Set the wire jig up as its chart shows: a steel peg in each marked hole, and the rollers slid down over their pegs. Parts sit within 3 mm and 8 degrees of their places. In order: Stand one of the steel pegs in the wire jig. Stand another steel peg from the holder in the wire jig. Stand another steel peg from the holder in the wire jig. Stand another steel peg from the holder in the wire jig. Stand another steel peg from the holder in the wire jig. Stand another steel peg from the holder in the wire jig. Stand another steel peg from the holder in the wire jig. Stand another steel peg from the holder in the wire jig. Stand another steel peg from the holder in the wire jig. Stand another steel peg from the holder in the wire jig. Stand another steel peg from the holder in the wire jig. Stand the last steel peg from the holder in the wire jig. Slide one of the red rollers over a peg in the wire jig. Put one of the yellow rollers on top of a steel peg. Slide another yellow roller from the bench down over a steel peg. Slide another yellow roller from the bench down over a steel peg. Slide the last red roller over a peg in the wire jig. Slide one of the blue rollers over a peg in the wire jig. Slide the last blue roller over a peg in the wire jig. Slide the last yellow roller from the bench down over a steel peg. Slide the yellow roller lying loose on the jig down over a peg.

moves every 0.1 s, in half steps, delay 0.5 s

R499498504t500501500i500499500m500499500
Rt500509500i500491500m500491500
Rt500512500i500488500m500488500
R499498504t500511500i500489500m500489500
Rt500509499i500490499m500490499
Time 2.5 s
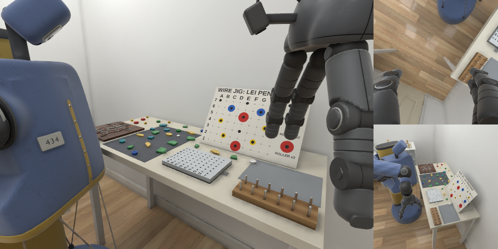C516 R537522300501600500517499598152t500408677i515590678m485590678e433427259

Rt500507500i500489500m500489500
Rt500506500i500489500m500489500
Rt500506500i500489500m500489500
Rt500507500i500489500m500489500
Rt500507500i500489500m500489500
R497494503t500508500i500489500m500489500
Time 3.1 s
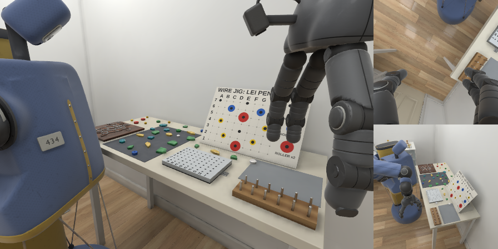C516 R537523300500600501517499598132t500422677i515576679m485576679e434428259

Rt500508500i500489500m500489500
Rt500509500i500488500m500488500
Rt500509500i500488500m500488500
Rt500509500i500488500m500488500
Rt500509500i500488500m500488500
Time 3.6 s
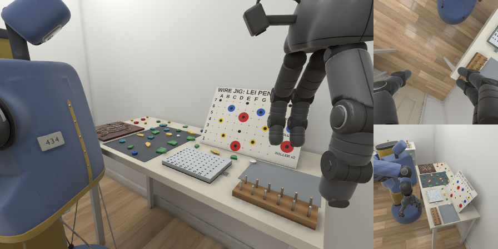C516 R537523300500600501517499598105t500432677i515559678m485559678e434428259

R499496504t500510500i500488500m500488500
Rt500511500i500487500m500487500
R499498504t500512500i500487500m500487500
Rt500512500i500487500m500487500
Rt500513500i500487500m500487500
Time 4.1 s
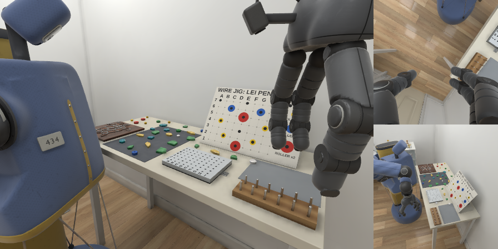C516 R537522300500600501517499598076t500445677i515543678m485543678e433427259

Rt500513500i500494500m500494500e505498493
Rt500513499i500494499m500494499
Rt500513499e507494492
Rt500502499e508494490
Rt500506498i500493498m500493498e509492488
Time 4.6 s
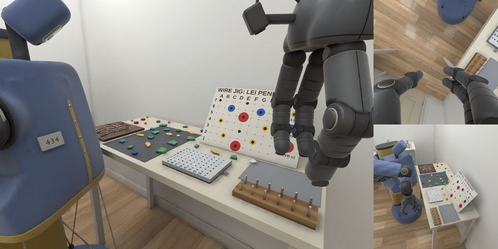C516 R537522300500600501517499598041t500461677i515525679m485525679e434427259

Rt500504500i500499500m500499500e509494488
Rt500503501e509492488
R497500503t500502501e509490488
Rt500502500i500499500m500499500e509490488
Rt500509496i500493497m500493497e510488487
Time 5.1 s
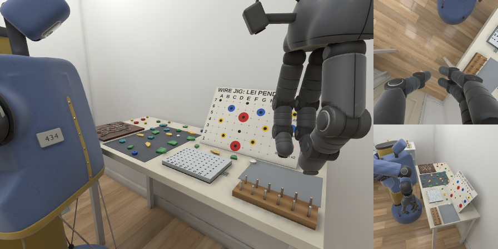C516 R537522300500600501517499598015t500478676i515516678m485516678e434425258

Rt500501500i500499500m500499500e510488485
Rt500500501i500503501m500503501e512486485
Ri500505502m500505502e512486485
Re512484485
Re512484485
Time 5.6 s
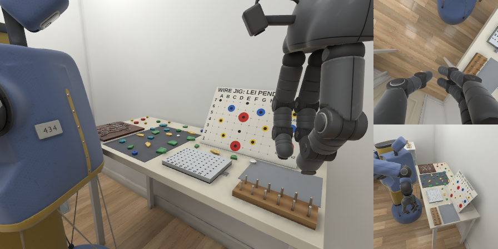C516 R537523300500600500517500598010t500482676i515514678m485514678e436422255

Re514484486
Re514482486
Re514482486
Re514482486
Re514482486
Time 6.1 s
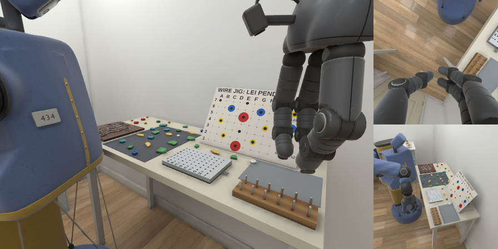C516 R537523300500600501518499598008t500483677i515514678m485514678e438417252

Re514482486
Re514482486
Re514484486
R497496503e515484489
Re515484489
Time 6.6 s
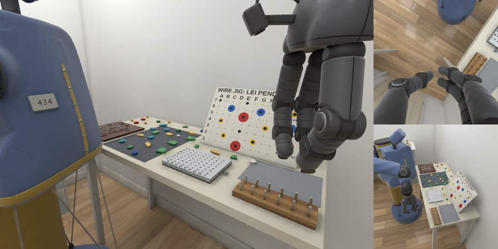C516 R537523300500600501517499598009t500483677i515515678m485515678e442411249

Re515482489
Re516482491
Re514482491
Re514484491
Re514484491
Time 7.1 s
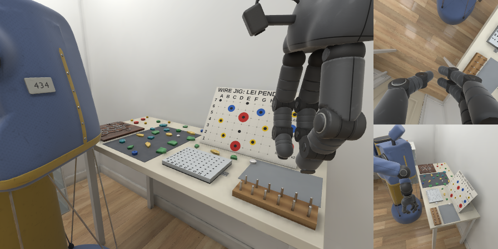C516 R537523300500600501517499598009t500483677i515515678m485515678e445405247

Re514484491
Re516484491
Re516484491
Re516484491
Re516484491
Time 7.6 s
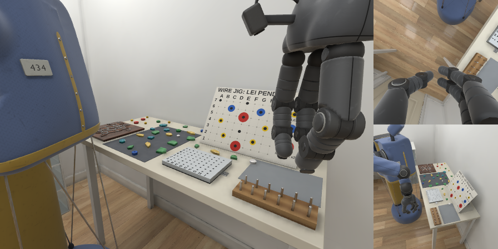C516 R537523300500600500517499598009t500483677i515515678m485515678e449399245

Re516484493
R497496503e516484493
Re516484493
Re516484493
Re517486494
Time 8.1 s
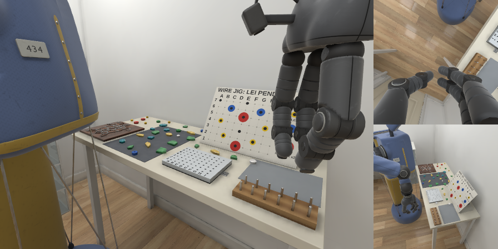C516 R537523300500600500518500598009t500483677i515515678m485515678e453393244

Re517484496
Re517484496
Re517486496
Re515486495
Re514488497
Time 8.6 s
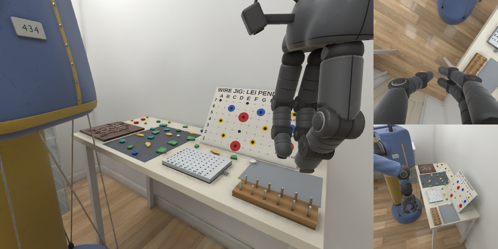C516 R537522300500600500518500598009t500483677i515515678m485515678e457387243

Re512490496
Re510492495
Re510494495
R497496503e510494497
Re508494497
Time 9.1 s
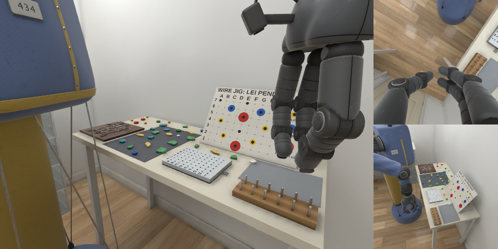C516 R537522300500600500518500598009t500483677i515515678m485515678e461382242

Re507496498
Re507496498
Re507498498
R499494502e505498498
Re505500498
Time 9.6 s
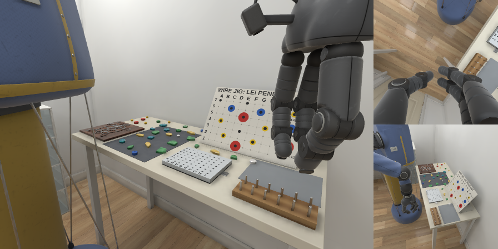C516 R537523300500600500518500598009t500483677i515515678m485515678e464378242

hold
hold
Re503504497
hold
hold
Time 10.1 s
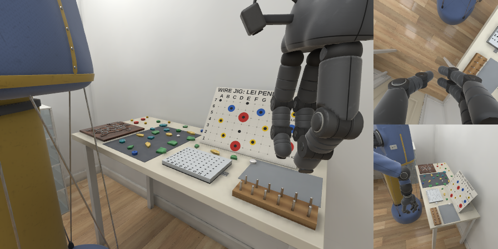C516 R537522300500600500518500598009t500483677i515515678m485515678e466376242

hold
hold
R499502514e506524491
R502510529e514548486
R504522545502500501500e526570489
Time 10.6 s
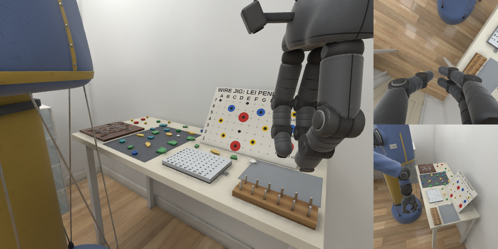C516 R537522300500600500518499598009t500483677i515515678m485515678e466375242

R508532561e535588492
R509542576503498499500e543586506
R511546586504498500500e549562528
R513546593504500500500e554546543
R512546595505500498500e553546546
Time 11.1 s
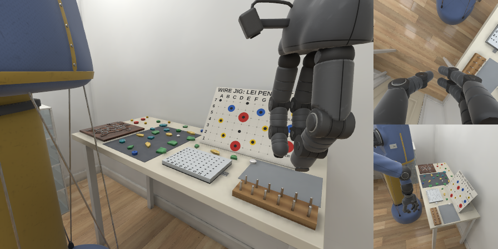C516 R538524303501600501518499598009t500483677i515515678m485515678e468380241

R511548592505500498500e548542547
R512550591505500498500e549546551
R512548591506498500500e546548552
R510548590506498500500e543550554
R511548588505500498500e541550555
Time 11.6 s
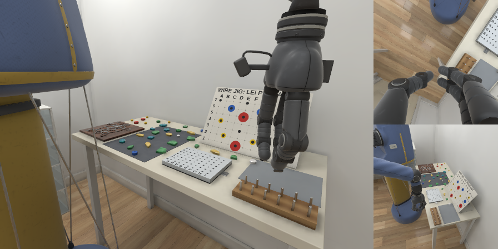C516 R541535323500600504517496598009t500483677i515515678m485515678e481398247

R509544585505500498500e537548553
R509540575e530544544
R509536564505500498500e524538542
R504530549e517534528
R502524537e514532525
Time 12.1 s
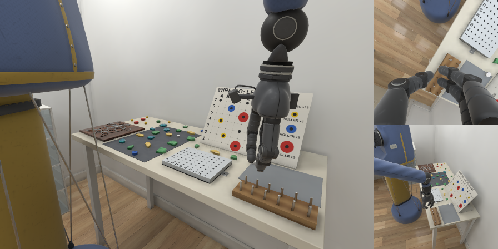C516 R545550348499600508516492598009t500483677i515515678m485515678e495409262

R501518524e510524519
R500514511e504514506
R500504504
R499500504
hold
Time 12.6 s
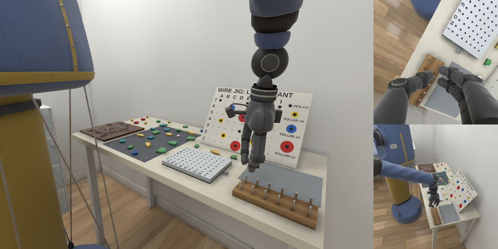C516 R548561366500599512516489598009t500483677i515515678m485515678e503420275

hold
hold
hold
hold
hold
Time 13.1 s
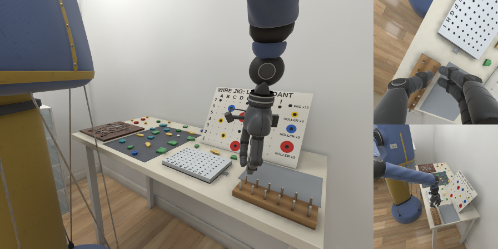C516 R549564370500599512516488598009t500483677i515515678m485515678e504422278

R501506503
R504516501
R503522503
R499520502
R499520502
R499520502
R497518503
R497512503
R499506502
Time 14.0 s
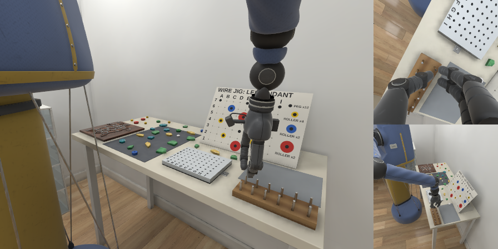C516 R549568370500599512516488598009t500483677i515515678m485515678e505425279

hold
hold
hold
Rt500505500i500495500m500495500
hold
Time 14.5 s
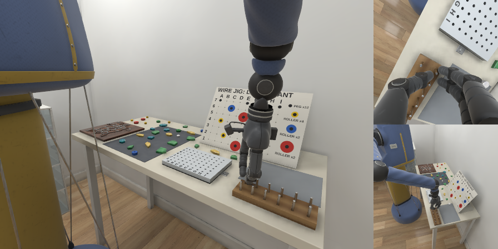C516 R549573370500599512516488598009t500483677i515515678m485515678e505429280

Rt500505500i500495500m500495500
Rt500505500i500495500m500495500
Rt500502499i500498499m500499499
hold
Rt500503499i500497499m500498500
Rm500498500
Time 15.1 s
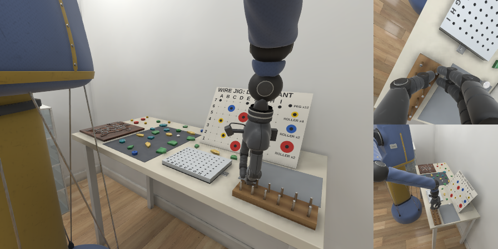C516 R550574370501599512516488598001t500487677i515511678m485511678e505429280

hold
R497490503
R497476503
R493456506e498470495
R487436512e496458494
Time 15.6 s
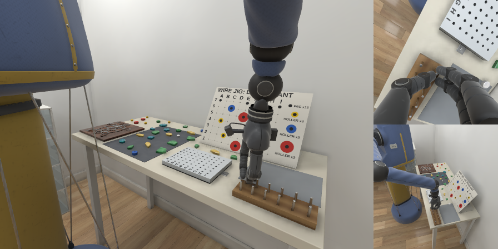C516 R550574370501599512516488598000t500490676i515510678m485508678e505429280

R466436525500496500500e497462501
R437452546499490502500e503474510
R418470562499488502500e509486525
R411488568500488500500e512498530
R409498567500488500500e514506536
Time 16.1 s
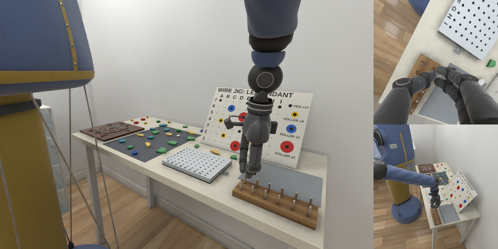C516 R549567370501599512516488598000t500490677i515510679m485507677e505426279

R407498567499486502500e516506541
R408498565499488502500e517508545
R410502564499488502500e516518547
R418506560500488500500e515520549
R428514553502490501500e513524548
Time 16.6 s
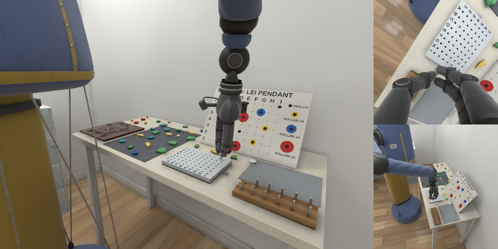C516 R530559384500599512507488599000t500490677i515510679m485507677e506419283

R448524540501492503500
R469534524
R485534511500500500500
R494526504
R497514501
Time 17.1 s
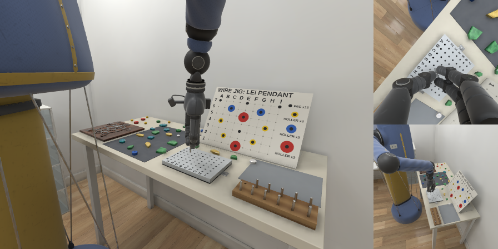C516 R507560401499599512496488599000t500490677i515510679m485507677e511421296

hold
R499498502
hold
hold
hold
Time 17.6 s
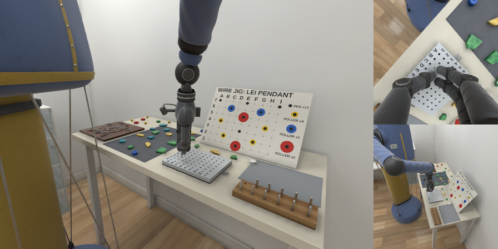C516 R501568406497599512494488599000t500490677i515510679m485507677e513429303

hold
hold
R499500502
hold
hold
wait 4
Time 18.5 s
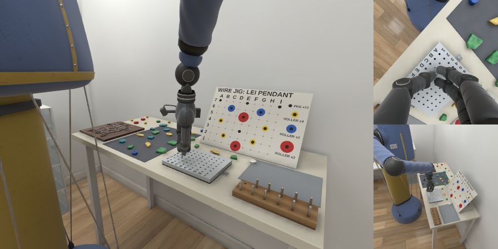C516 R501568406498599512494488599000t500490677i515510679m485507677e513430303

R499500502
R500504504
R500508504
R499506504
R499504502
R499502502
R497502503
R497502503
R497504501
R499504502
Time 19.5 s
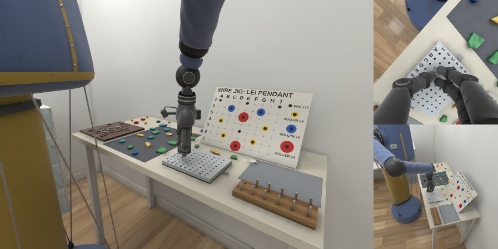C516 R501570406498599512494488599000t500490677i515510679m485507677e513431303

R499504502
R497506503e501500503
R497508503e503502503
R499508502
R499508502
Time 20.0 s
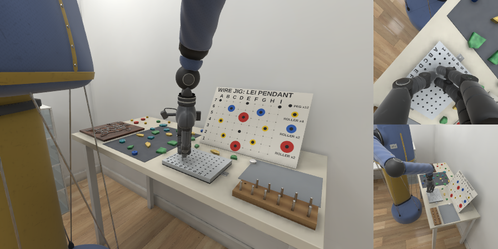C516 R501571406498599512494488599000t500490677i515510679m485507677e513432303

R499504502
hold
hold
hold
Rt500501500i500498499
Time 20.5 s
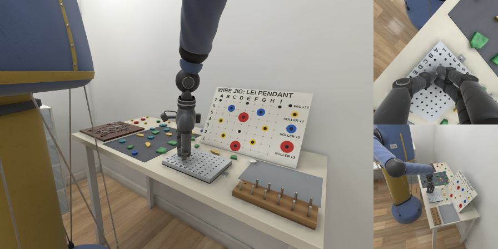C516 R501574406498599512494488599000t500490677i515510679m485507677e513433304

R499500502t500501500i500499500
Rt500498500i500502500m500502500
R497496501t500497500i500503500m500503500
R497484501t500495500i500504500m500505500
R500470500t500495500i500505500m500506501
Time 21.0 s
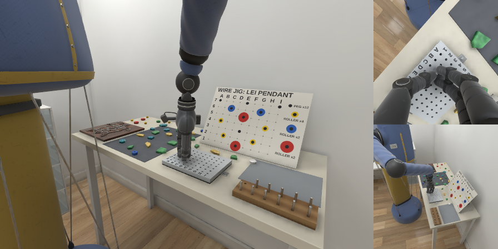C516 R501574406498599512494488599000t500490677i515510679m485507677e513434304

R510456491i500503500
R521448478500502500500
R543456457500506500500m500502500e486462449
R562472436500510500500e481466434
R572486427500512500500
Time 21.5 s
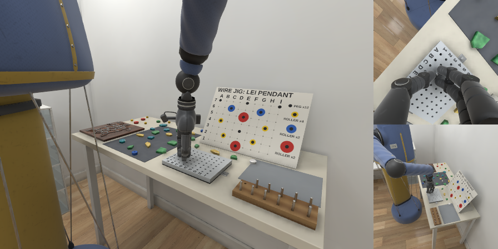C516 R501573406498599512494488599001t500487677i515513679m485509677e513433304

R573494428499512502500
R571500429499512502500
R571498429498512499500i500499499e479492449
R568498430499512497500e480492453
R567498434499510497500e481496456
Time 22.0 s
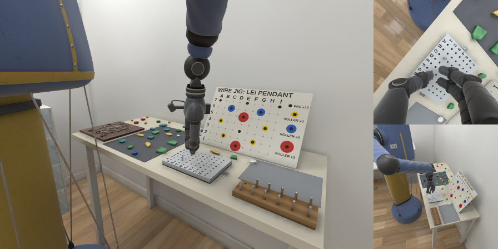C516 R510563396499599512498488599009t500484677i515516679m485514678e510423293

R558502441500508500500e484500464
R550508449500508500500
R539514462498506499500
R525518473498504499500
R513516488
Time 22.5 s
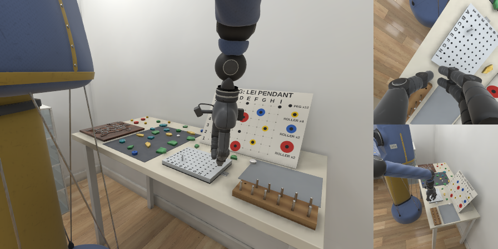C516 R530562376499599512509488599008t500484677i515515678m485515678e504421277

R503512497
R497506501
hold
hold
hold
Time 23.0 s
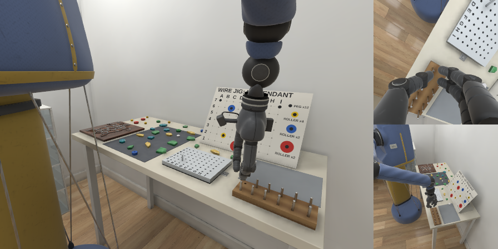C516 R543566363499599512515488598008t500484677i515514678m485515678e501423271

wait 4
R499506504
R500514504
R500520504
R499520502
R497518501
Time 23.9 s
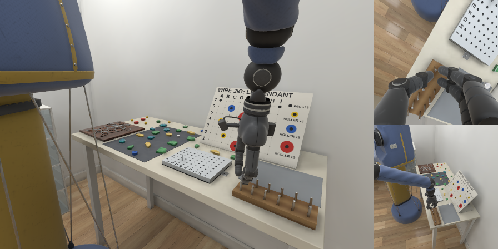C516 R543568362500599512515488598008t500484677i515514678m485515678e501424271

R499512502e502510501
R499504502e502500501
hold
hold
hold
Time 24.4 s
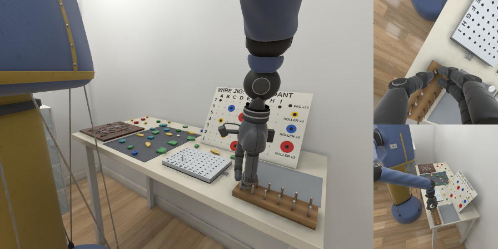C516 R544572362500599512516488598008t500484677i515514678m485515678e502427272

Rt500505499i500497500m500496500
Rt500506499i500496500m500495500
Rt500506500i500496500
Rt500505500i500496500m500495500
Ri500495500m500496500
Rt500501499i500499499m500499499
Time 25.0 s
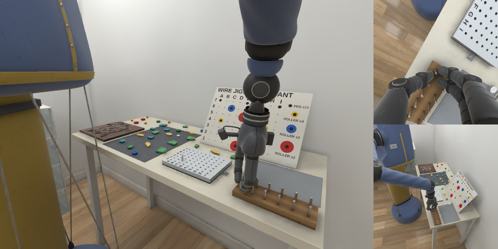C516 R544574362500599512515488598008t500484677i515514678m485515678e502428272

Ri500499499
hold
Rt500502499i500497499m500499500
R499496502
R497486501
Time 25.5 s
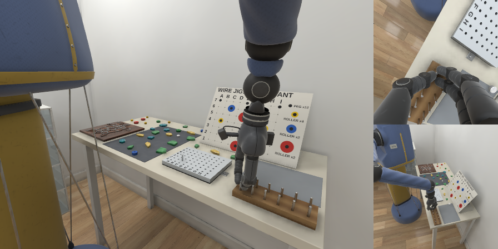C516 R544574362500599512515488598000t500490677i515511679m485508678e502428272

R497472501
R494452504
R487438512
R465444534e500468504
R443458553500498500500e507476520
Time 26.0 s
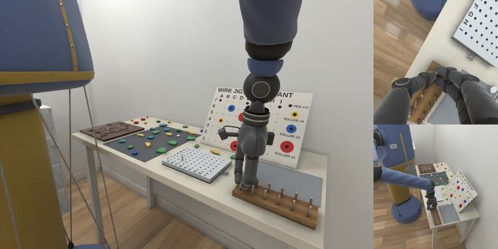C516 R544573362500599512515488598000t500490676i515511678m485508677e502428272

R429474567500496500500e512490529
R425490570500496500500e514504529
R424498569499496502500e518514537
R424498569499494502500e519514540
R427500566e519510544
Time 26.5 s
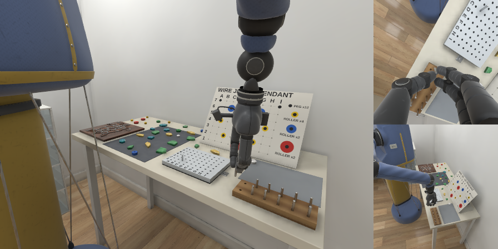C516 R538561367500599512515488598000t500490676i515510678m485507677e501420271

R430508563500496500500
R440518554
R456526541502498501500
R473534526
R487534512e507530516
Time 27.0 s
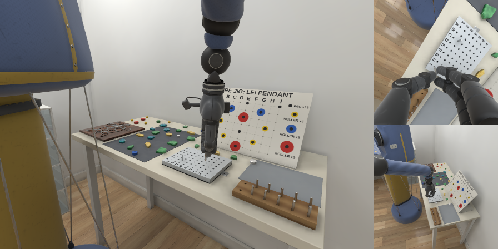C516 R518559385500599512511488599000t500490676i515510678m485507677e505420281

R494528504
R497516501500498500500
R499506502
hold
hold
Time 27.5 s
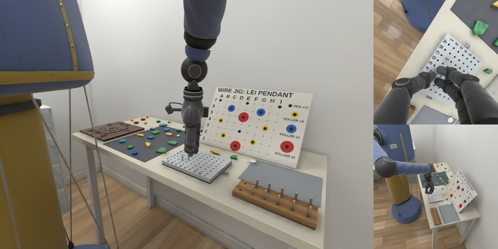C516 R507566396499599513509488599000t500490676i515510678m485507677e509427291

hold
hold
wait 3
R497500501
R497502501
R499502502
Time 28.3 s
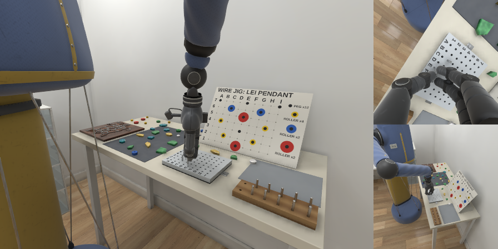C516 R506570396499599513509487599000t500490676i515510678m485507677e510430292

R499502502
R497504501
R497504501
R499504502
R499504502
R497504503
R497506503
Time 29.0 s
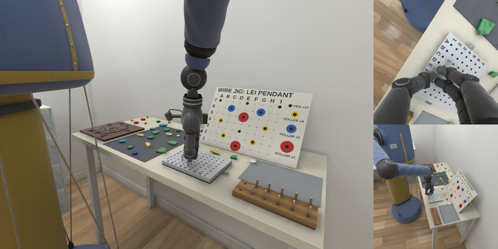C516 R506571396499599513509488599000t500490676i515510678m485507677e510431292

R499508502
R499510502
R499506502
hold
hold
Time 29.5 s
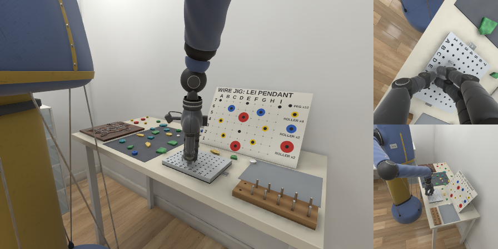C516 R506572396499599513509488599000t500490676i515510678m485507677e510432292

R497498501
hold
Rt500501500i500499500
R499500502t500499500i500499500
Rt500498500i500502500m500502500
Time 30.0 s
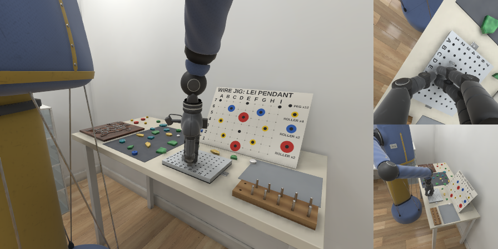C516 R506574396499599513509488599000t500490676i515510678m485507677e510434293

Rt500497500i500503500m500503500
R497490503t500496500i500505500m500505500
R499478504m500505500
R505464498t500497500i500502500m500505501e498472493
R516450491498502499500e495460485
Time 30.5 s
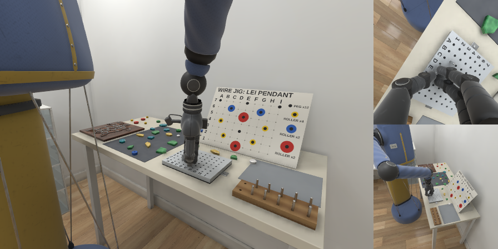C516 R506575396499599513509488599000t500489676i515511678m485507677e510434293

R539450479e490458470
R564464463500502500500t500499500e486466460
R578478453499504502500m500501500e486474460
R584492449499504502500e486490460
R586498450500504500500e487496467
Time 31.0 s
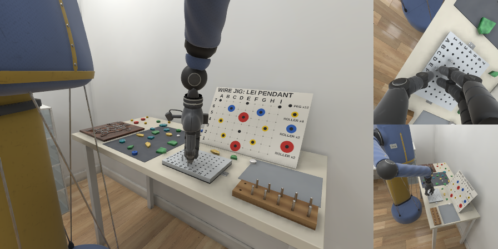C516 R507569395500599512509488599007t500485676i515515678m485513678e510431292

R586498450e488496470
R584498451499504497500e492498482
R581498452e494500487
R573500458500504500500e497504492
R564506463
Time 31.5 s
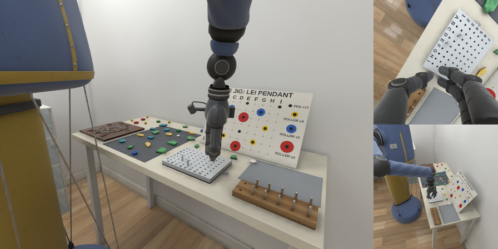C516 R527562383499599513512488599009t500484676i515515678m485515678e506422283

R550512470499502497500
R537516478499502497500
R522516487
R509514495
R500510500
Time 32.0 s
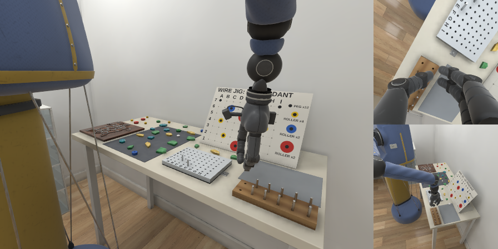C516 R549563370499599513515488598009t500484676i515515678m485515678e504421278

hold
R499498504
hold
hold
hold
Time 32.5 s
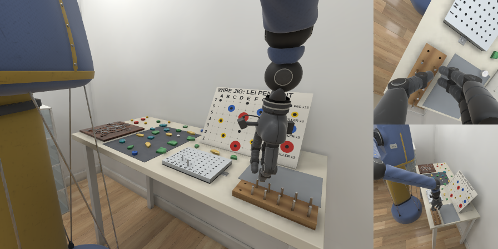C516 R556568365500599512516488598009t500484676i515515678m485515678e504425278

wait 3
R499504502
R499512502
R499518502
R499520502e504512506
R497516503
R497510503
R497504501
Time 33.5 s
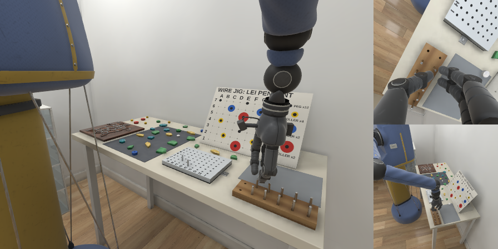C516 R556569365500599512516488598009t500484676i515515678m485515678e504425278

hold
hold
Rt500505500i500495500m500495500
hold
Ri500495500m500495500
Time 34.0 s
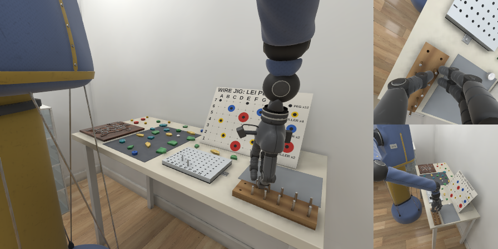C516 R556573365500599512516488598009t500484676i515515678m485515678e505428279

Rt500505500i500494500m500495500
Rt500502499i500498499m500498499
hold
Rt500502499i500497498m500498499
Ri500497499m500499500
hold
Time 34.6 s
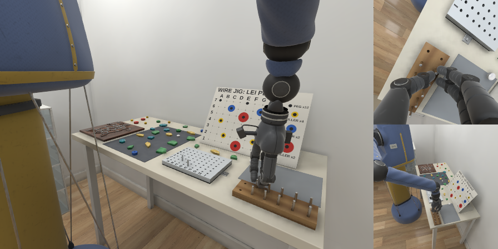C516 R556574365500599512516488598001t500488676i515511678m485511678e505428279

R499490502
R497478503
R493458506
R490438513
R478436534500498500500e502464512
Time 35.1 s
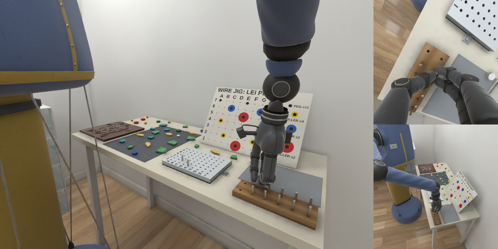C516 R556573365500599512516488598000t500489676i515510678m485507677e505428279

R456452562500494500500e509472527
R440474582499492502500e515490538
R435488588499490502500e519500550
R434496590500490500500
R434498590500492500500
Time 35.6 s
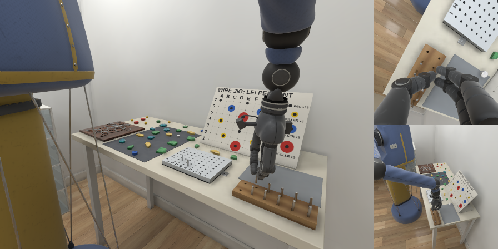C516 R555565366501599512516488598000t500490676i515510678m485507677e504423277

R434496590499492502500
R434498590499490502500e520508570
R434498592502490501500e517508571
R434498590502492501500
R435498588500492500500
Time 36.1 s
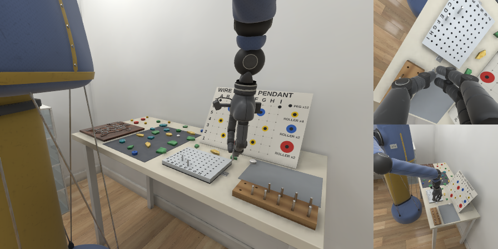C516 R541559387500599512509488599000t500490676i515510678m485507677e508419288

R436500587500492500500
R441508580500492500500e510520573
R450520568500492500500e508518568
R465528551e505528547
R478536528502498501500
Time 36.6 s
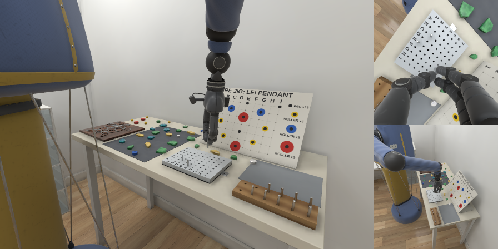C516 R523559411498599512500488599000t500490676i515510678m485507677e513422307

R489534511
R497524503
R497514501
hold
hold
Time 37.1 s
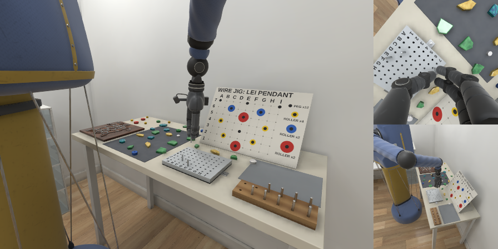C516 R509563431497599512494488599000t500490676i515510678m485507677e516427326

hold
R499498502
hold
R499498502498500499500
hold
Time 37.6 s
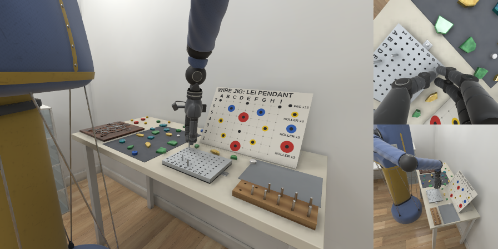C516 R508569432497599512494487599000t500490676i515510678m485507677e516432327

hold
hold
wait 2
R497500501501500498500
R497504501499500497500
R497506501499500497500
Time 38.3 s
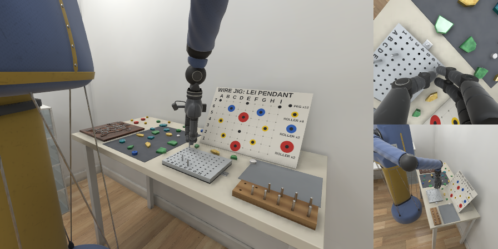C516 R508569432497599512494488599000t500490676i515510678m485507677e516432328

R499504504499500497500
R499502502
R497504501
R497504501
R499504502
R499504502e502500505
R497506501
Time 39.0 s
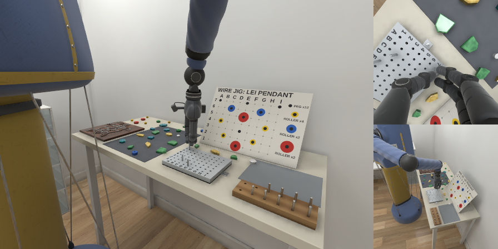C516 R508570432499599511493488599000t500490676i515510678m485507677e516433329

R499508504
R499510504
R497506501
R497502501
hold
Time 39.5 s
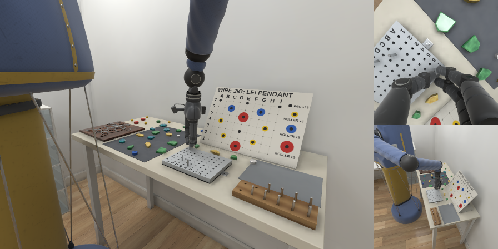C516 R508572432499599511493489599000t500490676i515510678m485507677e516433329

hold
hold
R497500501t500501500i500499500
Rt500499500i500501500m500501500
R499496502t500498500i500502500m500503500
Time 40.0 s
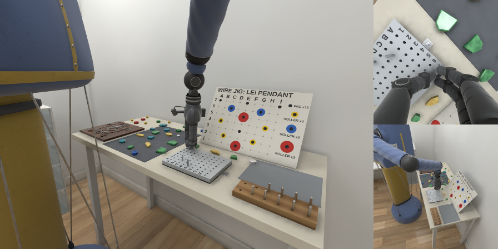C516 R508574432499599511493489599000t500490676i515510678m485507677e516435330

R499484502t500496500i500504500m500504500
R500470500t500495500i500504500m500505500
R508454486m500505500
R517448468500502500500e498456463
R532458442499506502500m500503501
R544474421499508502500
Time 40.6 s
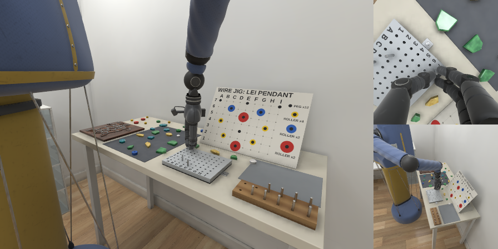C516 R508574432499599511493489599000t500488676i515511678m485509677e516435330

R551488408500508500500
R552496406500508500500e486488411
R550498410499508502500e484492421
R551498413499508502500e482492424
R550498412500508500500e480494425
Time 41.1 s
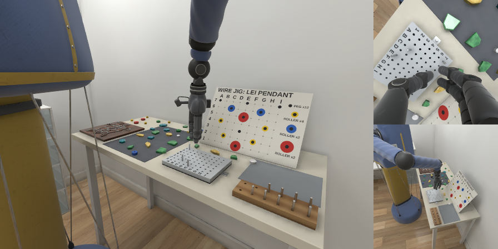C516 R514563423499599511496489599008t500484677i515515678m485514678e515426321

R553498409500508500500e478494425
R551500408500508500500e477498433
R550498410500508500500e476494435
R549498414500508500500
R547498418500508500500
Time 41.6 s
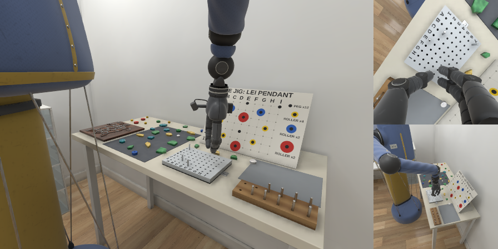C516 R528562397499599512504488599009t500484677i515515678m485515678e511423298

R542504426498508499500
R538506437498506499500
R527512453500504500500e490506481
R518516464500504500500
R509516482
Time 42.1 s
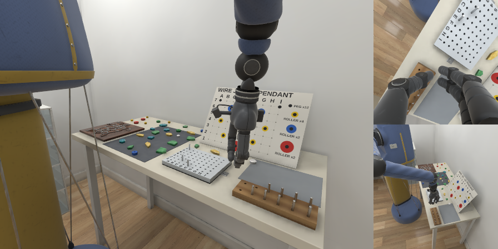C516 R542562372500599513511487599009t500484677i515515678m485515678e504420279

R504512495
R499508502
hold
hold
hold
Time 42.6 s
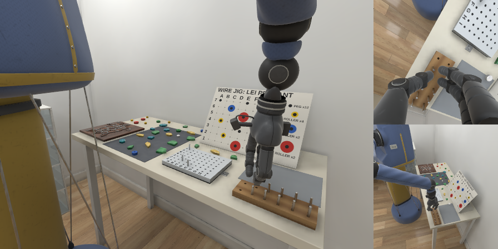C516 R550566357500599513516487598009t500484677i515515678m485515678e500422270

hold
hold
hold
hold
R499504502
R499512504
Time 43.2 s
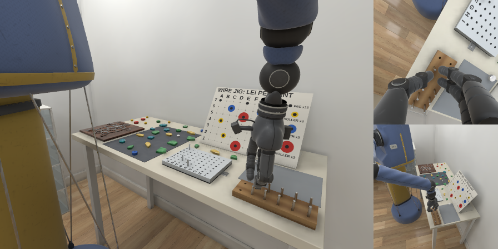C516 R550568357500599513516488598009t500484677i515515678m485515678e500423270

R497518503
R497520501
R499518502
R499510502
hold
R497500501
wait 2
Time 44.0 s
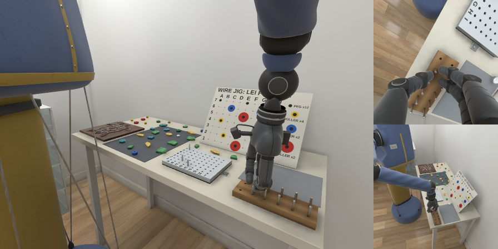C516 R550572357500599513516488598009t500484677i515515678m485515678e501426270

Rt500504500i500495500m500495500
Rt500505500i500494500
R499496504t500505500m500494500
Rt500505500i500495500m500494500
Rt500501499i500498499m500499499
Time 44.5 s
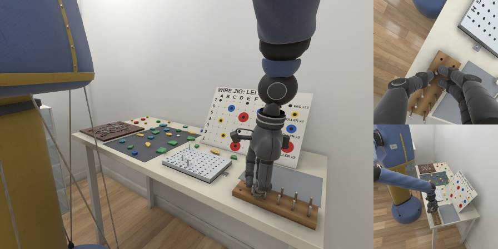C516 R550574357500599513516488598009t500484677i515515678m485515678e501428271

Rt500501499i500498499m500499499
Rt500503499i500495498m500498499
Ri500496499m500498500
hold
R497496501
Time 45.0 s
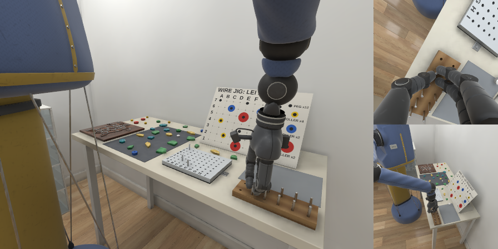C516 R550574357500599513516488598000t500489677i515510679m485508678e501428271

R497486501
R497470501
R495450507e498466499
R491438518
R476444544498498499500
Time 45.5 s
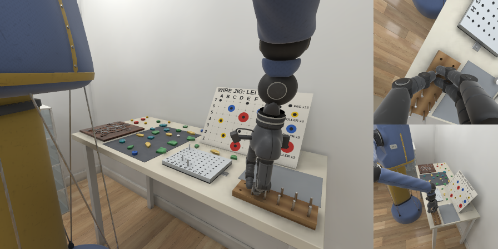C516 R550574357500599513516488598000t500490677i515509679m485507678e501428271

R460460570
R451476586500496500500e520496547
R448490589e523504552
R445496590499498502500e524510554
R447498591499498502500e524514559
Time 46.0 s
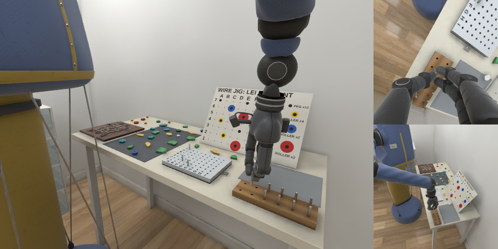C516 R549563359500599513516487598000t500490677i515509679m485506678e500421270

R447498591500496500500e522514558
R447498591e522512560
R447498591502498501500e520516568
R446498593502496501500e520512570
R448500589500496500500e518514569
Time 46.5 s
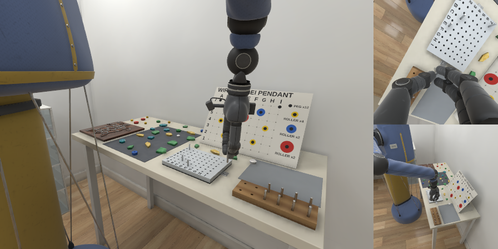C516 R536559383500599512514488598000t500490677i515509679m485506678e506419282

R451506582
R458518569500498500500
R468524554
R481532533
R489536517
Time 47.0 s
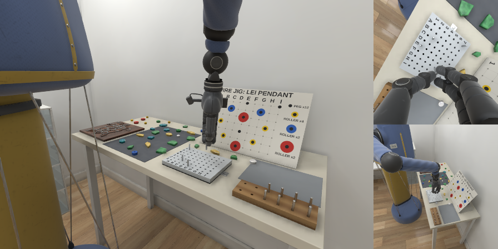C516 R522559407500599512510488599000t500490677i515509679m485506678e512421301

R496528505e502520505
R497516501
R497506501
hold
hold
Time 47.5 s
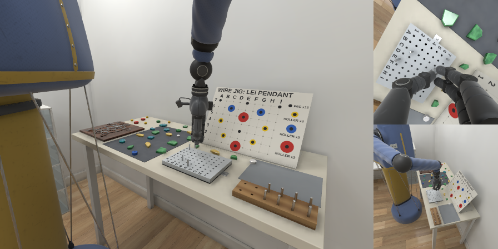C516 R514566422499599512509488599000t500490677i515509679m485506678e515429316

hold
hold
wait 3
R499500502
R499504504
R499506504
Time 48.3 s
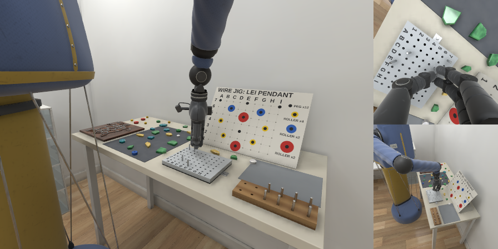C516 R513569422499599512509488599000t500490677i515509679m485506678e515432317

R499504504
R499502502
R499502502
R499502502
R497504501
R497506501
R499508504
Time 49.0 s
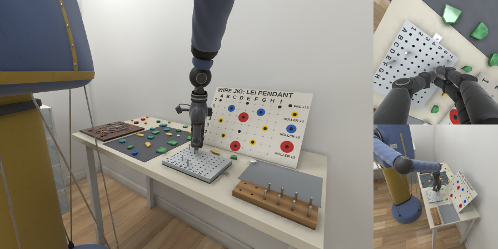C516 R513571422499599512509488599000t500490677i515509679m485506678e515433317

R499508504
R497508501
R497506501
hold
hold
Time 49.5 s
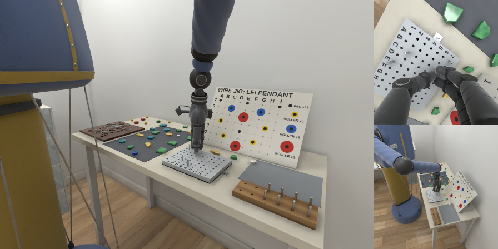C516 R513572422499599512509488599000t500490677i515509679m485506678e515434317

hold
R499500502t500501500i500498499
Rt500501500i500499500
Rt500498500i500502500m500502500
R499494502t500497500i500503500m500503500
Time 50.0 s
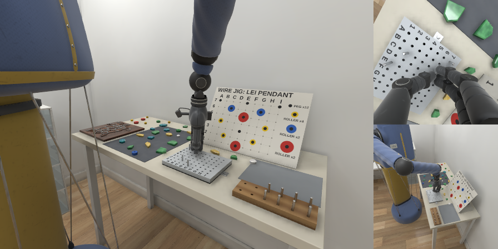C516 R513574422499599512509488599000t500490677i515509679m485506678e515436318

R499484502t500495500i500504500m500505500
R500470500t500495499i500506499m500507500
R510454487i500504499
R525446469t500499500e496450462
R546458443
R562476425500502500500i500499500
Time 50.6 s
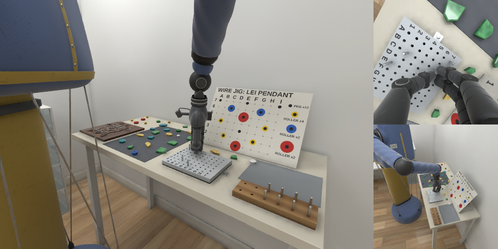C516 R513574422499599512509488599000t500488677i515511679m485508678e515436318

R567490417499504502500i500499500
R570496416499504502500e484490436
R570498416500504500500e483490440
R569498418e483488444
R567498417498502499500
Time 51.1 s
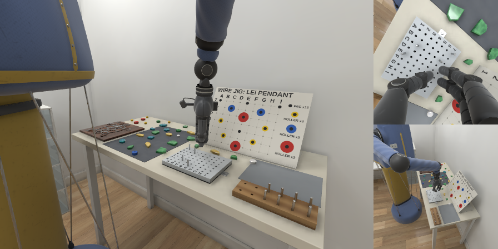C516 R519563415500599512509488599009t500484677i515516678m485514678e514426310

R567498417498504499500
R566500419
R566498421500502500500e486498464
R558502428e488498470
R549506440499502497500e492504477
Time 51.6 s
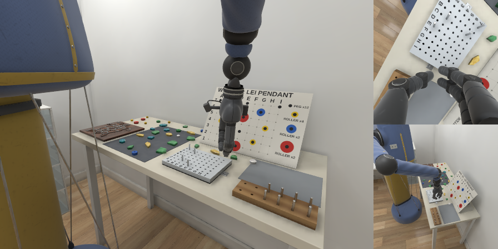C516 R538562391499599513512487598008t500484677i515515678m485514678e509422292

R537512454
R528518468498502499500
R514518482
R505514493
hold
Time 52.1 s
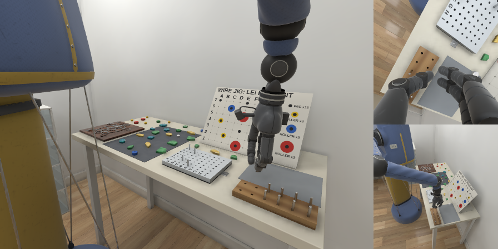C516 R556563368499599513515487598008t500484677i515515678m485514678e505421280

R499500504
hold
hold
hold
hold
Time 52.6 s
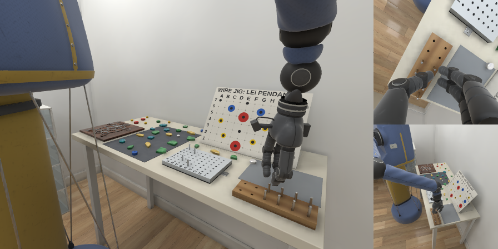C516 R563568360500599512516488598008t500484677i515515678m485514678e504424278

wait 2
R499504502
R499512502
R497518501
R497518501
R497516503
R497512503
hold
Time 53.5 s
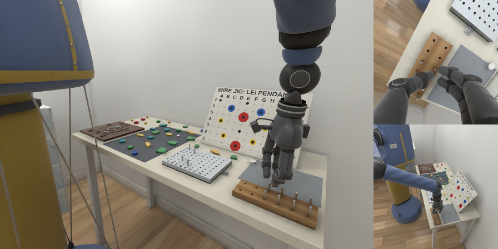C516 R563568360500599512516488598008t500484677i515515678m485514678e505425278

R499498502
hold
hold
Rt500505500i500496500m500497501
Ri500495500m500496501
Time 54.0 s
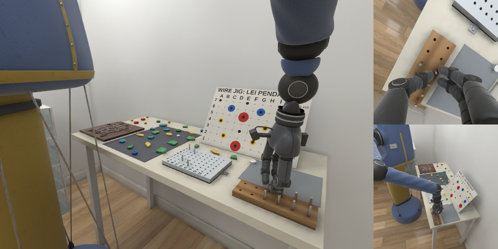C516 R563573360500599512516488598008t500484677i515515678m485514678e505428279

Rt500506500
Rt500505500i500495500m500494500
Rt500501499i500499499m500498499
Rt500501499i500499499
Ri500499499
Rt500504499i500497499m500498499
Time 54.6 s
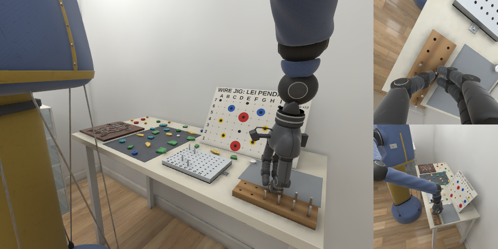C516 R563574360500599512516488598001t500488677i515512678m485512679e505429279

Rm500498500
R497496501
R497484503t500502499e501488503
R497468503
R493448508
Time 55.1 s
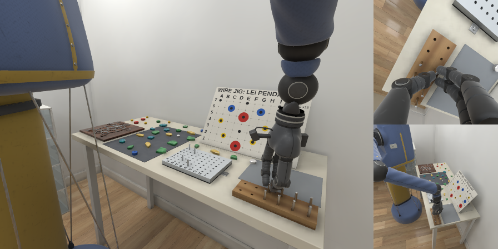C516 R563574360500599512516488598000t500489677i515511678m485509678e505428279

R484436513
R460444536500496500500
R435462556500492500500e503474514
R424478569500490500500
R420490572499488502500
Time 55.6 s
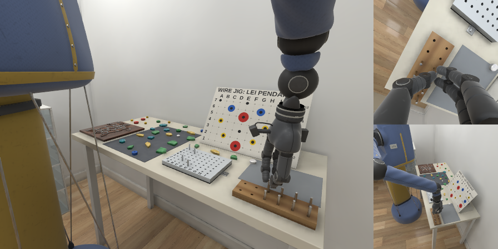C516 R562569360500599512516488598000t500491676i515511678m485507678e505425279

R418498571499488502500
R418498571499490502500e514506531
R416498570500490500500e515504543
R418498571500490500500e515506543
R418502571501488503500e516512547
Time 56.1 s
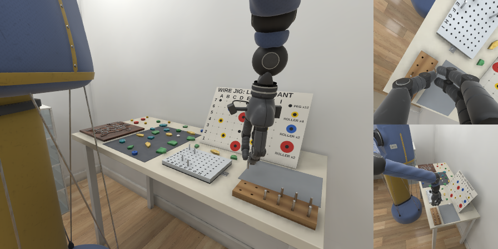C516 R548559373500599512510488599000t500491676i515511678m485507678e504417279

R425506565501490503500e515516544
R435514556500492500500
R448524546500492500500
R465534529
R484538513
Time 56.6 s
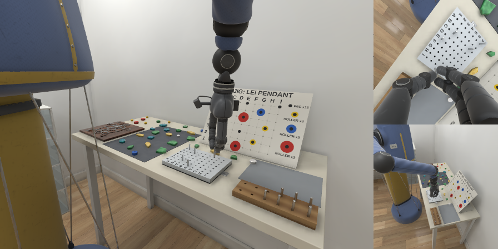C516 R526559392499599512500488599000t500491676i515511678m485507678e508418290

R494528504
R497516503
R499508504e501504498
hold
R499496502
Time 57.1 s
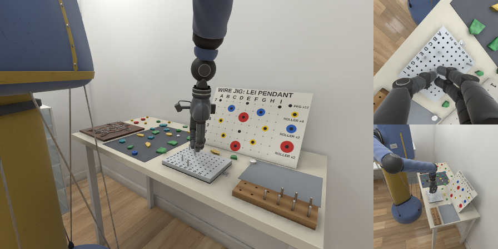C516 R513566404497599512493488599000t500491676i515511678m485507678e512424301

hold
hold
hold
hold
hold
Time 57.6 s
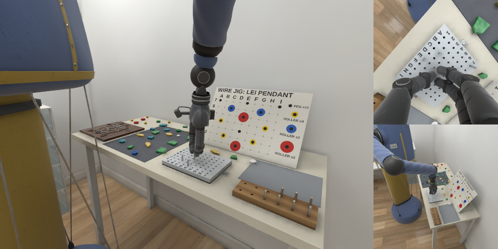C516 R512569404497599512493488599000t500491676i515511678m485507678e513428302

hold
R499500502
R499504502
R497506501
R497504503
R499502502
R499502502
R499504502
R499504502
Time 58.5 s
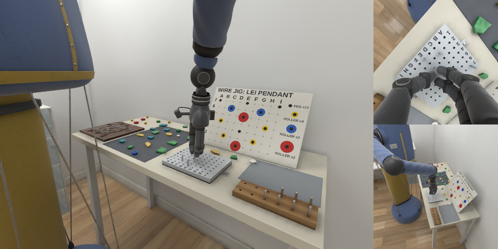C516 R512570404497599512493488599000t500491676i515511678m485507678e513428302

R497504501
R497508501
R497510501
R499510504
R499506504
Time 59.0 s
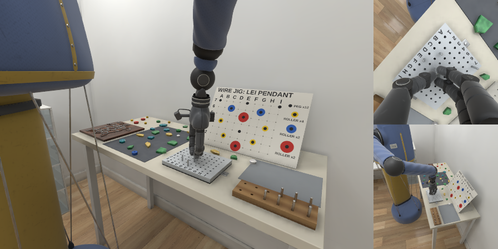C516 R513572404497599512493488599000t500491676i515511678m485507678e513429302

hold
hold
R497500501t500501500
Ri500499500
Rt500499500i500501500m500501500
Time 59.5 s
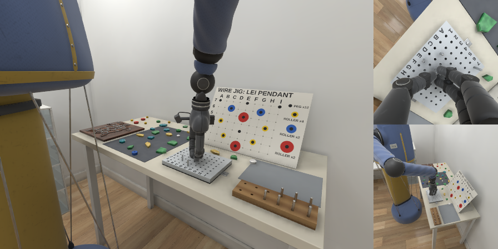C516 R513574404497599512494488599000t500491676i515511678m485507678e513431303

R499494502t500498500i500503500m500503500
R497482501t500496500i500504500m500504500
R500468500t500495500i500505500m500505500
R512454485500502500500i500503500m500505500e495460481
R530446469500504500500t500497500i500501500e489452461
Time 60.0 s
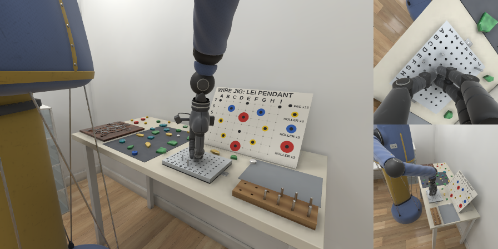C516 R513575404497599512494488599000t500490677i515511678m485507678e513432303

R550456444500508500500i500499500e483462444
R563476428500510500500t500499500
R573490419500510500500m500501501
R573498417500510500500
R573498417498512499500e479494444
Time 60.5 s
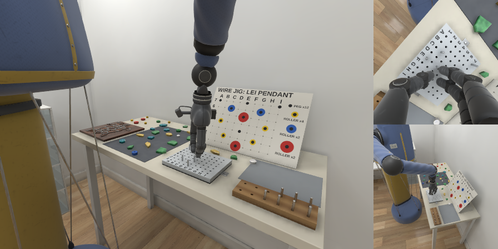C516 R515567401498599512494488599007t500485677i515516678m485513678e512427301

R571498418498512499500e481492456
R570496420498512499500e481496456
R568498421500510500500e481502456
R560502429500510500500e485506466
R552508439498508499500e491508479
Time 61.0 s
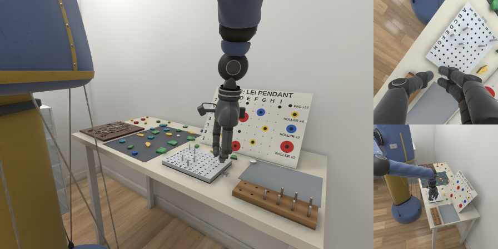C516 R533562380499599513504487599008t500484677i515515678m485515678e506421283

R542514454498506499500e495512490
R530518469499504497500
R515516484
R504512495
R500506500
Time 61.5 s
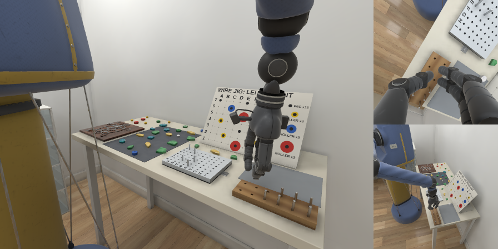C516 R551563359499599513514487598008t500484677i515515678m485515679e501419272

hold
R499498502
hold
hold
hold
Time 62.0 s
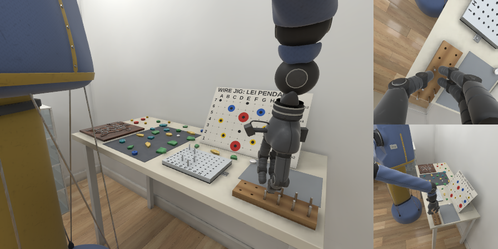C516 R557568352500599512516488598008t500484677i515515678m485515679e500422270

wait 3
R497504503
R497512503
R497518501
R497520501
R497518503
R499512504500500500500
hold
hold
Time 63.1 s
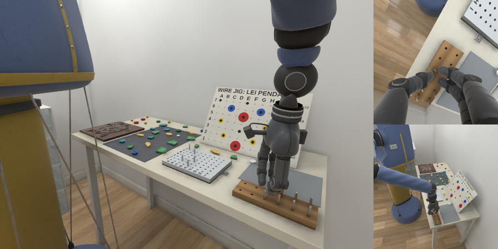C516 R557569352501599512516488598008t500484677i515515678m485515679e501424270

hold
hold
Rt500504500i500496500m500495500
Rt500505500i500495500m500494500
Rt500505500i500495500m500494500
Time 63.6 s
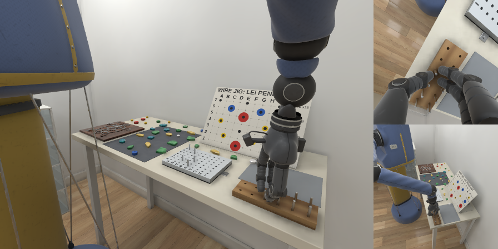C516 R557574352500599512516488598008t500484677i515515678m485515679e501427271

Rt500505500i500495500m500495500
Rt500502499i500498499m500497499
hold
Rt500503499i500497499m500497499
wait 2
R497496501
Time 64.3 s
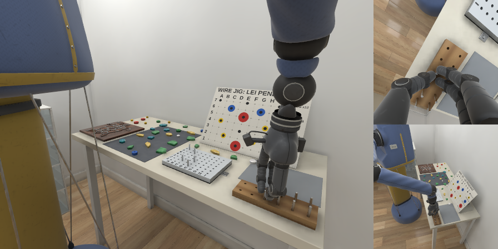C516 R557574352500599512516488598000t500489677i515510678m485509679e501427271

R496494499
R498482499
R497468503e499484502
R494448510e498468499
R485436522e499462504
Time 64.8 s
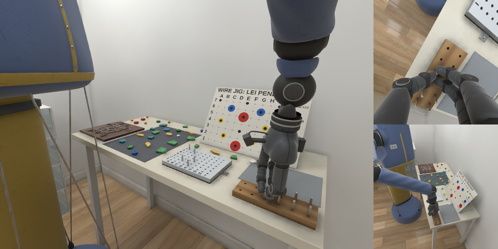C516 R557574352500599512516488598000t500490677i515510679m485506678e501427271

R468444550
R448464578499498502500
R442480593499496502500
R439492594500496500500e523506550
R439496594500496500500e524504554
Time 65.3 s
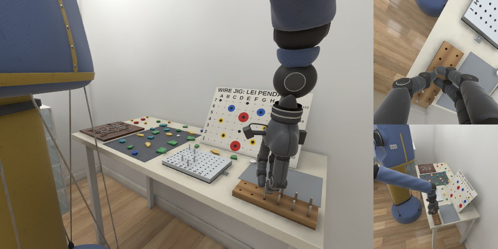C516 R556567353500599512516488598000t500490677i515510679m485506678e500422270

R437498594e524510559
R437500595502496501500e522516558
R439496594502496501500
R438500592
R442504587500498500500
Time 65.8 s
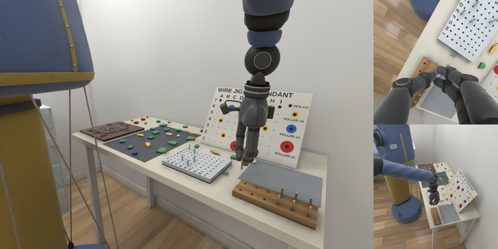C516 R544559372500599512514488598000t500490677i515510679m485506678e504418278

R450514579500496500500e518518563
R460524564
R473534541
R486538520
R493530506
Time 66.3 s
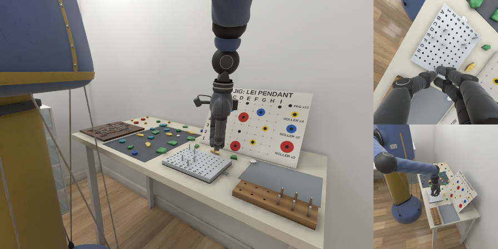C516 R527559397500599512511488599000t500490677i515510679m485506678e510421295

R497518503
R499506502
hold
hold
hold
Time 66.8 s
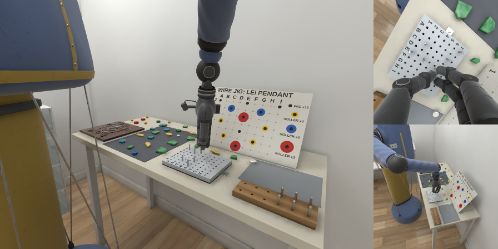C516 R519567412499599512510488599000t500490677i515510679m485506678e514428308

hold
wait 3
R497500503
R497504503
R497506501
R499504502
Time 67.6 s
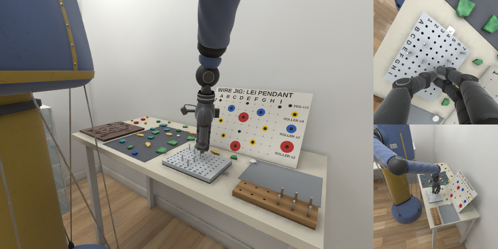C516 R518569412499599512510488599000t500490677i515510679m485506678e514430308

R499504502
R497504501
R497504501
hold
R499504504
R499508504
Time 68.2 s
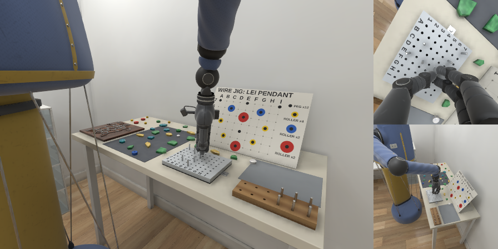C516 R518571412499599512510488599000t500490677i515510679m485506678e514431308

R497510501
R497508501
R497506501e503502503
hold
hold
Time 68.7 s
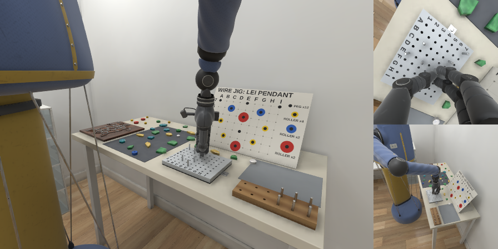C516 R518572412499599512510488599000t500490677i515510679m485506678e514432308

R499498502
hold
hold
hold
hold
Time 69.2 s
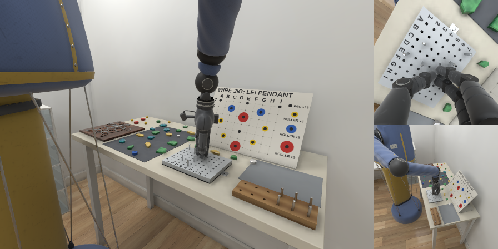C516 R518574412499599512510488599000t500490677i515510679m485506678e514433309

hold
R499498504t500501500
R499496504t500501500i500499500
Rt500499500i500501500m500501500
R499494502t500498500i500503500m500503500
R499484502t500496500i500504500m500504500
R500472500t500494500i500506500m500508500
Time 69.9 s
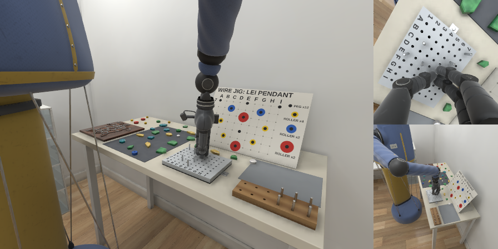C516 R518574412499599512510488599000t500490677i515510679m485506678e514433309

R511458489i500503499m500507500
R524448473
R546456449e489464453
R563472432500502500500e486468443
R570488425500504500500
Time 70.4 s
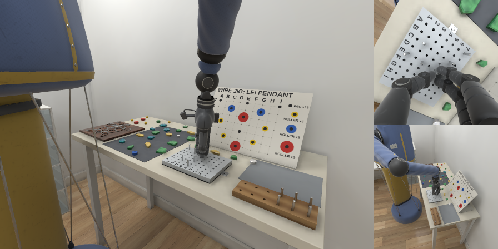C516 R518573412499599512510488599000t500488677i515512679m485508678e514432309

R573496423
R572500421500504500500
R572498421498504499500e484492453
R571498423e487488467
R572498425498502499500e488494470
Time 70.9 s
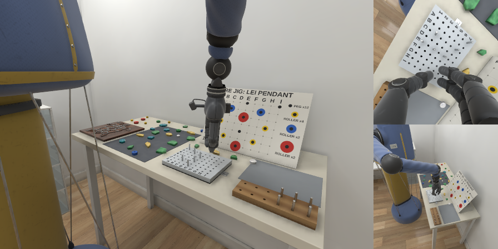C516 R528563401500599513510488599009t500483677i515515678m485514678e511423298

R570496425500504500500e489500472
R567498428500504500500
R560502435
R550508444499502497500
R540512458
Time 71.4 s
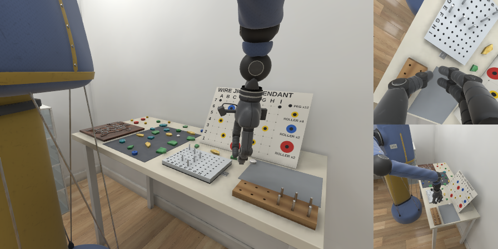C516 R548563379500599512513488598009t500483677i515515678m485514678e507421285

R529516470498502499500
R514518486e504512506
R503514497
R499506502
hold
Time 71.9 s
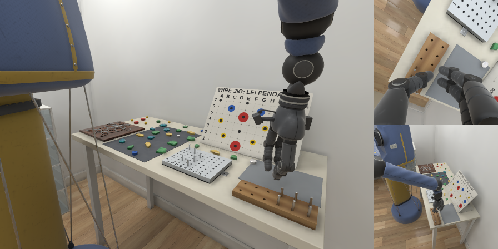C516 R565563360500599513515487598009t500483677i515515678m485514678e504421278

hold
hold
hold
hold
hold
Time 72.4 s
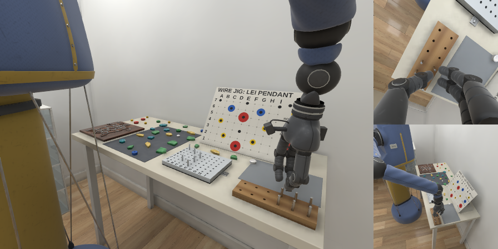C516 R569568355500599512516488598009t500483677i515515678m485514678e505424279

hold
R499506502
R499514502
R499520502
R499520502
R497516501
R497510501
R497504501
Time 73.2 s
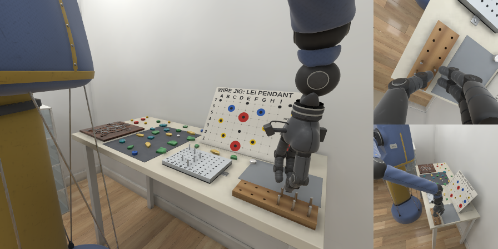C516 R569569355500599512516488598009t500483677i515515678m485514678e505424279

hold
hold
Rt500506499i500496500m500497500
Rm500496500
Rt500506499i500496500
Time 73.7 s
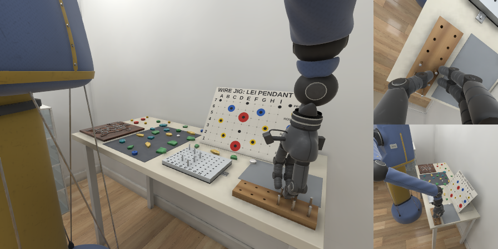C516 R570574355500599512516488598009t500483677i515515678m485514678e505428280

Rt500505500i500495500m500496500
Rm500496500
Rt500499500i500499500m500501500
Rt500500499i500499499m500501500
Rt500503499i500497499m500499500
hold
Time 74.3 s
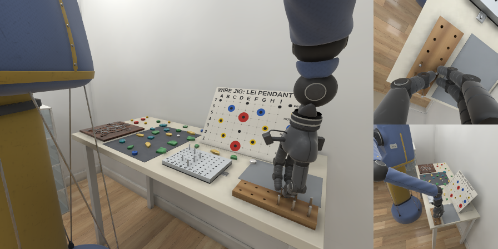C516 R569574355500599512516488598001t500489676i515512678m485511678e505428279

R499494502
R499484502
R497470503t500502499
R493450508e498470499
R486436518e497458501
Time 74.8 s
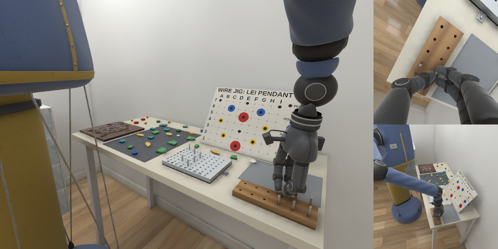C516 R569574355500599512516488598000t500489676i515511678m485510678e505428279

R469440546500496500500
R450460573500492500500
R442478587500490500500
R438492587499490502500
R437498589499492502500e517504543
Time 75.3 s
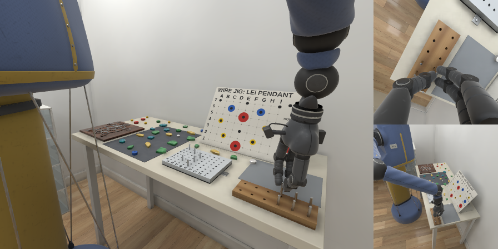C516 R569568355500599512516488598000t500491677i515511679m485508678e505424278

R436498591500492500500e518502548
R437498589500490500500e517504550
R435498588501490503500e516510552
R437498589501490503500e516510553
R440498588500492500500e516510558
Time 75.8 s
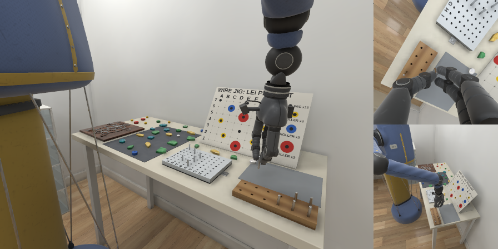C516 R557559374500599512510488599000t500491676i515511679m485508678e506418284

R438500587500492500500e514514562
R441504584500492500500e514516563
R449516570500492500500e511520558
R460524557502494501500e508528550
R473536537502496501500
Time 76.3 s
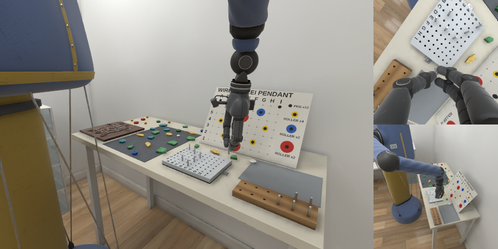C516 R540559398498599512501488599000t500491676i515511679m485508678e511419299

R487536516
R496528505
R497518503
R497508501
hold
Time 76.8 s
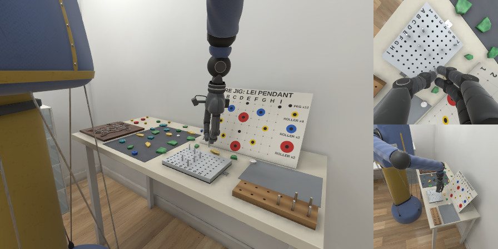C516 R526563418497599512494488599000t500491676i515511679m485508678e515423315

R499498502
hold
hold
hold
R497498501498500499500
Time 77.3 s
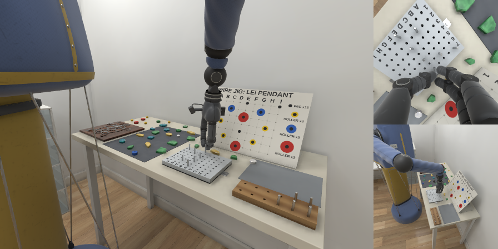C516 R524570420497599513494487599000t500491676i515511679m485508678e515429317

hold
hold
R499498502
hold
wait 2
R499500504
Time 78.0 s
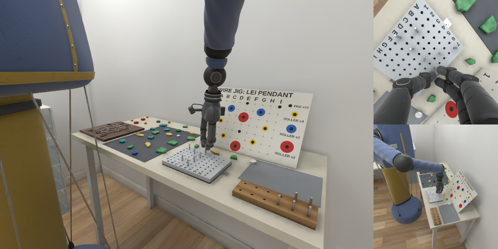C516 R524570420498599512493488599000t500491676i515511679m485508678e515429318

R499502504
R499504502
R499504502
R497504501
R497502501
R497502501
R499504502
R499508504
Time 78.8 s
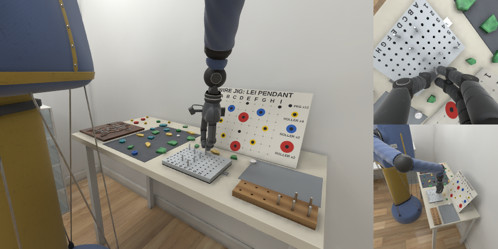C516 R525570420498599512493488599000t500491676i515511679m485508678e515429318

R497508503
R497508501
R499508502
R499506502
hold
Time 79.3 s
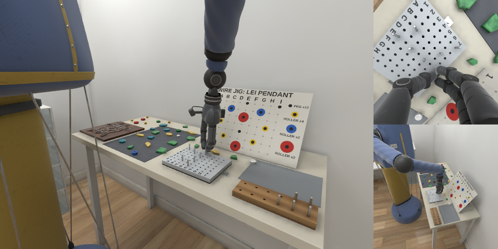C516 R525572420498599512493488599000t500491676i515511679m485508678e515431318

hold
hold
Rt500501500i500498499
Rt500501500i500499500
Rt500498500i500502500m500502500
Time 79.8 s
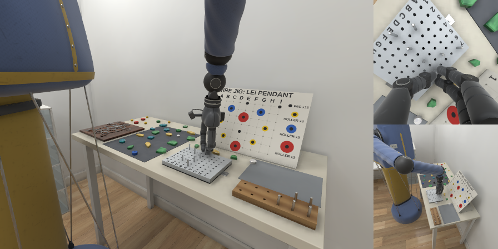C516 R524574420497599512493488599000t500491676i515511679m485508678e515433319

R499496502t500497500i500503500m500503500
R499486502t500496500i500504500m500505500
R500472500t500494500i500505500m500505500e500480494
R504456489i500502500e498468484
R513448473500502500500m500503501e495464470
R529454447500506500500t500499500e492464445
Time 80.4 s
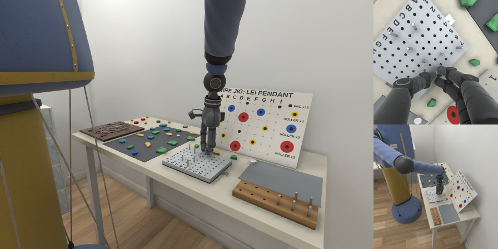C516 R525574420498599512493488599000t500490677i515511679m485508678e515433318

R539472423499508502500m500501500e488478433
R547484413499508502500e485488428
R548496411500508500500e484494427
R550498412500508500500e483492433
R548500411500508500500e482496437
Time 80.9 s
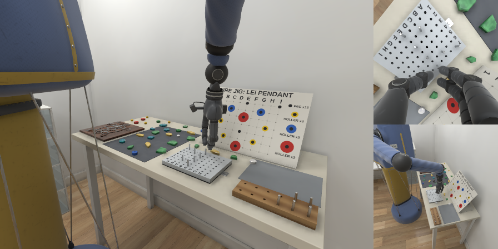C516 R526566417498599512494488599009t500484677i515516679m485514678e515426314

R548498411500508500500
R548496411498508499500
R548498411498508499500
R548498411498508499500e482496454
R546498415500508500500e482496459
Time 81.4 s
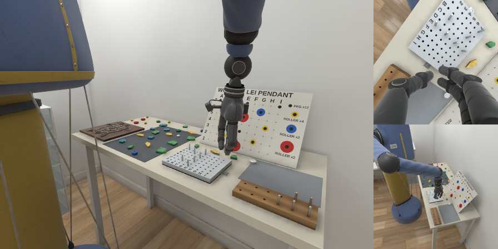C516 R539562394498599513502487599009t500483677i515516679m485515678e510421295

R545498419500508500500e482500459
R537504427498508499500e485508466
R534508440498506499500e491510479
R524514456500504500500e494512487
R517518468e496518488
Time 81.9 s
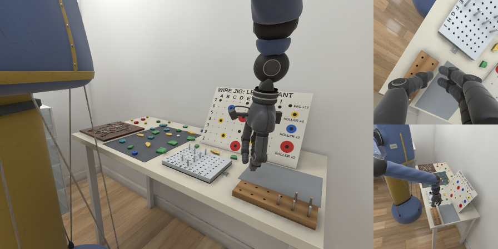C516 R552562368499599512509488599009t500483677i515516679m485515678e505420279

R508518484499502497500
R501512496
R497506501
hold
hold
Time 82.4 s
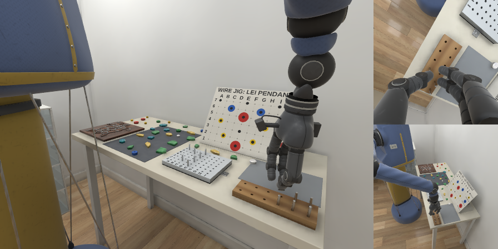C516 R562564351500599513515488598009t500483677i515516679m485515678e501420271

hold
hold
hold
hold
hold
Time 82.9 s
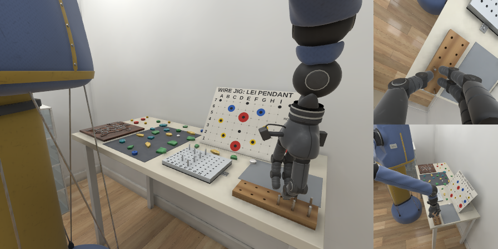C516 R564568347501599512516488598009t500483677i515516679m485515678e500422270

hold
R499504502
R499512502
R499518504
R499520504
R499516502
R499510502500500500500
hold
R497500503
hold
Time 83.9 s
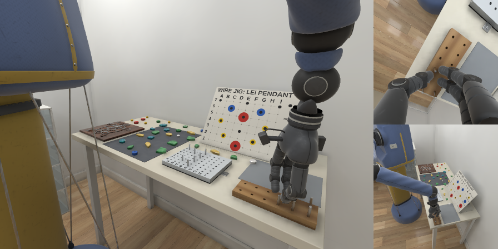C516 R564571347500599512516488598009t500483677i515516679m485515678e501425270

hold
Rt500505500i500494499m500496500
hold
Rt500505500i500494500m500495500
Rt500505500i500495500m500495500
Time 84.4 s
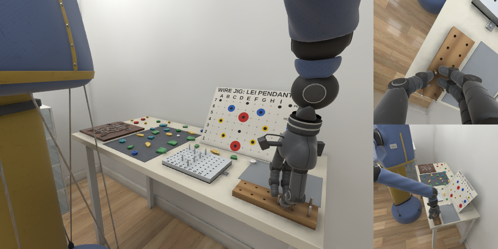C516 R564574347500599513516488598009t500483677i515516679m485515678e501427271

Rt500502500i500499500m500499500
Rt500502499i500499499
hold
Rt500503499i500496499m500498500
Ri500496499
R499494502
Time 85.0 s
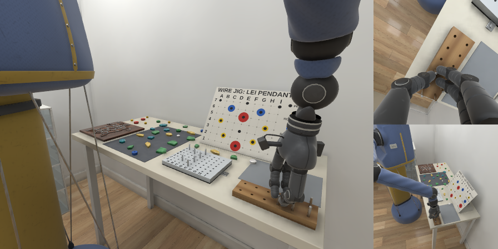C516 R564574347500599513516488598000t500488677i515510679m485510678e501427271

R497482501
R497468501e499480502
R494446509
R487432523
R471442553500498500500
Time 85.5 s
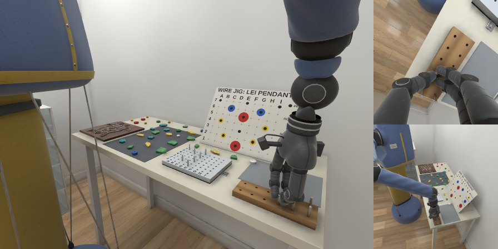C516 R564574347500599513516488598000t500490677i515510678m485509678e501427271

R453464580e515484534
R447482597499496502500
R449492598
R446498599500496500500e524510554
R445496597500496500500
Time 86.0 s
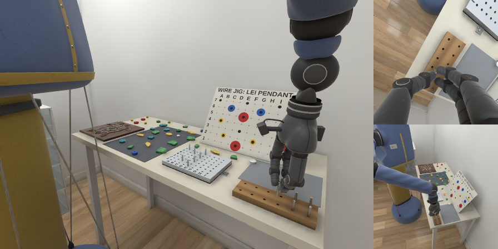C516 R562563349501599513516487598000t500490677i515510678m485507678e500420269

R442496598
R444498598500496500500e523514563
R446500599e522512569
R448504594502498501500e519516566
R453514580502498501500
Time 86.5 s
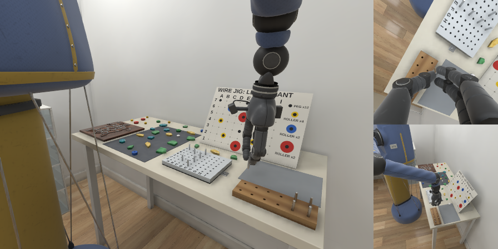C516 R549559374500599512513488598000t500490677i515510678m485507678e505418281

R464522565500496500500
R475534542
R487538523
R494530509
R497520503
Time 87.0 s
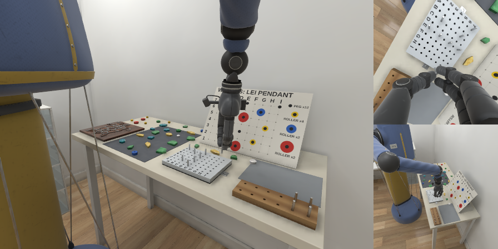C516 R535559400500599512510488599000t500490677i515510678m485507678e511420299

R499508502
hold
hold
hold
hold
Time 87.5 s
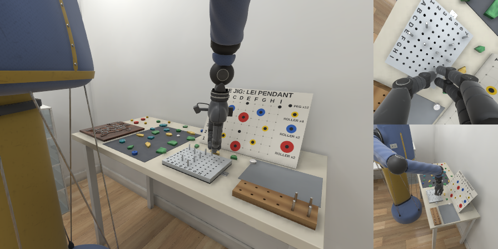C516 R529568410499599512509488599000t500490677i515510678m485507678e514428308

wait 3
R497500501
R497504501
R499504502
R499504502
R497504501
R497504501
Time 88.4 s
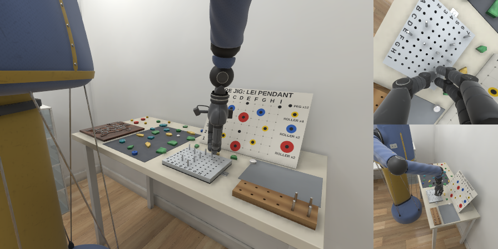C516 R529569410499599512509488599000t500490677i515510678m485507678e514429308

R499502502
R499502502
R497504501
R497508503e502504505
R499510504
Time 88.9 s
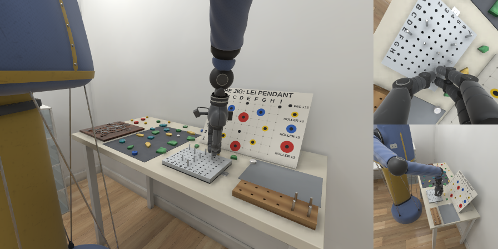C516 R529571410499599512509488599000t500490677i515510678m485507678e514430308

R499508502
R499506502
hold
hold
R497496501499500497500
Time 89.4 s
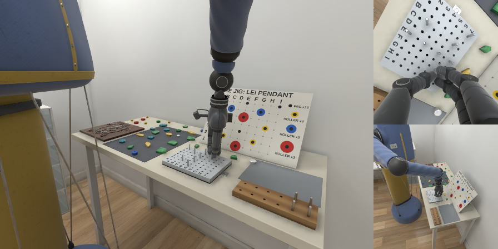C516 R529573410499599512509488599000t500490677i515510678m485507678e514431308

hold
hold
R499500502t500501500i500498500
Rt500499500i500499500
Rt500498500i500502500m500502500
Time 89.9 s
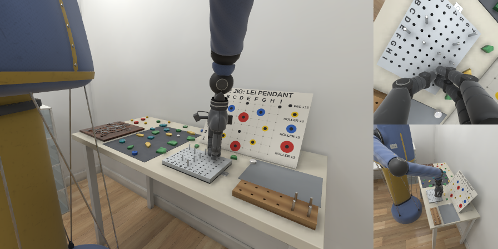C516 R530574410500599512509488599000t500490677i515510678m485507678e514432309

R499494502t500497500i500503500m500503500
R499484502t500496500i500504500m500505500
R500470500t500495500i500505500m500506500
R509454488i500503499
R522446472499502502500e494458472
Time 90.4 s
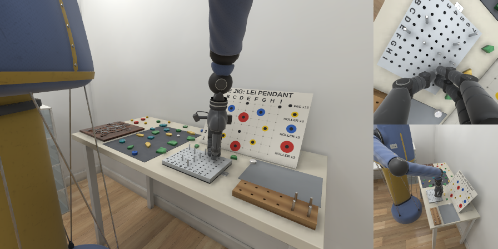C516 R529574410500599512509488599000t500489677i515510679m485507678e514432309

R542458448
R558474428500502500500m500501500
R565488418500504500500
R567494417e484490447
R564500420500502500500e486492458
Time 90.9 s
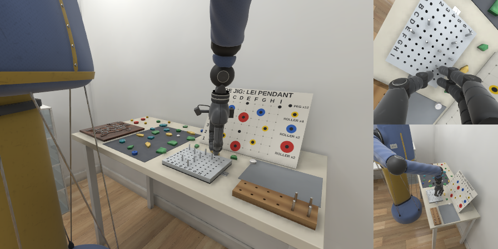C516 R531567408501599512509488599008t500484677i515515678m485514678e513428307

R566498421500504500500
R566496419
R565498416
R564498420500504500500e489500472
R560498423e493500484
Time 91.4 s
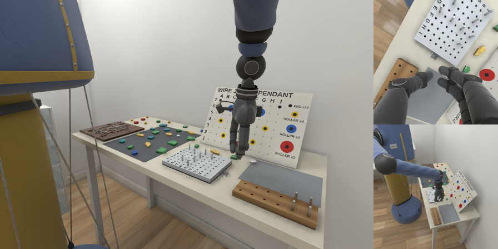C516 R547562387500599512511488599009t500483677i515515678m485515678e510422293

R555502431498502499500
R546506443498502499500
R534512457
R525518469
R513518484
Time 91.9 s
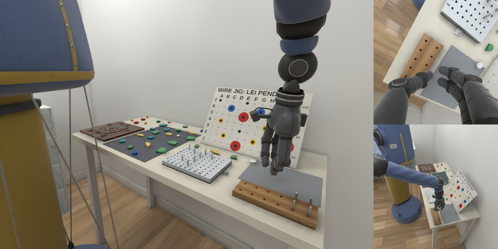C516 R565562364500599513515487598009t500483677i515515678m485515678e506421282

R504514495
hold
R497500503
R497498503
hold
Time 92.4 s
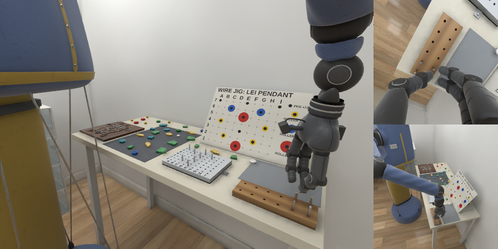C516 R576566350500599512516488598009t500483677i515515678m485515678e505423279

hold
hold
hold
hold
R499504502
R499512502
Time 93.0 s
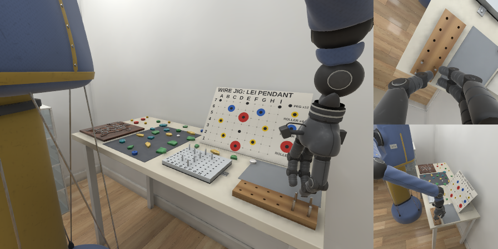C516 R576568350500599512515488598009t500483677i515515678m485515678e505424279

R499518504500502500500
R499520504e506516507
R497516501
R497510501
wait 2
R499498502
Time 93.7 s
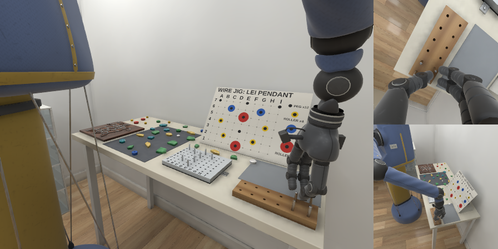C516 R576571350500599512516488598010t500483677i515515678m485515678e505427280

hold
Rt500506499i500496500m500496500
Rm500495500
Rt500506499i500495500
Rt500505500i500495500m500495500
Ri500495500m500495500
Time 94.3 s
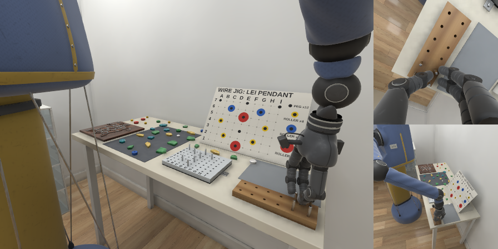C516 R576574350500599512516488598010t500483677i515515678m485515678e506428280

Rt500500499i500499500m500499500
Rt500500499i500499499
hold
Rt500503500i500497499m500499500
R499494502
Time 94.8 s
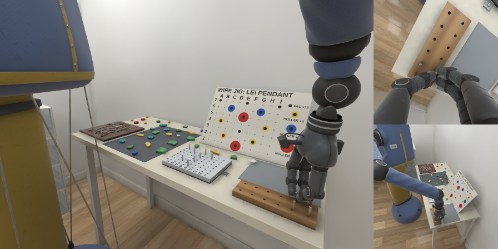C516 R576574350500599512516488598000t500490677i515511678m485509678e506428280

R499482502
R497466503
R490446509
R477432519t500502499e494458489
R450442539500498500500e494460493
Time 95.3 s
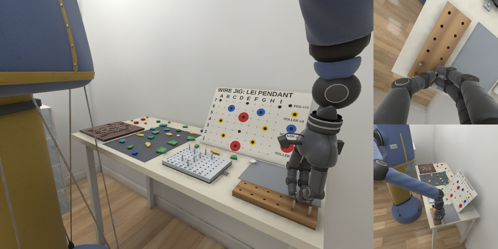C516 R576574350500599512516488598000t500490676i515511678m485508678e506428280

R424464556500496500500
R410484566499496502500
R409490567499496502500e503498508
R406498569e507502516
R409496567500496500500e508504518
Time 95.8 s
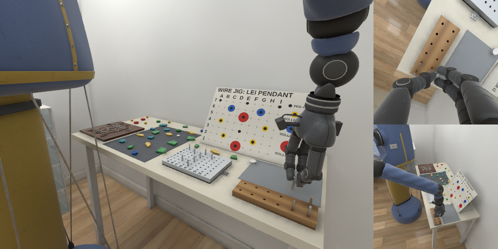C516 R573562353501599512516488598000t500490677i515511679m485507678e504421278

R406496569e509508521
R406498569501496503500e511510526
R410502566e512514529
R412502564500498500500e514516531
R421512559500496500500e514524531
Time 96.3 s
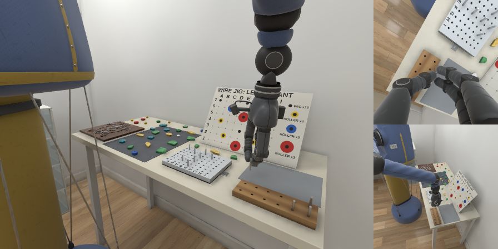C516 R549559370501599512513488598000t500491677i515511679m485507678e504417278

R436524548e512528529
R458534531e510534523
R479538515e507534516
R491532507
R497520503
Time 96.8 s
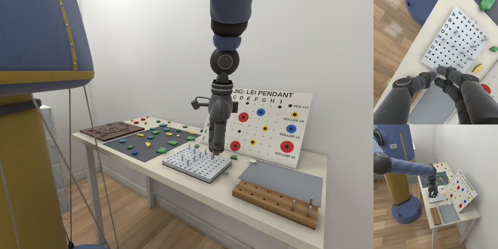C516 R525559388500599512510488599000t500491677i515511679m485507678e507419286

R500508500
R497502501
hold
hold
hold
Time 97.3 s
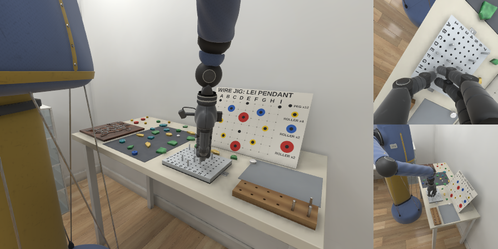C516 R517568394500599512509488599000t500491677i515511679m485507678e510426292

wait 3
R499500502
R501502503
R501504503
R499504502
R499504502
R499502502
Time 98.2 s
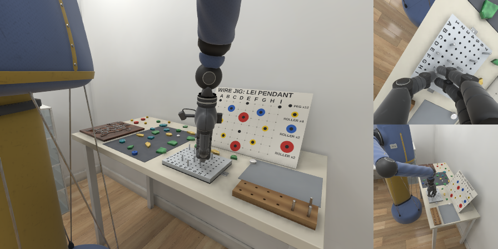C516 R517569394500599512509488599000t500491677i515511679m485507678e510427292

R497502501
R497504501
R499506502
R499506502
R499508502
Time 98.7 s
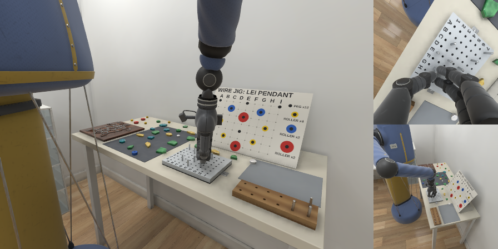C516 R518571394499599512509488599000t500491677i515511679m485507678e510428292

R499510502
hold
R497502503
hold
hold
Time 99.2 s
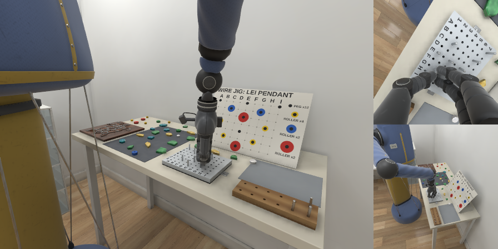C516 R518573394499599512509488599000t500491677i515511679m485507678e510430292

hold
R499498502t500501500i500498500
Rt500501500i500499500
Rt500498500i500502500m500502500
R499496502t500497500i500503500m500503500
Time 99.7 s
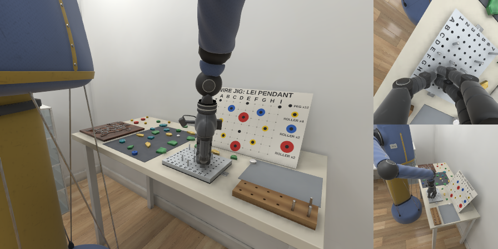C516 R518574394500599512509488599000t500491677i515511679m485507678e510431293

R499484502t500495500i500504500m500505500
R500470500t500494500i500505500m500506500
R510456491t500496500i500502499m500505500e495466490
R524446477e491456479
R545454456499502502500e485462462
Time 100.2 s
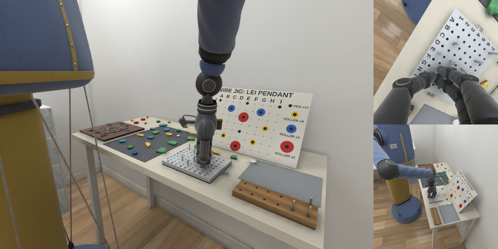C516 R518574394500599512509488599000t500490677i515512679m485508678e510431293

R563472439e481474450
R573488430500504500500e482486454
R575496429
R575498429500502500500
R575496429500504500500e484498464
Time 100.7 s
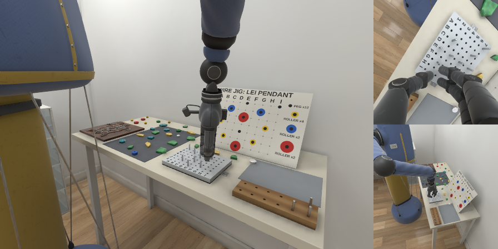C516 R522564390500599512509488599008t500484677i515515678m485514678e509424290

R575498429e488496471
R575498429499502497500e489496479
R570500431499504497500
R569500435
R562500441
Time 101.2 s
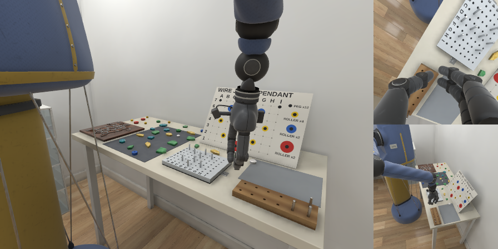C516 R542562370499599513512488598009t500484677i515515678m485515678e504420277

R551506451500502500500
R538512463e503510503
R527518474e505512509
R514516486e505518509
R504514495
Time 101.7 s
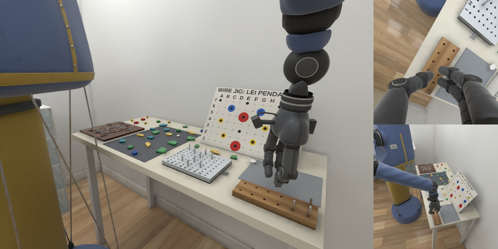C516 R562562350500599513515487598009t500484677i515515678m485515678e500419271

hold
hold
R499496504
hold
hold
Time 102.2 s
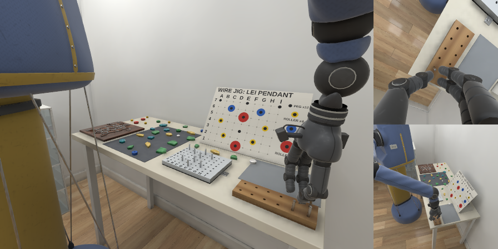C516 R570567342500599513516487598009t500484677i515515678m485515678e501422271

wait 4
R497506501
R497514501
R499520504
R499520504
R497518501
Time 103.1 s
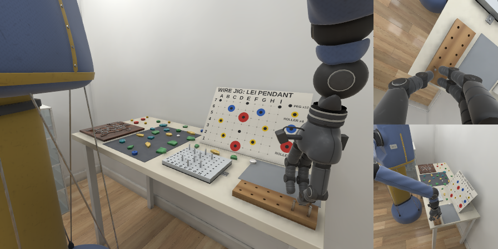C516 R570568342500599513516487598009t500484677i515515678m485515678e501422271

R497510501
hold
R499498502
hold
hold
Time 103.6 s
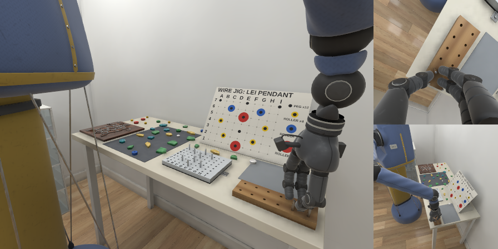C516 R570572342500599513516487598009t500484677i515515678m485515678e501425271

Rt500505500i500496500m500496500
Rt500506500i500495500m500495500
hold
Rt500505500i500495500m500495500
Rt500501500i500499500m500499500
Rt500502498i500499499
Ri500499499
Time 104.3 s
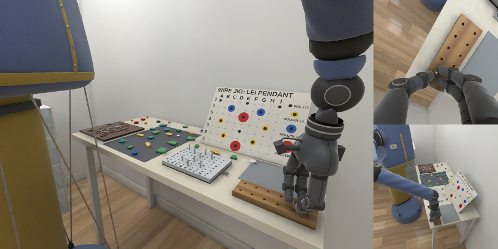C516 R570574342500599513516487598005t500486677i515514678m485513678e502427271

Rt500504499i500496499m500498500
hold
R497496503
R497484503i500497499
R499470504t500502499
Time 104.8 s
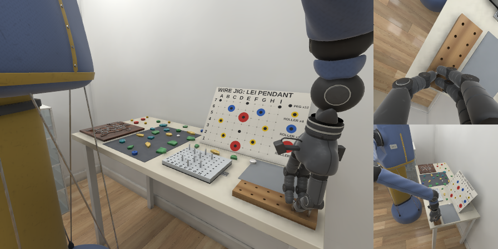C516 R570574342500599513516487598000t500490677i515511678m485509678e501427271

R495450507e497470497
R485436516e496460499
R465442540500496500500
R445460564500492500500
R433478577497490501500
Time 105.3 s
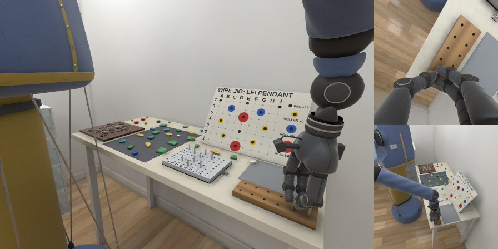C516 R570572342500599513516487598000t500491677i515511679m485507678e501426271

R430490580499490502500e513498527
R427496581500490500500e513500527
R428498579500490500500e514504529
R425498580501490503500e517506539
R428496579501490503500e516504536
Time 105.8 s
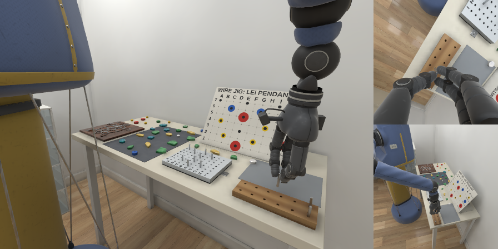C516 R561559352500599513512487598000t500491677i515511679m485507678e500417270

R428496579500490500500e517506543
R430498580500490500500e518508546
R427498581501488503500e519510550
R428498579499490502500
R428498579500490500500
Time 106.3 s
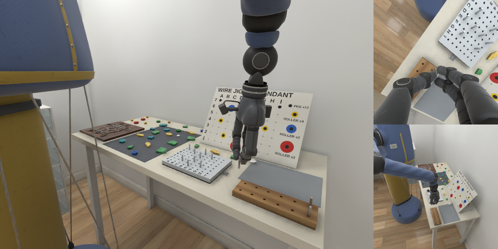C516 R542559374499599512503488599000t500491677i515511679m485507678e504416279

R430498580502490501500e516512562
R431500578502490501500
R433506572500490500500
R443516563500492500500
R454526551500494500500
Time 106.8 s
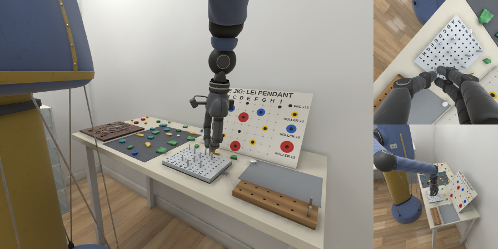C516 R523559395497599512493488599000t500491677i515511679m485507678e509417293

R472532532500496500500e507530537
R485536516e504530517
R496528505e502522507
R497518501e501514498
R497506501e500512496
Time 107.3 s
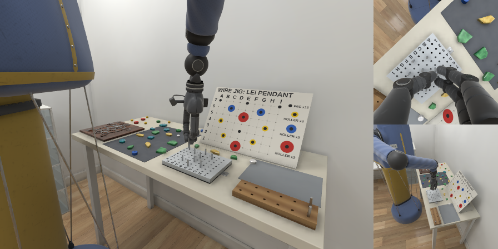C516 R506562414497599512485488598000t500491677i515511679m485507678e514421310

R497502503e500506494
hold
hold
hold
hold
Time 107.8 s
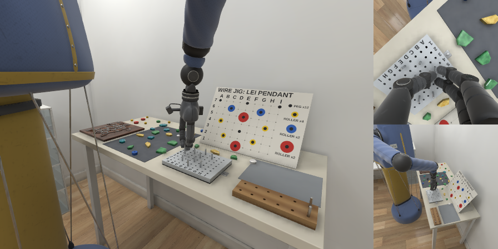C516 R504569417496599512483488598000t500491677i515511679m485507678e515427316

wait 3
R499500502
R499502502
R499504502
R499504502
R497504501
R497504501
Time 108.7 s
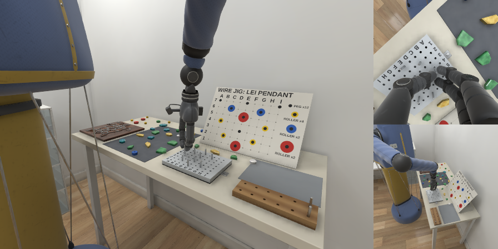C516 R504569417496599512483488598000t500491677i515511679m485507678e515428316

R499502502
R499502502
R499506502
R497508501
R497510501
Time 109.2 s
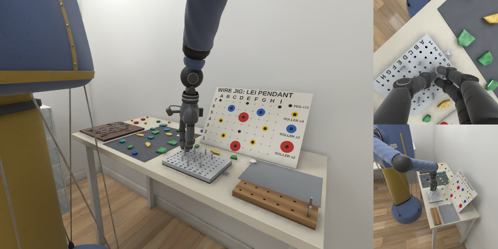C516 R504571417496599512483488598000t500491677i515511679m485507678e515429316

R499510502
R499506504
hold
R497500501
hold
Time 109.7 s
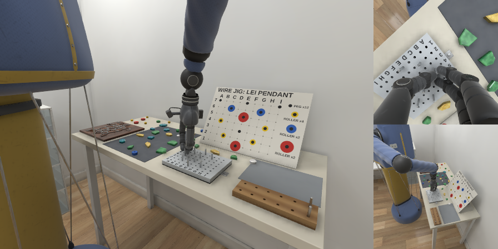C516 R504573417496599512483488598000t500491677i515511679m485507678e515430316

hold
Rt500501500i500498499
R499500502t500499500i500499500
Rt500498500i500502500m500502500
R499496502t500497500i500503500m500503500
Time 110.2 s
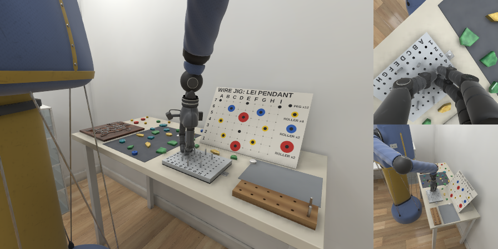C516 R504574417496599512483488598000t500491677i515511679m485507678e515432316

R499484502t500496500i500505500m500505500
R500470500t500494500i500505500m500507500
R509456493i500502500m500505500
R523448479500502500500i500500499e495454470
R546456460500506500500
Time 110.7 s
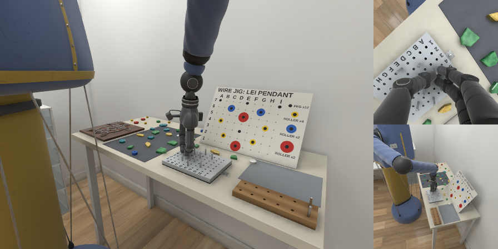C516 R504575417496599512483488598000t500490677i515511679m485507678e515432316

R565472444500508500500
R575486435499508502500
R576494431500506500500e486486443
R576498433500508500500
R578498434500508500500
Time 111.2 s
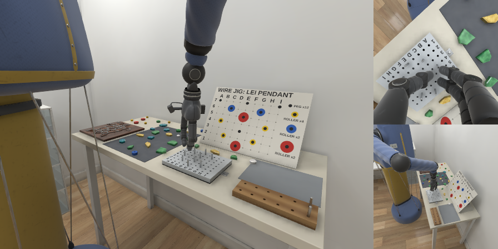C516 R506566415497599512484488598009t500484677i515516679m485514678e514425312

R576498431498508499500
R576498433498508499500e488494461
R576498433498508499500e489496468
R576498433499508497500e489500468
R576498433501508498500e491500475
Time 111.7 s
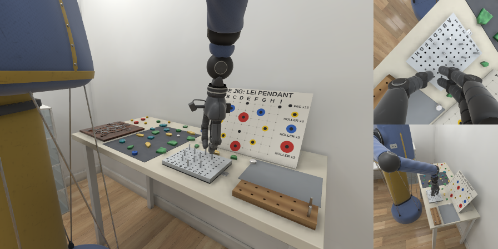C516 R526562397497599513491487599009t500483677i515515678m485515678e511420296

R576498433500508500500
R576498431498508499500
R576498433499508497500
R574498437499508497500e496508488
R569500439498508499500e500508496
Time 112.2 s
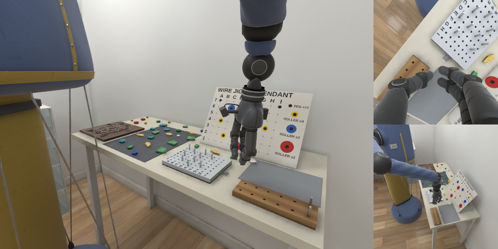C516 R547562377498599512498488599009t500483677i515515678m485515678e507419285

R562502445498508499500e502512501
R552508454498506499500e503516503
R540512464501504498500e505518510
R528516477e504520506
R514514486499502497500
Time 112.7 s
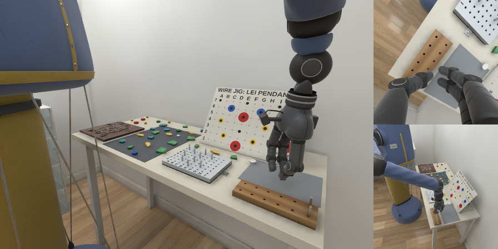C516 R568562358499599513506487599009t500483677i515515678m485515678e505419280

R503512497
R499508502
hold
hold
hold
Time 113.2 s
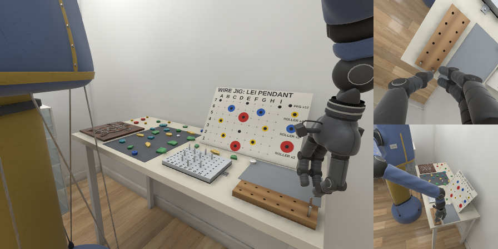C516 R582566346499599513510487599009t500483677i515515678m485515678e505422281

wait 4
R497504501
R497512501
R497518501
R499520504
R499516504
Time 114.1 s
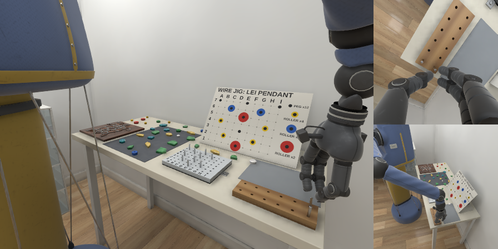C516 R583568345500599513511488599009t500483677i515515678m485515678e506424281

R497510503
R497504503
hold
hold
hold
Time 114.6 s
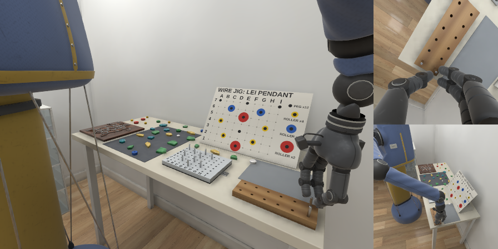C516 R583572345500599513511488599009t500483677i515515678m485515678e506427282

hold
Rt500505500i500496500m500496500
Rt500506500m500495500
Ri500495500m500495500
Rt500505500i500495500m500495500
Ri500495500m500496500
Rt500502499i500499500m500499500
Rt500502498i500499499m500500499
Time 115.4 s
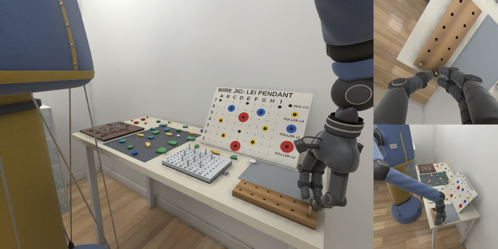C516 R583574345500599513511488599008t500484677i515515678m485514678e506428282

hold
Rt500504499i500497499m500499500
R497494501t500503500
R497484501
R497470501
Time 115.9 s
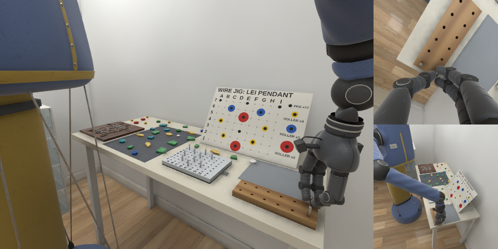C516 R583574345500599513511488599000t500490677i515510679m485508678e506428282

R493450506
R486436514e497462501
R465442535499498502500
R439460558499496502500
R427478570500496500500
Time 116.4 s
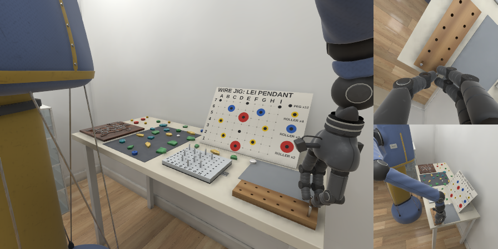C516 R583572345500599513511488599000t500491677i515511679m485507678e506428281

R425490576500494500500e505496510
R423496575499494502500e508498518
R423496575499494502500e509502521
R423498575e509508521
R423498575502496501500e511506528
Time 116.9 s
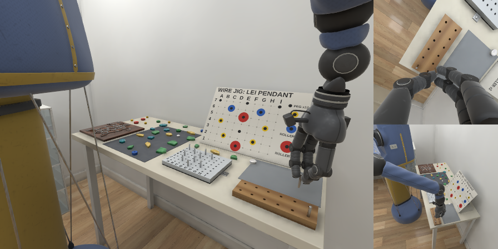C516 R575560352500599512510488599000t500491677i515511679m485507678e504418279

R421498574502494501500
R424496573500494500500
R425500571499496502500e514512540
R428506568499496502500e515514544
R440516560500496500500e513522537
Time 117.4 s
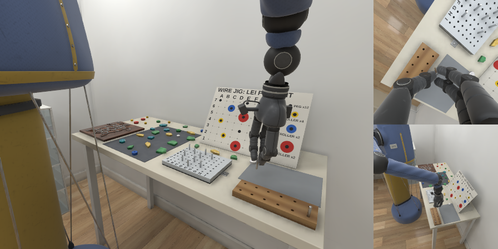C516 R555559373499599512505488599000t500491677i515511679m485507678e506417283

R451526547502496501500e511528532
R469534529
R486536514
R494528504
R497518503
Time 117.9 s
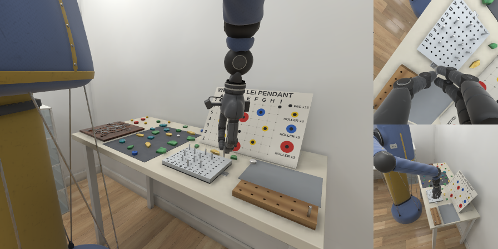C516 R535559392499599512501488599000t500491677i515511679m485507678e510418293

hold
hold
R499498502
hold
hold
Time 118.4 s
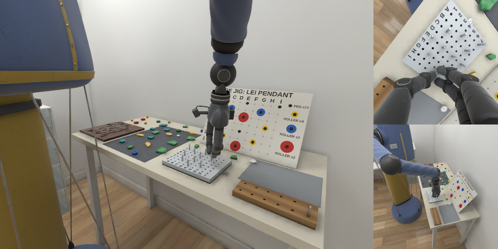C516 R527568399498599512499488599000t500491677i515511679m485507678e512425299

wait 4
R497500501
R498502499
R498504499
R499504502
R499502502
R497502501
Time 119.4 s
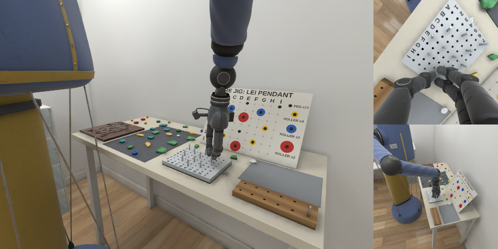C516 R528569399498599513499487599000t500491677i515511679m485507678e512426299

R497502501
R499504504
R499504504
R497508501
R499508502
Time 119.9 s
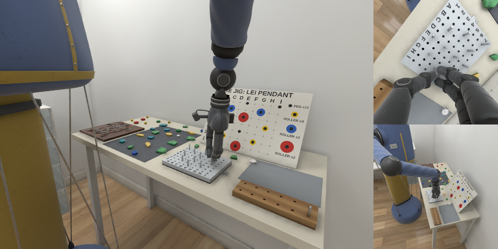C516 R528571399498599513499487599000t500491677i515511679m485507678e512427299

R499508502
R497506503
R497502503
hold
hold
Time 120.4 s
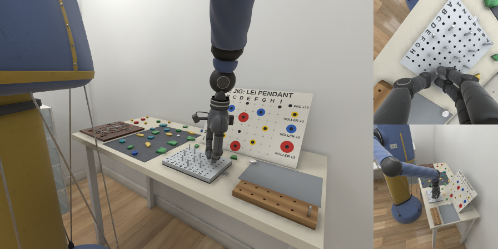C516 R527573399498599512499487599000t500491677i515511679m485507678e512429299

R499500502t500501500i500498500
Rt500501500i500499500
Rt500498500i500502500m500502500
R499494502t500497500i500503500m500503500
R497482501t500495500i500504500m500505500
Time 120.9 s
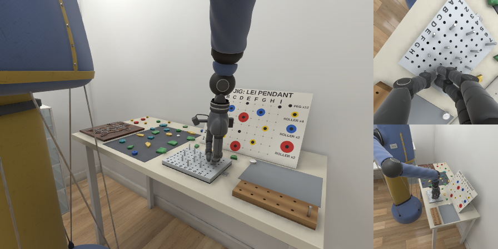C516 R527574399498599513499487599000t500491677i515511679m485507678e512430299

R500468500t500493499i500505499m500507500e498478499
R511454487t500495499i500502499e495464490
R525446469498502499500e490460470
R545456445i500499500e485466451
R560476425500504500500e481478443
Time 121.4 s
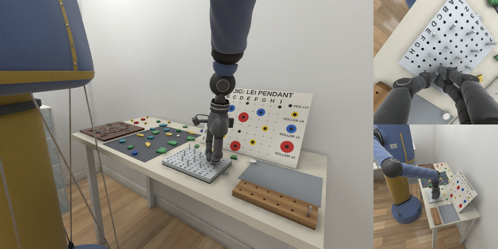C516 R528574399498599513499487599000t500489677i515513679m485508678e512430299

R570488416500506500500e482488448
R570496416499506502500e483496455
R568498419500506500500e483500455
R566498419e484500459
R567498417498504499500e486500464
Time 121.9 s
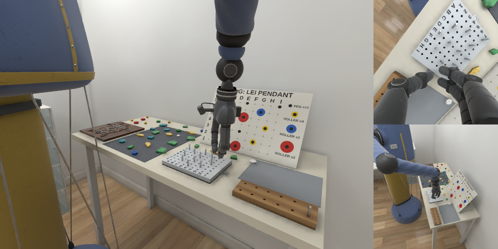C516 R533563392499599512500488599010t500483676i515516678m485515678e510421293

R568498415498506499500e489504474
R569496418500506500500e490502477
R566500421500506500500e492506482
R558502428
R549506442499504497500
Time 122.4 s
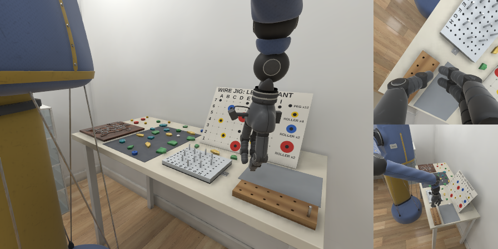C516 R552562368499599513505487599009t500483676i515515678m485515678e505418279

R537510454
R526516467498502499500e500532494
R514518482e501538496
R505516493e501534496
Re501524498
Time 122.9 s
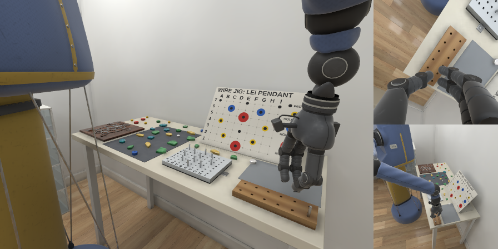C516 R570563345499599513509487599009t500483676i515515678m485515678e502419273

hold
R499496504
hold
hold
hold
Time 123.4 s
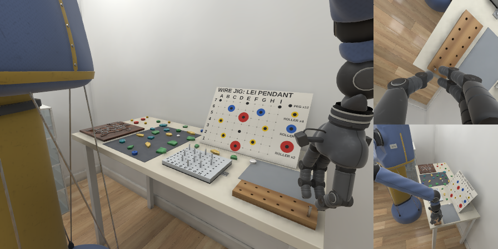C516 R577567337499599513511487599009t500483676i515515678m485515678e501425271

hold
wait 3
R499506502
R499514504
R497518503
R497520501
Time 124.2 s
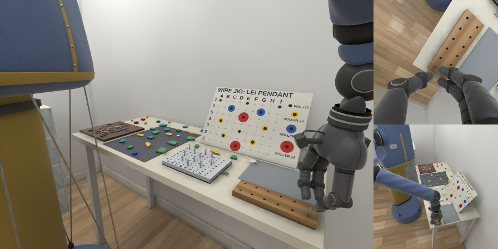C516 R577568337500599512511488599009t500483676i515515678m485515678e501426270

R497518501
R499510502
R499502502
hold
hold
hold
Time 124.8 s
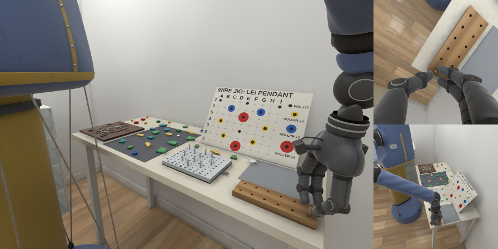C516 R577572337499599512511488599009t500483676i515515678m485515678e501429271

hold
Rt500504500i500495500m500495500
hold
Rt500504500i500494500m500495500
Rt500504500i500494500m500495500
Rt500504500m500496500
Rt500499500i500499499m500499500
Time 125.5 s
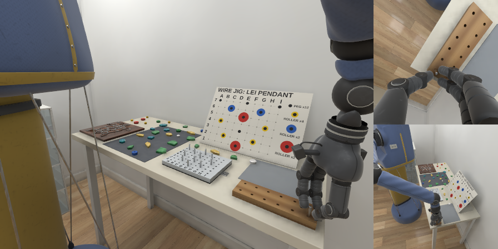C516 R577574337500599512511488599009t500483676i515515678m485515678e502430271

Rt500501499i500498498m500500499
hold
Rt500504499i500496499m500498499
R499496504
R498496506
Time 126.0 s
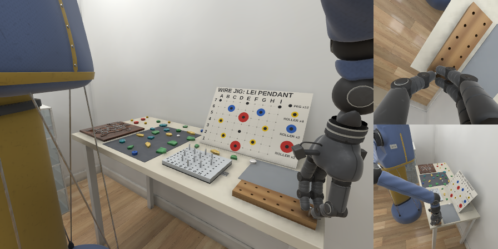C516 R577574337500599512511488599000t500488677i515509679m485509678e502430271

R498488506
R496478505
R495460507
R494442510e499466502
R483438532500498500500e502462507
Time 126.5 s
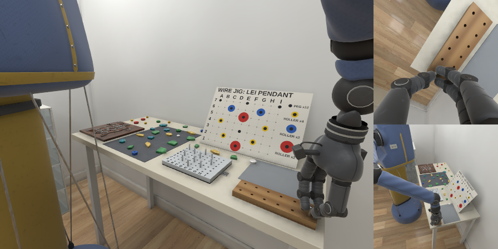C516 R577574337500599512511488599000t500489676i515509678m485507677e502430271

R466450564500496500500e507474520
R453472587499494502500e514490531
R452484595500492500500e517500534
R449494596500492500500e518506537
R447498595500494500500e519508544
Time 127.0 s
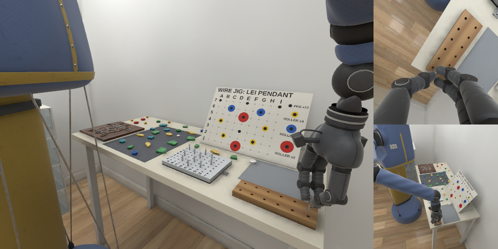C516 R576566339500599512511488599000t500489676i515509679m485506677e501425270

R449498596499494502500e520510547
R449494596502492501500e520508553
R449498596502492501500
R447498595500494500500
R449498596500494500500
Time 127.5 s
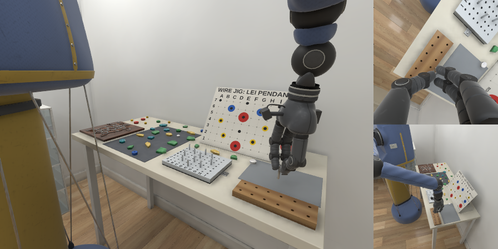C516 R565559361500599512505488599000t500489676i515509679m485506677e504420277

R451502592500492500500e518512563
R454512583e516516562
R461520571502496501500e513524550
R472530549502496501500
R485536526
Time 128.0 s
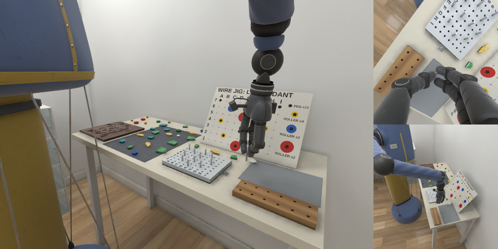C516 R552559386499599512499488599000t500489676i515509679m485506677e509422291

R494534510
R499522504500500500500
R499510504
R497504503
hold
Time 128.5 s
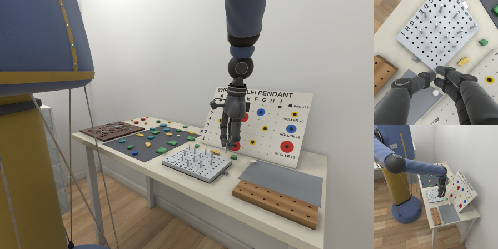C516 R541563407498599512494488599000t500489676i515509679m485506677e513426306

hold
hold
hold
hold
hold
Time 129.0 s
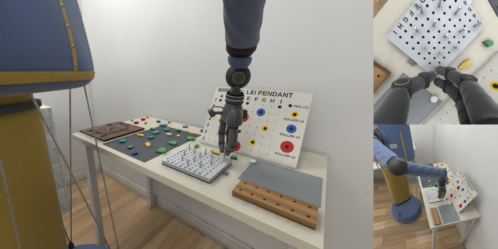C516 R541569408497599512494488599000t500489676i515509679m485506677e514431308

hold
R499498504
R498498506
R498500506498500499500
R497502503
R497502503
R499502502
R499502502
R497502501
R497504501
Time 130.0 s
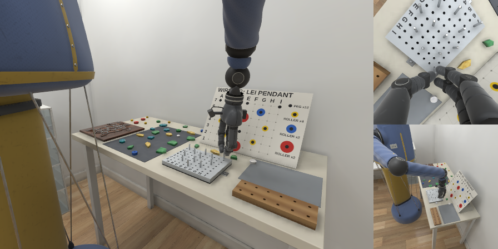C516 R541570408498599512494488599000t500489676i515509679m485506677e514431308

R499504502
R499504504
R499506504
R499508502
R499508502
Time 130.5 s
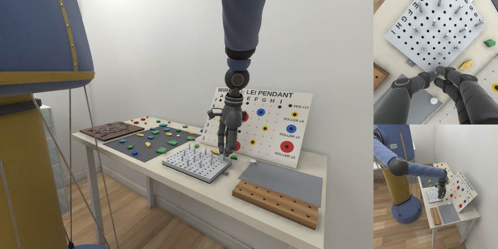C516 R540571408498599512494488599000t500489676i515509679m485506677e514432309

R497506501
hold
hold
R499498502
hold
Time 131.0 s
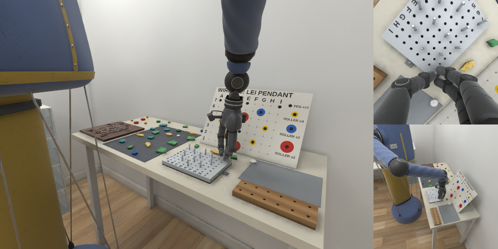C516 R541573408498599512494488599000t500489676i515509679m485506677e514434309

Rt500501500i500498499
R497500503t500501500i500499500
Rt500498500i500502500m500502500
R499498502t500497500i500503500m500503500
R499490502t500496500i500504500m500505500
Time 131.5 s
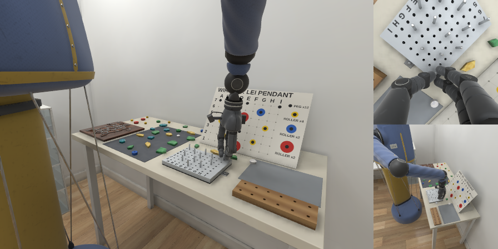C516 R541574408498599512494488599000t500489676i515509679m485506677e514435309

R499480502t500496500i500504500m500505500
R496464500t500498500i500504500m500505501
R489448500t500499500m500504501e499462491
R475448499
R456466498
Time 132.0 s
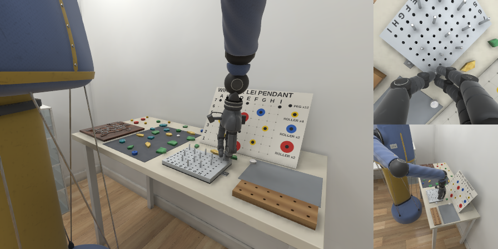C516 R540574408498599512494488599000t500487677i515511679m485508677e514435309

R448484497i500500499
R453492499t500499500m500501500
R466498499
R476500501e500500496
R486498503
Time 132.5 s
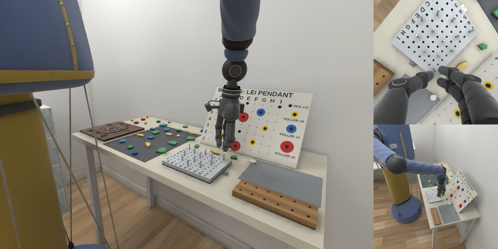C516 R537564408498599512494488599008t500484677i515515679m485514678e513427307

hold
hold
hold
Rt500497502i500504502m500504502
Rt500479506i500522506m500522506
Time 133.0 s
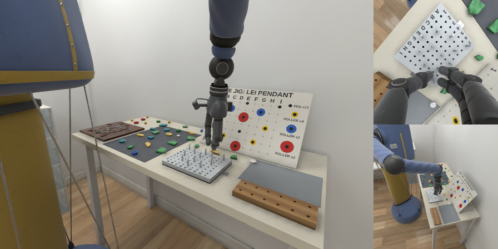C516 R527563407498599512494488599009t500483677i515515678m485515678e513427303

Rt500455507i500547507m500547507
Rt500438501i500553503m500553503
Rt500444494i500549496m500549496
Rt500467493i500536493m500536493
Rt500484495i500523494m500523494
Rt500493497
hold
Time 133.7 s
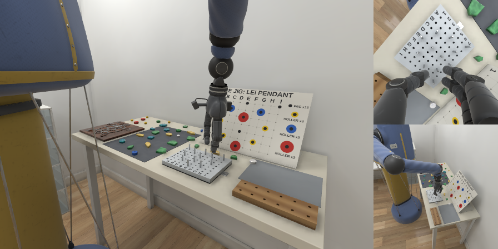C516 R527563407498599512494488599047t500465683i515534684m485534684e513426304

Rt500507499i500493499m500492499
R497498503t500513500i500488500m500489500
Rt500514500m500489499
Rt500510500i500489500m500489500
Rt500507500i500489500m500489500
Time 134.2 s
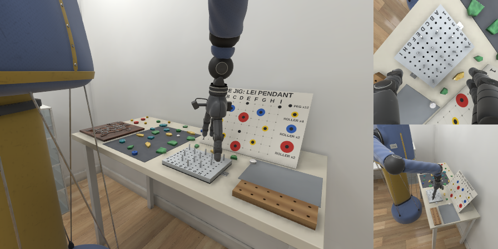C516 R527563407498599512494488599152t500409677i515589679m485589679e513426304

Rt500505500i500489499m500488500
Rt500505500i500490500m500488500
Rt500506500i500489500m500488500
Rt500507500i500488500m500488500
Rt500508500i500489500m500488500 B500500501
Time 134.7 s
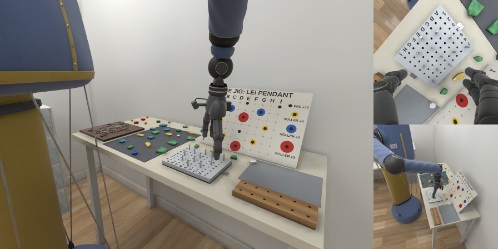C516 R527563407498599512494488599132t500423677i515577679m485577678e513426304

Rt500509500i500489500m500488500 B499500506
Rt500509500i500488497m500488495 B497500515
Rt500509500i500488493m500488490 B495501525
Rt500509500i500488488m500487484 B493501535
Rt500509500i500487485m500489487 B491500544
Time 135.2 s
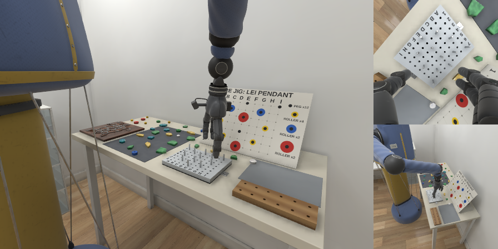C516 R527563407498599512494488599105t500432677i515560678m485559678e513426304

Rt500511495i500489488m500490491 B489501551
R497498501t500512490i500490494m500496497 B487501559
Rt500512485i500498498m500497499 B486501565
Rt500512486i500496500m500496500 B485501570
Rt500510491 B484501575
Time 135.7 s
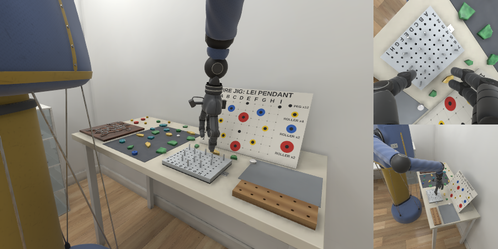C516 R523563420497599512487488598073t500444677i515541672m485539669e517426315

Rt500508496 B484500578
Rt500500502i500499499m500499499 B484500580
Rt500495503i500498499m500499499 B483501581
Rt500498500i500500499m500500499 B483501580
Rt500505498m500501500 B484501579
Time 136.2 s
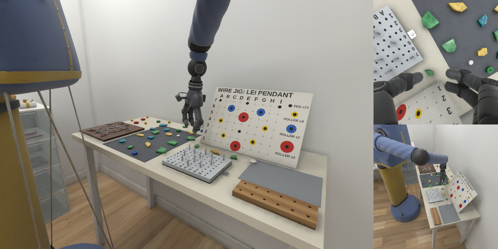C516 R506563455494599510465488593044t500463663i515530660m485530660e524426352

Ri500501500 B484501576
Rm500500501 B485501571
B486501566
B488501559
B489500552
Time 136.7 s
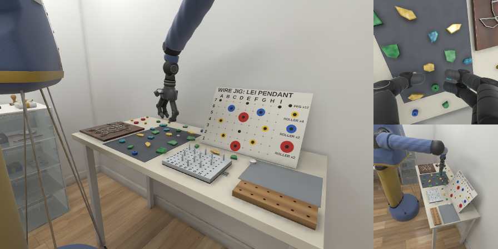C516 R473563495491599508439488578038t500465661i515527660m485526660e521426402

B491500544
B493501535
B495501526
B496500517
hold
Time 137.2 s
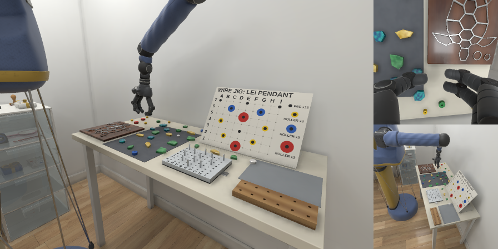C516 R435563520490599506420488559033t500472659i515527660m485527660e506426442

hold
hold
hold
hold
hold
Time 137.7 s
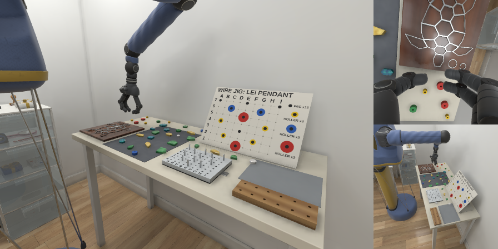C516 R416563528489599504414488549033t500472659i515527660m485527660e495426459

R499500513
R504502529
R508506550500500496500
R513510570498500493500
R515514588497500492500e443506551
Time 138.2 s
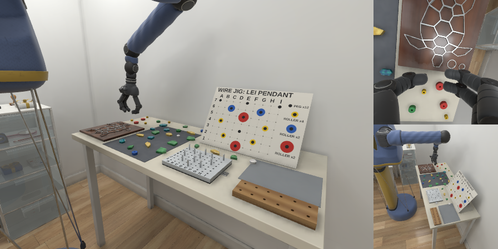C516 R416563528489599504414488549033t500472659i515527660m485527660e495426460

R517514599497500492500e432506557
R518516602497500490500e425514559
R520520596499500491500
R515526581499500491500
R513532565499500491500
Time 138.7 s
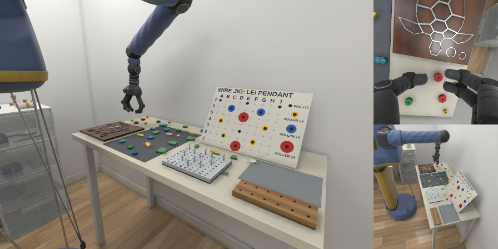C516 R419565540491600503413491549033t500472659i515527660m485527660e490428465

R507540543
R503538525e468532515
R503530508e481520510
R500518500e489514506
Re497512503
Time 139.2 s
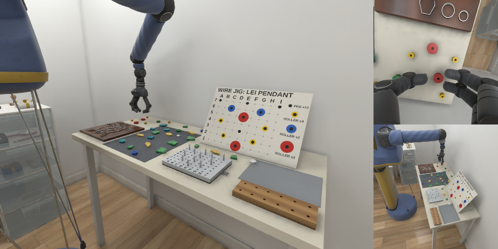C516 R425571566498600499413499549033t500472659i515527660m485527660e471432479

hold
R498498499
hold
hold
hold
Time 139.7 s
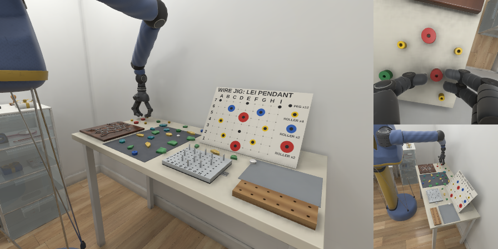C516 R426580571500600499413500549033t500472659i515527660m485527660e462438484

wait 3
R500498500
R502500501
R502504501
R500506500
R498506499
R496508499
R496508499
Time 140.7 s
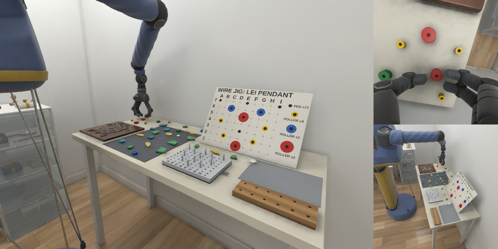C516 R426580571500600500413500549033t500472659i515527660m485527660e463439484

R499508497
R499508497
R498506499
R498504499
R500504500
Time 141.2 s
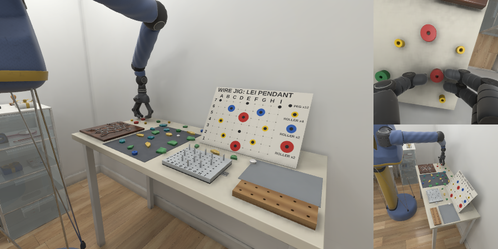C516 R426582571500600500413500549033t500472659i515527660m485527660e462440484

R498504499
R498504499
R498498499
Rm500501500
hold
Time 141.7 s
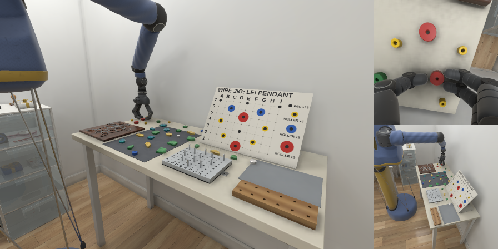C516 R426585571500600500413500549033t500472659i515527660m485527660e462442484

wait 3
Rm500499500
Rt500505500i500496500m500495500
hold
Ri500496500m500495500
Rt500503500i500496500m500495500
Rt500498499i500500501m500500501
R496500499t500500499i500499500m500499500
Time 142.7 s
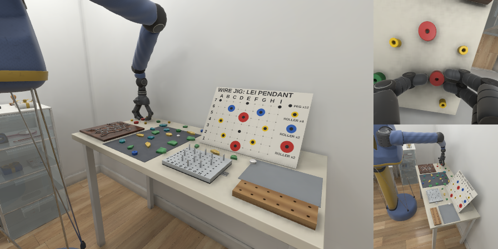C516 R426585571500600500413500549032t500472659i515527660m485527660e461443484

Rm500499499
Rt500503499i500498499m500498499
R499498497
Rt500502500m500499500
R498500499
R498500499
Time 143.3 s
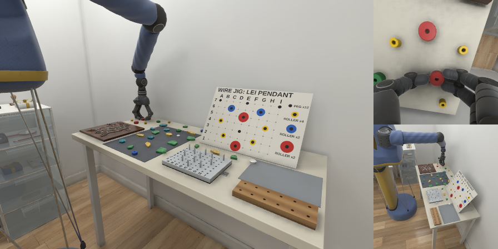C516 R426585571500600500413500549025t500475658i515523660m485522660e461443485

hold
Rt500502499
Rm500498500
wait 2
R498484499i500498500
R501468496
R506448490500498500500
R512436475500496500500
R527438448500494500500e557448471
R543450424500490500500
R552472411500488500500
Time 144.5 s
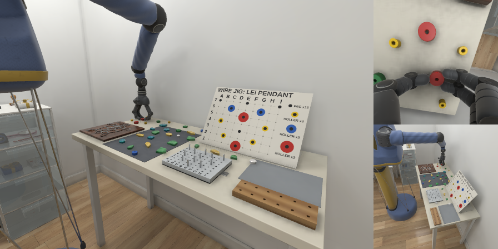C516 R426584571500600500413500549023t500476658i515523660m485521660e462443484

R554490405497488501500e579476441
R554498405497490501500e573478441
R553498405497490501500e572480436
R552496406499488502500e566480436
R553498405499488502500
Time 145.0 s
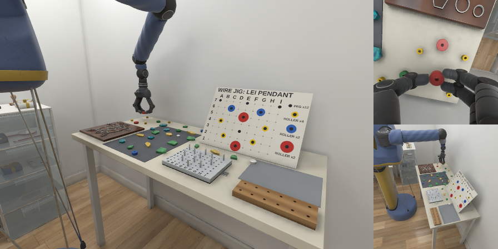C516 R432570561501600501411500545023t500476658i515522660m485521660e475429477

R553498405497488501500
R554498407498488499500e557486432
R554498407498490499500e553484431
R552498406500490500500i500498499m500497498e554482422
R550500406499488502500
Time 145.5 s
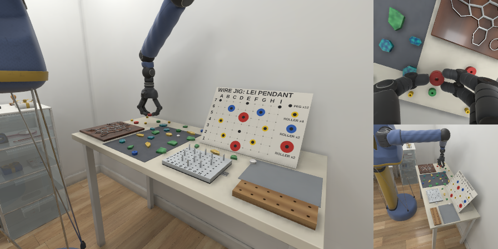C516 R447569535500600501406499535023t500476658i515522660m485521660e496422459

R553496409497488501500
R554496405498490499500e546488415
R552498406500490500500e543486414
R552498406500488500500e540486410
R552496406497488501500e535490411
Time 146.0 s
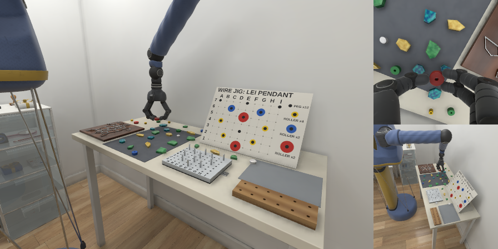C516 R462569509500600501403499525023t500476658i515522660m485521660e512417438

R552496406497490501500e532492407
R552496406500490500500e530490402
R551496408500488500500e526492401
R552498406498488499500e525494398
R552498406498488499500e520496394
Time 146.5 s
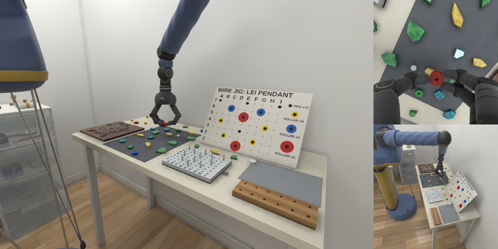C516 R477569483499600502401499514023t500476658i515522660m485521660e524413414

R553496409500490500500e515494392
R552498406499490502500e510496392
R552496406498488499500e506496391
R550498406498488499500e501500393
R550496412500490500500e497510387
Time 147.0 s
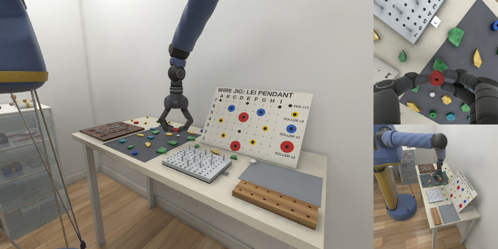C516 R491569457498600501400498503023t500476658i515522660m485521660e532410387

R543498422500492500500e496532380
R538502431498492499500e493550381
R530506445498494499500e491554404
R522508459498496499500e491544430
R511510477e494536461
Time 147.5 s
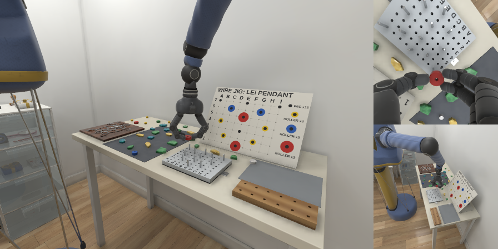C516 R506569431498600501400498492023t500476658i515522660m485521660e534408356

R504510491e497526480
R499506497
hold
hold
hold
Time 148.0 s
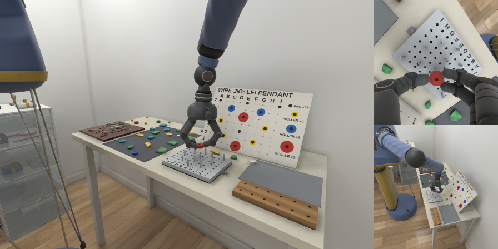C516 R516571414497600501401497485023t500476658i515522660m485521660e531419328

hold
hold
hold
hold
R497496501
hold
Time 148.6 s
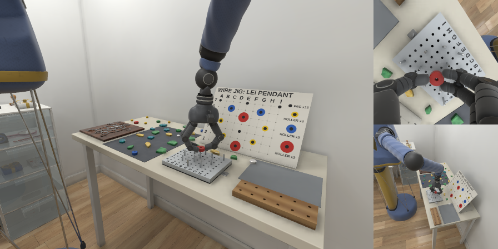C516 R517572413497600501401497485023t500476658i515522660m485521660e531422326

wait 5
R496500500
R495504502e500518496
R496504505e499526491
R497504501e499522491
R498502499e498518488
R496504499e498518488
R497502501e498522488
R499500502e498518493
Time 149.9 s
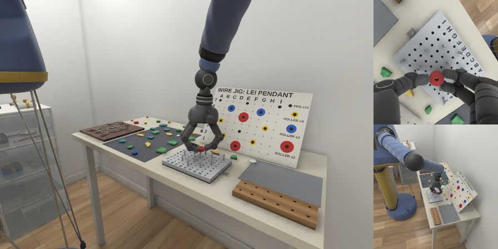C516 R517573413497600501401497485023t500476658i515522660m485521660e531423326

R496504500e499520491
R496504500e498520488
R497504501e499516491
R496508499e497520490
R497508501e498522488
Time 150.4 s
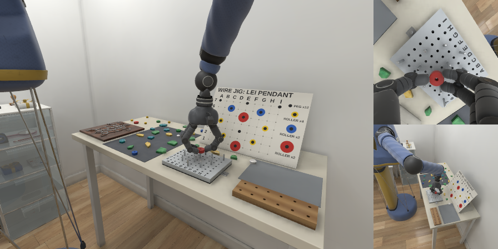C516 R517575413497600501401497485023t500476658i515522660m485521660e531428324

R498510499e498520495
R498510499e498518493
R498506499e497516490
R498506499e497516490
R496506499
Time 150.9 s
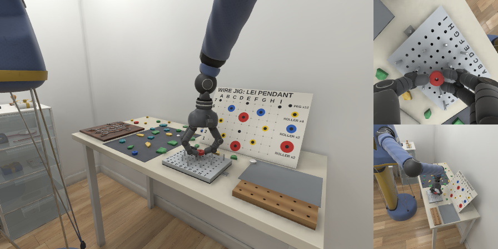C516 R516577413497600500401497485023t500476658i515522660m485521660e530433323

R496504500
hold
hold
hold
Rt500501500i500499500m500499500
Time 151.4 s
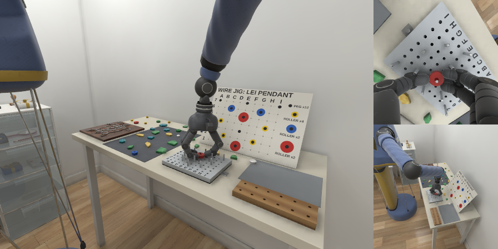C516 R517580413497600501401497485023t500476658i515522660m485521660e530437321

R497498501t500501500i500499500m500499500
Rt500498500i500502500m500502500
R498494499
R498480499
R497468503
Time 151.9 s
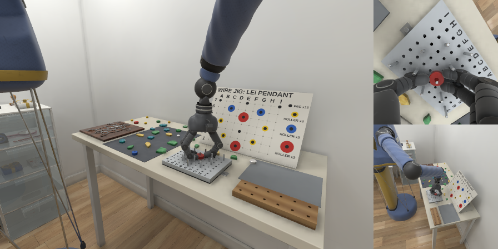C516 R517581413497600501401497485023t500476658i515522660m485521660e530438322

R492456516m500502500
R486448535501500498500
R478460567
R470482592501500498500e522496586
R465494605503500497500e520498602
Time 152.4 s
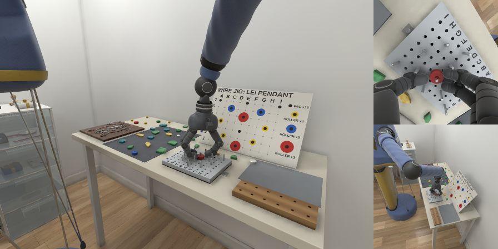C516 R517578413497600501401497485027t500474658i515524660m485523660e530438321

R465496605e515504603
R464496602503500497500e510506605
R464498602503502497500
R463494604503502497500
R463498604503500497500
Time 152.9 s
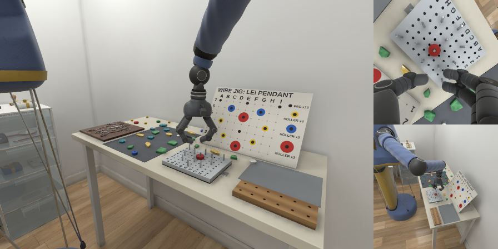C516 R512570430499600502401499485028t500474658i515524660m485525660e533435332

R465498605503500497500e494506603
R463498604503500497500e490504601
R465496605503500497500e486510596
R466496603503502497500e482508596
R464498602506502496500
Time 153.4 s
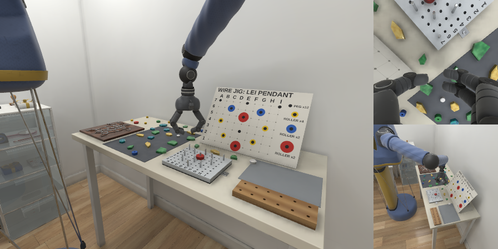C516 R503570458501600504401502486028t500474658i515524660m485525660e536436362

R463498604
R464496602503500497500
R463496604503500497500e465512594
R463498604504500495500e461510594
R465498605504502495500e458510591
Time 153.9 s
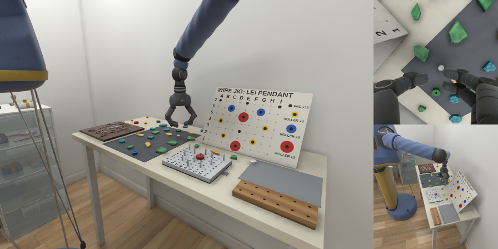C516 R494570487503600506401504487028t500474658i515524660m485525660e532438391

R465496605e455512588
R464496602505500498500e451512586
R465498600506500496500e451510580
R466502596e448512578
R469512584503500497500
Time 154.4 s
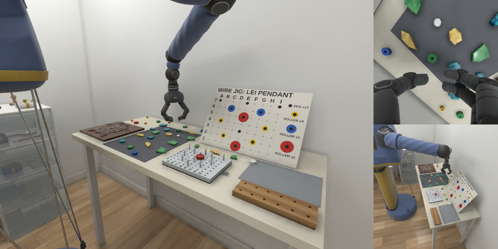C516 R486570516506599509401507488028t500474658i515524660m485525660e523440418

R476520572504500495500
R482534547
R490534526
R496526511
R497518503
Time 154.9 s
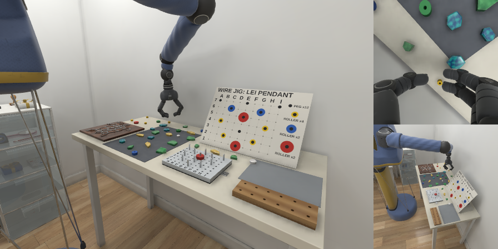C516 R478571541508599511401509488028t500474658i515524660m485525660e510443441

R498510499
hold
hold
hold
hold
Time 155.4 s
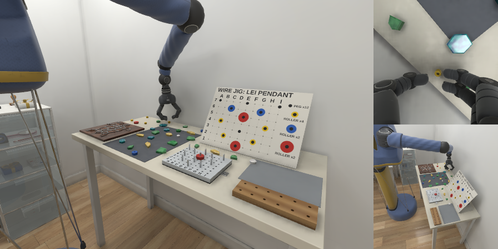C516 R474579554510599512401511489028t500474658i515524660m485525660e501449452

hold
hold
R496496499
hold
hold
R498498499
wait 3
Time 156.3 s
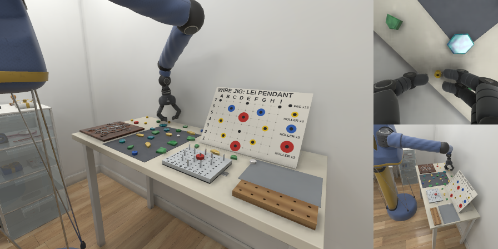C516 R474580554510599512401511489028t500474658i515524660m485525660e501450451

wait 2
R497498501t500505500i500495500m500495500
R499500504
R499502504t500501500i500499500m500499500
R499504502t500502499i500499499m500499499
R497504501t500498500i500499500m500499500
R497506501t500501499i500497499m500498499
R498508499m500498500
R498510499t500502501i500500501m500499501
R496508499t500501500i500500501m500499500
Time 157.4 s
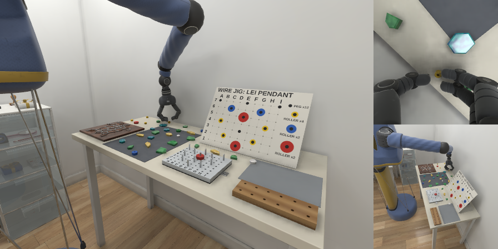C516 R475581554510599512401511489020t500478658i515520660m485521660e501450452

R496506499t500502500i500499500m500499500
R496506499503500499500t500501500i500501500m500500501
R498506499i500501500m500500501
R498496499500500500500
hold
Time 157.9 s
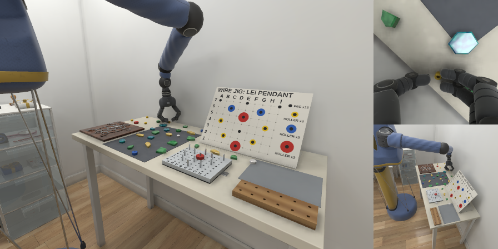C516 R475583554510599512401511489019t500478658i515519659m485520659e500452452

hold
hold
hold
hold
Rt500501500i500499500m500498499
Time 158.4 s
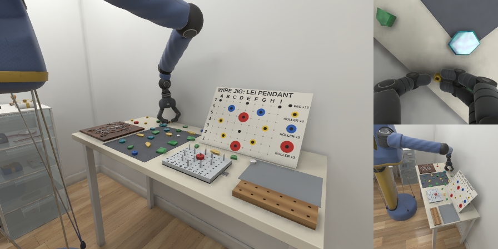C516 R475584554510599513401511489017t500479658i515519659m485519661e500453452

hold
Rt500502499i500498499m500497498
Rt500502499m500498499
Rt500500501i500500501m500500501
Rt500499501i500500501m500501501
Rt500501500i500499500m500499500
Rt500503500i500497500m500498500
Rt500502499i500499499
Rt500502499i500498499m500498499
Rt500499500i500500501m500500501
Rt500501500i500499500m500499499
Ri500499500
Rt500500501i500499500m500499500
Ri500499500m500499500
Rt500501500i500498500m500498500
Rt500501500i500499500m500500501
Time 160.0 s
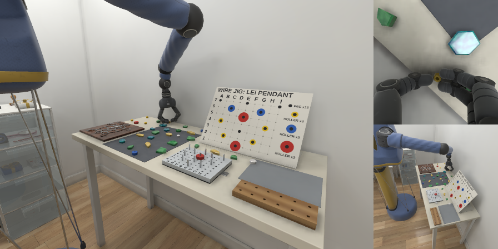C516 R475584554510599513401511489010t500483658i515516660m485515659e500453452

hold
R496498499
R491500494497500501500m500501500
R484502487494500504500
R474504479489500506500
R467504474487500510500i500501501
R464502471487500510500
R471500476488500508500i500503502
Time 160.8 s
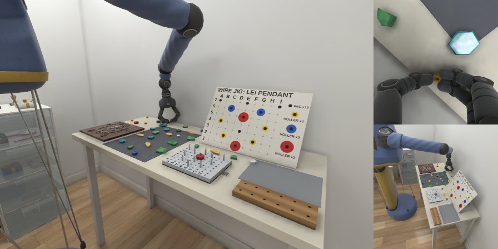C516 R474584554510599513401511489008t500484658i515515660m485515660e500453452

R479500483491498505500t500499500
R487500490495498502500i500503502
hold
Rt500500501
hold
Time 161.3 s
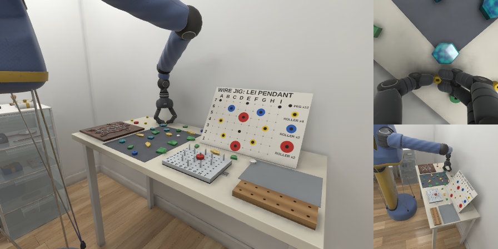C516 R467585548502600503401502488008t500484658i515514659m485515660e499454452

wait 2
Rt500505500i500495500m500495500
hold
Rt500505500i500495500
Rt500500499i500500499m500500499
Rt500502498i500499498m500499498
R500500500
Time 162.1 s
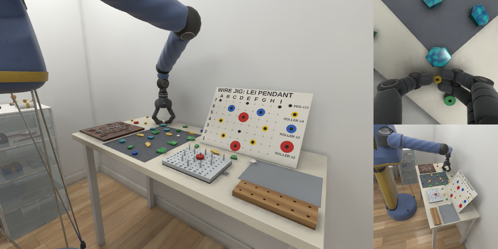C516 R465585546500600500401500487009t500483659i515515660m485515660e498455454

hold
hold
hold
R498484499
R499468497
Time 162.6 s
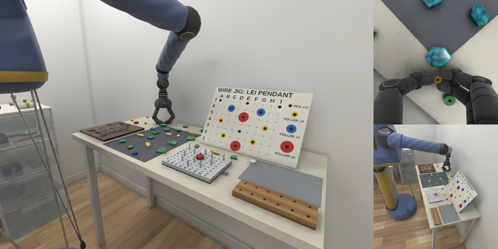C516 R465585546500600500401500487005t500486658i515513660m485513660e498455454

R503446488500502500500
R508434475500506500500
R519438447500512500500
R531452420499518502500
R539474406499522502500e559488420
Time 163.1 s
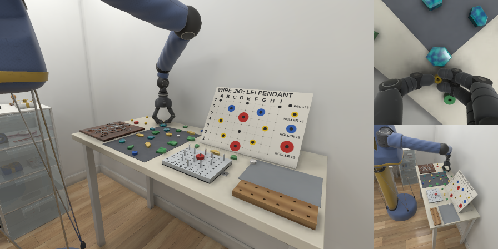C516 R465584546500600500401500487005t500486658i515513660m485513659e499454453

R541490402497522501500
R539498401497522501500
R539498401499522502500
R540498399499520502500
R540498399497520501500e542496405
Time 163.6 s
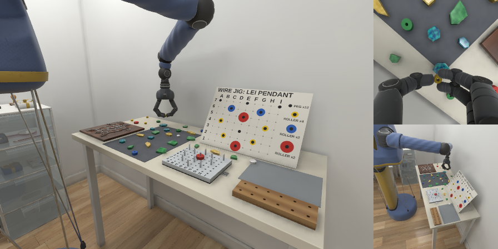C516 R471569532500600501400500498005t500486658i515513660m485513659e510447441

R540498399497522501500
R539498401500522500500
R539496401500522500500
R540498399497522501500e524500395
R540498399497520501500e520496394
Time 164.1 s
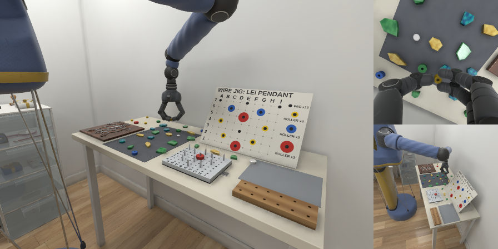C516 R482569505500600501402499518005t500486658i515513660m485513659e524446415

R540498399500520500500e516492394
R539498401500522500500
R541496402500522500500
R540496399500522500500
R539498401500522500500
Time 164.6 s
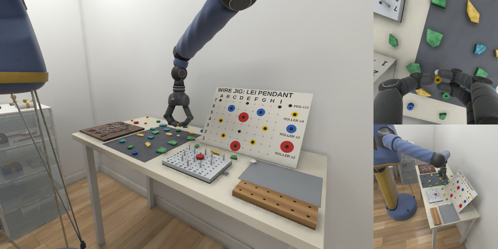C516 R494569477499600501408499538005t500486658i515513660m485513659e533446387

R541498402499520502500e491490391
R539496401499520502500
R539496401498522499500
R539498401498522499500
R538496403500522500500
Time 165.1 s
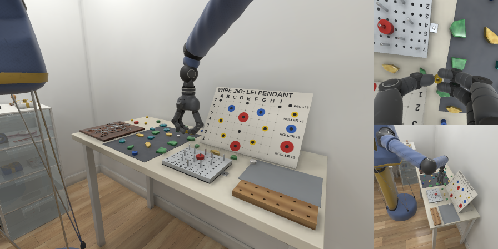C516 R505569449500600502418498557005t500486658i515513660m485513659e535444356

R537498405500520500500e470486396
R534500414500518500500
R529500427498516499500
R522504444498512499500
R516508459501508498500
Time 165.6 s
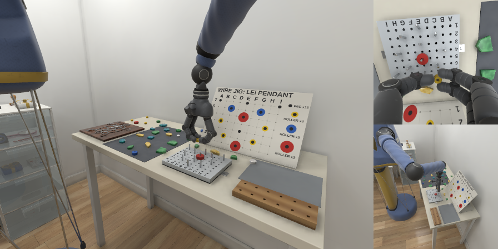C516 R516569422499600502431498572005t500486658i515513660m485513659e531442325

R508510473
R503510486
hold
R497500501
hold
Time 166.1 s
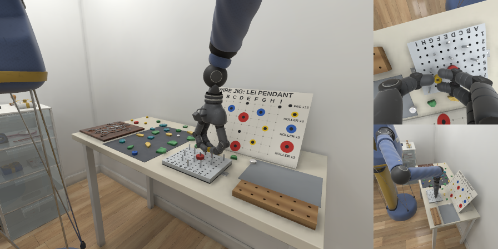C516 R525570402500600503442498581005t500486658i515513660m485513659e523440303

hold
hold
hold
hold
hold
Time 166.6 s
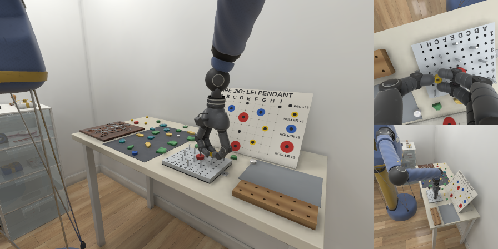C516 R526573400500600503443498582005t500486658i515513660m485513659e522440300

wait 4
R496498499
R497500497
R497502497
R496502499
R497502501
R497502501
R498502499
R498502499
R498504499
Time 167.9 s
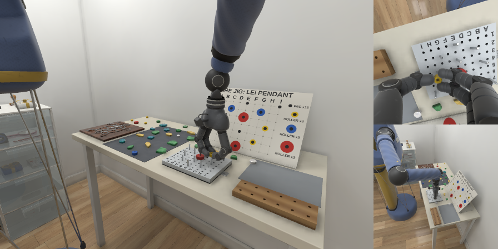C516 R526573399500600503443498582005t500486658i515513660m485513659e521441300

R496504500
R496506500
R498508499
R498508499
R496506499
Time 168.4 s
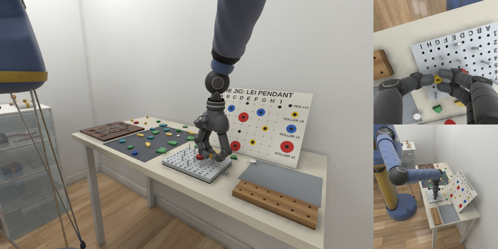C516 R526575399500600503443498582005t500486658i515513660m485513659e522441300

R496506500
R497508501
R497508501
R498506499
R496502499
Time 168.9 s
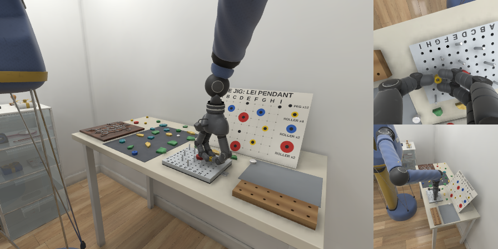C516 R526577399500600503443498582005t500486658i515513660m485513659e522442301

hold
hold
hold
R498498499
hold
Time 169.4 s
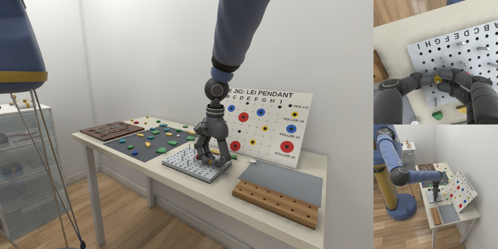C516 R526580399500600503443498582005t500486658i515513660m485513659e522443302

Rt500501500i500499500m500499500
R497498501t500499500i500499500m500499500
Rt500498500i500502500m500502500
hold
R498490499
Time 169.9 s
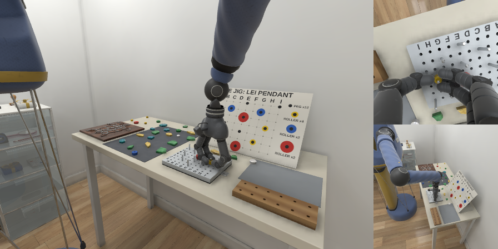C516 R526580399500600503443498582005t500486658i515513660m485513659e522443302

R498480499
R496472499
R496470500
R497472501
R499480502
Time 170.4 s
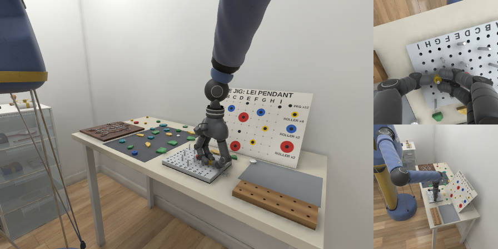C516 R526581399500600503443498582008t500484658i515514660m485514660e522443302

R499488502
R497494501
hold
hold
R493488508t500496500i500504500m500504500
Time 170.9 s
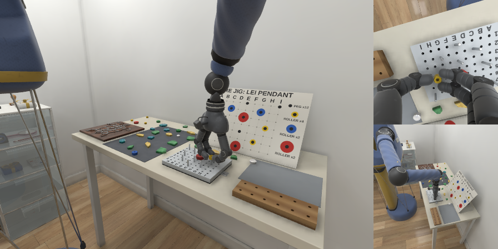C516 R526575399500600503443498582009t500484658i515515660m485515660e521441300

R486480518t500495500m500505500e508490514
R472478538500502500500m500504500
R462482558
R452490573i500501500
R445494586
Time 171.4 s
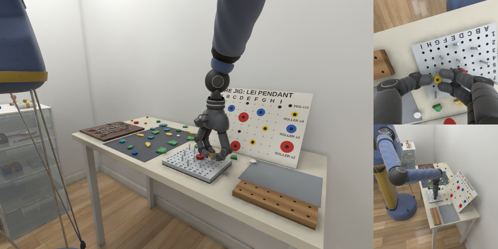C516 R526573399500600503443498582009t500484658i515515660m485515660e521441300

R441496591498502499500e531512600
R439498590e528510608
R441498591e523510606
R441496589
R441496591
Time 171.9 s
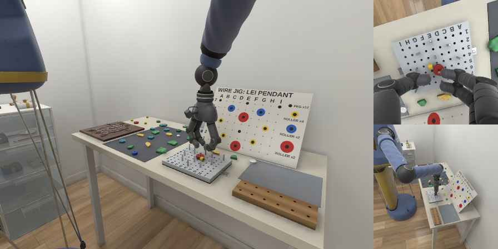C516 R517570414500600503443497582018t500479658i515519660m485519660e526441311

R439498590499502502500
R441498591e504510609
R441496591
R441496591
R440498588500502500500
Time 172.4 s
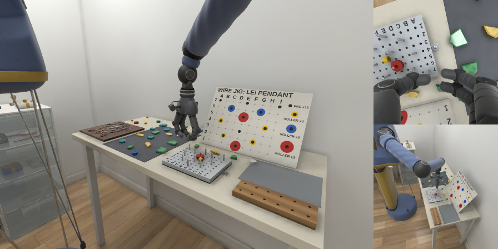C516 R501570439500600502444499583018t500479658i515519660m485519660e534444340

R440498588e485492614
R441496591e480472621
R443496591501500498500e475486613
R441498589e471504602
R441498589500502500500e466512598
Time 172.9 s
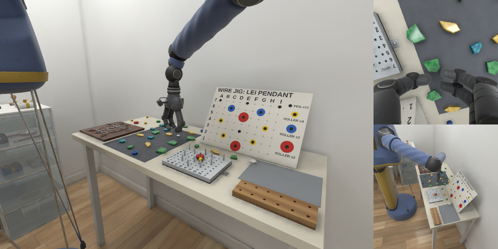C516 R486570464500600501445499584018t500479658i515519660m485519660e534448371

R441496589e463510595
R440498588e460512590
R439498590e455506592
R441496591500502500500e447480602
R441496591e444474598
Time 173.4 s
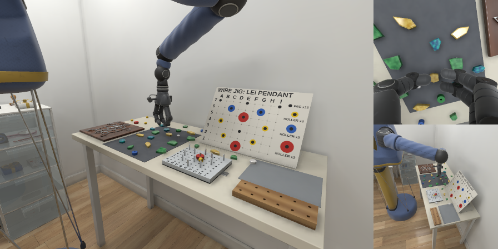C516 R470570489500600501446500584018t500479658i515519660m485519660e528445404

R441496589e441494589
R441498589503502499500e440510582
R444500588e440510575
R446504584
R452512573500500500500
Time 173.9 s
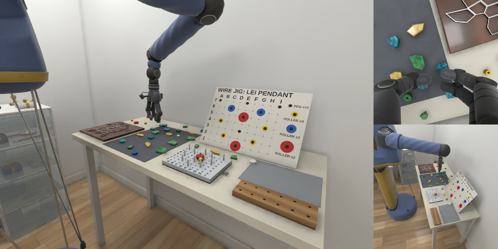C516 R455570514500600500447500585018t500479658i515519660m485519660e516445432

R459524559
R472532538
R484534519
R493528508
R497518503503502499500
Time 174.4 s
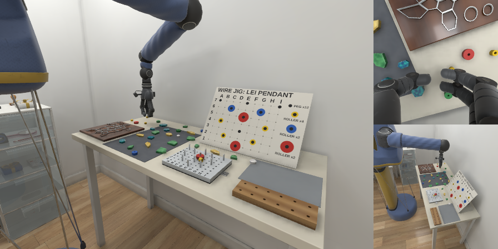C516 R441571538500600500448500586018t500479658i515519660m485519660e499445454

R496508499
hold
hold
hold
hold
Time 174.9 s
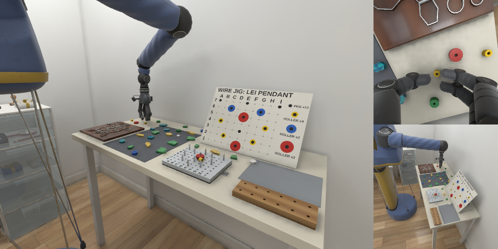C516 R436579546500600499448501586018t500479658i515519660m485519660e490452463

hold
hold
R498498499
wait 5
R498502499
R498506499e494504504
R498508499e494502504
R498508499
R496510499
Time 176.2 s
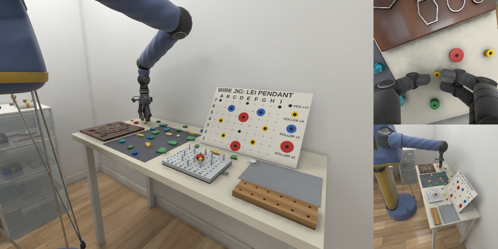C516 R436580546500600500449500586018t500479658i515519660m485519660e490453463

R498508499
R498508499
R497506501
R497506501
R498504499
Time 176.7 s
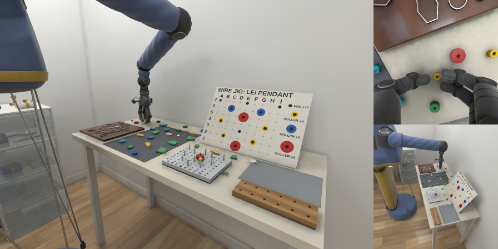C516 R436583545500600500449500586018t500479658i515519660m485519660e489453463

R498504499
R498504499
R498504499
R498498499m500500501
Ri500501501
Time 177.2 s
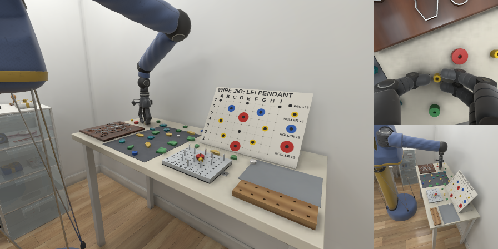C516 R436585546500600500449500586018t500479658i515519660m485519660e489455463

hold
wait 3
Rt500505500i500495500m500495500
hold
Ri500495500m500495500
Rt500504500i500495500m500495500
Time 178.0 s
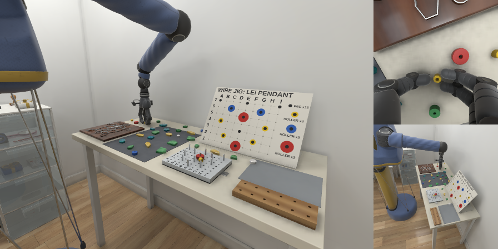C516 R436586546500600500449500586018t500479658i515520660m485519660e489455463

Ri500495500m500495500
Rt500503500i500495500m500495500
Rt500499500i500500499m500500499
R496500499t500501499i500500499m500500499
hold
Rt500503499i500498500m500498500
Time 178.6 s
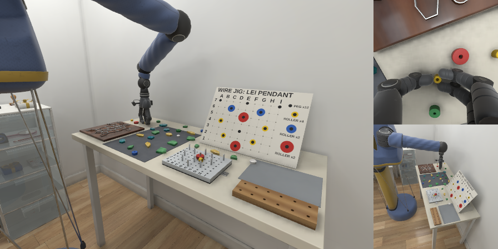C516 R436586546500600500449500586007t500484658i515514660m485513660e489455463

hold
hold
hold
R498484499
R499470497
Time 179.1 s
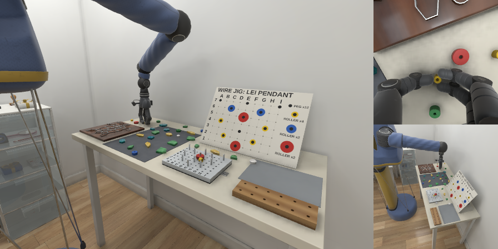C516 R436586545500600500449500586006t500484658i515513660m485513660e489456463

R504448491
R511434477
R526438450e548458459
R538454425
R546474411
R550490406499502502500
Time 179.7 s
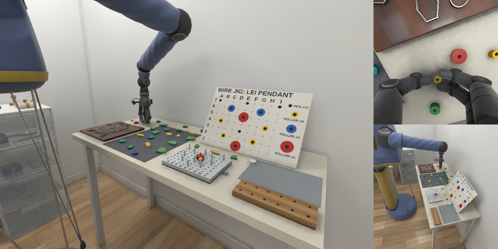C516 R436583545500600500449500586005t500485658i515513660m485512660e490454463

R551496404e563494417
R549498403498502499500e558488418
R548498405
R548498405
R549498403
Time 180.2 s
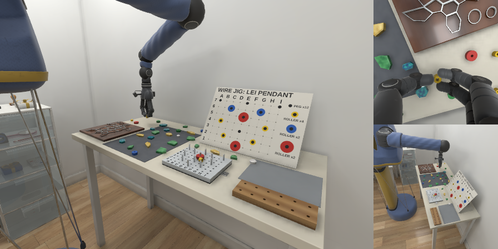C516 R444570530500600501449499586005t500485658i515513660m485512660e504445449

R549500403500502500500e544496404
R551498404e541490400
R550496406e538492397
R548498405e533498395
R548498405499502502500e529496389
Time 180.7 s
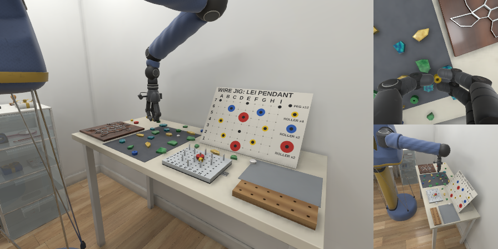C516 R458569504500600501450499587005t500485658i515513660m485512660e520443425

R548498405e526490385
R549498403500502500500
R550496406
R550496406
R548498405498502499500e504494381
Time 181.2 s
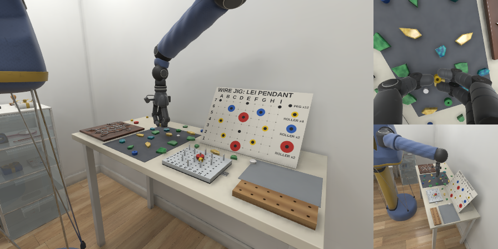C516 R472569477500600502451499587005t500485658i515513660m485512660e531441397

R548498405e499486382
R548496405
R548496405500502500500
R549498403
R549498403e474494376
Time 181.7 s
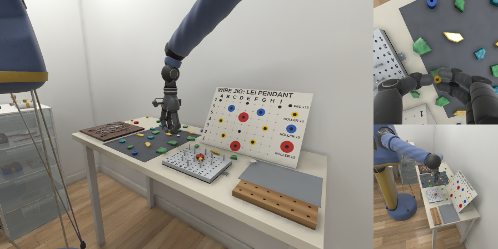C516 R486569450500600502452498588005t500485658i515513660m485512660e536439364

R547498407t500501499i500497498m500498498e469492387
R545498412499502497500e466498390
R542498420e465498403
R536502430500502500500e466498416
R528504446e472502435
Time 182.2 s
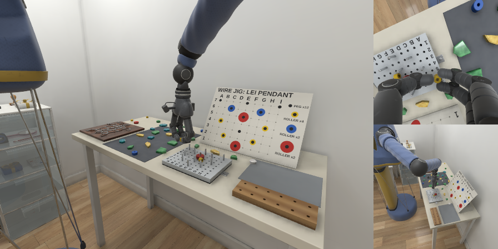C516 R500569424500600503454497589005t500485658i515513660m485512660e532437330

R521508459e480502458
R512510475
R504510489
R499504497
R498500499
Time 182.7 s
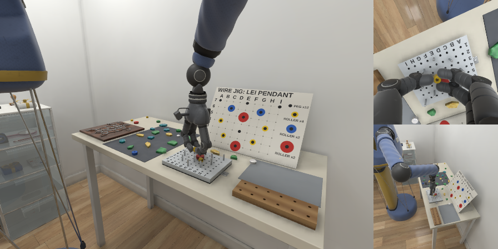C516 R512570401500600503455497589005t500484658i515512660m485512659e523436303

hold
hold
hold
hold
hold
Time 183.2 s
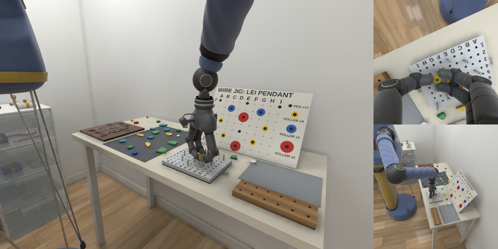C516 R516573394500600503455497589005t500484658i515512660m485512659e520436297

R496496500
hold
R497496501
hold
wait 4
R496500500
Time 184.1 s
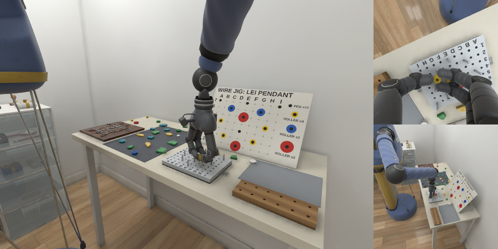C516 R516573394500600503455498589005t500484658i515512660m485512659e520436297

R496504499496500499500
R496506499496500500500
R497506501
R498504499498500499500
R498502499
R497502501
R496504500i500499499m500499500
R496504500
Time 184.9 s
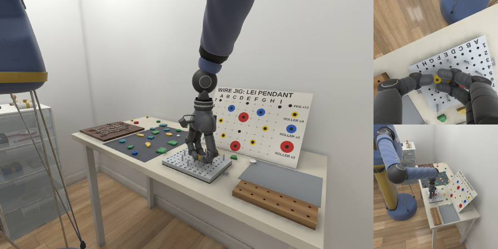C516 R515574394500600501455499589005t500484658i515512660m485512659e521437299

R498506499
R498508499
R498508499
R496508500
R496508500
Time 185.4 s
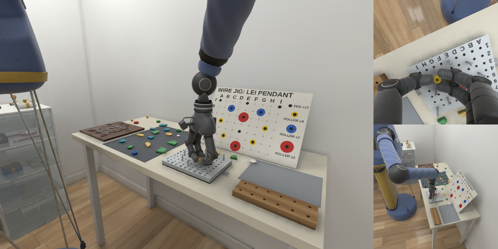C516 R515576394500600500455500589005t500484658i515512659m485512659e522437300

R496508499
R498496499
hold
hold
hold
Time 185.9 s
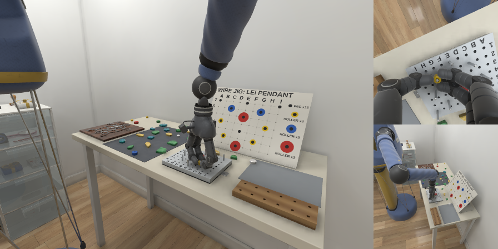C516 R515579394500600500455500589005t500484658i515512659m485512660e522438301

hold
hold
hold
R498500499
R498504499
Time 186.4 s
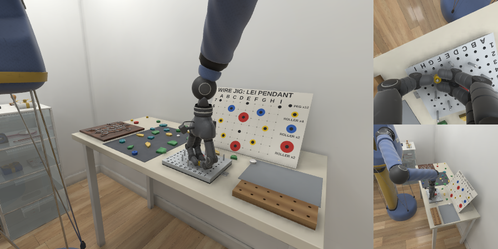C516 R516579394500600500455500589005t500484658i515512659m485512660e522438301

R498496499
R498496499
hold
hold
hold
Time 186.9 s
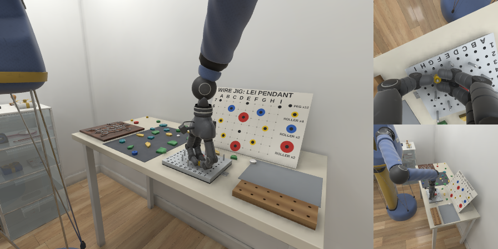C516 R515579394500600500455500589005t500484658i515512659m485512660e522438301

hold
Ri500499500
R498494499t500501500m500499500
Rt500499500i500501500m500501500
R496492500t500498500i500502500m500502500
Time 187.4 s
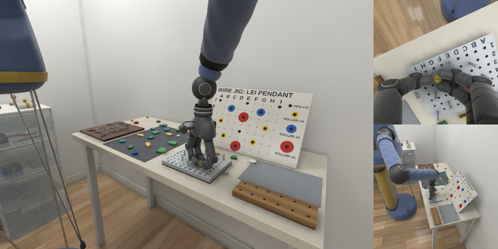C516 R516579394500600500455500589005t500484658i515512659m485512660e522438301

R496484500t500496500i500503500m500504500
R497472503t500495500i500505500m500505500
R488462519i500505500m500506500
R480458539500498500500t500498500
R467470569501496498500
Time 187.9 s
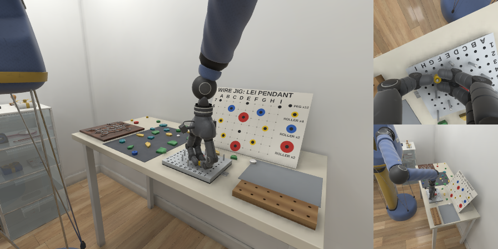C516 R516579394500600500455500589006t500484658i515513660m485512660e522438301

R457486593501494498500e537498596
R453496602501492498500i500501500e540498612
R452496601501492498500
R450496599501494498500
R450496599501494496500
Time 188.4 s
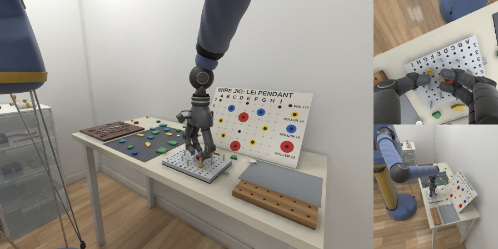C516 R513571400500600501454499589017t500479658i515518660m485519660e523437303

R450498599503494497500e515506615
R452498601503492499500
R451496603503492499500
R450498601503494497500e499510611
R452498599501494496500e493508616
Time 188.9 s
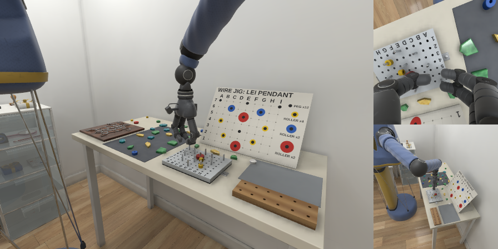C516 R501570428503600501449500586018t500479658i515519660m485520660e533437333

R452496599501492498500e488508611
R452498601503492499500e485508604
R452498601503492497500e481506602
R450496599503494497500e475508602
R450496601503494497500e469512602
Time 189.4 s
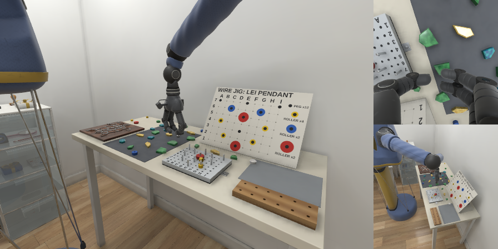C516 R488570456505600503443500582018t500479658i515519660m485520660e535439367

R452496599503492497500e467510595
R452496599503492497500e463508593
R452498599503494499500e460508590
R452498599503494499500e457506588
R452498601503492497500
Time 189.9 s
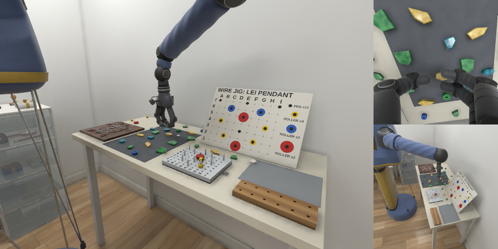C516 R476570484506600505438500578018t500479658i515519660m485520660e530441399

R450498601503492497500
R450496601503494497500
R452498599503494497500e443504581
R452498599503492497500
R452496601505492498500
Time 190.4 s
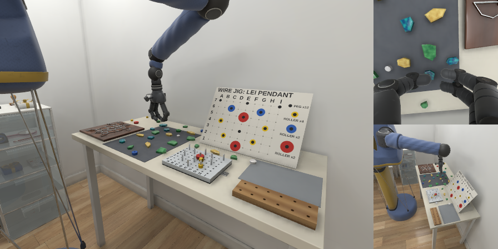C516 R464570512507600506433500574018t500479658i515519660m485520660e519442426

R450498599505492498500
R452498599503494497500e429504571
R452496599503494497500
R452496601503492497500
R450500599505492498500
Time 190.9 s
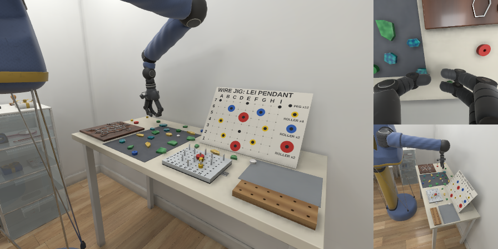C516 R451570540509599509428501569018t500479658i515519660m485520660e503443450

R454502596505494498500
R461512583503494497500e417514551
R467522569503496497500e422520545
R475532548e439528530
R485536526503498499500
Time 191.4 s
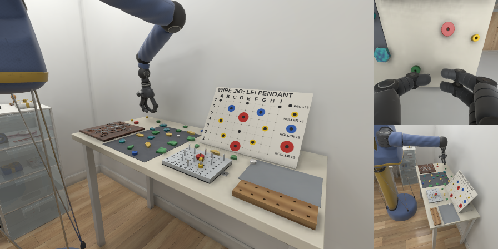C516 R439570568510599511423501564018t500479658i515519660m485520660e483445470

R496530511
R500520500
R499510497
R499500497
hold
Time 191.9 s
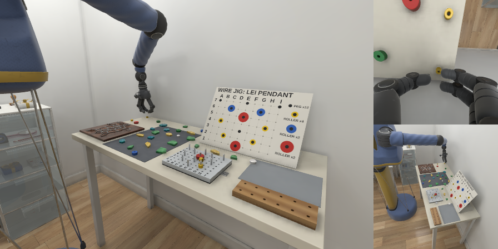C516 R430576587511599512421501561018t500479658i515519660m485520660e462450483

hold
hold
hold
hold
R501498496
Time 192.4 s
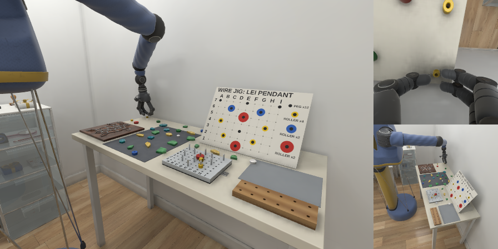C516 R430580588511599513420501561018t500479658i515519660m485520660e459453484

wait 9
R498498499497500503500
R499500502490500509500
R501502503488500508500
R500502500
R498504499497500501500
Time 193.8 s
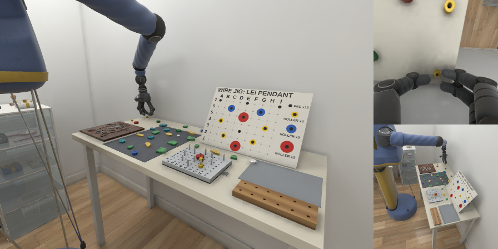C516 R430580587511599513420500561018t500479658i515519660m485520660e460453484

R499506497
R499508497
R499510497
R499508497
R498506499
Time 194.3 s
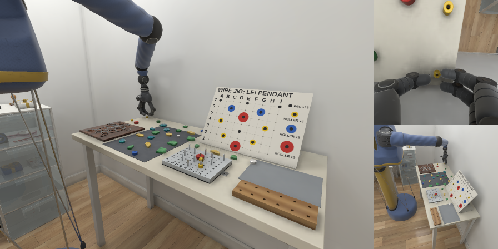C516 R431581588506600507420500561018t500479658i515519660m485520660e456455486

R498504499
R496504499
R499502497
R499498497
hold
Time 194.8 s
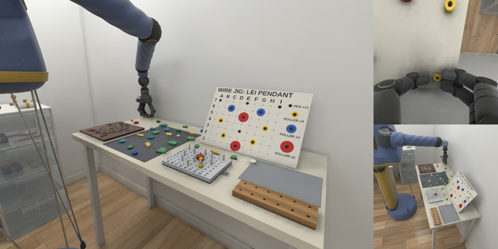C516 R431584587505600506420500561018t500479658i515519660m485520660e455457486

R498496499
Ri500501501
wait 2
Rt500501500i500499500m500499500
hold
Rt500502499i500498499m500498499
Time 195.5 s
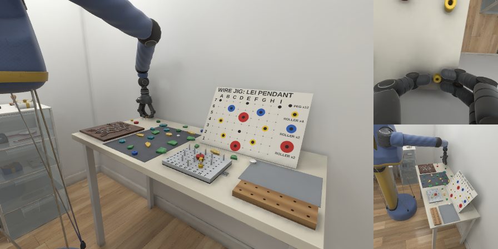C516 R430585587505600507420500561018t500479658i515519660m485520660e455458486

Rt500502499
Rt500502499
Rt500499500i500500501m500500501
Rt500501500i500499500m500499500
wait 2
Rt500500501
Rt500501500i500499500m500499500
hold
Rt500501500i500500501m500500501
Rt500502500i500499500m500499500
Rt500500501i500500501m500500501
Rt500501499i500498499m500498499
Rt500501500i500499500m500499500
Rt500502499i500498499m500498499
hold
Rt500499501i500500501m500500501
Rt500501500i500499500m500499500
hold
R497498497t500500501i500499500m500500501
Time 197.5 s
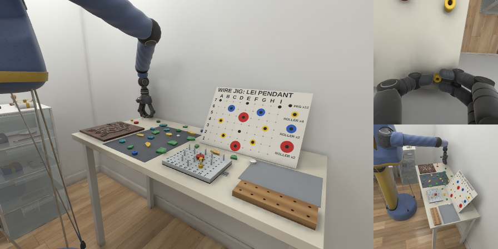C516 R430585588505600507420500561010t500484658i515516660m485516660e454458486

R496500494499500502500m500500501
R500496500500500500500t500499501
R502496501i500501501
hold
Rm500500499
hold
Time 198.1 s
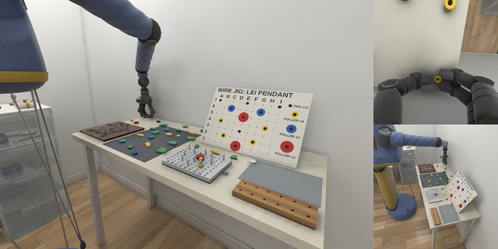C516 R430585587505600507420500561008t500485658i515515660m485515660e455458486

hold
hold
hold
R493498491499500502500
R487500480496500505500
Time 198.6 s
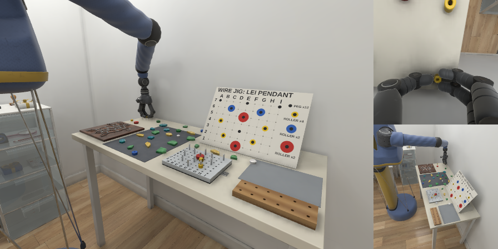C516 R430585587505600507420500561009t500484659i515515660m485515661e455458486

R482502474493500506500
R484502476491500505500
R488502482494500504500
R490500487497500503500
R495500491497500501500
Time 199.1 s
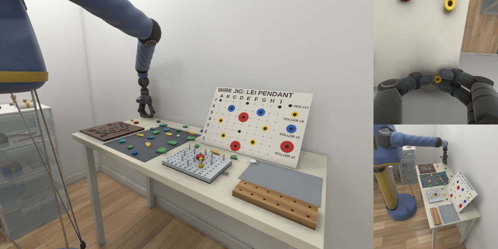C516 R430585587505600506420500561009t500484659i515515660m485515660e455458485

Rt500499500
hold
hold
hold
hold
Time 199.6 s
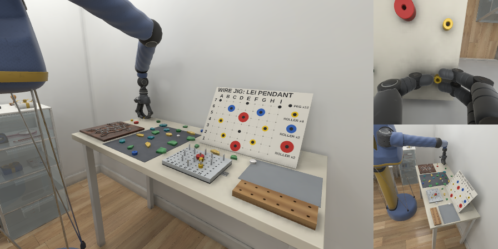C516 R426585582500600501420500561008t500484659i515515660m485515660e456459485

Rt500504500i500496500m500495500
Rt500505500i500495500
hold
R499500497t500500499i500500499m500500499
Rt500502498i500499498m500499498
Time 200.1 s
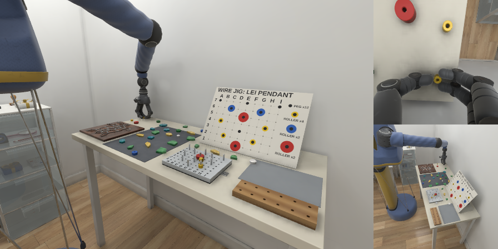C516 R426585582500600501420500560009t500484658i515515660m485515660e456459485

hold
Rm500497499
Ri500498500
hold
hold
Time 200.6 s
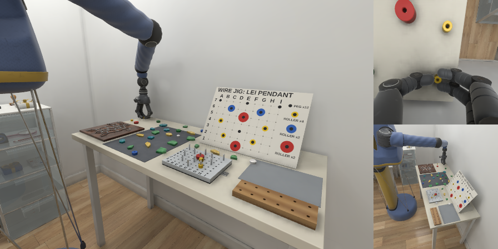C516 R426585581500600501420500560005t500485659i515513660m485513660e456459485

R499484497
R500466496
R505444487
R512432470
R523438440e573458467
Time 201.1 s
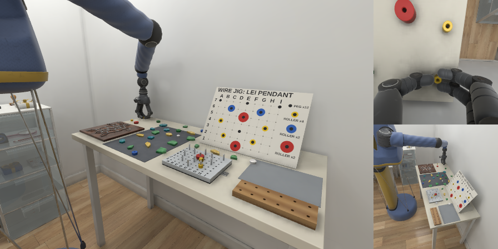C516 R426586581500600501420500560004t500486658i515512660m485513659e456459485

R536456415e587444455
R542476398e594456442
R544490395e590480436
R544500395e585496430
R544500395e583496425
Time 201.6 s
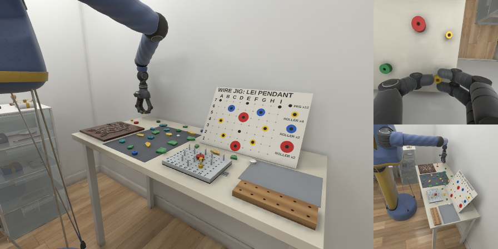C516 R428574577501600501420500561004t500486658i515512660m485513660e463453482

R542502394e576498427
R542498394497500501500e574496422
R543498397e571494418
R543500397499500502500e564500420
R542500398e561496416
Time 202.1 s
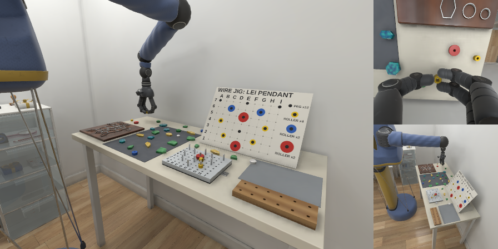C516 R439569550501600502420499560004t500486658i515512660m485513660e489443465

R543498397
R543500397
R543498397
R542498398e549496403
R540498398e545492402
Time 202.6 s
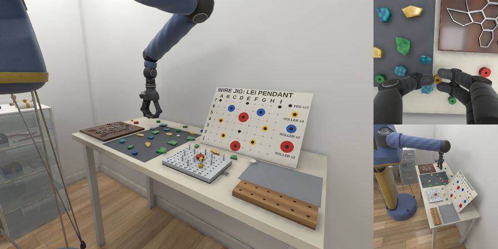C516 R451570521500600502420499560004t500486658i515512660m485513660e509441443

R540498398e540496399
R540498398e538512388
R542498398500500500500e535512378
R541500396e528506380
R542496398e523494382
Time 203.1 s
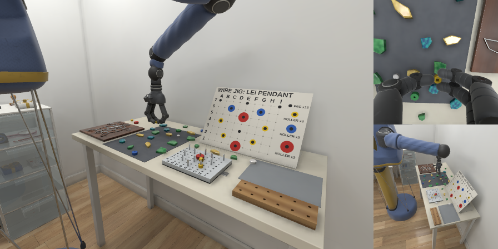C516 R464570493500600503420498560004t500486658i515512660m485513660e524439417

R540498398e518496378
R540498399e512496378
R542498398e507492372
R543498397499500502500e497496366
R541498396e492494362
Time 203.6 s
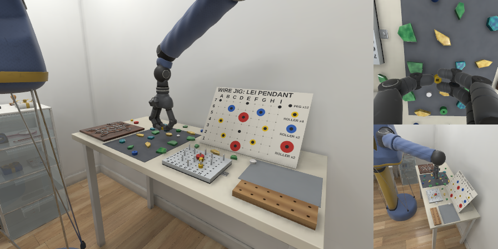C516 R475570464500600503420498560004t500486658i515512660m485513660e533440387

R542498398e485492369
R540498404
R536498413
R531502422
R525506437
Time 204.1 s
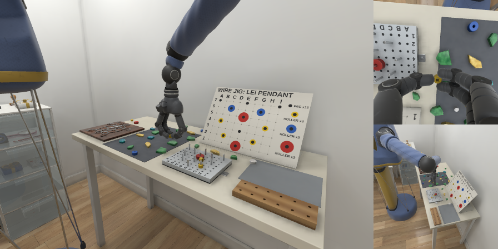C516 R486570439499600503420497560004t500486658i515512660m485513660e535438352

R518508453
R511510472
R503512486
hold
hold
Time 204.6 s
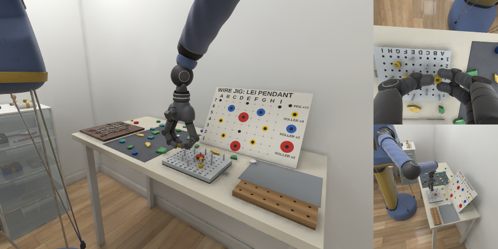C516 R498571411498600503420497560004t500486658i515512660m485513660e529437320

hold
hold
hold
hold
R497498501
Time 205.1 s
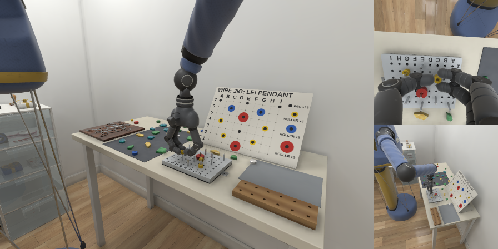C516 R500574406499600503420497560004t500486658i515512660m485513660e527438312

R497498503
hold
hold
hold
hold
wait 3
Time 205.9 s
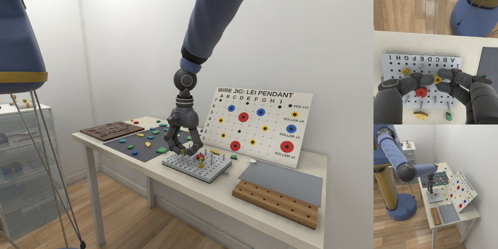C516 R500574406499600503420497560004t500486658i515512660m485513660e527438312

R496500500
R496502499
R498502499e501494498
R497502501e501496496
R497502501
R496504499
R498504499
R498506499
R496508499
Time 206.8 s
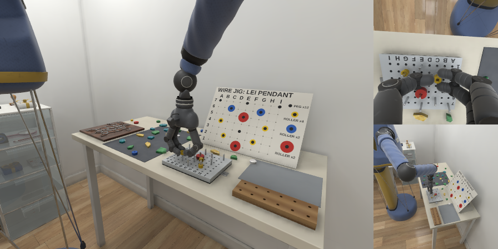C516 R500574406499600503420497560004t500486658i515512660m485513660e527438313

R496508500
R497508501
R498508499
R498508499
R498506499t500502500i500497498
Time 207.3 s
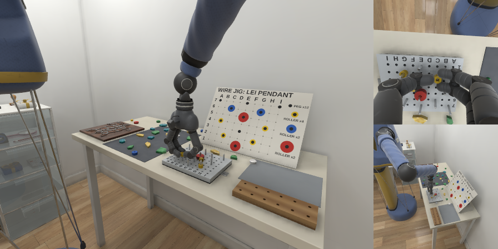C516 R500577406499600503420497560004t500486658i515512660m485513660e527439313

R498506499
R497504501
hold
hold
hold
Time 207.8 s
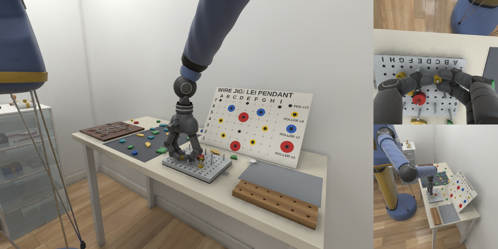C516 R500580406499600503420497560004t500486658i515512660m485513660e528440314

hold
hold
hold
R496498499t500502499i500499499m500498499
Rt500501500i500499500m500499500
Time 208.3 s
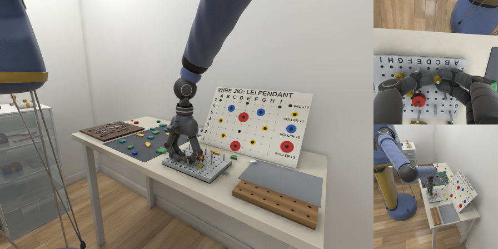C516 R500581406499600503420497560004t500485659i515512659m485512660e528441315

Rt500499500i500501500m500501500
R497494501t500498500i500502500m500502500
R497482501t500496500i500504500m500504500
R497468503t500495500i500505500m500505500
R488454515t500488500i500513500m500513500
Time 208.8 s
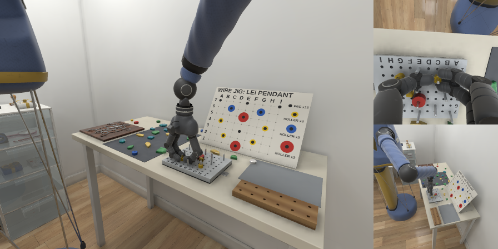C516 R500581406499600503420497560004t500485659i515512659m485512660e528441315

R478448534500498500500m500511500e509482525
R462462563500496500500e522484569
R449482587498496499500
R442492598498494499500
R442496600498494499500i500501501e522510629
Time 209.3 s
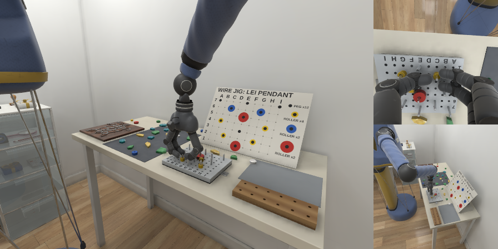C516 R499576407499600503420497560013t500480659i515516659m485517660e527440314

R440498597500494500500e515508626
R441496595500494500500e506508627
R441496595500494500500e500508625
R441498595500494500500e496506621
R442498598500494500500e488512618
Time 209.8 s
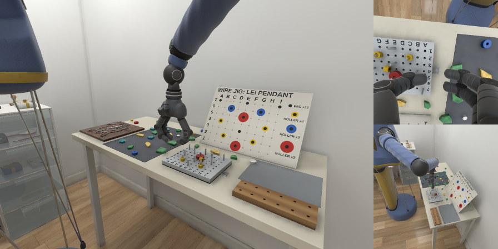C516 R490570425499600503418498558033t500471659i515527659m485527660e533438336

R442496598e482508616
R440498597501494498500e475510617
R443498596501494498500e472510609
R443496596500494500500e468508603
R440496597502494501500e462508601
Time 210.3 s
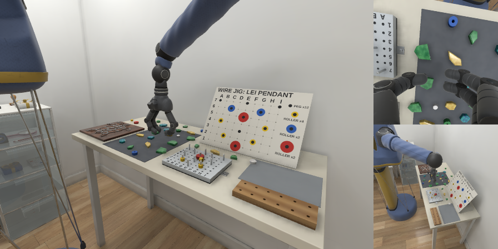C516 R474570451499600502415498553033t500471659i515527660m485527660e535439374

R440498597503494499500e459506600
R440498597501494498500
R442496598500494500500
R443496596500494500500
R441498595e445508586
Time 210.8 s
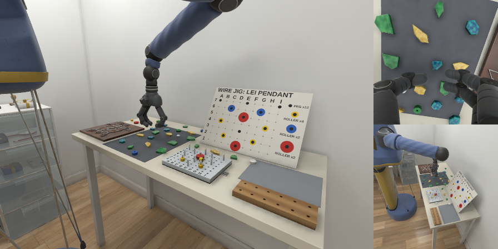C516 R458570481499600501412499548033t500471659i515527660m485527660e528441407

R440498597503496499500e441502584
R440498597501494498500
R443498596501494498500
R444500594500494500500
R445502590503494499500e429508571
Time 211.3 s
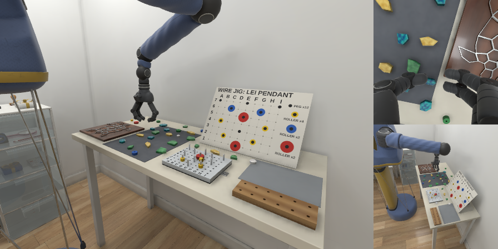C516 R443570508499600500410499543033t500471659i515527660m485527660e514443435

R449510581503494499500e433510562
R458520567e439520551
R473530547e454528536
R483536528503498499500e471528519
R492530510e486520508
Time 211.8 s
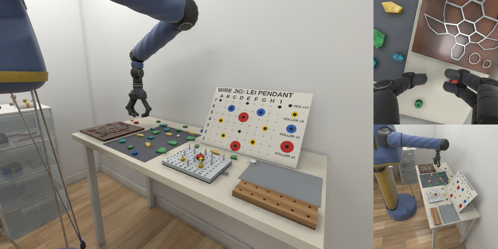C516 R428570535500600499408500539033t500471659i515527660m485527660e496445458

R497520501
R498508499
hold
R498498499500500500500
hold
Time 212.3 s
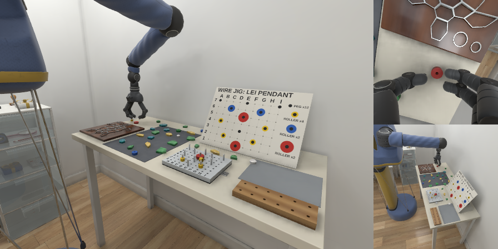C516 R420578549500600500407500536033t500471659i515527660m485527660e481449471

hold
hold
hold
hold
hold
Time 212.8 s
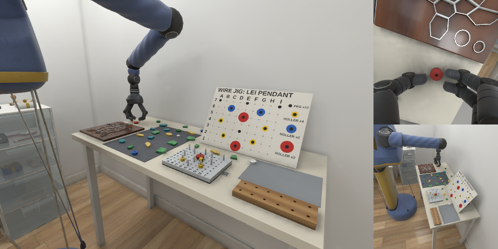C516 R420580549500600500407500536033t500471659i515527660m485527660e480451471

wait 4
R497500497
R497506497
R498510499
R497510501
R497508501
R498508499
R498508499
R498508499
R498506499
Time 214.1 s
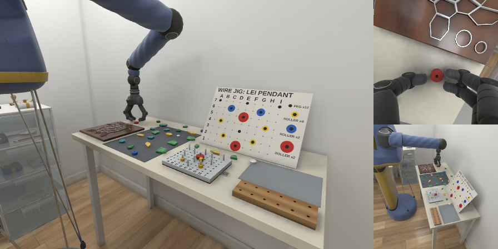C516 R420581548500600500407500536033t500471659i515527660m485527660e480452471

R498506499
R498504499
R498504499
R498504499
R498498499
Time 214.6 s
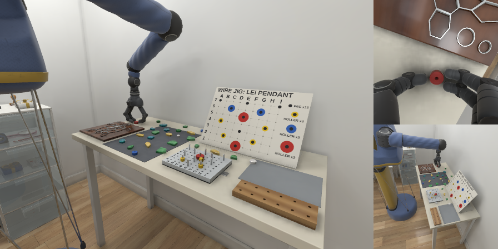C516 R420584548500600500407500536033t500471659i515527660m485527660e480454471

hold
hold
hold
hold
hold
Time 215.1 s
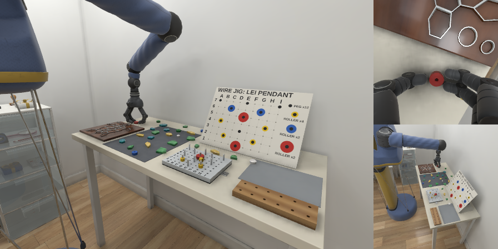C516 R420586548500600500407500536033t500471659i515527660m485527660e479455471

Rt500506500i500495500m500495500
hold
Ri500495500
R498500499t500503500i500495500m500495500
Rt500497500i500495500m500501500
Rt500499499i500499499m500499499
Rt500501498m500499499
hold
Rm500498500
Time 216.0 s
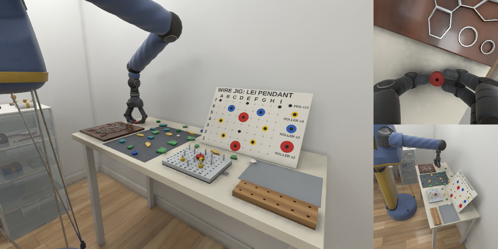C516 R420585548500600500407500536025t500476659i515523660m485523660e480455471

Rt500502500i500499500
hold
R498494499
R498484499
R499468497
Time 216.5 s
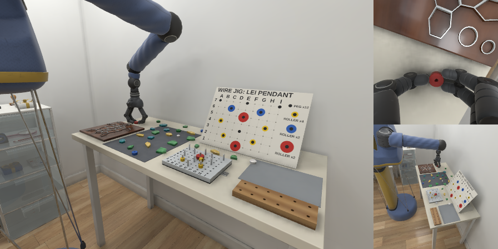C516 R420586548500600500407500536024t500475658i515521659m485522659e480455471

R504446489500498500500m500497499
R513432473500496500500
R530440445500492500500
R544456421500488500500t500502499i500498500e569462444
R551476408499486502500e570474437
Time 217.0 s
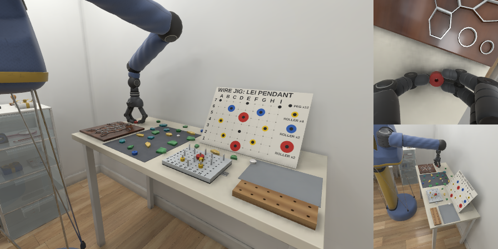C516 R420584548500600500407500536024t500476658i515521660m485522660e480454471

R553490405497486501500e572486427
R553500403497486501500m500497499e569492424
R553500405497486501500e565490422
R550498406497486501500e561488421
R551498404498486499500
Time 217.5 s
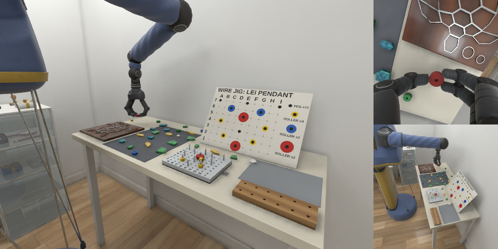C516 R426570537501600501405500531023t500475658i515521660m485522660e492444462

R553498403500486500500
R553498405499486502500
R553498405497486501500e549488408
R553498405498486499500e542486409
R552498406500486500500e543492397
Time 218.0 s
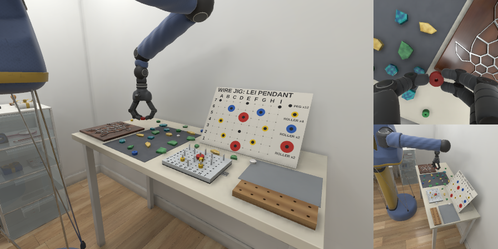C516 R441569511499600501402499517023t500476658i515521660m485522660e510440441

R553498405500486500500e541490391
R553498405497486501500
R553498405497486501500
R552498406500486500500e525494381
R552498406500488500500e519490381
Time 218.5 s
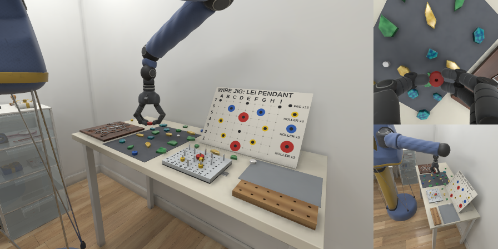C516 R456569484499600501400499504023t500475658i515521660m485522660e525437415

R553496405498488499500e516490377
R551496404498486499500e511494373
R552498406500486500500e504494368
R552498406499486502500
R554496405498486499500
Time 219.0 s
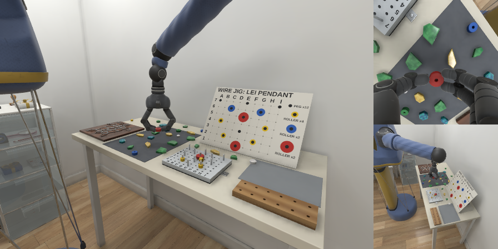C516 R471570458498600502400499490023t500475658i515521660m485522660e534435384

R551498404498486499500e484496371
R550498406498486499500e479496373
R550498412500488500500
R542500422500490500500e465518381
R538502431498490499500e469520398
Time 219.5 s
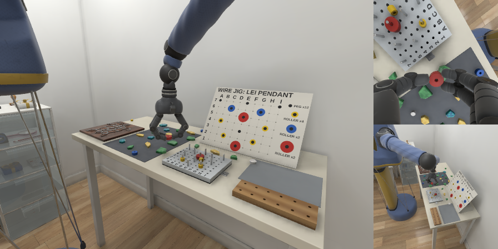C516 R485569432497600501403498477023t500475658i515521660m485522660e535432349

R530506445498492499500
R522508459498494499500
R511510477
R504510491
R499504497
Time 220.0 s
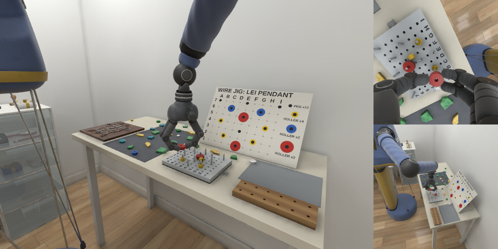C516 R499570407497600501406498466023t500475658i515521660m485522660e528433315

R498500499501500498500
hold
hold
hold
hold
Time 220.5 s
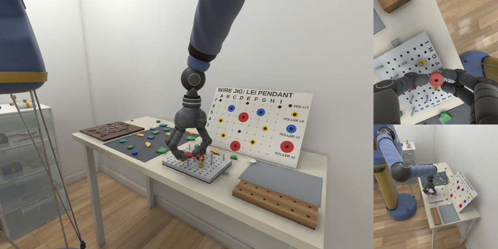C516 R505573397497600500408497461023t500475658i515521660m485522660e524435304

hold
R497496501
R497496503
hold
R496496500
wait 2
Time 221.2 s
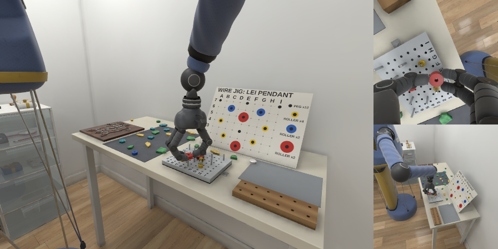C516 R505573397498600500408498461023t500475658i515521660m485522660e524435304

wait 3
R498498499
R498502499
R497506497
R497506497
R498504499
R497502501
R497502501
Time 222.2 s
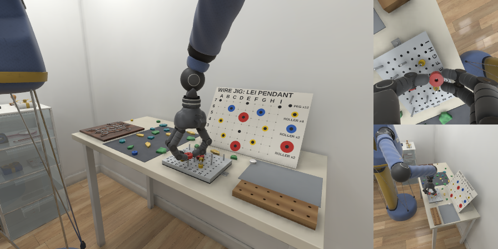C516 R505573397498600500408498461023t500475658i515521660m485522660e524435304

R498502499
R496504499
R496506499e496514494
R497508501e496520494
R498508499
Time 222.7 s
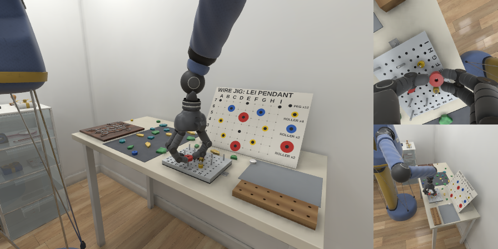C516 R505575397497600500408498461023t500475658i515521660m485522660e524436304

R497508501
R496508500
R496508500
R498506499
R498504499
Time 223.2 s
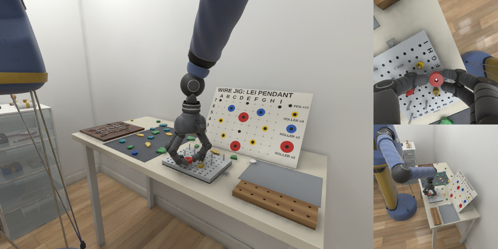C516 R505577397497600500408498461023t500475658i515521660m485522660e524439304

hold
hold
R497498501
hold
hold
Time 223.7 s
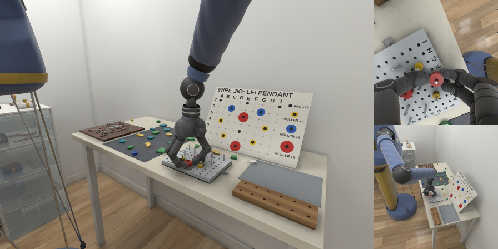C516 R505580397498600500408498461023t500475658i515521660m485522660e524440305

hold
hold
R496498499t500501500m500498499
Rt500501500i500499500m500499500
Rt500499500i500501500m500501500
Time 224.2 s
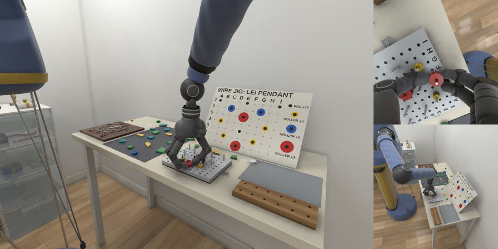C516 R505581397498600500408498461023t500475658i515521660m485522660e524440305

R497494501t500498500i500503500m500503500
R497482501
R497470503
R496458516i500502500
R495452535500502500500
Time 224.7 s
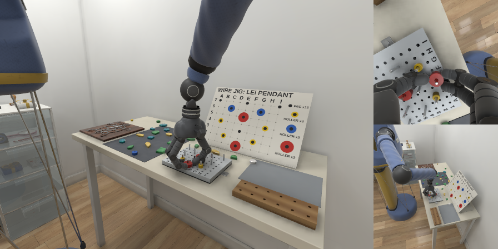C516 R505581397498600500408498461023t500475659i515521660m485522660e524440305

R493464566500514500500
R491480593500524500500t500501500e533494590
R490490608500526500500e536496606
R490492608502528501500e527502601
R487494604502528501500e523504595
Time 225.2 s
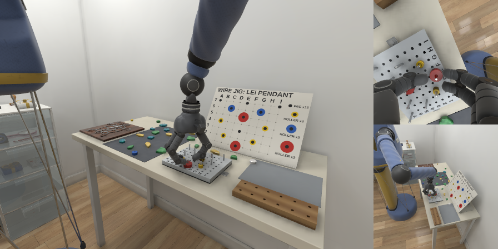C516 R505575398498600501408498461028t500473659i515524660m485524660e524439305

R489494603503528499500
R491496604503528499500
R491496606504526500500
R491498606503526499500
R492498607503528499500e502510593
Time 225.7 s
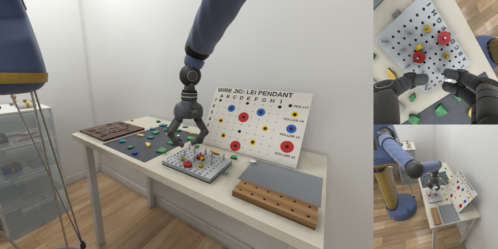C516 R503570422497600502402498481028t500474659i515525660m485525660e532437328

R494498607503528497500e498508592
R498496604503528497500e495508590
R498498604503528499500e492512585
R502496604503528499500e489514584
R508496604503528497500e485508587
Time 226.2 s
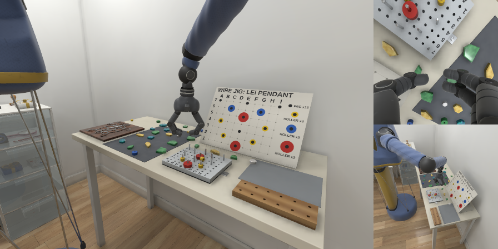C516 R501570451498600504400498506028t500474659i515525660m485525660e535440356

R511498603503526497500
R522496603503526497500
R536496594503528497500
R560496571503528497500
R576498547503526497500e491504529
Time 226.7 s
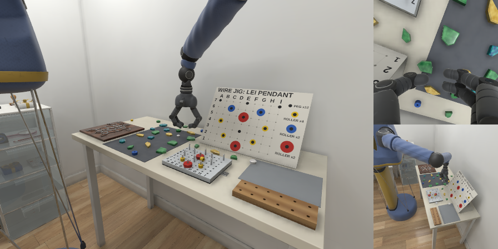C516 R502570481500600506406498533028t500474659i515525660m485525660e534442382

R576510519503522497500
R564522501503520497500
R542534493501514496500
R519536495
R505530498
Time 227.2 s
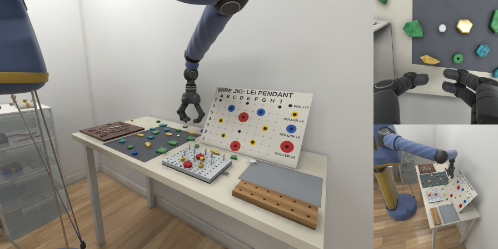C516 R512570506503600507417499556028t500474659i515525660m485525660e529445402

R500516500
R496506499
R496500499
hold
hold
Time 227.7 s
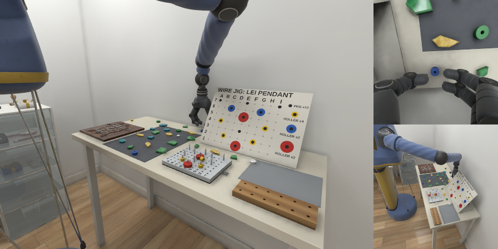C516 R526577508505600507427499568028t500474659i515525660m485525660e528449403

hold
hold
hold
hold
hold
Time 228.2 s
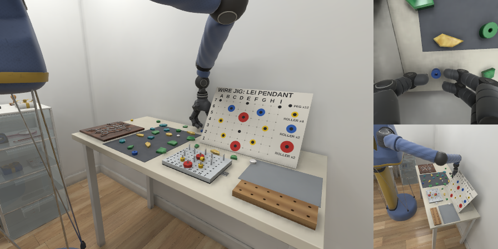C516 R527580508506600507427499568028t500474659i515525660m485525660e528450403

hold
R496496499
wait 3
R498498499497502503500t500501500i500499500m500499500
R501500498491502507500t500503499i500498499m500498499
R502502501488500508500t500501500i500499500m500499500
R500504500t500502499i500498499m500498499
R498504499t500500501i500499500m500500501
R499506497
R498506499
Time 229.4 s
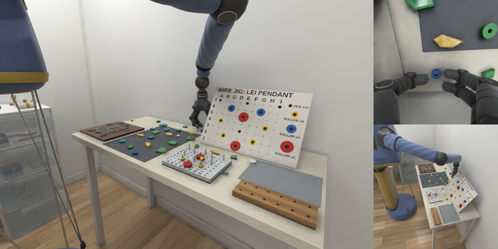C516 R527580508505600506427499568028t500474659i515525660m485525660e528450404

R498508499
R497506501
R496506500
R496504499
R498504499
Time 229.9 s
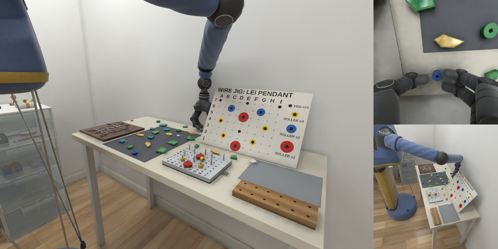C516 R527582508501600501427500568024t500476659i515523660m485523660e526451408

R498502499
R498502499
R498504499
R498496499
Rt500499500
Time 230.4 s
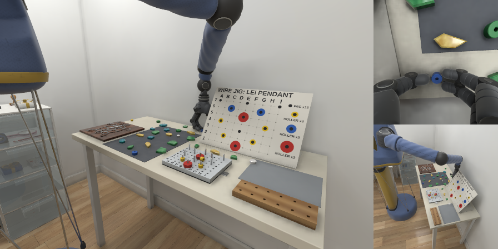C516 R527585508501600501427500568025t500476659i515523660m485524661e526453408

hold
R496498500
hold
hold
Rt500504500i500497501m500496500
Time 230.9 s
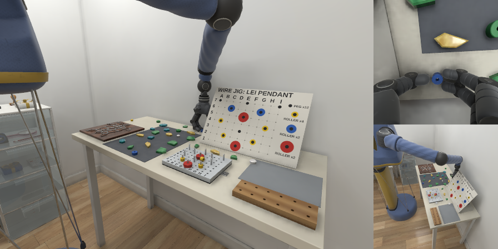C516 R527585508501600501427500568024t500476659i515523660m485523660e526454408

Rt500505500i500495501m500495500
Rt500505500i500495500m500495500
R498498499t500504500i500495500m500495500
Rt500503500i500495500m500495500
R498500499t500498500i500499500m500498500
Rt500500499i500499499m500499499
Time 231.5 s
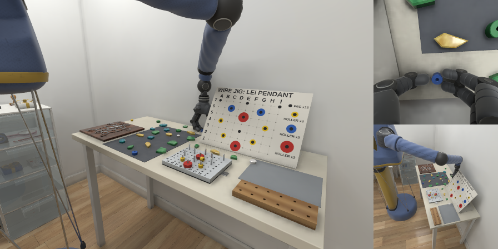C516 R527585508501600501427500568022t500477659i515522660m485522660e526454408

R498500499t500501498
Rt500503499i500498499m500498499
Rt500503499
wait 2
R496484499
R494468498
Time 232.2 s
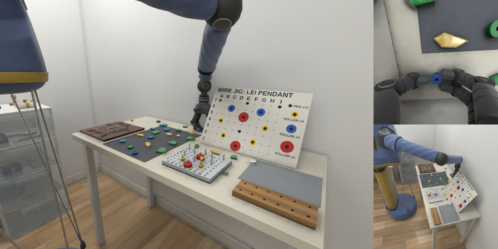C516 R527585508501600501427500568015t500480658i515517660m485517660e526454409

R486446499500504500500
R469432496500510500500
R440436489500522500500
R415454482500532500500e505492487
R405476469500538500500e504506484
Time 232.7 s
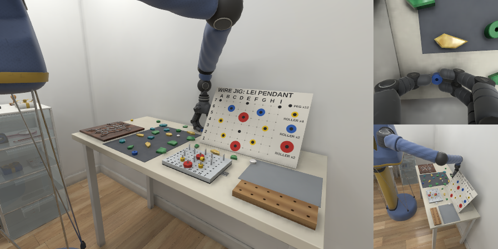C516 R527584508501600501427500568014t500480658i515517660m485517660e526453408

R404490456499540502500e505510483
R421498432499540502500e511492466
R446498412499540502500e517486446
R473496399499540502500e520496422
R495498393499540502500e520504405
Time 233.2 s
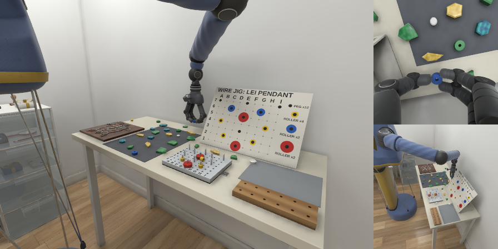C516 R513570505502600502442499581014t500480658i515517660m485517660e528448403

R513498391499540502500
R525500394499538502500
R529498398499538502500
R533498399499540502500e505498388
R539498401500540500500e500494390
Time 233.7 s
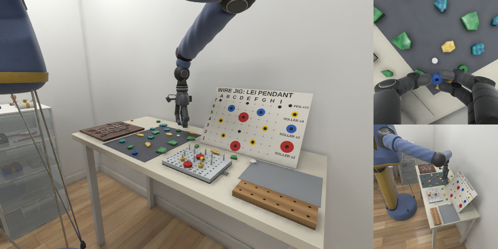C516 R498569483503600502476499597014t500480658i515517660m485517660e532446390

R543498401500540500500e495494386
R543498401499540502500e491494387
R544498404498538499500e488492394
R546498406498538499500
R544500410500538500500
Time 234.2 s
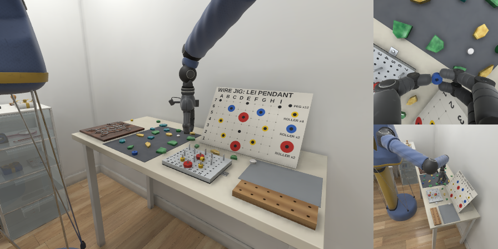C516 R506570454502600502514498599014t500480658i515517660m485517660e535447361

R540502419500534500500
R533502431500528500500
R526504446498520499500
R519506456499512497500
R512508475
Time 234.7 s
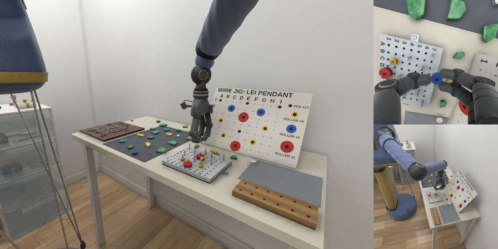C516 R518570428502600501549498587014t500480658i515517660m485517660e532444331

R505508487500502500500
R500504496
hold
hold
hold
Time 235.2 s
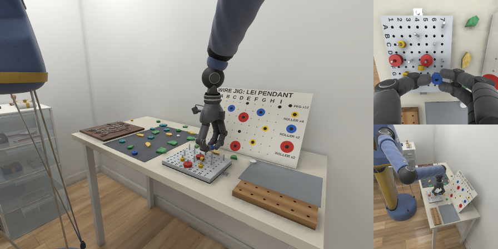C516 R527572412503600501566497575014t500480658i515517660m485517660e527444313

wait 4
R496498500e501496503
R496502500
R497502501
R496504500
R496502500
R498502499
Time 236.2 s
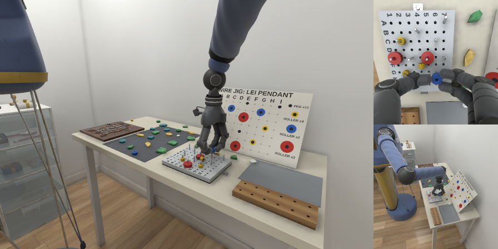C516 R527573411503600501566497575014t500480658i515517660m485517660e526444311

R498502499t500501500i500497499m500498499
R498504499
R498506499
R497508501
R496508500
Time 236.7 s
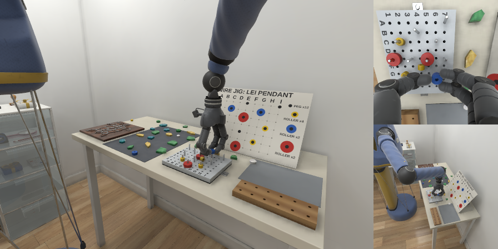C516 R527575411503600501566498575014t500480658i515517660m485517660e526444312

R496508500
R498506499
R498506499
R498506499
R497506501
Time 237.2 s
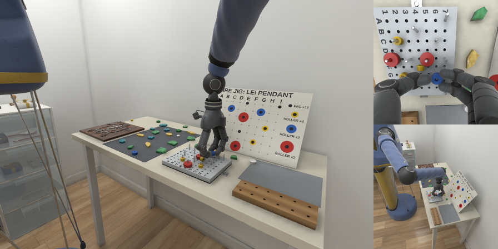C516 R527577411503600501566498575014t500480659i515517660m485516660e527445313

R497504501
hold
hold
R496496499
hold
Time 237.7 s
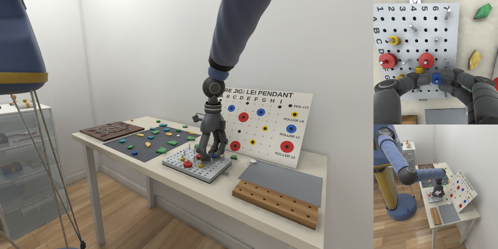C516 R527580411503600501566498575014t500480659i515517660m485516660e527446313

Ri500499499m500499499
R497498501t500500499i500499500m500499500
Rt500498500i500502500m500502500
Rt500497500i500503500m500503500
R498488499t500496500i500505500m500505500
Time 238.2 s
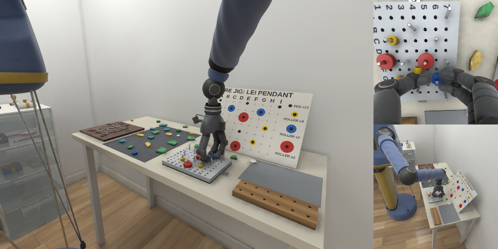C516 R527581411503600501566497575014t500480659i515517660m485516660e527447314

R498476499t500496500
R491462501t500498500i500504500m500504500
R479450505
R453452510500496500500e502482501
R421470516500494500500
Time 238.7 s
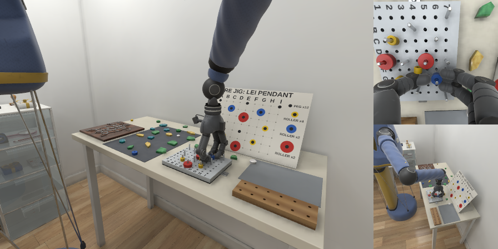C516 R527581411503600501566497575017t500478659i515518660m485518660e527447314

R403486522499492502500
R395496521497492501500
R395496521497492501500
R395498521499492502500e514512553
R394498523499492502500
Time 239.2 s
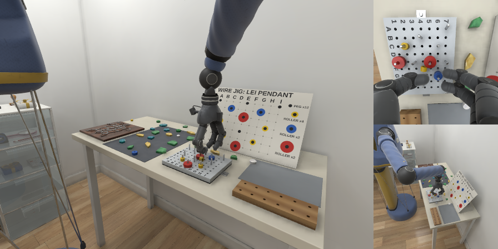C516 R522571412503600501565497576025t500475659i515523660m485523660e526443312

R394496523499492502500
R395496521499492502500
R396498519499492502500e512516580
R397500522499492504500e512498601
R399502521499492502500e509498609
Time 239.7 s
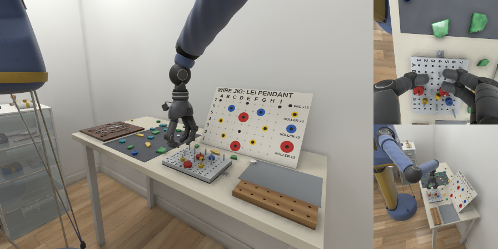C516 R495570418502600501559498581025t500475659i515523660m485523660e530446324

R409510518499492502500
R423520515499494502500
R444528510499496502500
R464534505
R480530503
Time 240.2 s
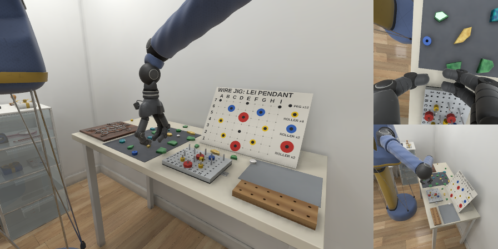C516 R467570424501600501553499585025t500475659i515523660m485523660e534450349

R491520501
R496510500
hold
hold
R498498499
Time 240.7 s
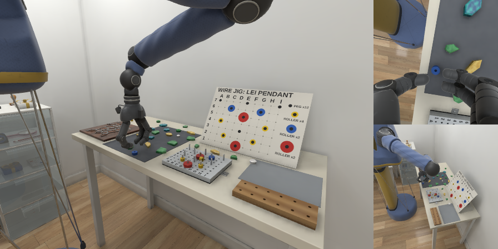C516 R449577428501600500549500587025t500475659i515523660m485523660e533459370

hold
hold
hold
hold
hold
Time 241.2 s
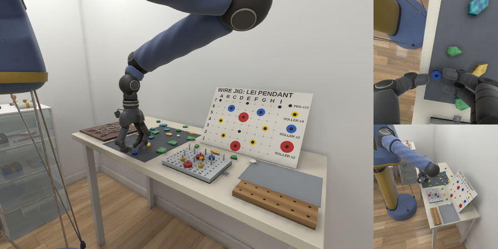C516 R448580428500600500549500587025t500475659i515523660m485523660e532461371

hold
R498500499
R498504499
R498506499
R498508499
R497508501
R496508500
R496508500
R498506499
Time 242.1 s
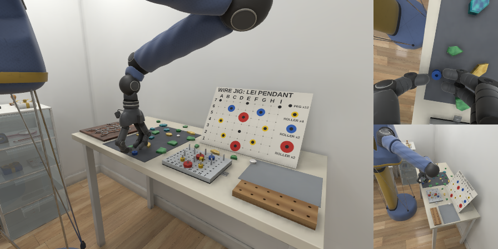C516 R448581428500600500549500587025t500475659i515523660m485523660e532462370

R498504499
R498504499
R496504500
R496504500
R498504499
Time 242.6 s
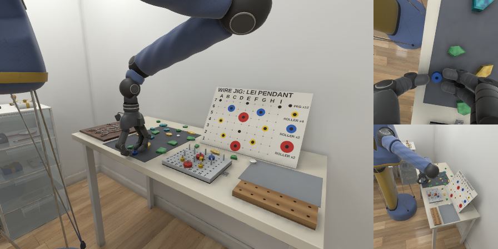C516 R448584428500600500549500587025t500475659i515523660m485523660e532464370

R498498499
hold
hold
hold
hold
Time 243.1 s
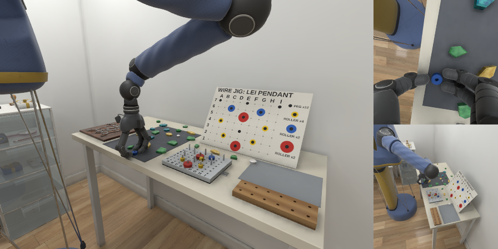C516 R448585428500600500549500587025t500475659i515523660m485523660e532465370

hold
Rt500504500i500498500m500498500
Rt500507500i500495500m500495500
hold
Ri500495500m500495500
Rt500503500i500495500m500495500
Rt500498500i500499500m500499500
Rt500500499i500499499m500499499
Rt500500498
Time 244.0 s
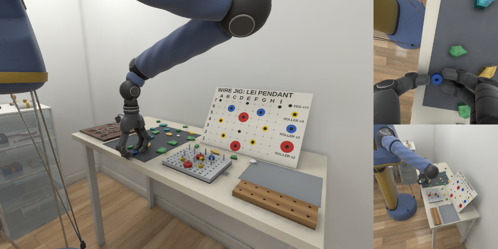C516 R448585428500600500549500587021t500478659i515522660m485521660e532465369

Rt500503498i500498499m500498499
Rt500503499
R497500501
Rt500502500
hold
hold
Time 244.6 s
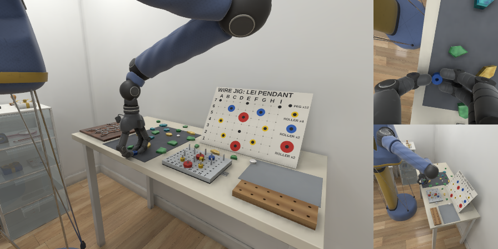C516 R448585428500600500549500587015t500480658i515518660m485517660e532465369

hold
hold
R498486499
R500470500
R509450499
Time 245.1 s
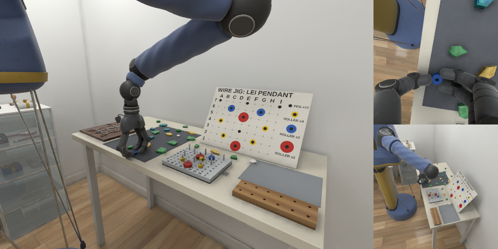C516 R449586428500600500549500587014t500481658i515517660m485517660e531465369

R522436498
R553438495
R582452494e508442409
R598472491499500497500e507448400
R602488493
R605496494501500498500
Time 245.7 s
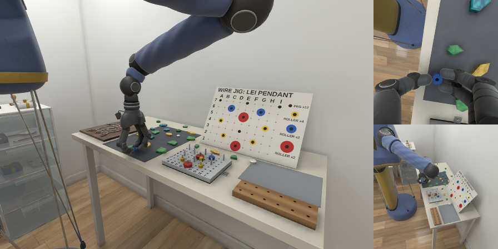C516 R450580428500600501549499587014t500481658i515518660m485517660e532462368

R605498494
R604498493
R600498492501500496500e490480438
R589500492
R575502495
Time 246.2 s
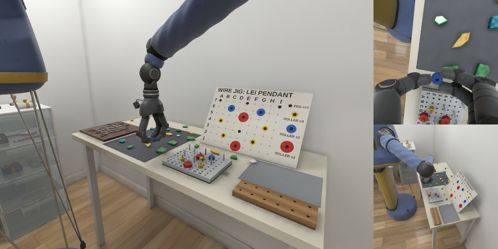C516 R469569426501600501549499587014t500481658i515518660m485517660e534448347

R558506495
R545508496
R525510497
R509510499
hold
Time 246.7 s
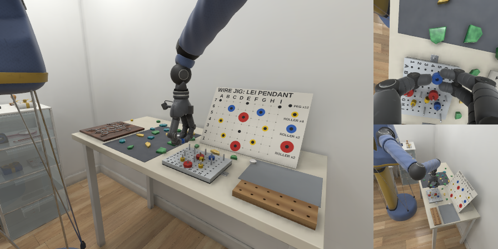C516 R500570423502600501549498587014t500481658i515518660m485517660e532443329

R497498501501500498500
hold
hold
hold
hold
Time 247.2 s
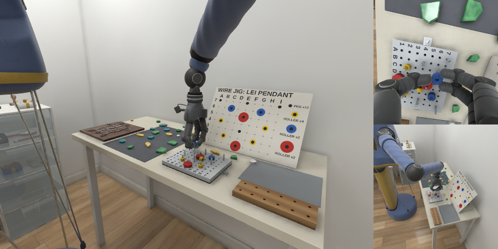C516 R511573422502600501549498587014t500481658i515518660m485517660e531444326

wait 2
R497500501
R497504501
R498506499499500502500
R496504499
R496502500
R496502500
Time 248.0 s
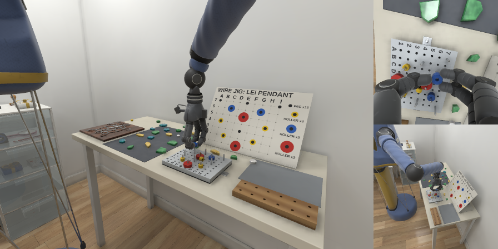C516 R511573422503600502549497587014t500481658i515518660m485517660e531444325

R498502499
R498504499
R498506499
R498506499
R498508499
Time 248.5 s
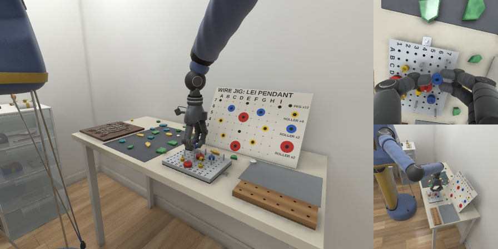C516 R511575423502600501549498587014t500481658i515518660m485517660e531445326

R496508500
R496508500
R498508499e500500500
R498506499
R497504501
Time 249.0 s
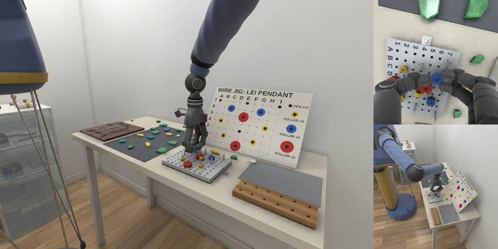C516 R511577422502600501549498587014t500481658i515518660m485517660e531446326

R497504501
hold
hold
hold
Rt500501500i500499500m500499500
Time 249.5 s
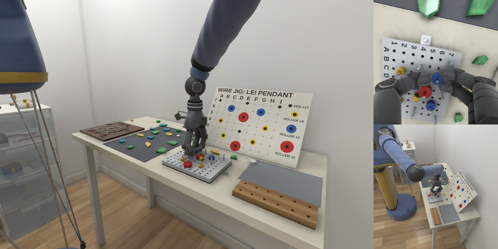C516 R511580422502600501549498587014t500481658i515518660m485517660e531446327

R496498499t500501500i500499500m500499500
Rt500498500i500502500m500502500
R497494501
R497480501
R495466502
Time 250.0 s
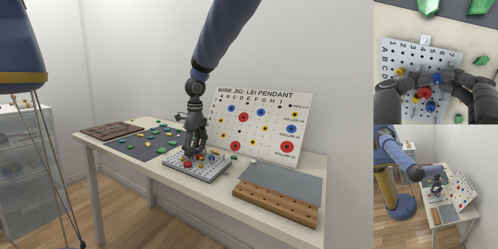C516 R511581423502600501549498587014t500481658i515518660m485517660e531447328

R487454512m500501500
R475450531
R456462558e514490562
R440482582e518500595
R431494589e516510607
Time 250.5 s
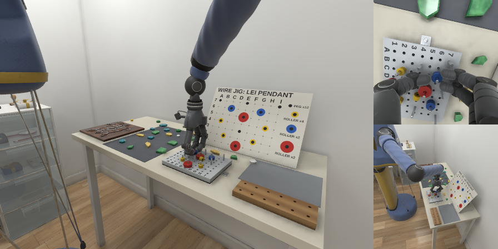C516 R511578423502600502549498587018t500479659i515519660m485519660e531446327

R430496591e509514613
R431496589e504516609
R430498586e499514611
R430498586e494516609
R431496589e488514611
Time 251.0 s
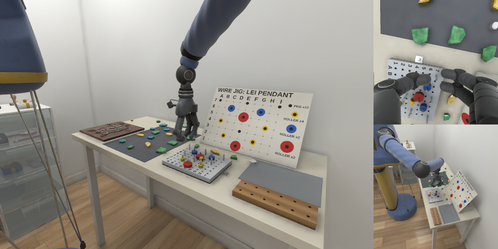C516 R500570437502600502549498587018t500479658i515520660m485520660e534444340

R431498589e483506614
R431498589e478484620
R433496590e473480618
R431496589e468496608
R431498587e462512601
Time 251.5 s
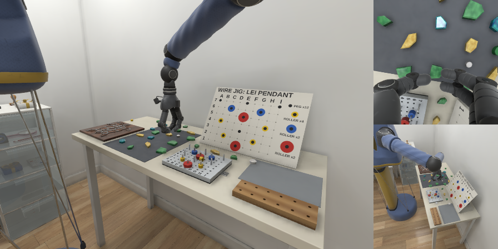C516 R482570461502600501549498587018t500479658i515520660m485520660e534448372

R431498589e459512598
R431498589e457512593
R431496589499500502500e451514592
R431498587e448512589
R431498589e444508588
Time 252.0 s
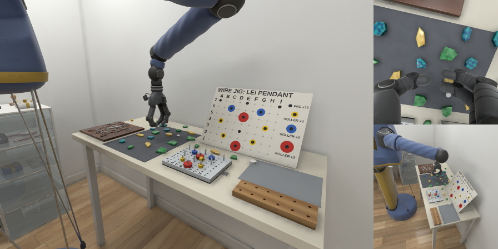C516 R464570486502600501549499587018t500479658i515520660m485520660e528446406

R431496589e442510582
R431496589e439510579
R431498589e432510581
R431498589e428506579
R431498587
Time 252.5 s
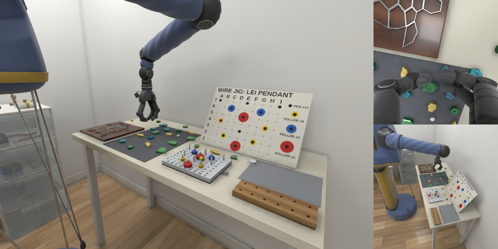C516 R446570511500600500549500587018t500479658i515520660m485520660e514448434

R431498589
R431498587
R433502583e416504566
R441512574
R452522561
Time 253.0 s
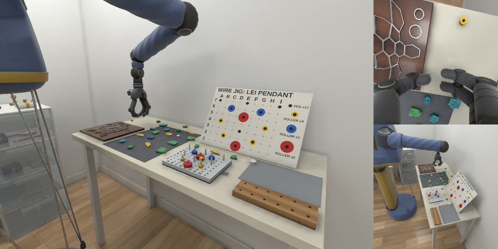C516 R428570536500600500549500587018t500479658i515520660m485520660e496450457

R467532541
R480536522
R492530510502500501500
R497522501
hold
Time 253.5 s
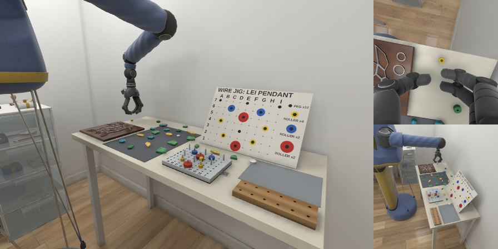C516 R411572558500600499549500587018t500479658i515520660m485520660e474452476

R499500497
hold
hold
hold
hold
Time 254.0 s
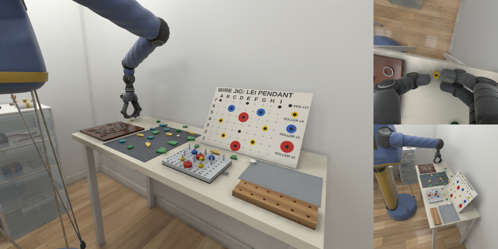C516 R407580563500600499549500587018t500479658i515520660m485520660e465458480

hold
R501498498
hold
hold
hold
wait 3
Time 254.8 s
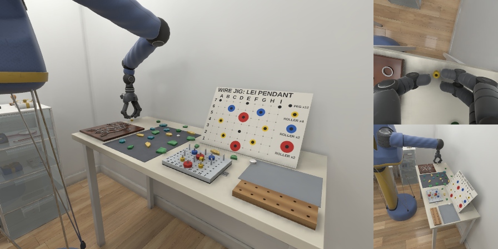C516 R408580563500600500549500587018t500479658i515520660m485520660e465458480

R496500499
R496504499
R497508497
R497508497
R496508499
R498510499
R498510499
R498506499
R498504499
R498504499
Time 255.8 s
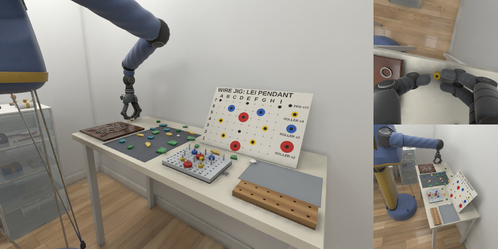C516 R408582563500600500549500587018t500479658i515520660m485520660e465460480

R498504499
R498504499
R498498499
hold
hold
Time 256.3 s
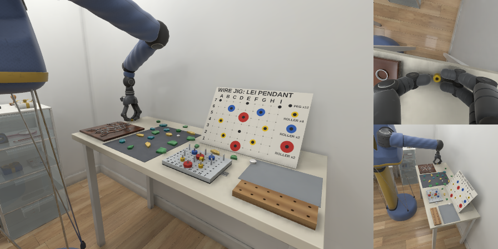C516 R407585563500600500549500587018t500479658i515520660m485520660e464461480

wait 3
Rt500501500
Rt500505500i500495500m500495500
hold
Rt500504500
Rt500503500i500495500m500495500
Rt500503500i500495500m500495500
Rt500503500
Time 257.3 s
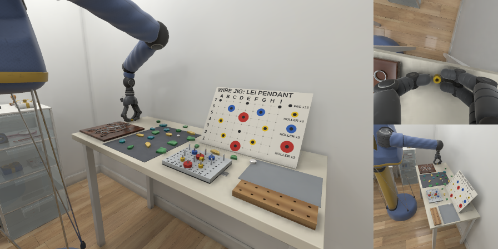C516 R407586563500600500549500587018t500479658i515519660m485520660e464462480

Rt500499500i500500499m500500499
R499500497t500501498i500500499m500500499
hold
Rt500503499i500498500m500498500
Rt500502500
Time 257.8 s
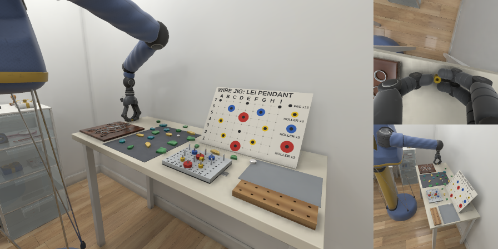C516 R407586563500600500549500587006t500485659i515513660m485513660e464462480

R498500499
Ri500498499
R498500499
hold
hold
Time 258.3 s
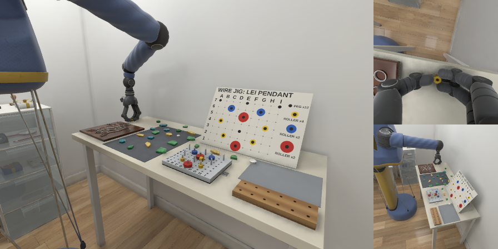C516 R407586563500600500549500587005t500485658i515513660m485513660e464462480

R498484499
R500468496
R507448488
R515436474500496500500
R531438450500490500500e559460471
R546452428500486500500e575462456
R559474411498484499500
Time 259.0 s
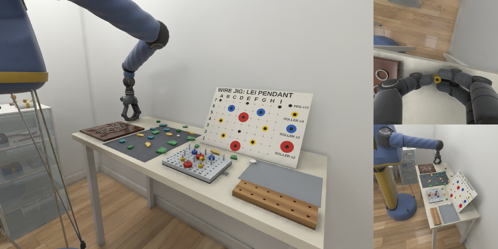C516 R407584563500600500549500587005t500485658i515512660m485512660e465461480

R560490408498482499500
R561498406498482499500
R558500407497484501500e575490430
R558500407497484501500e572490427
R560498408498484499500e569492424
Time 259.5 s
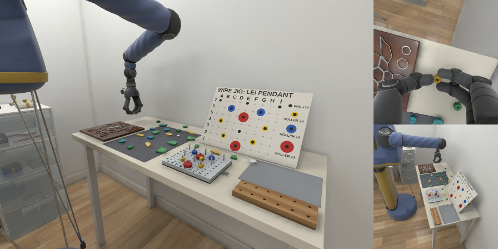C516 R415570550501600501542498591005t500485658i515512660m485512660e478452473

R558498407498484499500e565490422
R557498409498484499500e561488421
R557500409498484499500e558490418
R558500407498482499500e556492412
R557498409498482499500e553492409
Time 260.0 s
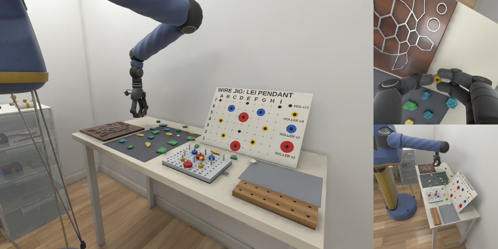C516 R432569525501600502526498596005t500485658i515512660m485512660e500449453

R559496409498484499500e550488406
R558498407498484499500e548488401
R557498409500484500500e544490395
R557498411499484502500e542488388
R557498409497484501500
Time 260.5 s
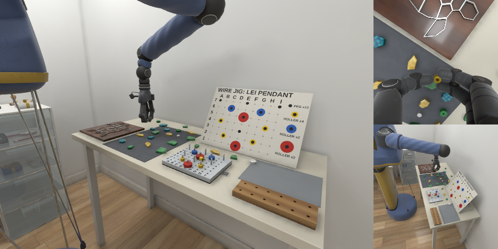C516 R448570499501600502510498599005t500485658i515512660m485512660e517445430

R557498409498484499500
R557498409501484498500
R557496409500484500500e520486377
R557496409498484499500e515484379
R557498409498484499500e510486375
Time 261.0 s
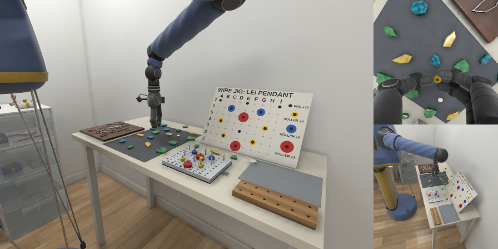C516 R465569474501600502495498600005t500485658i515512660m485512660e529442402

R557498409500484500500
R557498411500484500500
R556496412498484499500
R548500422498486499500e487494392
R541502434501488498500e484490410
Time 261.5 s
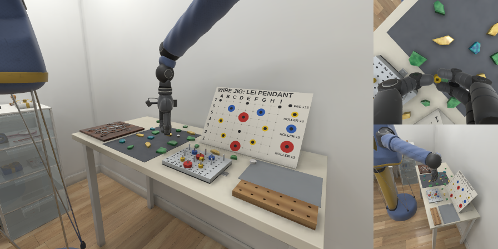C516 R481569448501600502479498598005t500485658i515512660m485512660e535439370

R534506447501490498500e485496423
R525510458498494499500
R516508476
R504510489i500499500m500498498
R499506497
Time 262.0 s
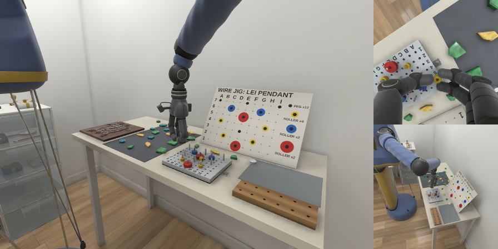C516 R496570425500600503465497594005t500485658i515512660m485512660e534437336

R497500501501498498500
hold
hold
hold
hold
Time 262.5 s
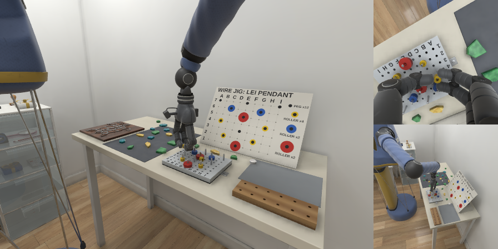C516 R501573417500600502462498592005t500485658i515512660m485512660e531437325

hold
R495496502
hold
Rt500502499i500498499m500499501
hold
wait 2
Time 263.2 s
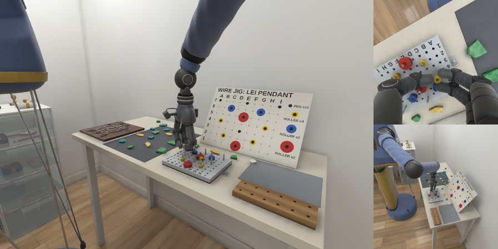C516 R501573417501600503461498592005t500485658i515513660m485511659e531437324

hold
hold
R498498499
R501500498
R501502498
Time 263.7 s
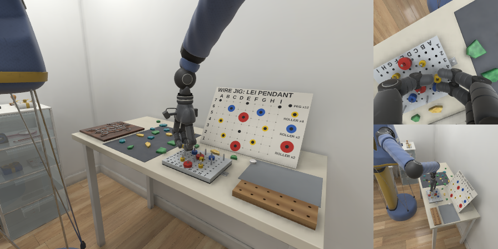C516 R501573417501600503461498592005t500485658i515513660m485512660e531437325

R498502499
R497502501
R497502501
R498502499
R496504499
R496504499
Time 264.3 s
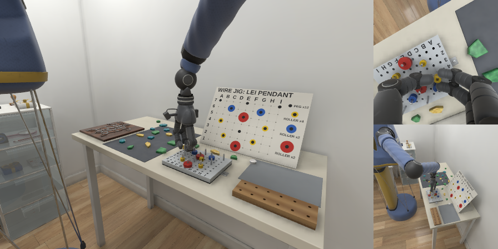C516 R502574417501600503461498592005t500485658i515513660m485512660e531437325

R497504501
R497506501
R498508499
R498508499
R498506499
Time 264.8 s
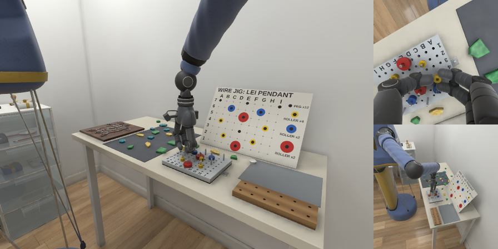C516 R502575417501600503461498592005t500485658i515513660m485512660e531438325

R497506501
R497508501
R497508501
R496506499
R496504499
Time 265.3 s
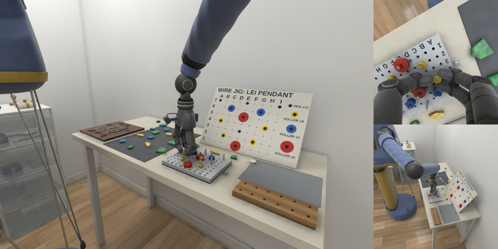C516 R502578417501600503461498592005t500485658i515513660m485512660e531440326

hold
hold
hold
Rt500501499
Rt500501500i500499500m500499500
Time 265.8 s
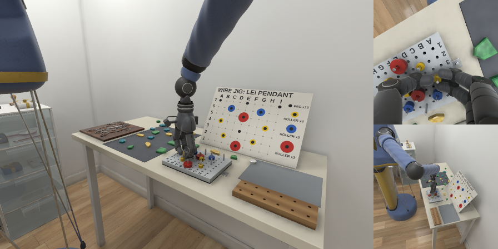C516 R502581417501600503461498592005t500485658i515513660m485512660e531441326

Rt500498500i500502500m500502500
R498494499t500497500i500503500m500503500
R498484499e499492491
R497472501e501484487
R496454500t500501500m500502500e500476485
R497438501t500501500
R497424501
R498416499
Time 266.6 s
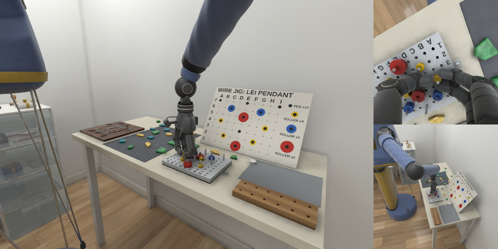C516 R502581417501600503461498592008t500483659i515514660m485513660e531441326

R498420499
R497432501e494474483
R497446503
R497458501
R497470501
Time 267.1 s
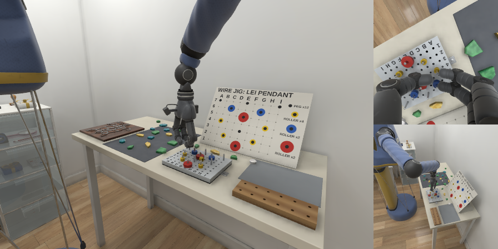C516 R502567417501600503461497592010t500483658i515515660m485516660e530435322

R498480499
R497488501
R497494501
hold
hold
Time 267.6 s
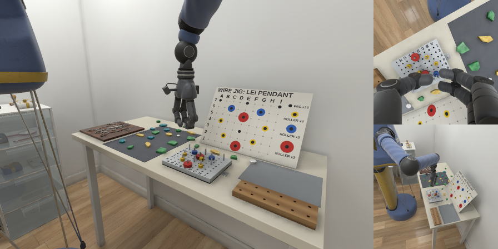C516 R502551417501600503461497592010t500483658i515515660m485516660e529428318

R502504494500490500500t500496500i500504500m500504500
R506510490502478501500t500487501i500513500m500512500
R506512490501460503500t500482501i500518500m500517500e492504476
R506510490501446503500e494498478
R507508492502442501500i500508500
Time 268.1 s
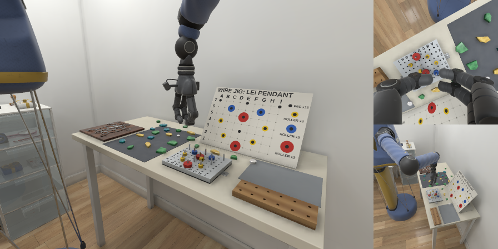C516 R502548417501600503461498592010t500483658i515515660m485516660e529428318

R506508491504442501500
R506512490501442503500
R506510490501442503500t500500499
R507510492501442503500e497500490
R507510492501442503500e499498497
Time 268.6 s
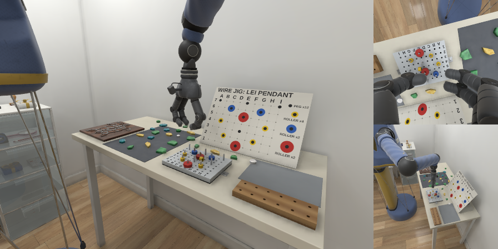C516 R504551415498600504437496577040t500467659i515531660m485530660e528428315

R506508491499440502500
R506510491499440502500
R507510492499442502500
R507510492499442502500
R506510491499442502500e504498512
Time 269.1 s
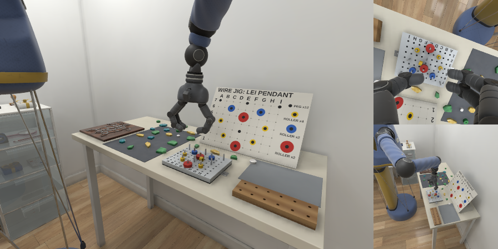C516 R506555412494600503406493532046t500465659i515533660m485533660e527429312

R506510490499442504500e505494515
R506508491499442504500e505498515
R506510491497442501500e507500516
R507510492498442499500e506496522
R507510492497440501500e507496520
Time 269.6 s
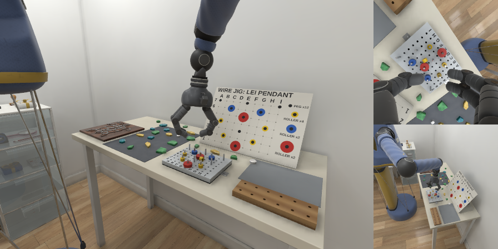C516 R509558410491600499403491476046t500465658i515533660m485533660e528430314

R506510491497440501500
R506508491497442501500
R506508491497442501500
R506510491498442499500e503500519
R504510491496442499500e505498515
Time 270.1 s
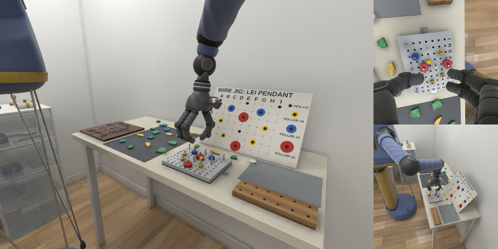C516 R511562407492599492431488429046t500465658i515533660m485533660e529428319

R504508491496442499500e504498512
R506510491498442499500e502502512
R506512491498442499500e502504507
R506510490498450499500
R506512490499460497500
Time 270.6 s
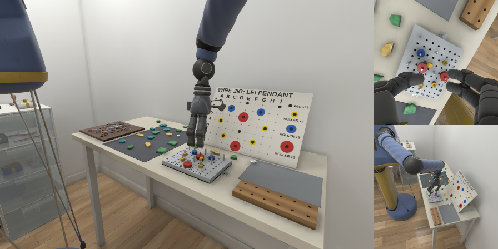C516 R514565405497599486480486403046t500465658i515533660m485533660e531428324

R504516491499476497500
R499514497
R497506501
hold
hold
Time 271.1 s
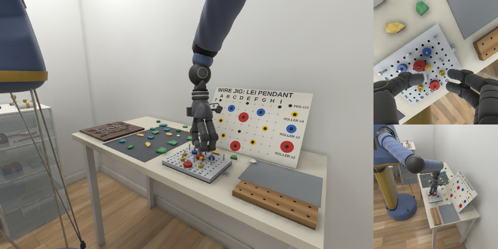C516 R516569403505599484532483407046t500465658i515533660m485533660e532428327

hold
hold
hold
hold
hold
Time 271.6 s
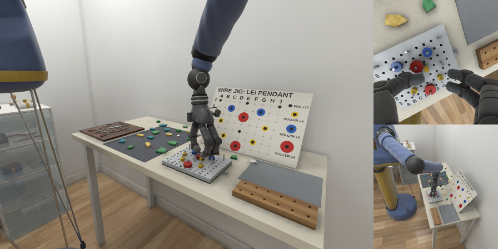C516 R517572401508598484542482411046t500465658i515533660m485533660e532429327

R497500501
R495502502
R494504504
R496506505
R497508503
R497508501
R496508499e499518491
R496508499e498526484
R499504497e498520484
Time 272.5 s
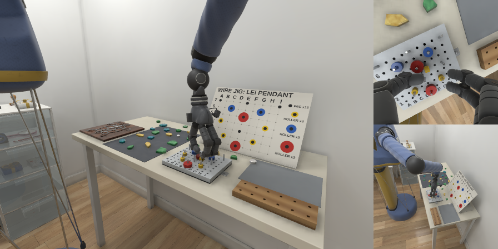C516 R517573402508598484541483411046t500465658i515533660m485533660e532430328

R503500497
R502500494
R502496494
R502494494
R502496494
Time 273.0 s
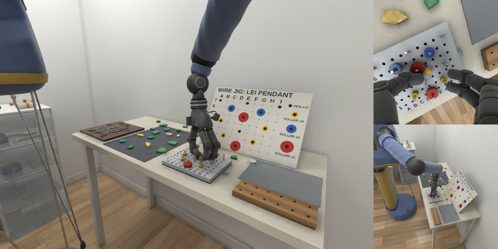C516 R516576402508598484541482411046t500465658i515533660m485533660e532434328

R503496493
R503494493
R502494494
R501494496
R501496496
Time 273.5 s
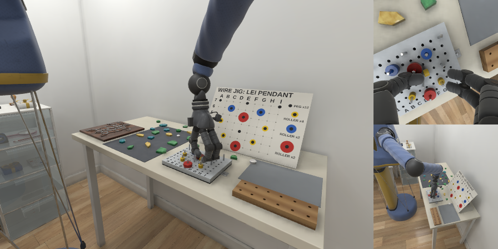C516 R518576401508598484541483411046t500465658i515533660m485533660e531434326

hold
hold
hold
Rt500501500
hold
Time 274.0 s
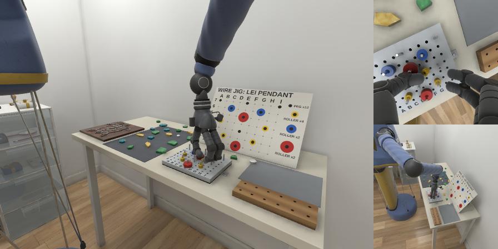C516 R519576399508598484541483411046t500465658i515533660m485533660e531434324

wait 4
R497490501502506501500
R499486504506514502500
R500488504511524504500
R502492505515532506500
R502496505517534505500
R502500505516534502500
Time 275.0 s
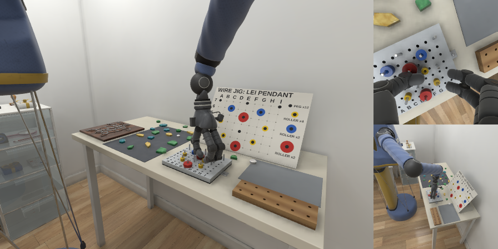C516 R520576399508598484541483410045t500465658i515533660m485533660e531434323

R502502505513524501500
R500504504508514501500
hold
hold
hold
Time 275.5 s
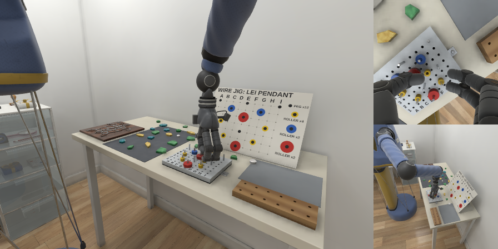C516 R520574400501600494520494402045t500465658i515533660m485533660e527435313

hold
hold
hold
hold
hold
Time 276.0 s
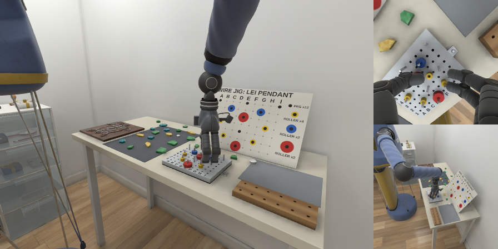C516 R521575401500600500507500400045t500465658i515533660m485533660e525436308

R498500499
R497502501e502496505
R497506501
R497506501
R498506499
R498506499
R496504499
R496500499
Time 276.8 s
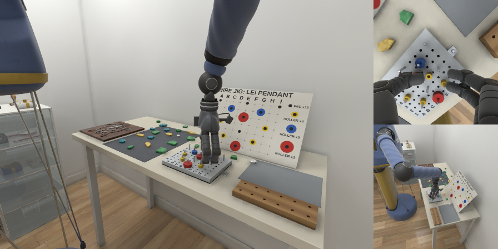C516 R521576401500600500507500400045t500465658i515533660m485533660e526435308

R497500497
R498498493m500501500
R499498491
R497498492m500502501
R496498494
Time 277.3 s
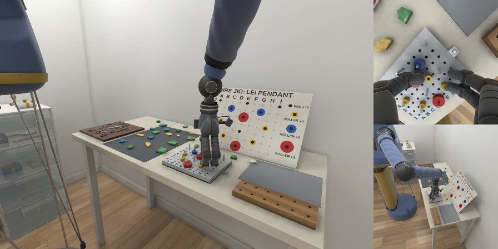C516 R521578401500600500507500400045t500465658i515533660m485533660e526436310

R498496495
R498496493
R498498493
R498498493m500499500
R498498493
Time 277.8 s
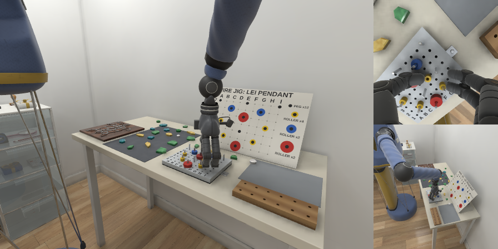C516 R521578400500600500507500400045t500465658i515533660m485533660e525436308

R498496493500496500500
R500498494500488500500
R502498494500482500500
R501498496500476500500
R501496496500474500500
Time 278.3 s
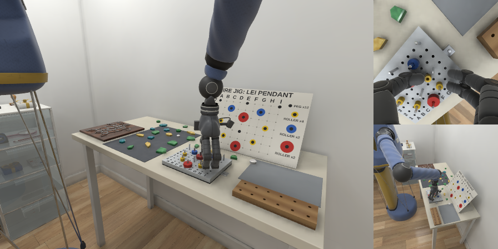C516 R521579398500600500507500400045t500465658i515533660m485534660e525436306

R501498496500472500500
R501498496500472500500e495512491
R500498494500474500500
R500500494500478500500
R500500494501484498500
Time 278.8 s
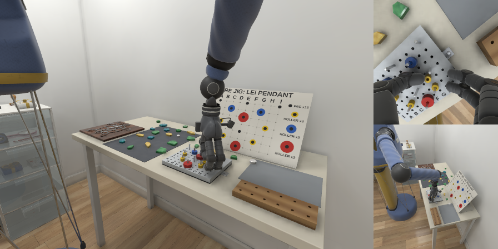C516 R522579396500600500520500402045t500465658i515533660m485533660e524436304

R500498494501492498500
R498498493
R498498495500500500500
R500500494
R500500494
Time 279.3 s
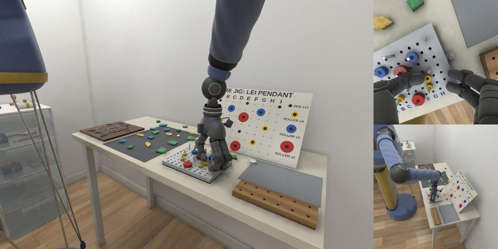C516 R523579395500600500544500410045t500465658i515533660m485533660e523438302

R500498494
R500498494
R500498494
R500498496
hold
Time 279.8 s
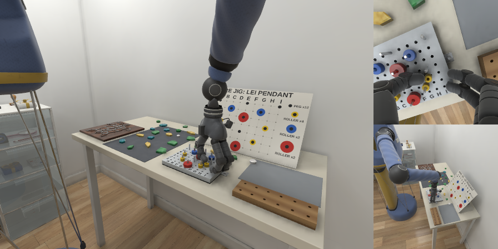C516 R524580393500600500547500412045t500465658i515533660m485533660e522438301

hold
hold
hold
hold
hold
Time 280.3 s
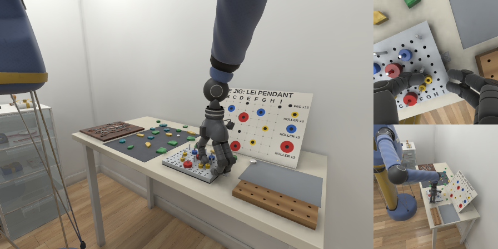C516 R524580392500600500547500412045t500465658i515533660m485533660e521438299

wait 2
R497496503500502500500t500510500i500491500m500491500
R494496504500504500500t500514500i500488500m500488500
R491496505500508500500t500512500i500488500m500488500
R491496507500508500500t500500499i500500499m500499499
R491496507500508500500t500497500i500497500m500497500
R491496507500508500500t500499500i500497500m500498500
R491496507500508500500t500502500
R491496505500510500500t500501500i500499500m500499500
R491496505500510500500t500502499i500498499m500498499
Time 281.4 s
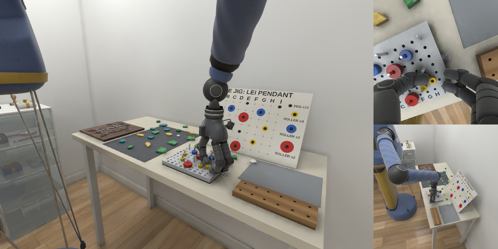C516 R524580392500600500544500410024t500477659i515523660m485523661e522438300

R491496507500508500500t500503500i500499500m500499500
R491496505500506500500t500501499i500498499m500498499
R495498502t500501499m500498499
R497500501t500501500i500501500m500501500
R498502499t500501501m500501500
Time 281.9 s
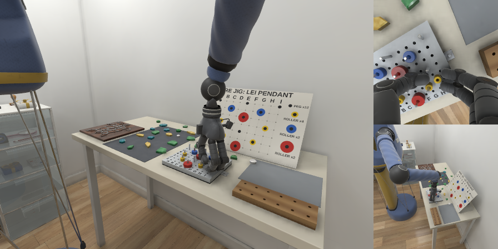C516 R522580394500600500537500407021t500476658i515520660m485520660e522438301

R498504499m500501501
R497504501
R497502501
R497500501
R498496499
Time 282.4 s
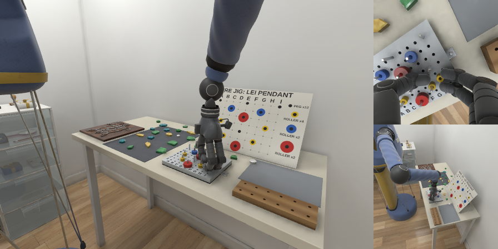C516 R521580395500600500532500405018t500478657i515519659m485519659e523439302

hold
hold
hold
hold
hold
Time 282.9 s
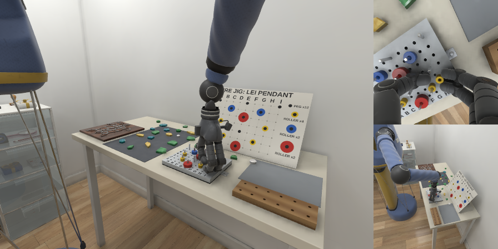C516 R521581395500600500532500405018t500479658i515520660m485520660e523439303

R497498497
R498498493
R498496493
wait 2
R497498501
Rt500504500i500496500m500496500
Rt500505500m500495500
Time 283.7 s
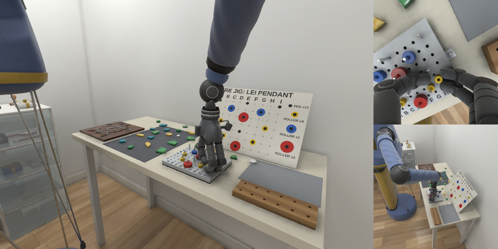C516 R521581394500600500532500405018t500479658i515520660m485519660e523439302

Ri500495500m500495500
Rt500504500i500495500m500495500
Rt500503500i500495500m500495500
R498500499t500503500i500495500m500495500
Rt500499500i500500499m500500499
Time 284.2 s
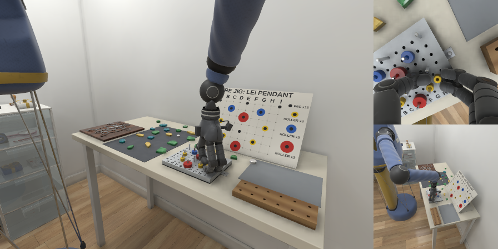C516 R521581394500600500532500405015t500481658i515518660m485518660e523439302

R496498500t500500499i500500499m500500499
hold
R498498499t500503499i500498500m500498500
hold
hold
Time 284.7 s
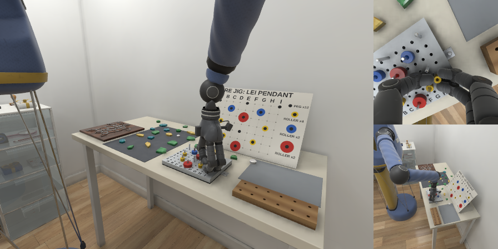C516 R521581394500600500532500405005t500485659i515512660m485512660e523439302

Rt500502499
R498496499
R497486501
R497474501
R497460503501496498500
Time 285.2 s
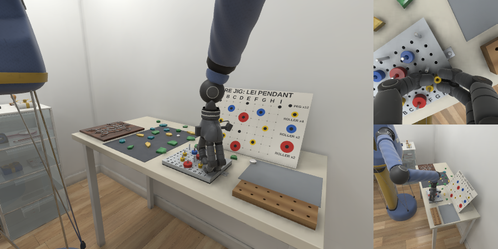C516 R521581394500600500532500405005t500485658i515513660m485512660e522439302

R499454504498490499500
R501466509497472501500
R505482515497456501500
R508492518498448499500
R506496517496448499500e513494527
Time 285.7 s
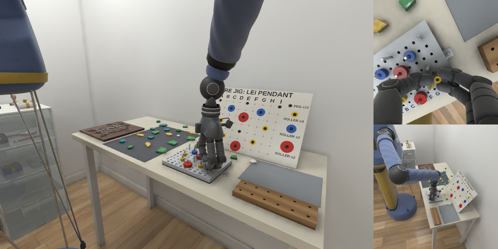C516 R522578394500600500533500405005t500485658i515513660m485512660e522438301

R505498515496448499500e512492529
R505498515498450499500
R502500512498464499500
R501502509498478499500
R500500504
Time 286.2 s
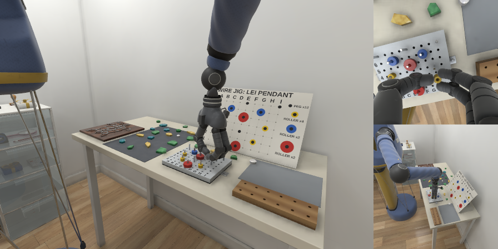C516 R523572397500600499563499422005t500485658i515513660m485512660e523437302

hold
hold
hold
hold
R497498501
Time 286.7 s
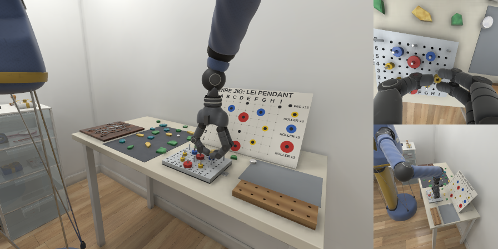C516 R525573400502600497585497448005t500485658i515513660m485512660e525436308

hold
Rt500501500i500498499m500498499
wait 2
R496498500
R496502500503498499500
R496504500
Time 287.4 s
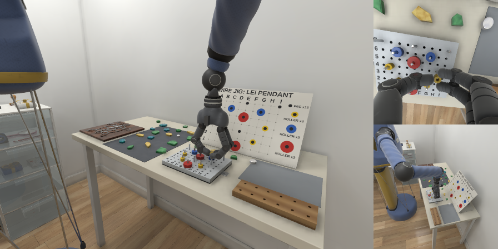C516 R525573401502600497585497448005t500485658i515513660m485512660e526436309

R496504499500500500500
R497504501
R497504501
R498502499
R498502499
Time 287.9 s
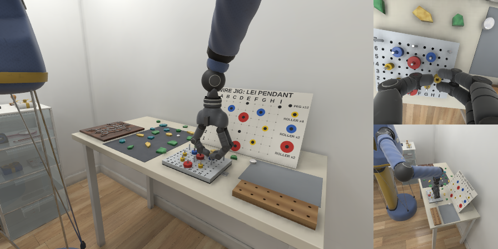C516 R525574401502600498586497449005t500485659i515513660m485512660e525436308

R496506499
R496508500
R497508501
R500506500
R498506499
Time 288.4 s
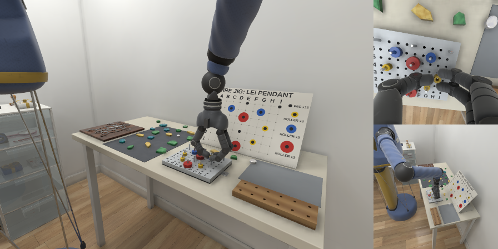C516 R525575401502600498586497448005t500485659i515513660m485512660e526437309

R496508499
R496508500
R497506501
R497502501
hold
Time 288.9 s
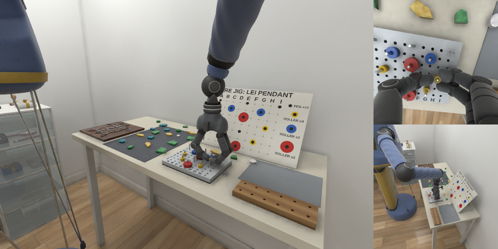C516 R525578401502600498586497448005t500485659i515513660m485512660e526438310

hold
R498498499
Rt500501500i500499500m500499500
Rt500499500i500501500m500501500
R498494499t500498500i500502500m500502500
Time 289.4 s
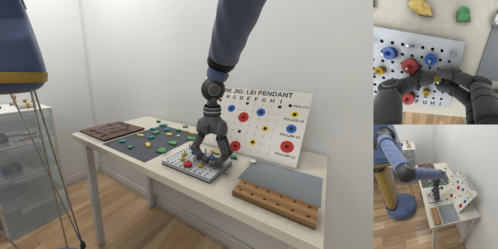C516 R525581401502600498586497448005t500485659i515513660m485512660e526439311

R496482499t500497500i500503500m500503500
R496466500i500502500
R497444501t500499500
R496426499t500501500m500501500e492474476
R490410492e488470465
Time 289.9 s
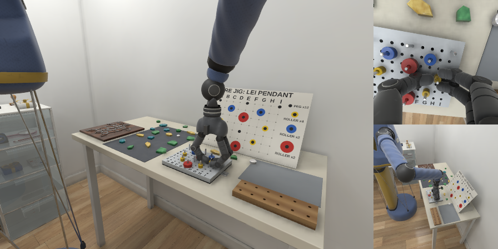C516 R525581401502600498586497448006t500484659i515513660m485512661e526439310

R484406481e481478456
R474420468e475486449
R469440460e472494446
R469458460e474498451
R474470468
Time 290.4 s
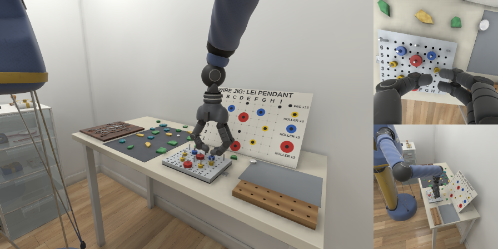C516 R524567400502600498586497448010t500482659i515515660m485515661e525435306

R480478479
R488486487
R492492493
hold
hold
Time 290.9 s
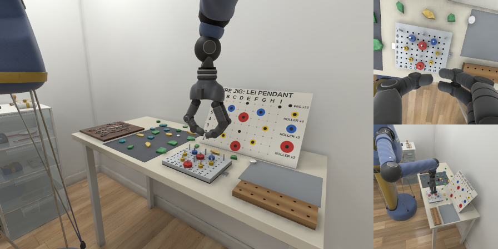C516 R517550391502600499586497448010t500483659i515515660m485515661e518431292

hold
hold
hold
hold
hold
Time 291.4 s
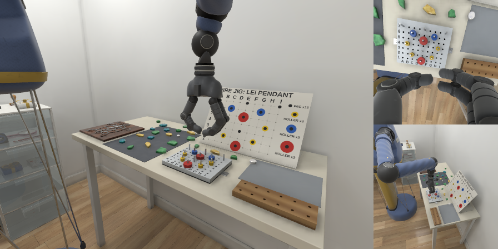C516 R516548388502600498586497448010t500483659i515515660m485515661e516431288

hold
hold
hold
hold
hold
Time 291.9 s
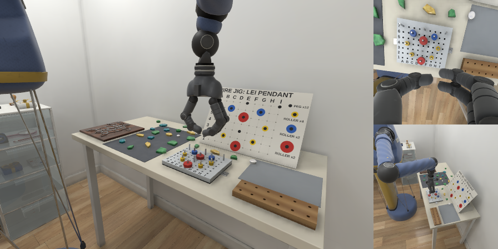C516 R516548388502600498586497448010t500483659i515515660m485515661e516431289

done
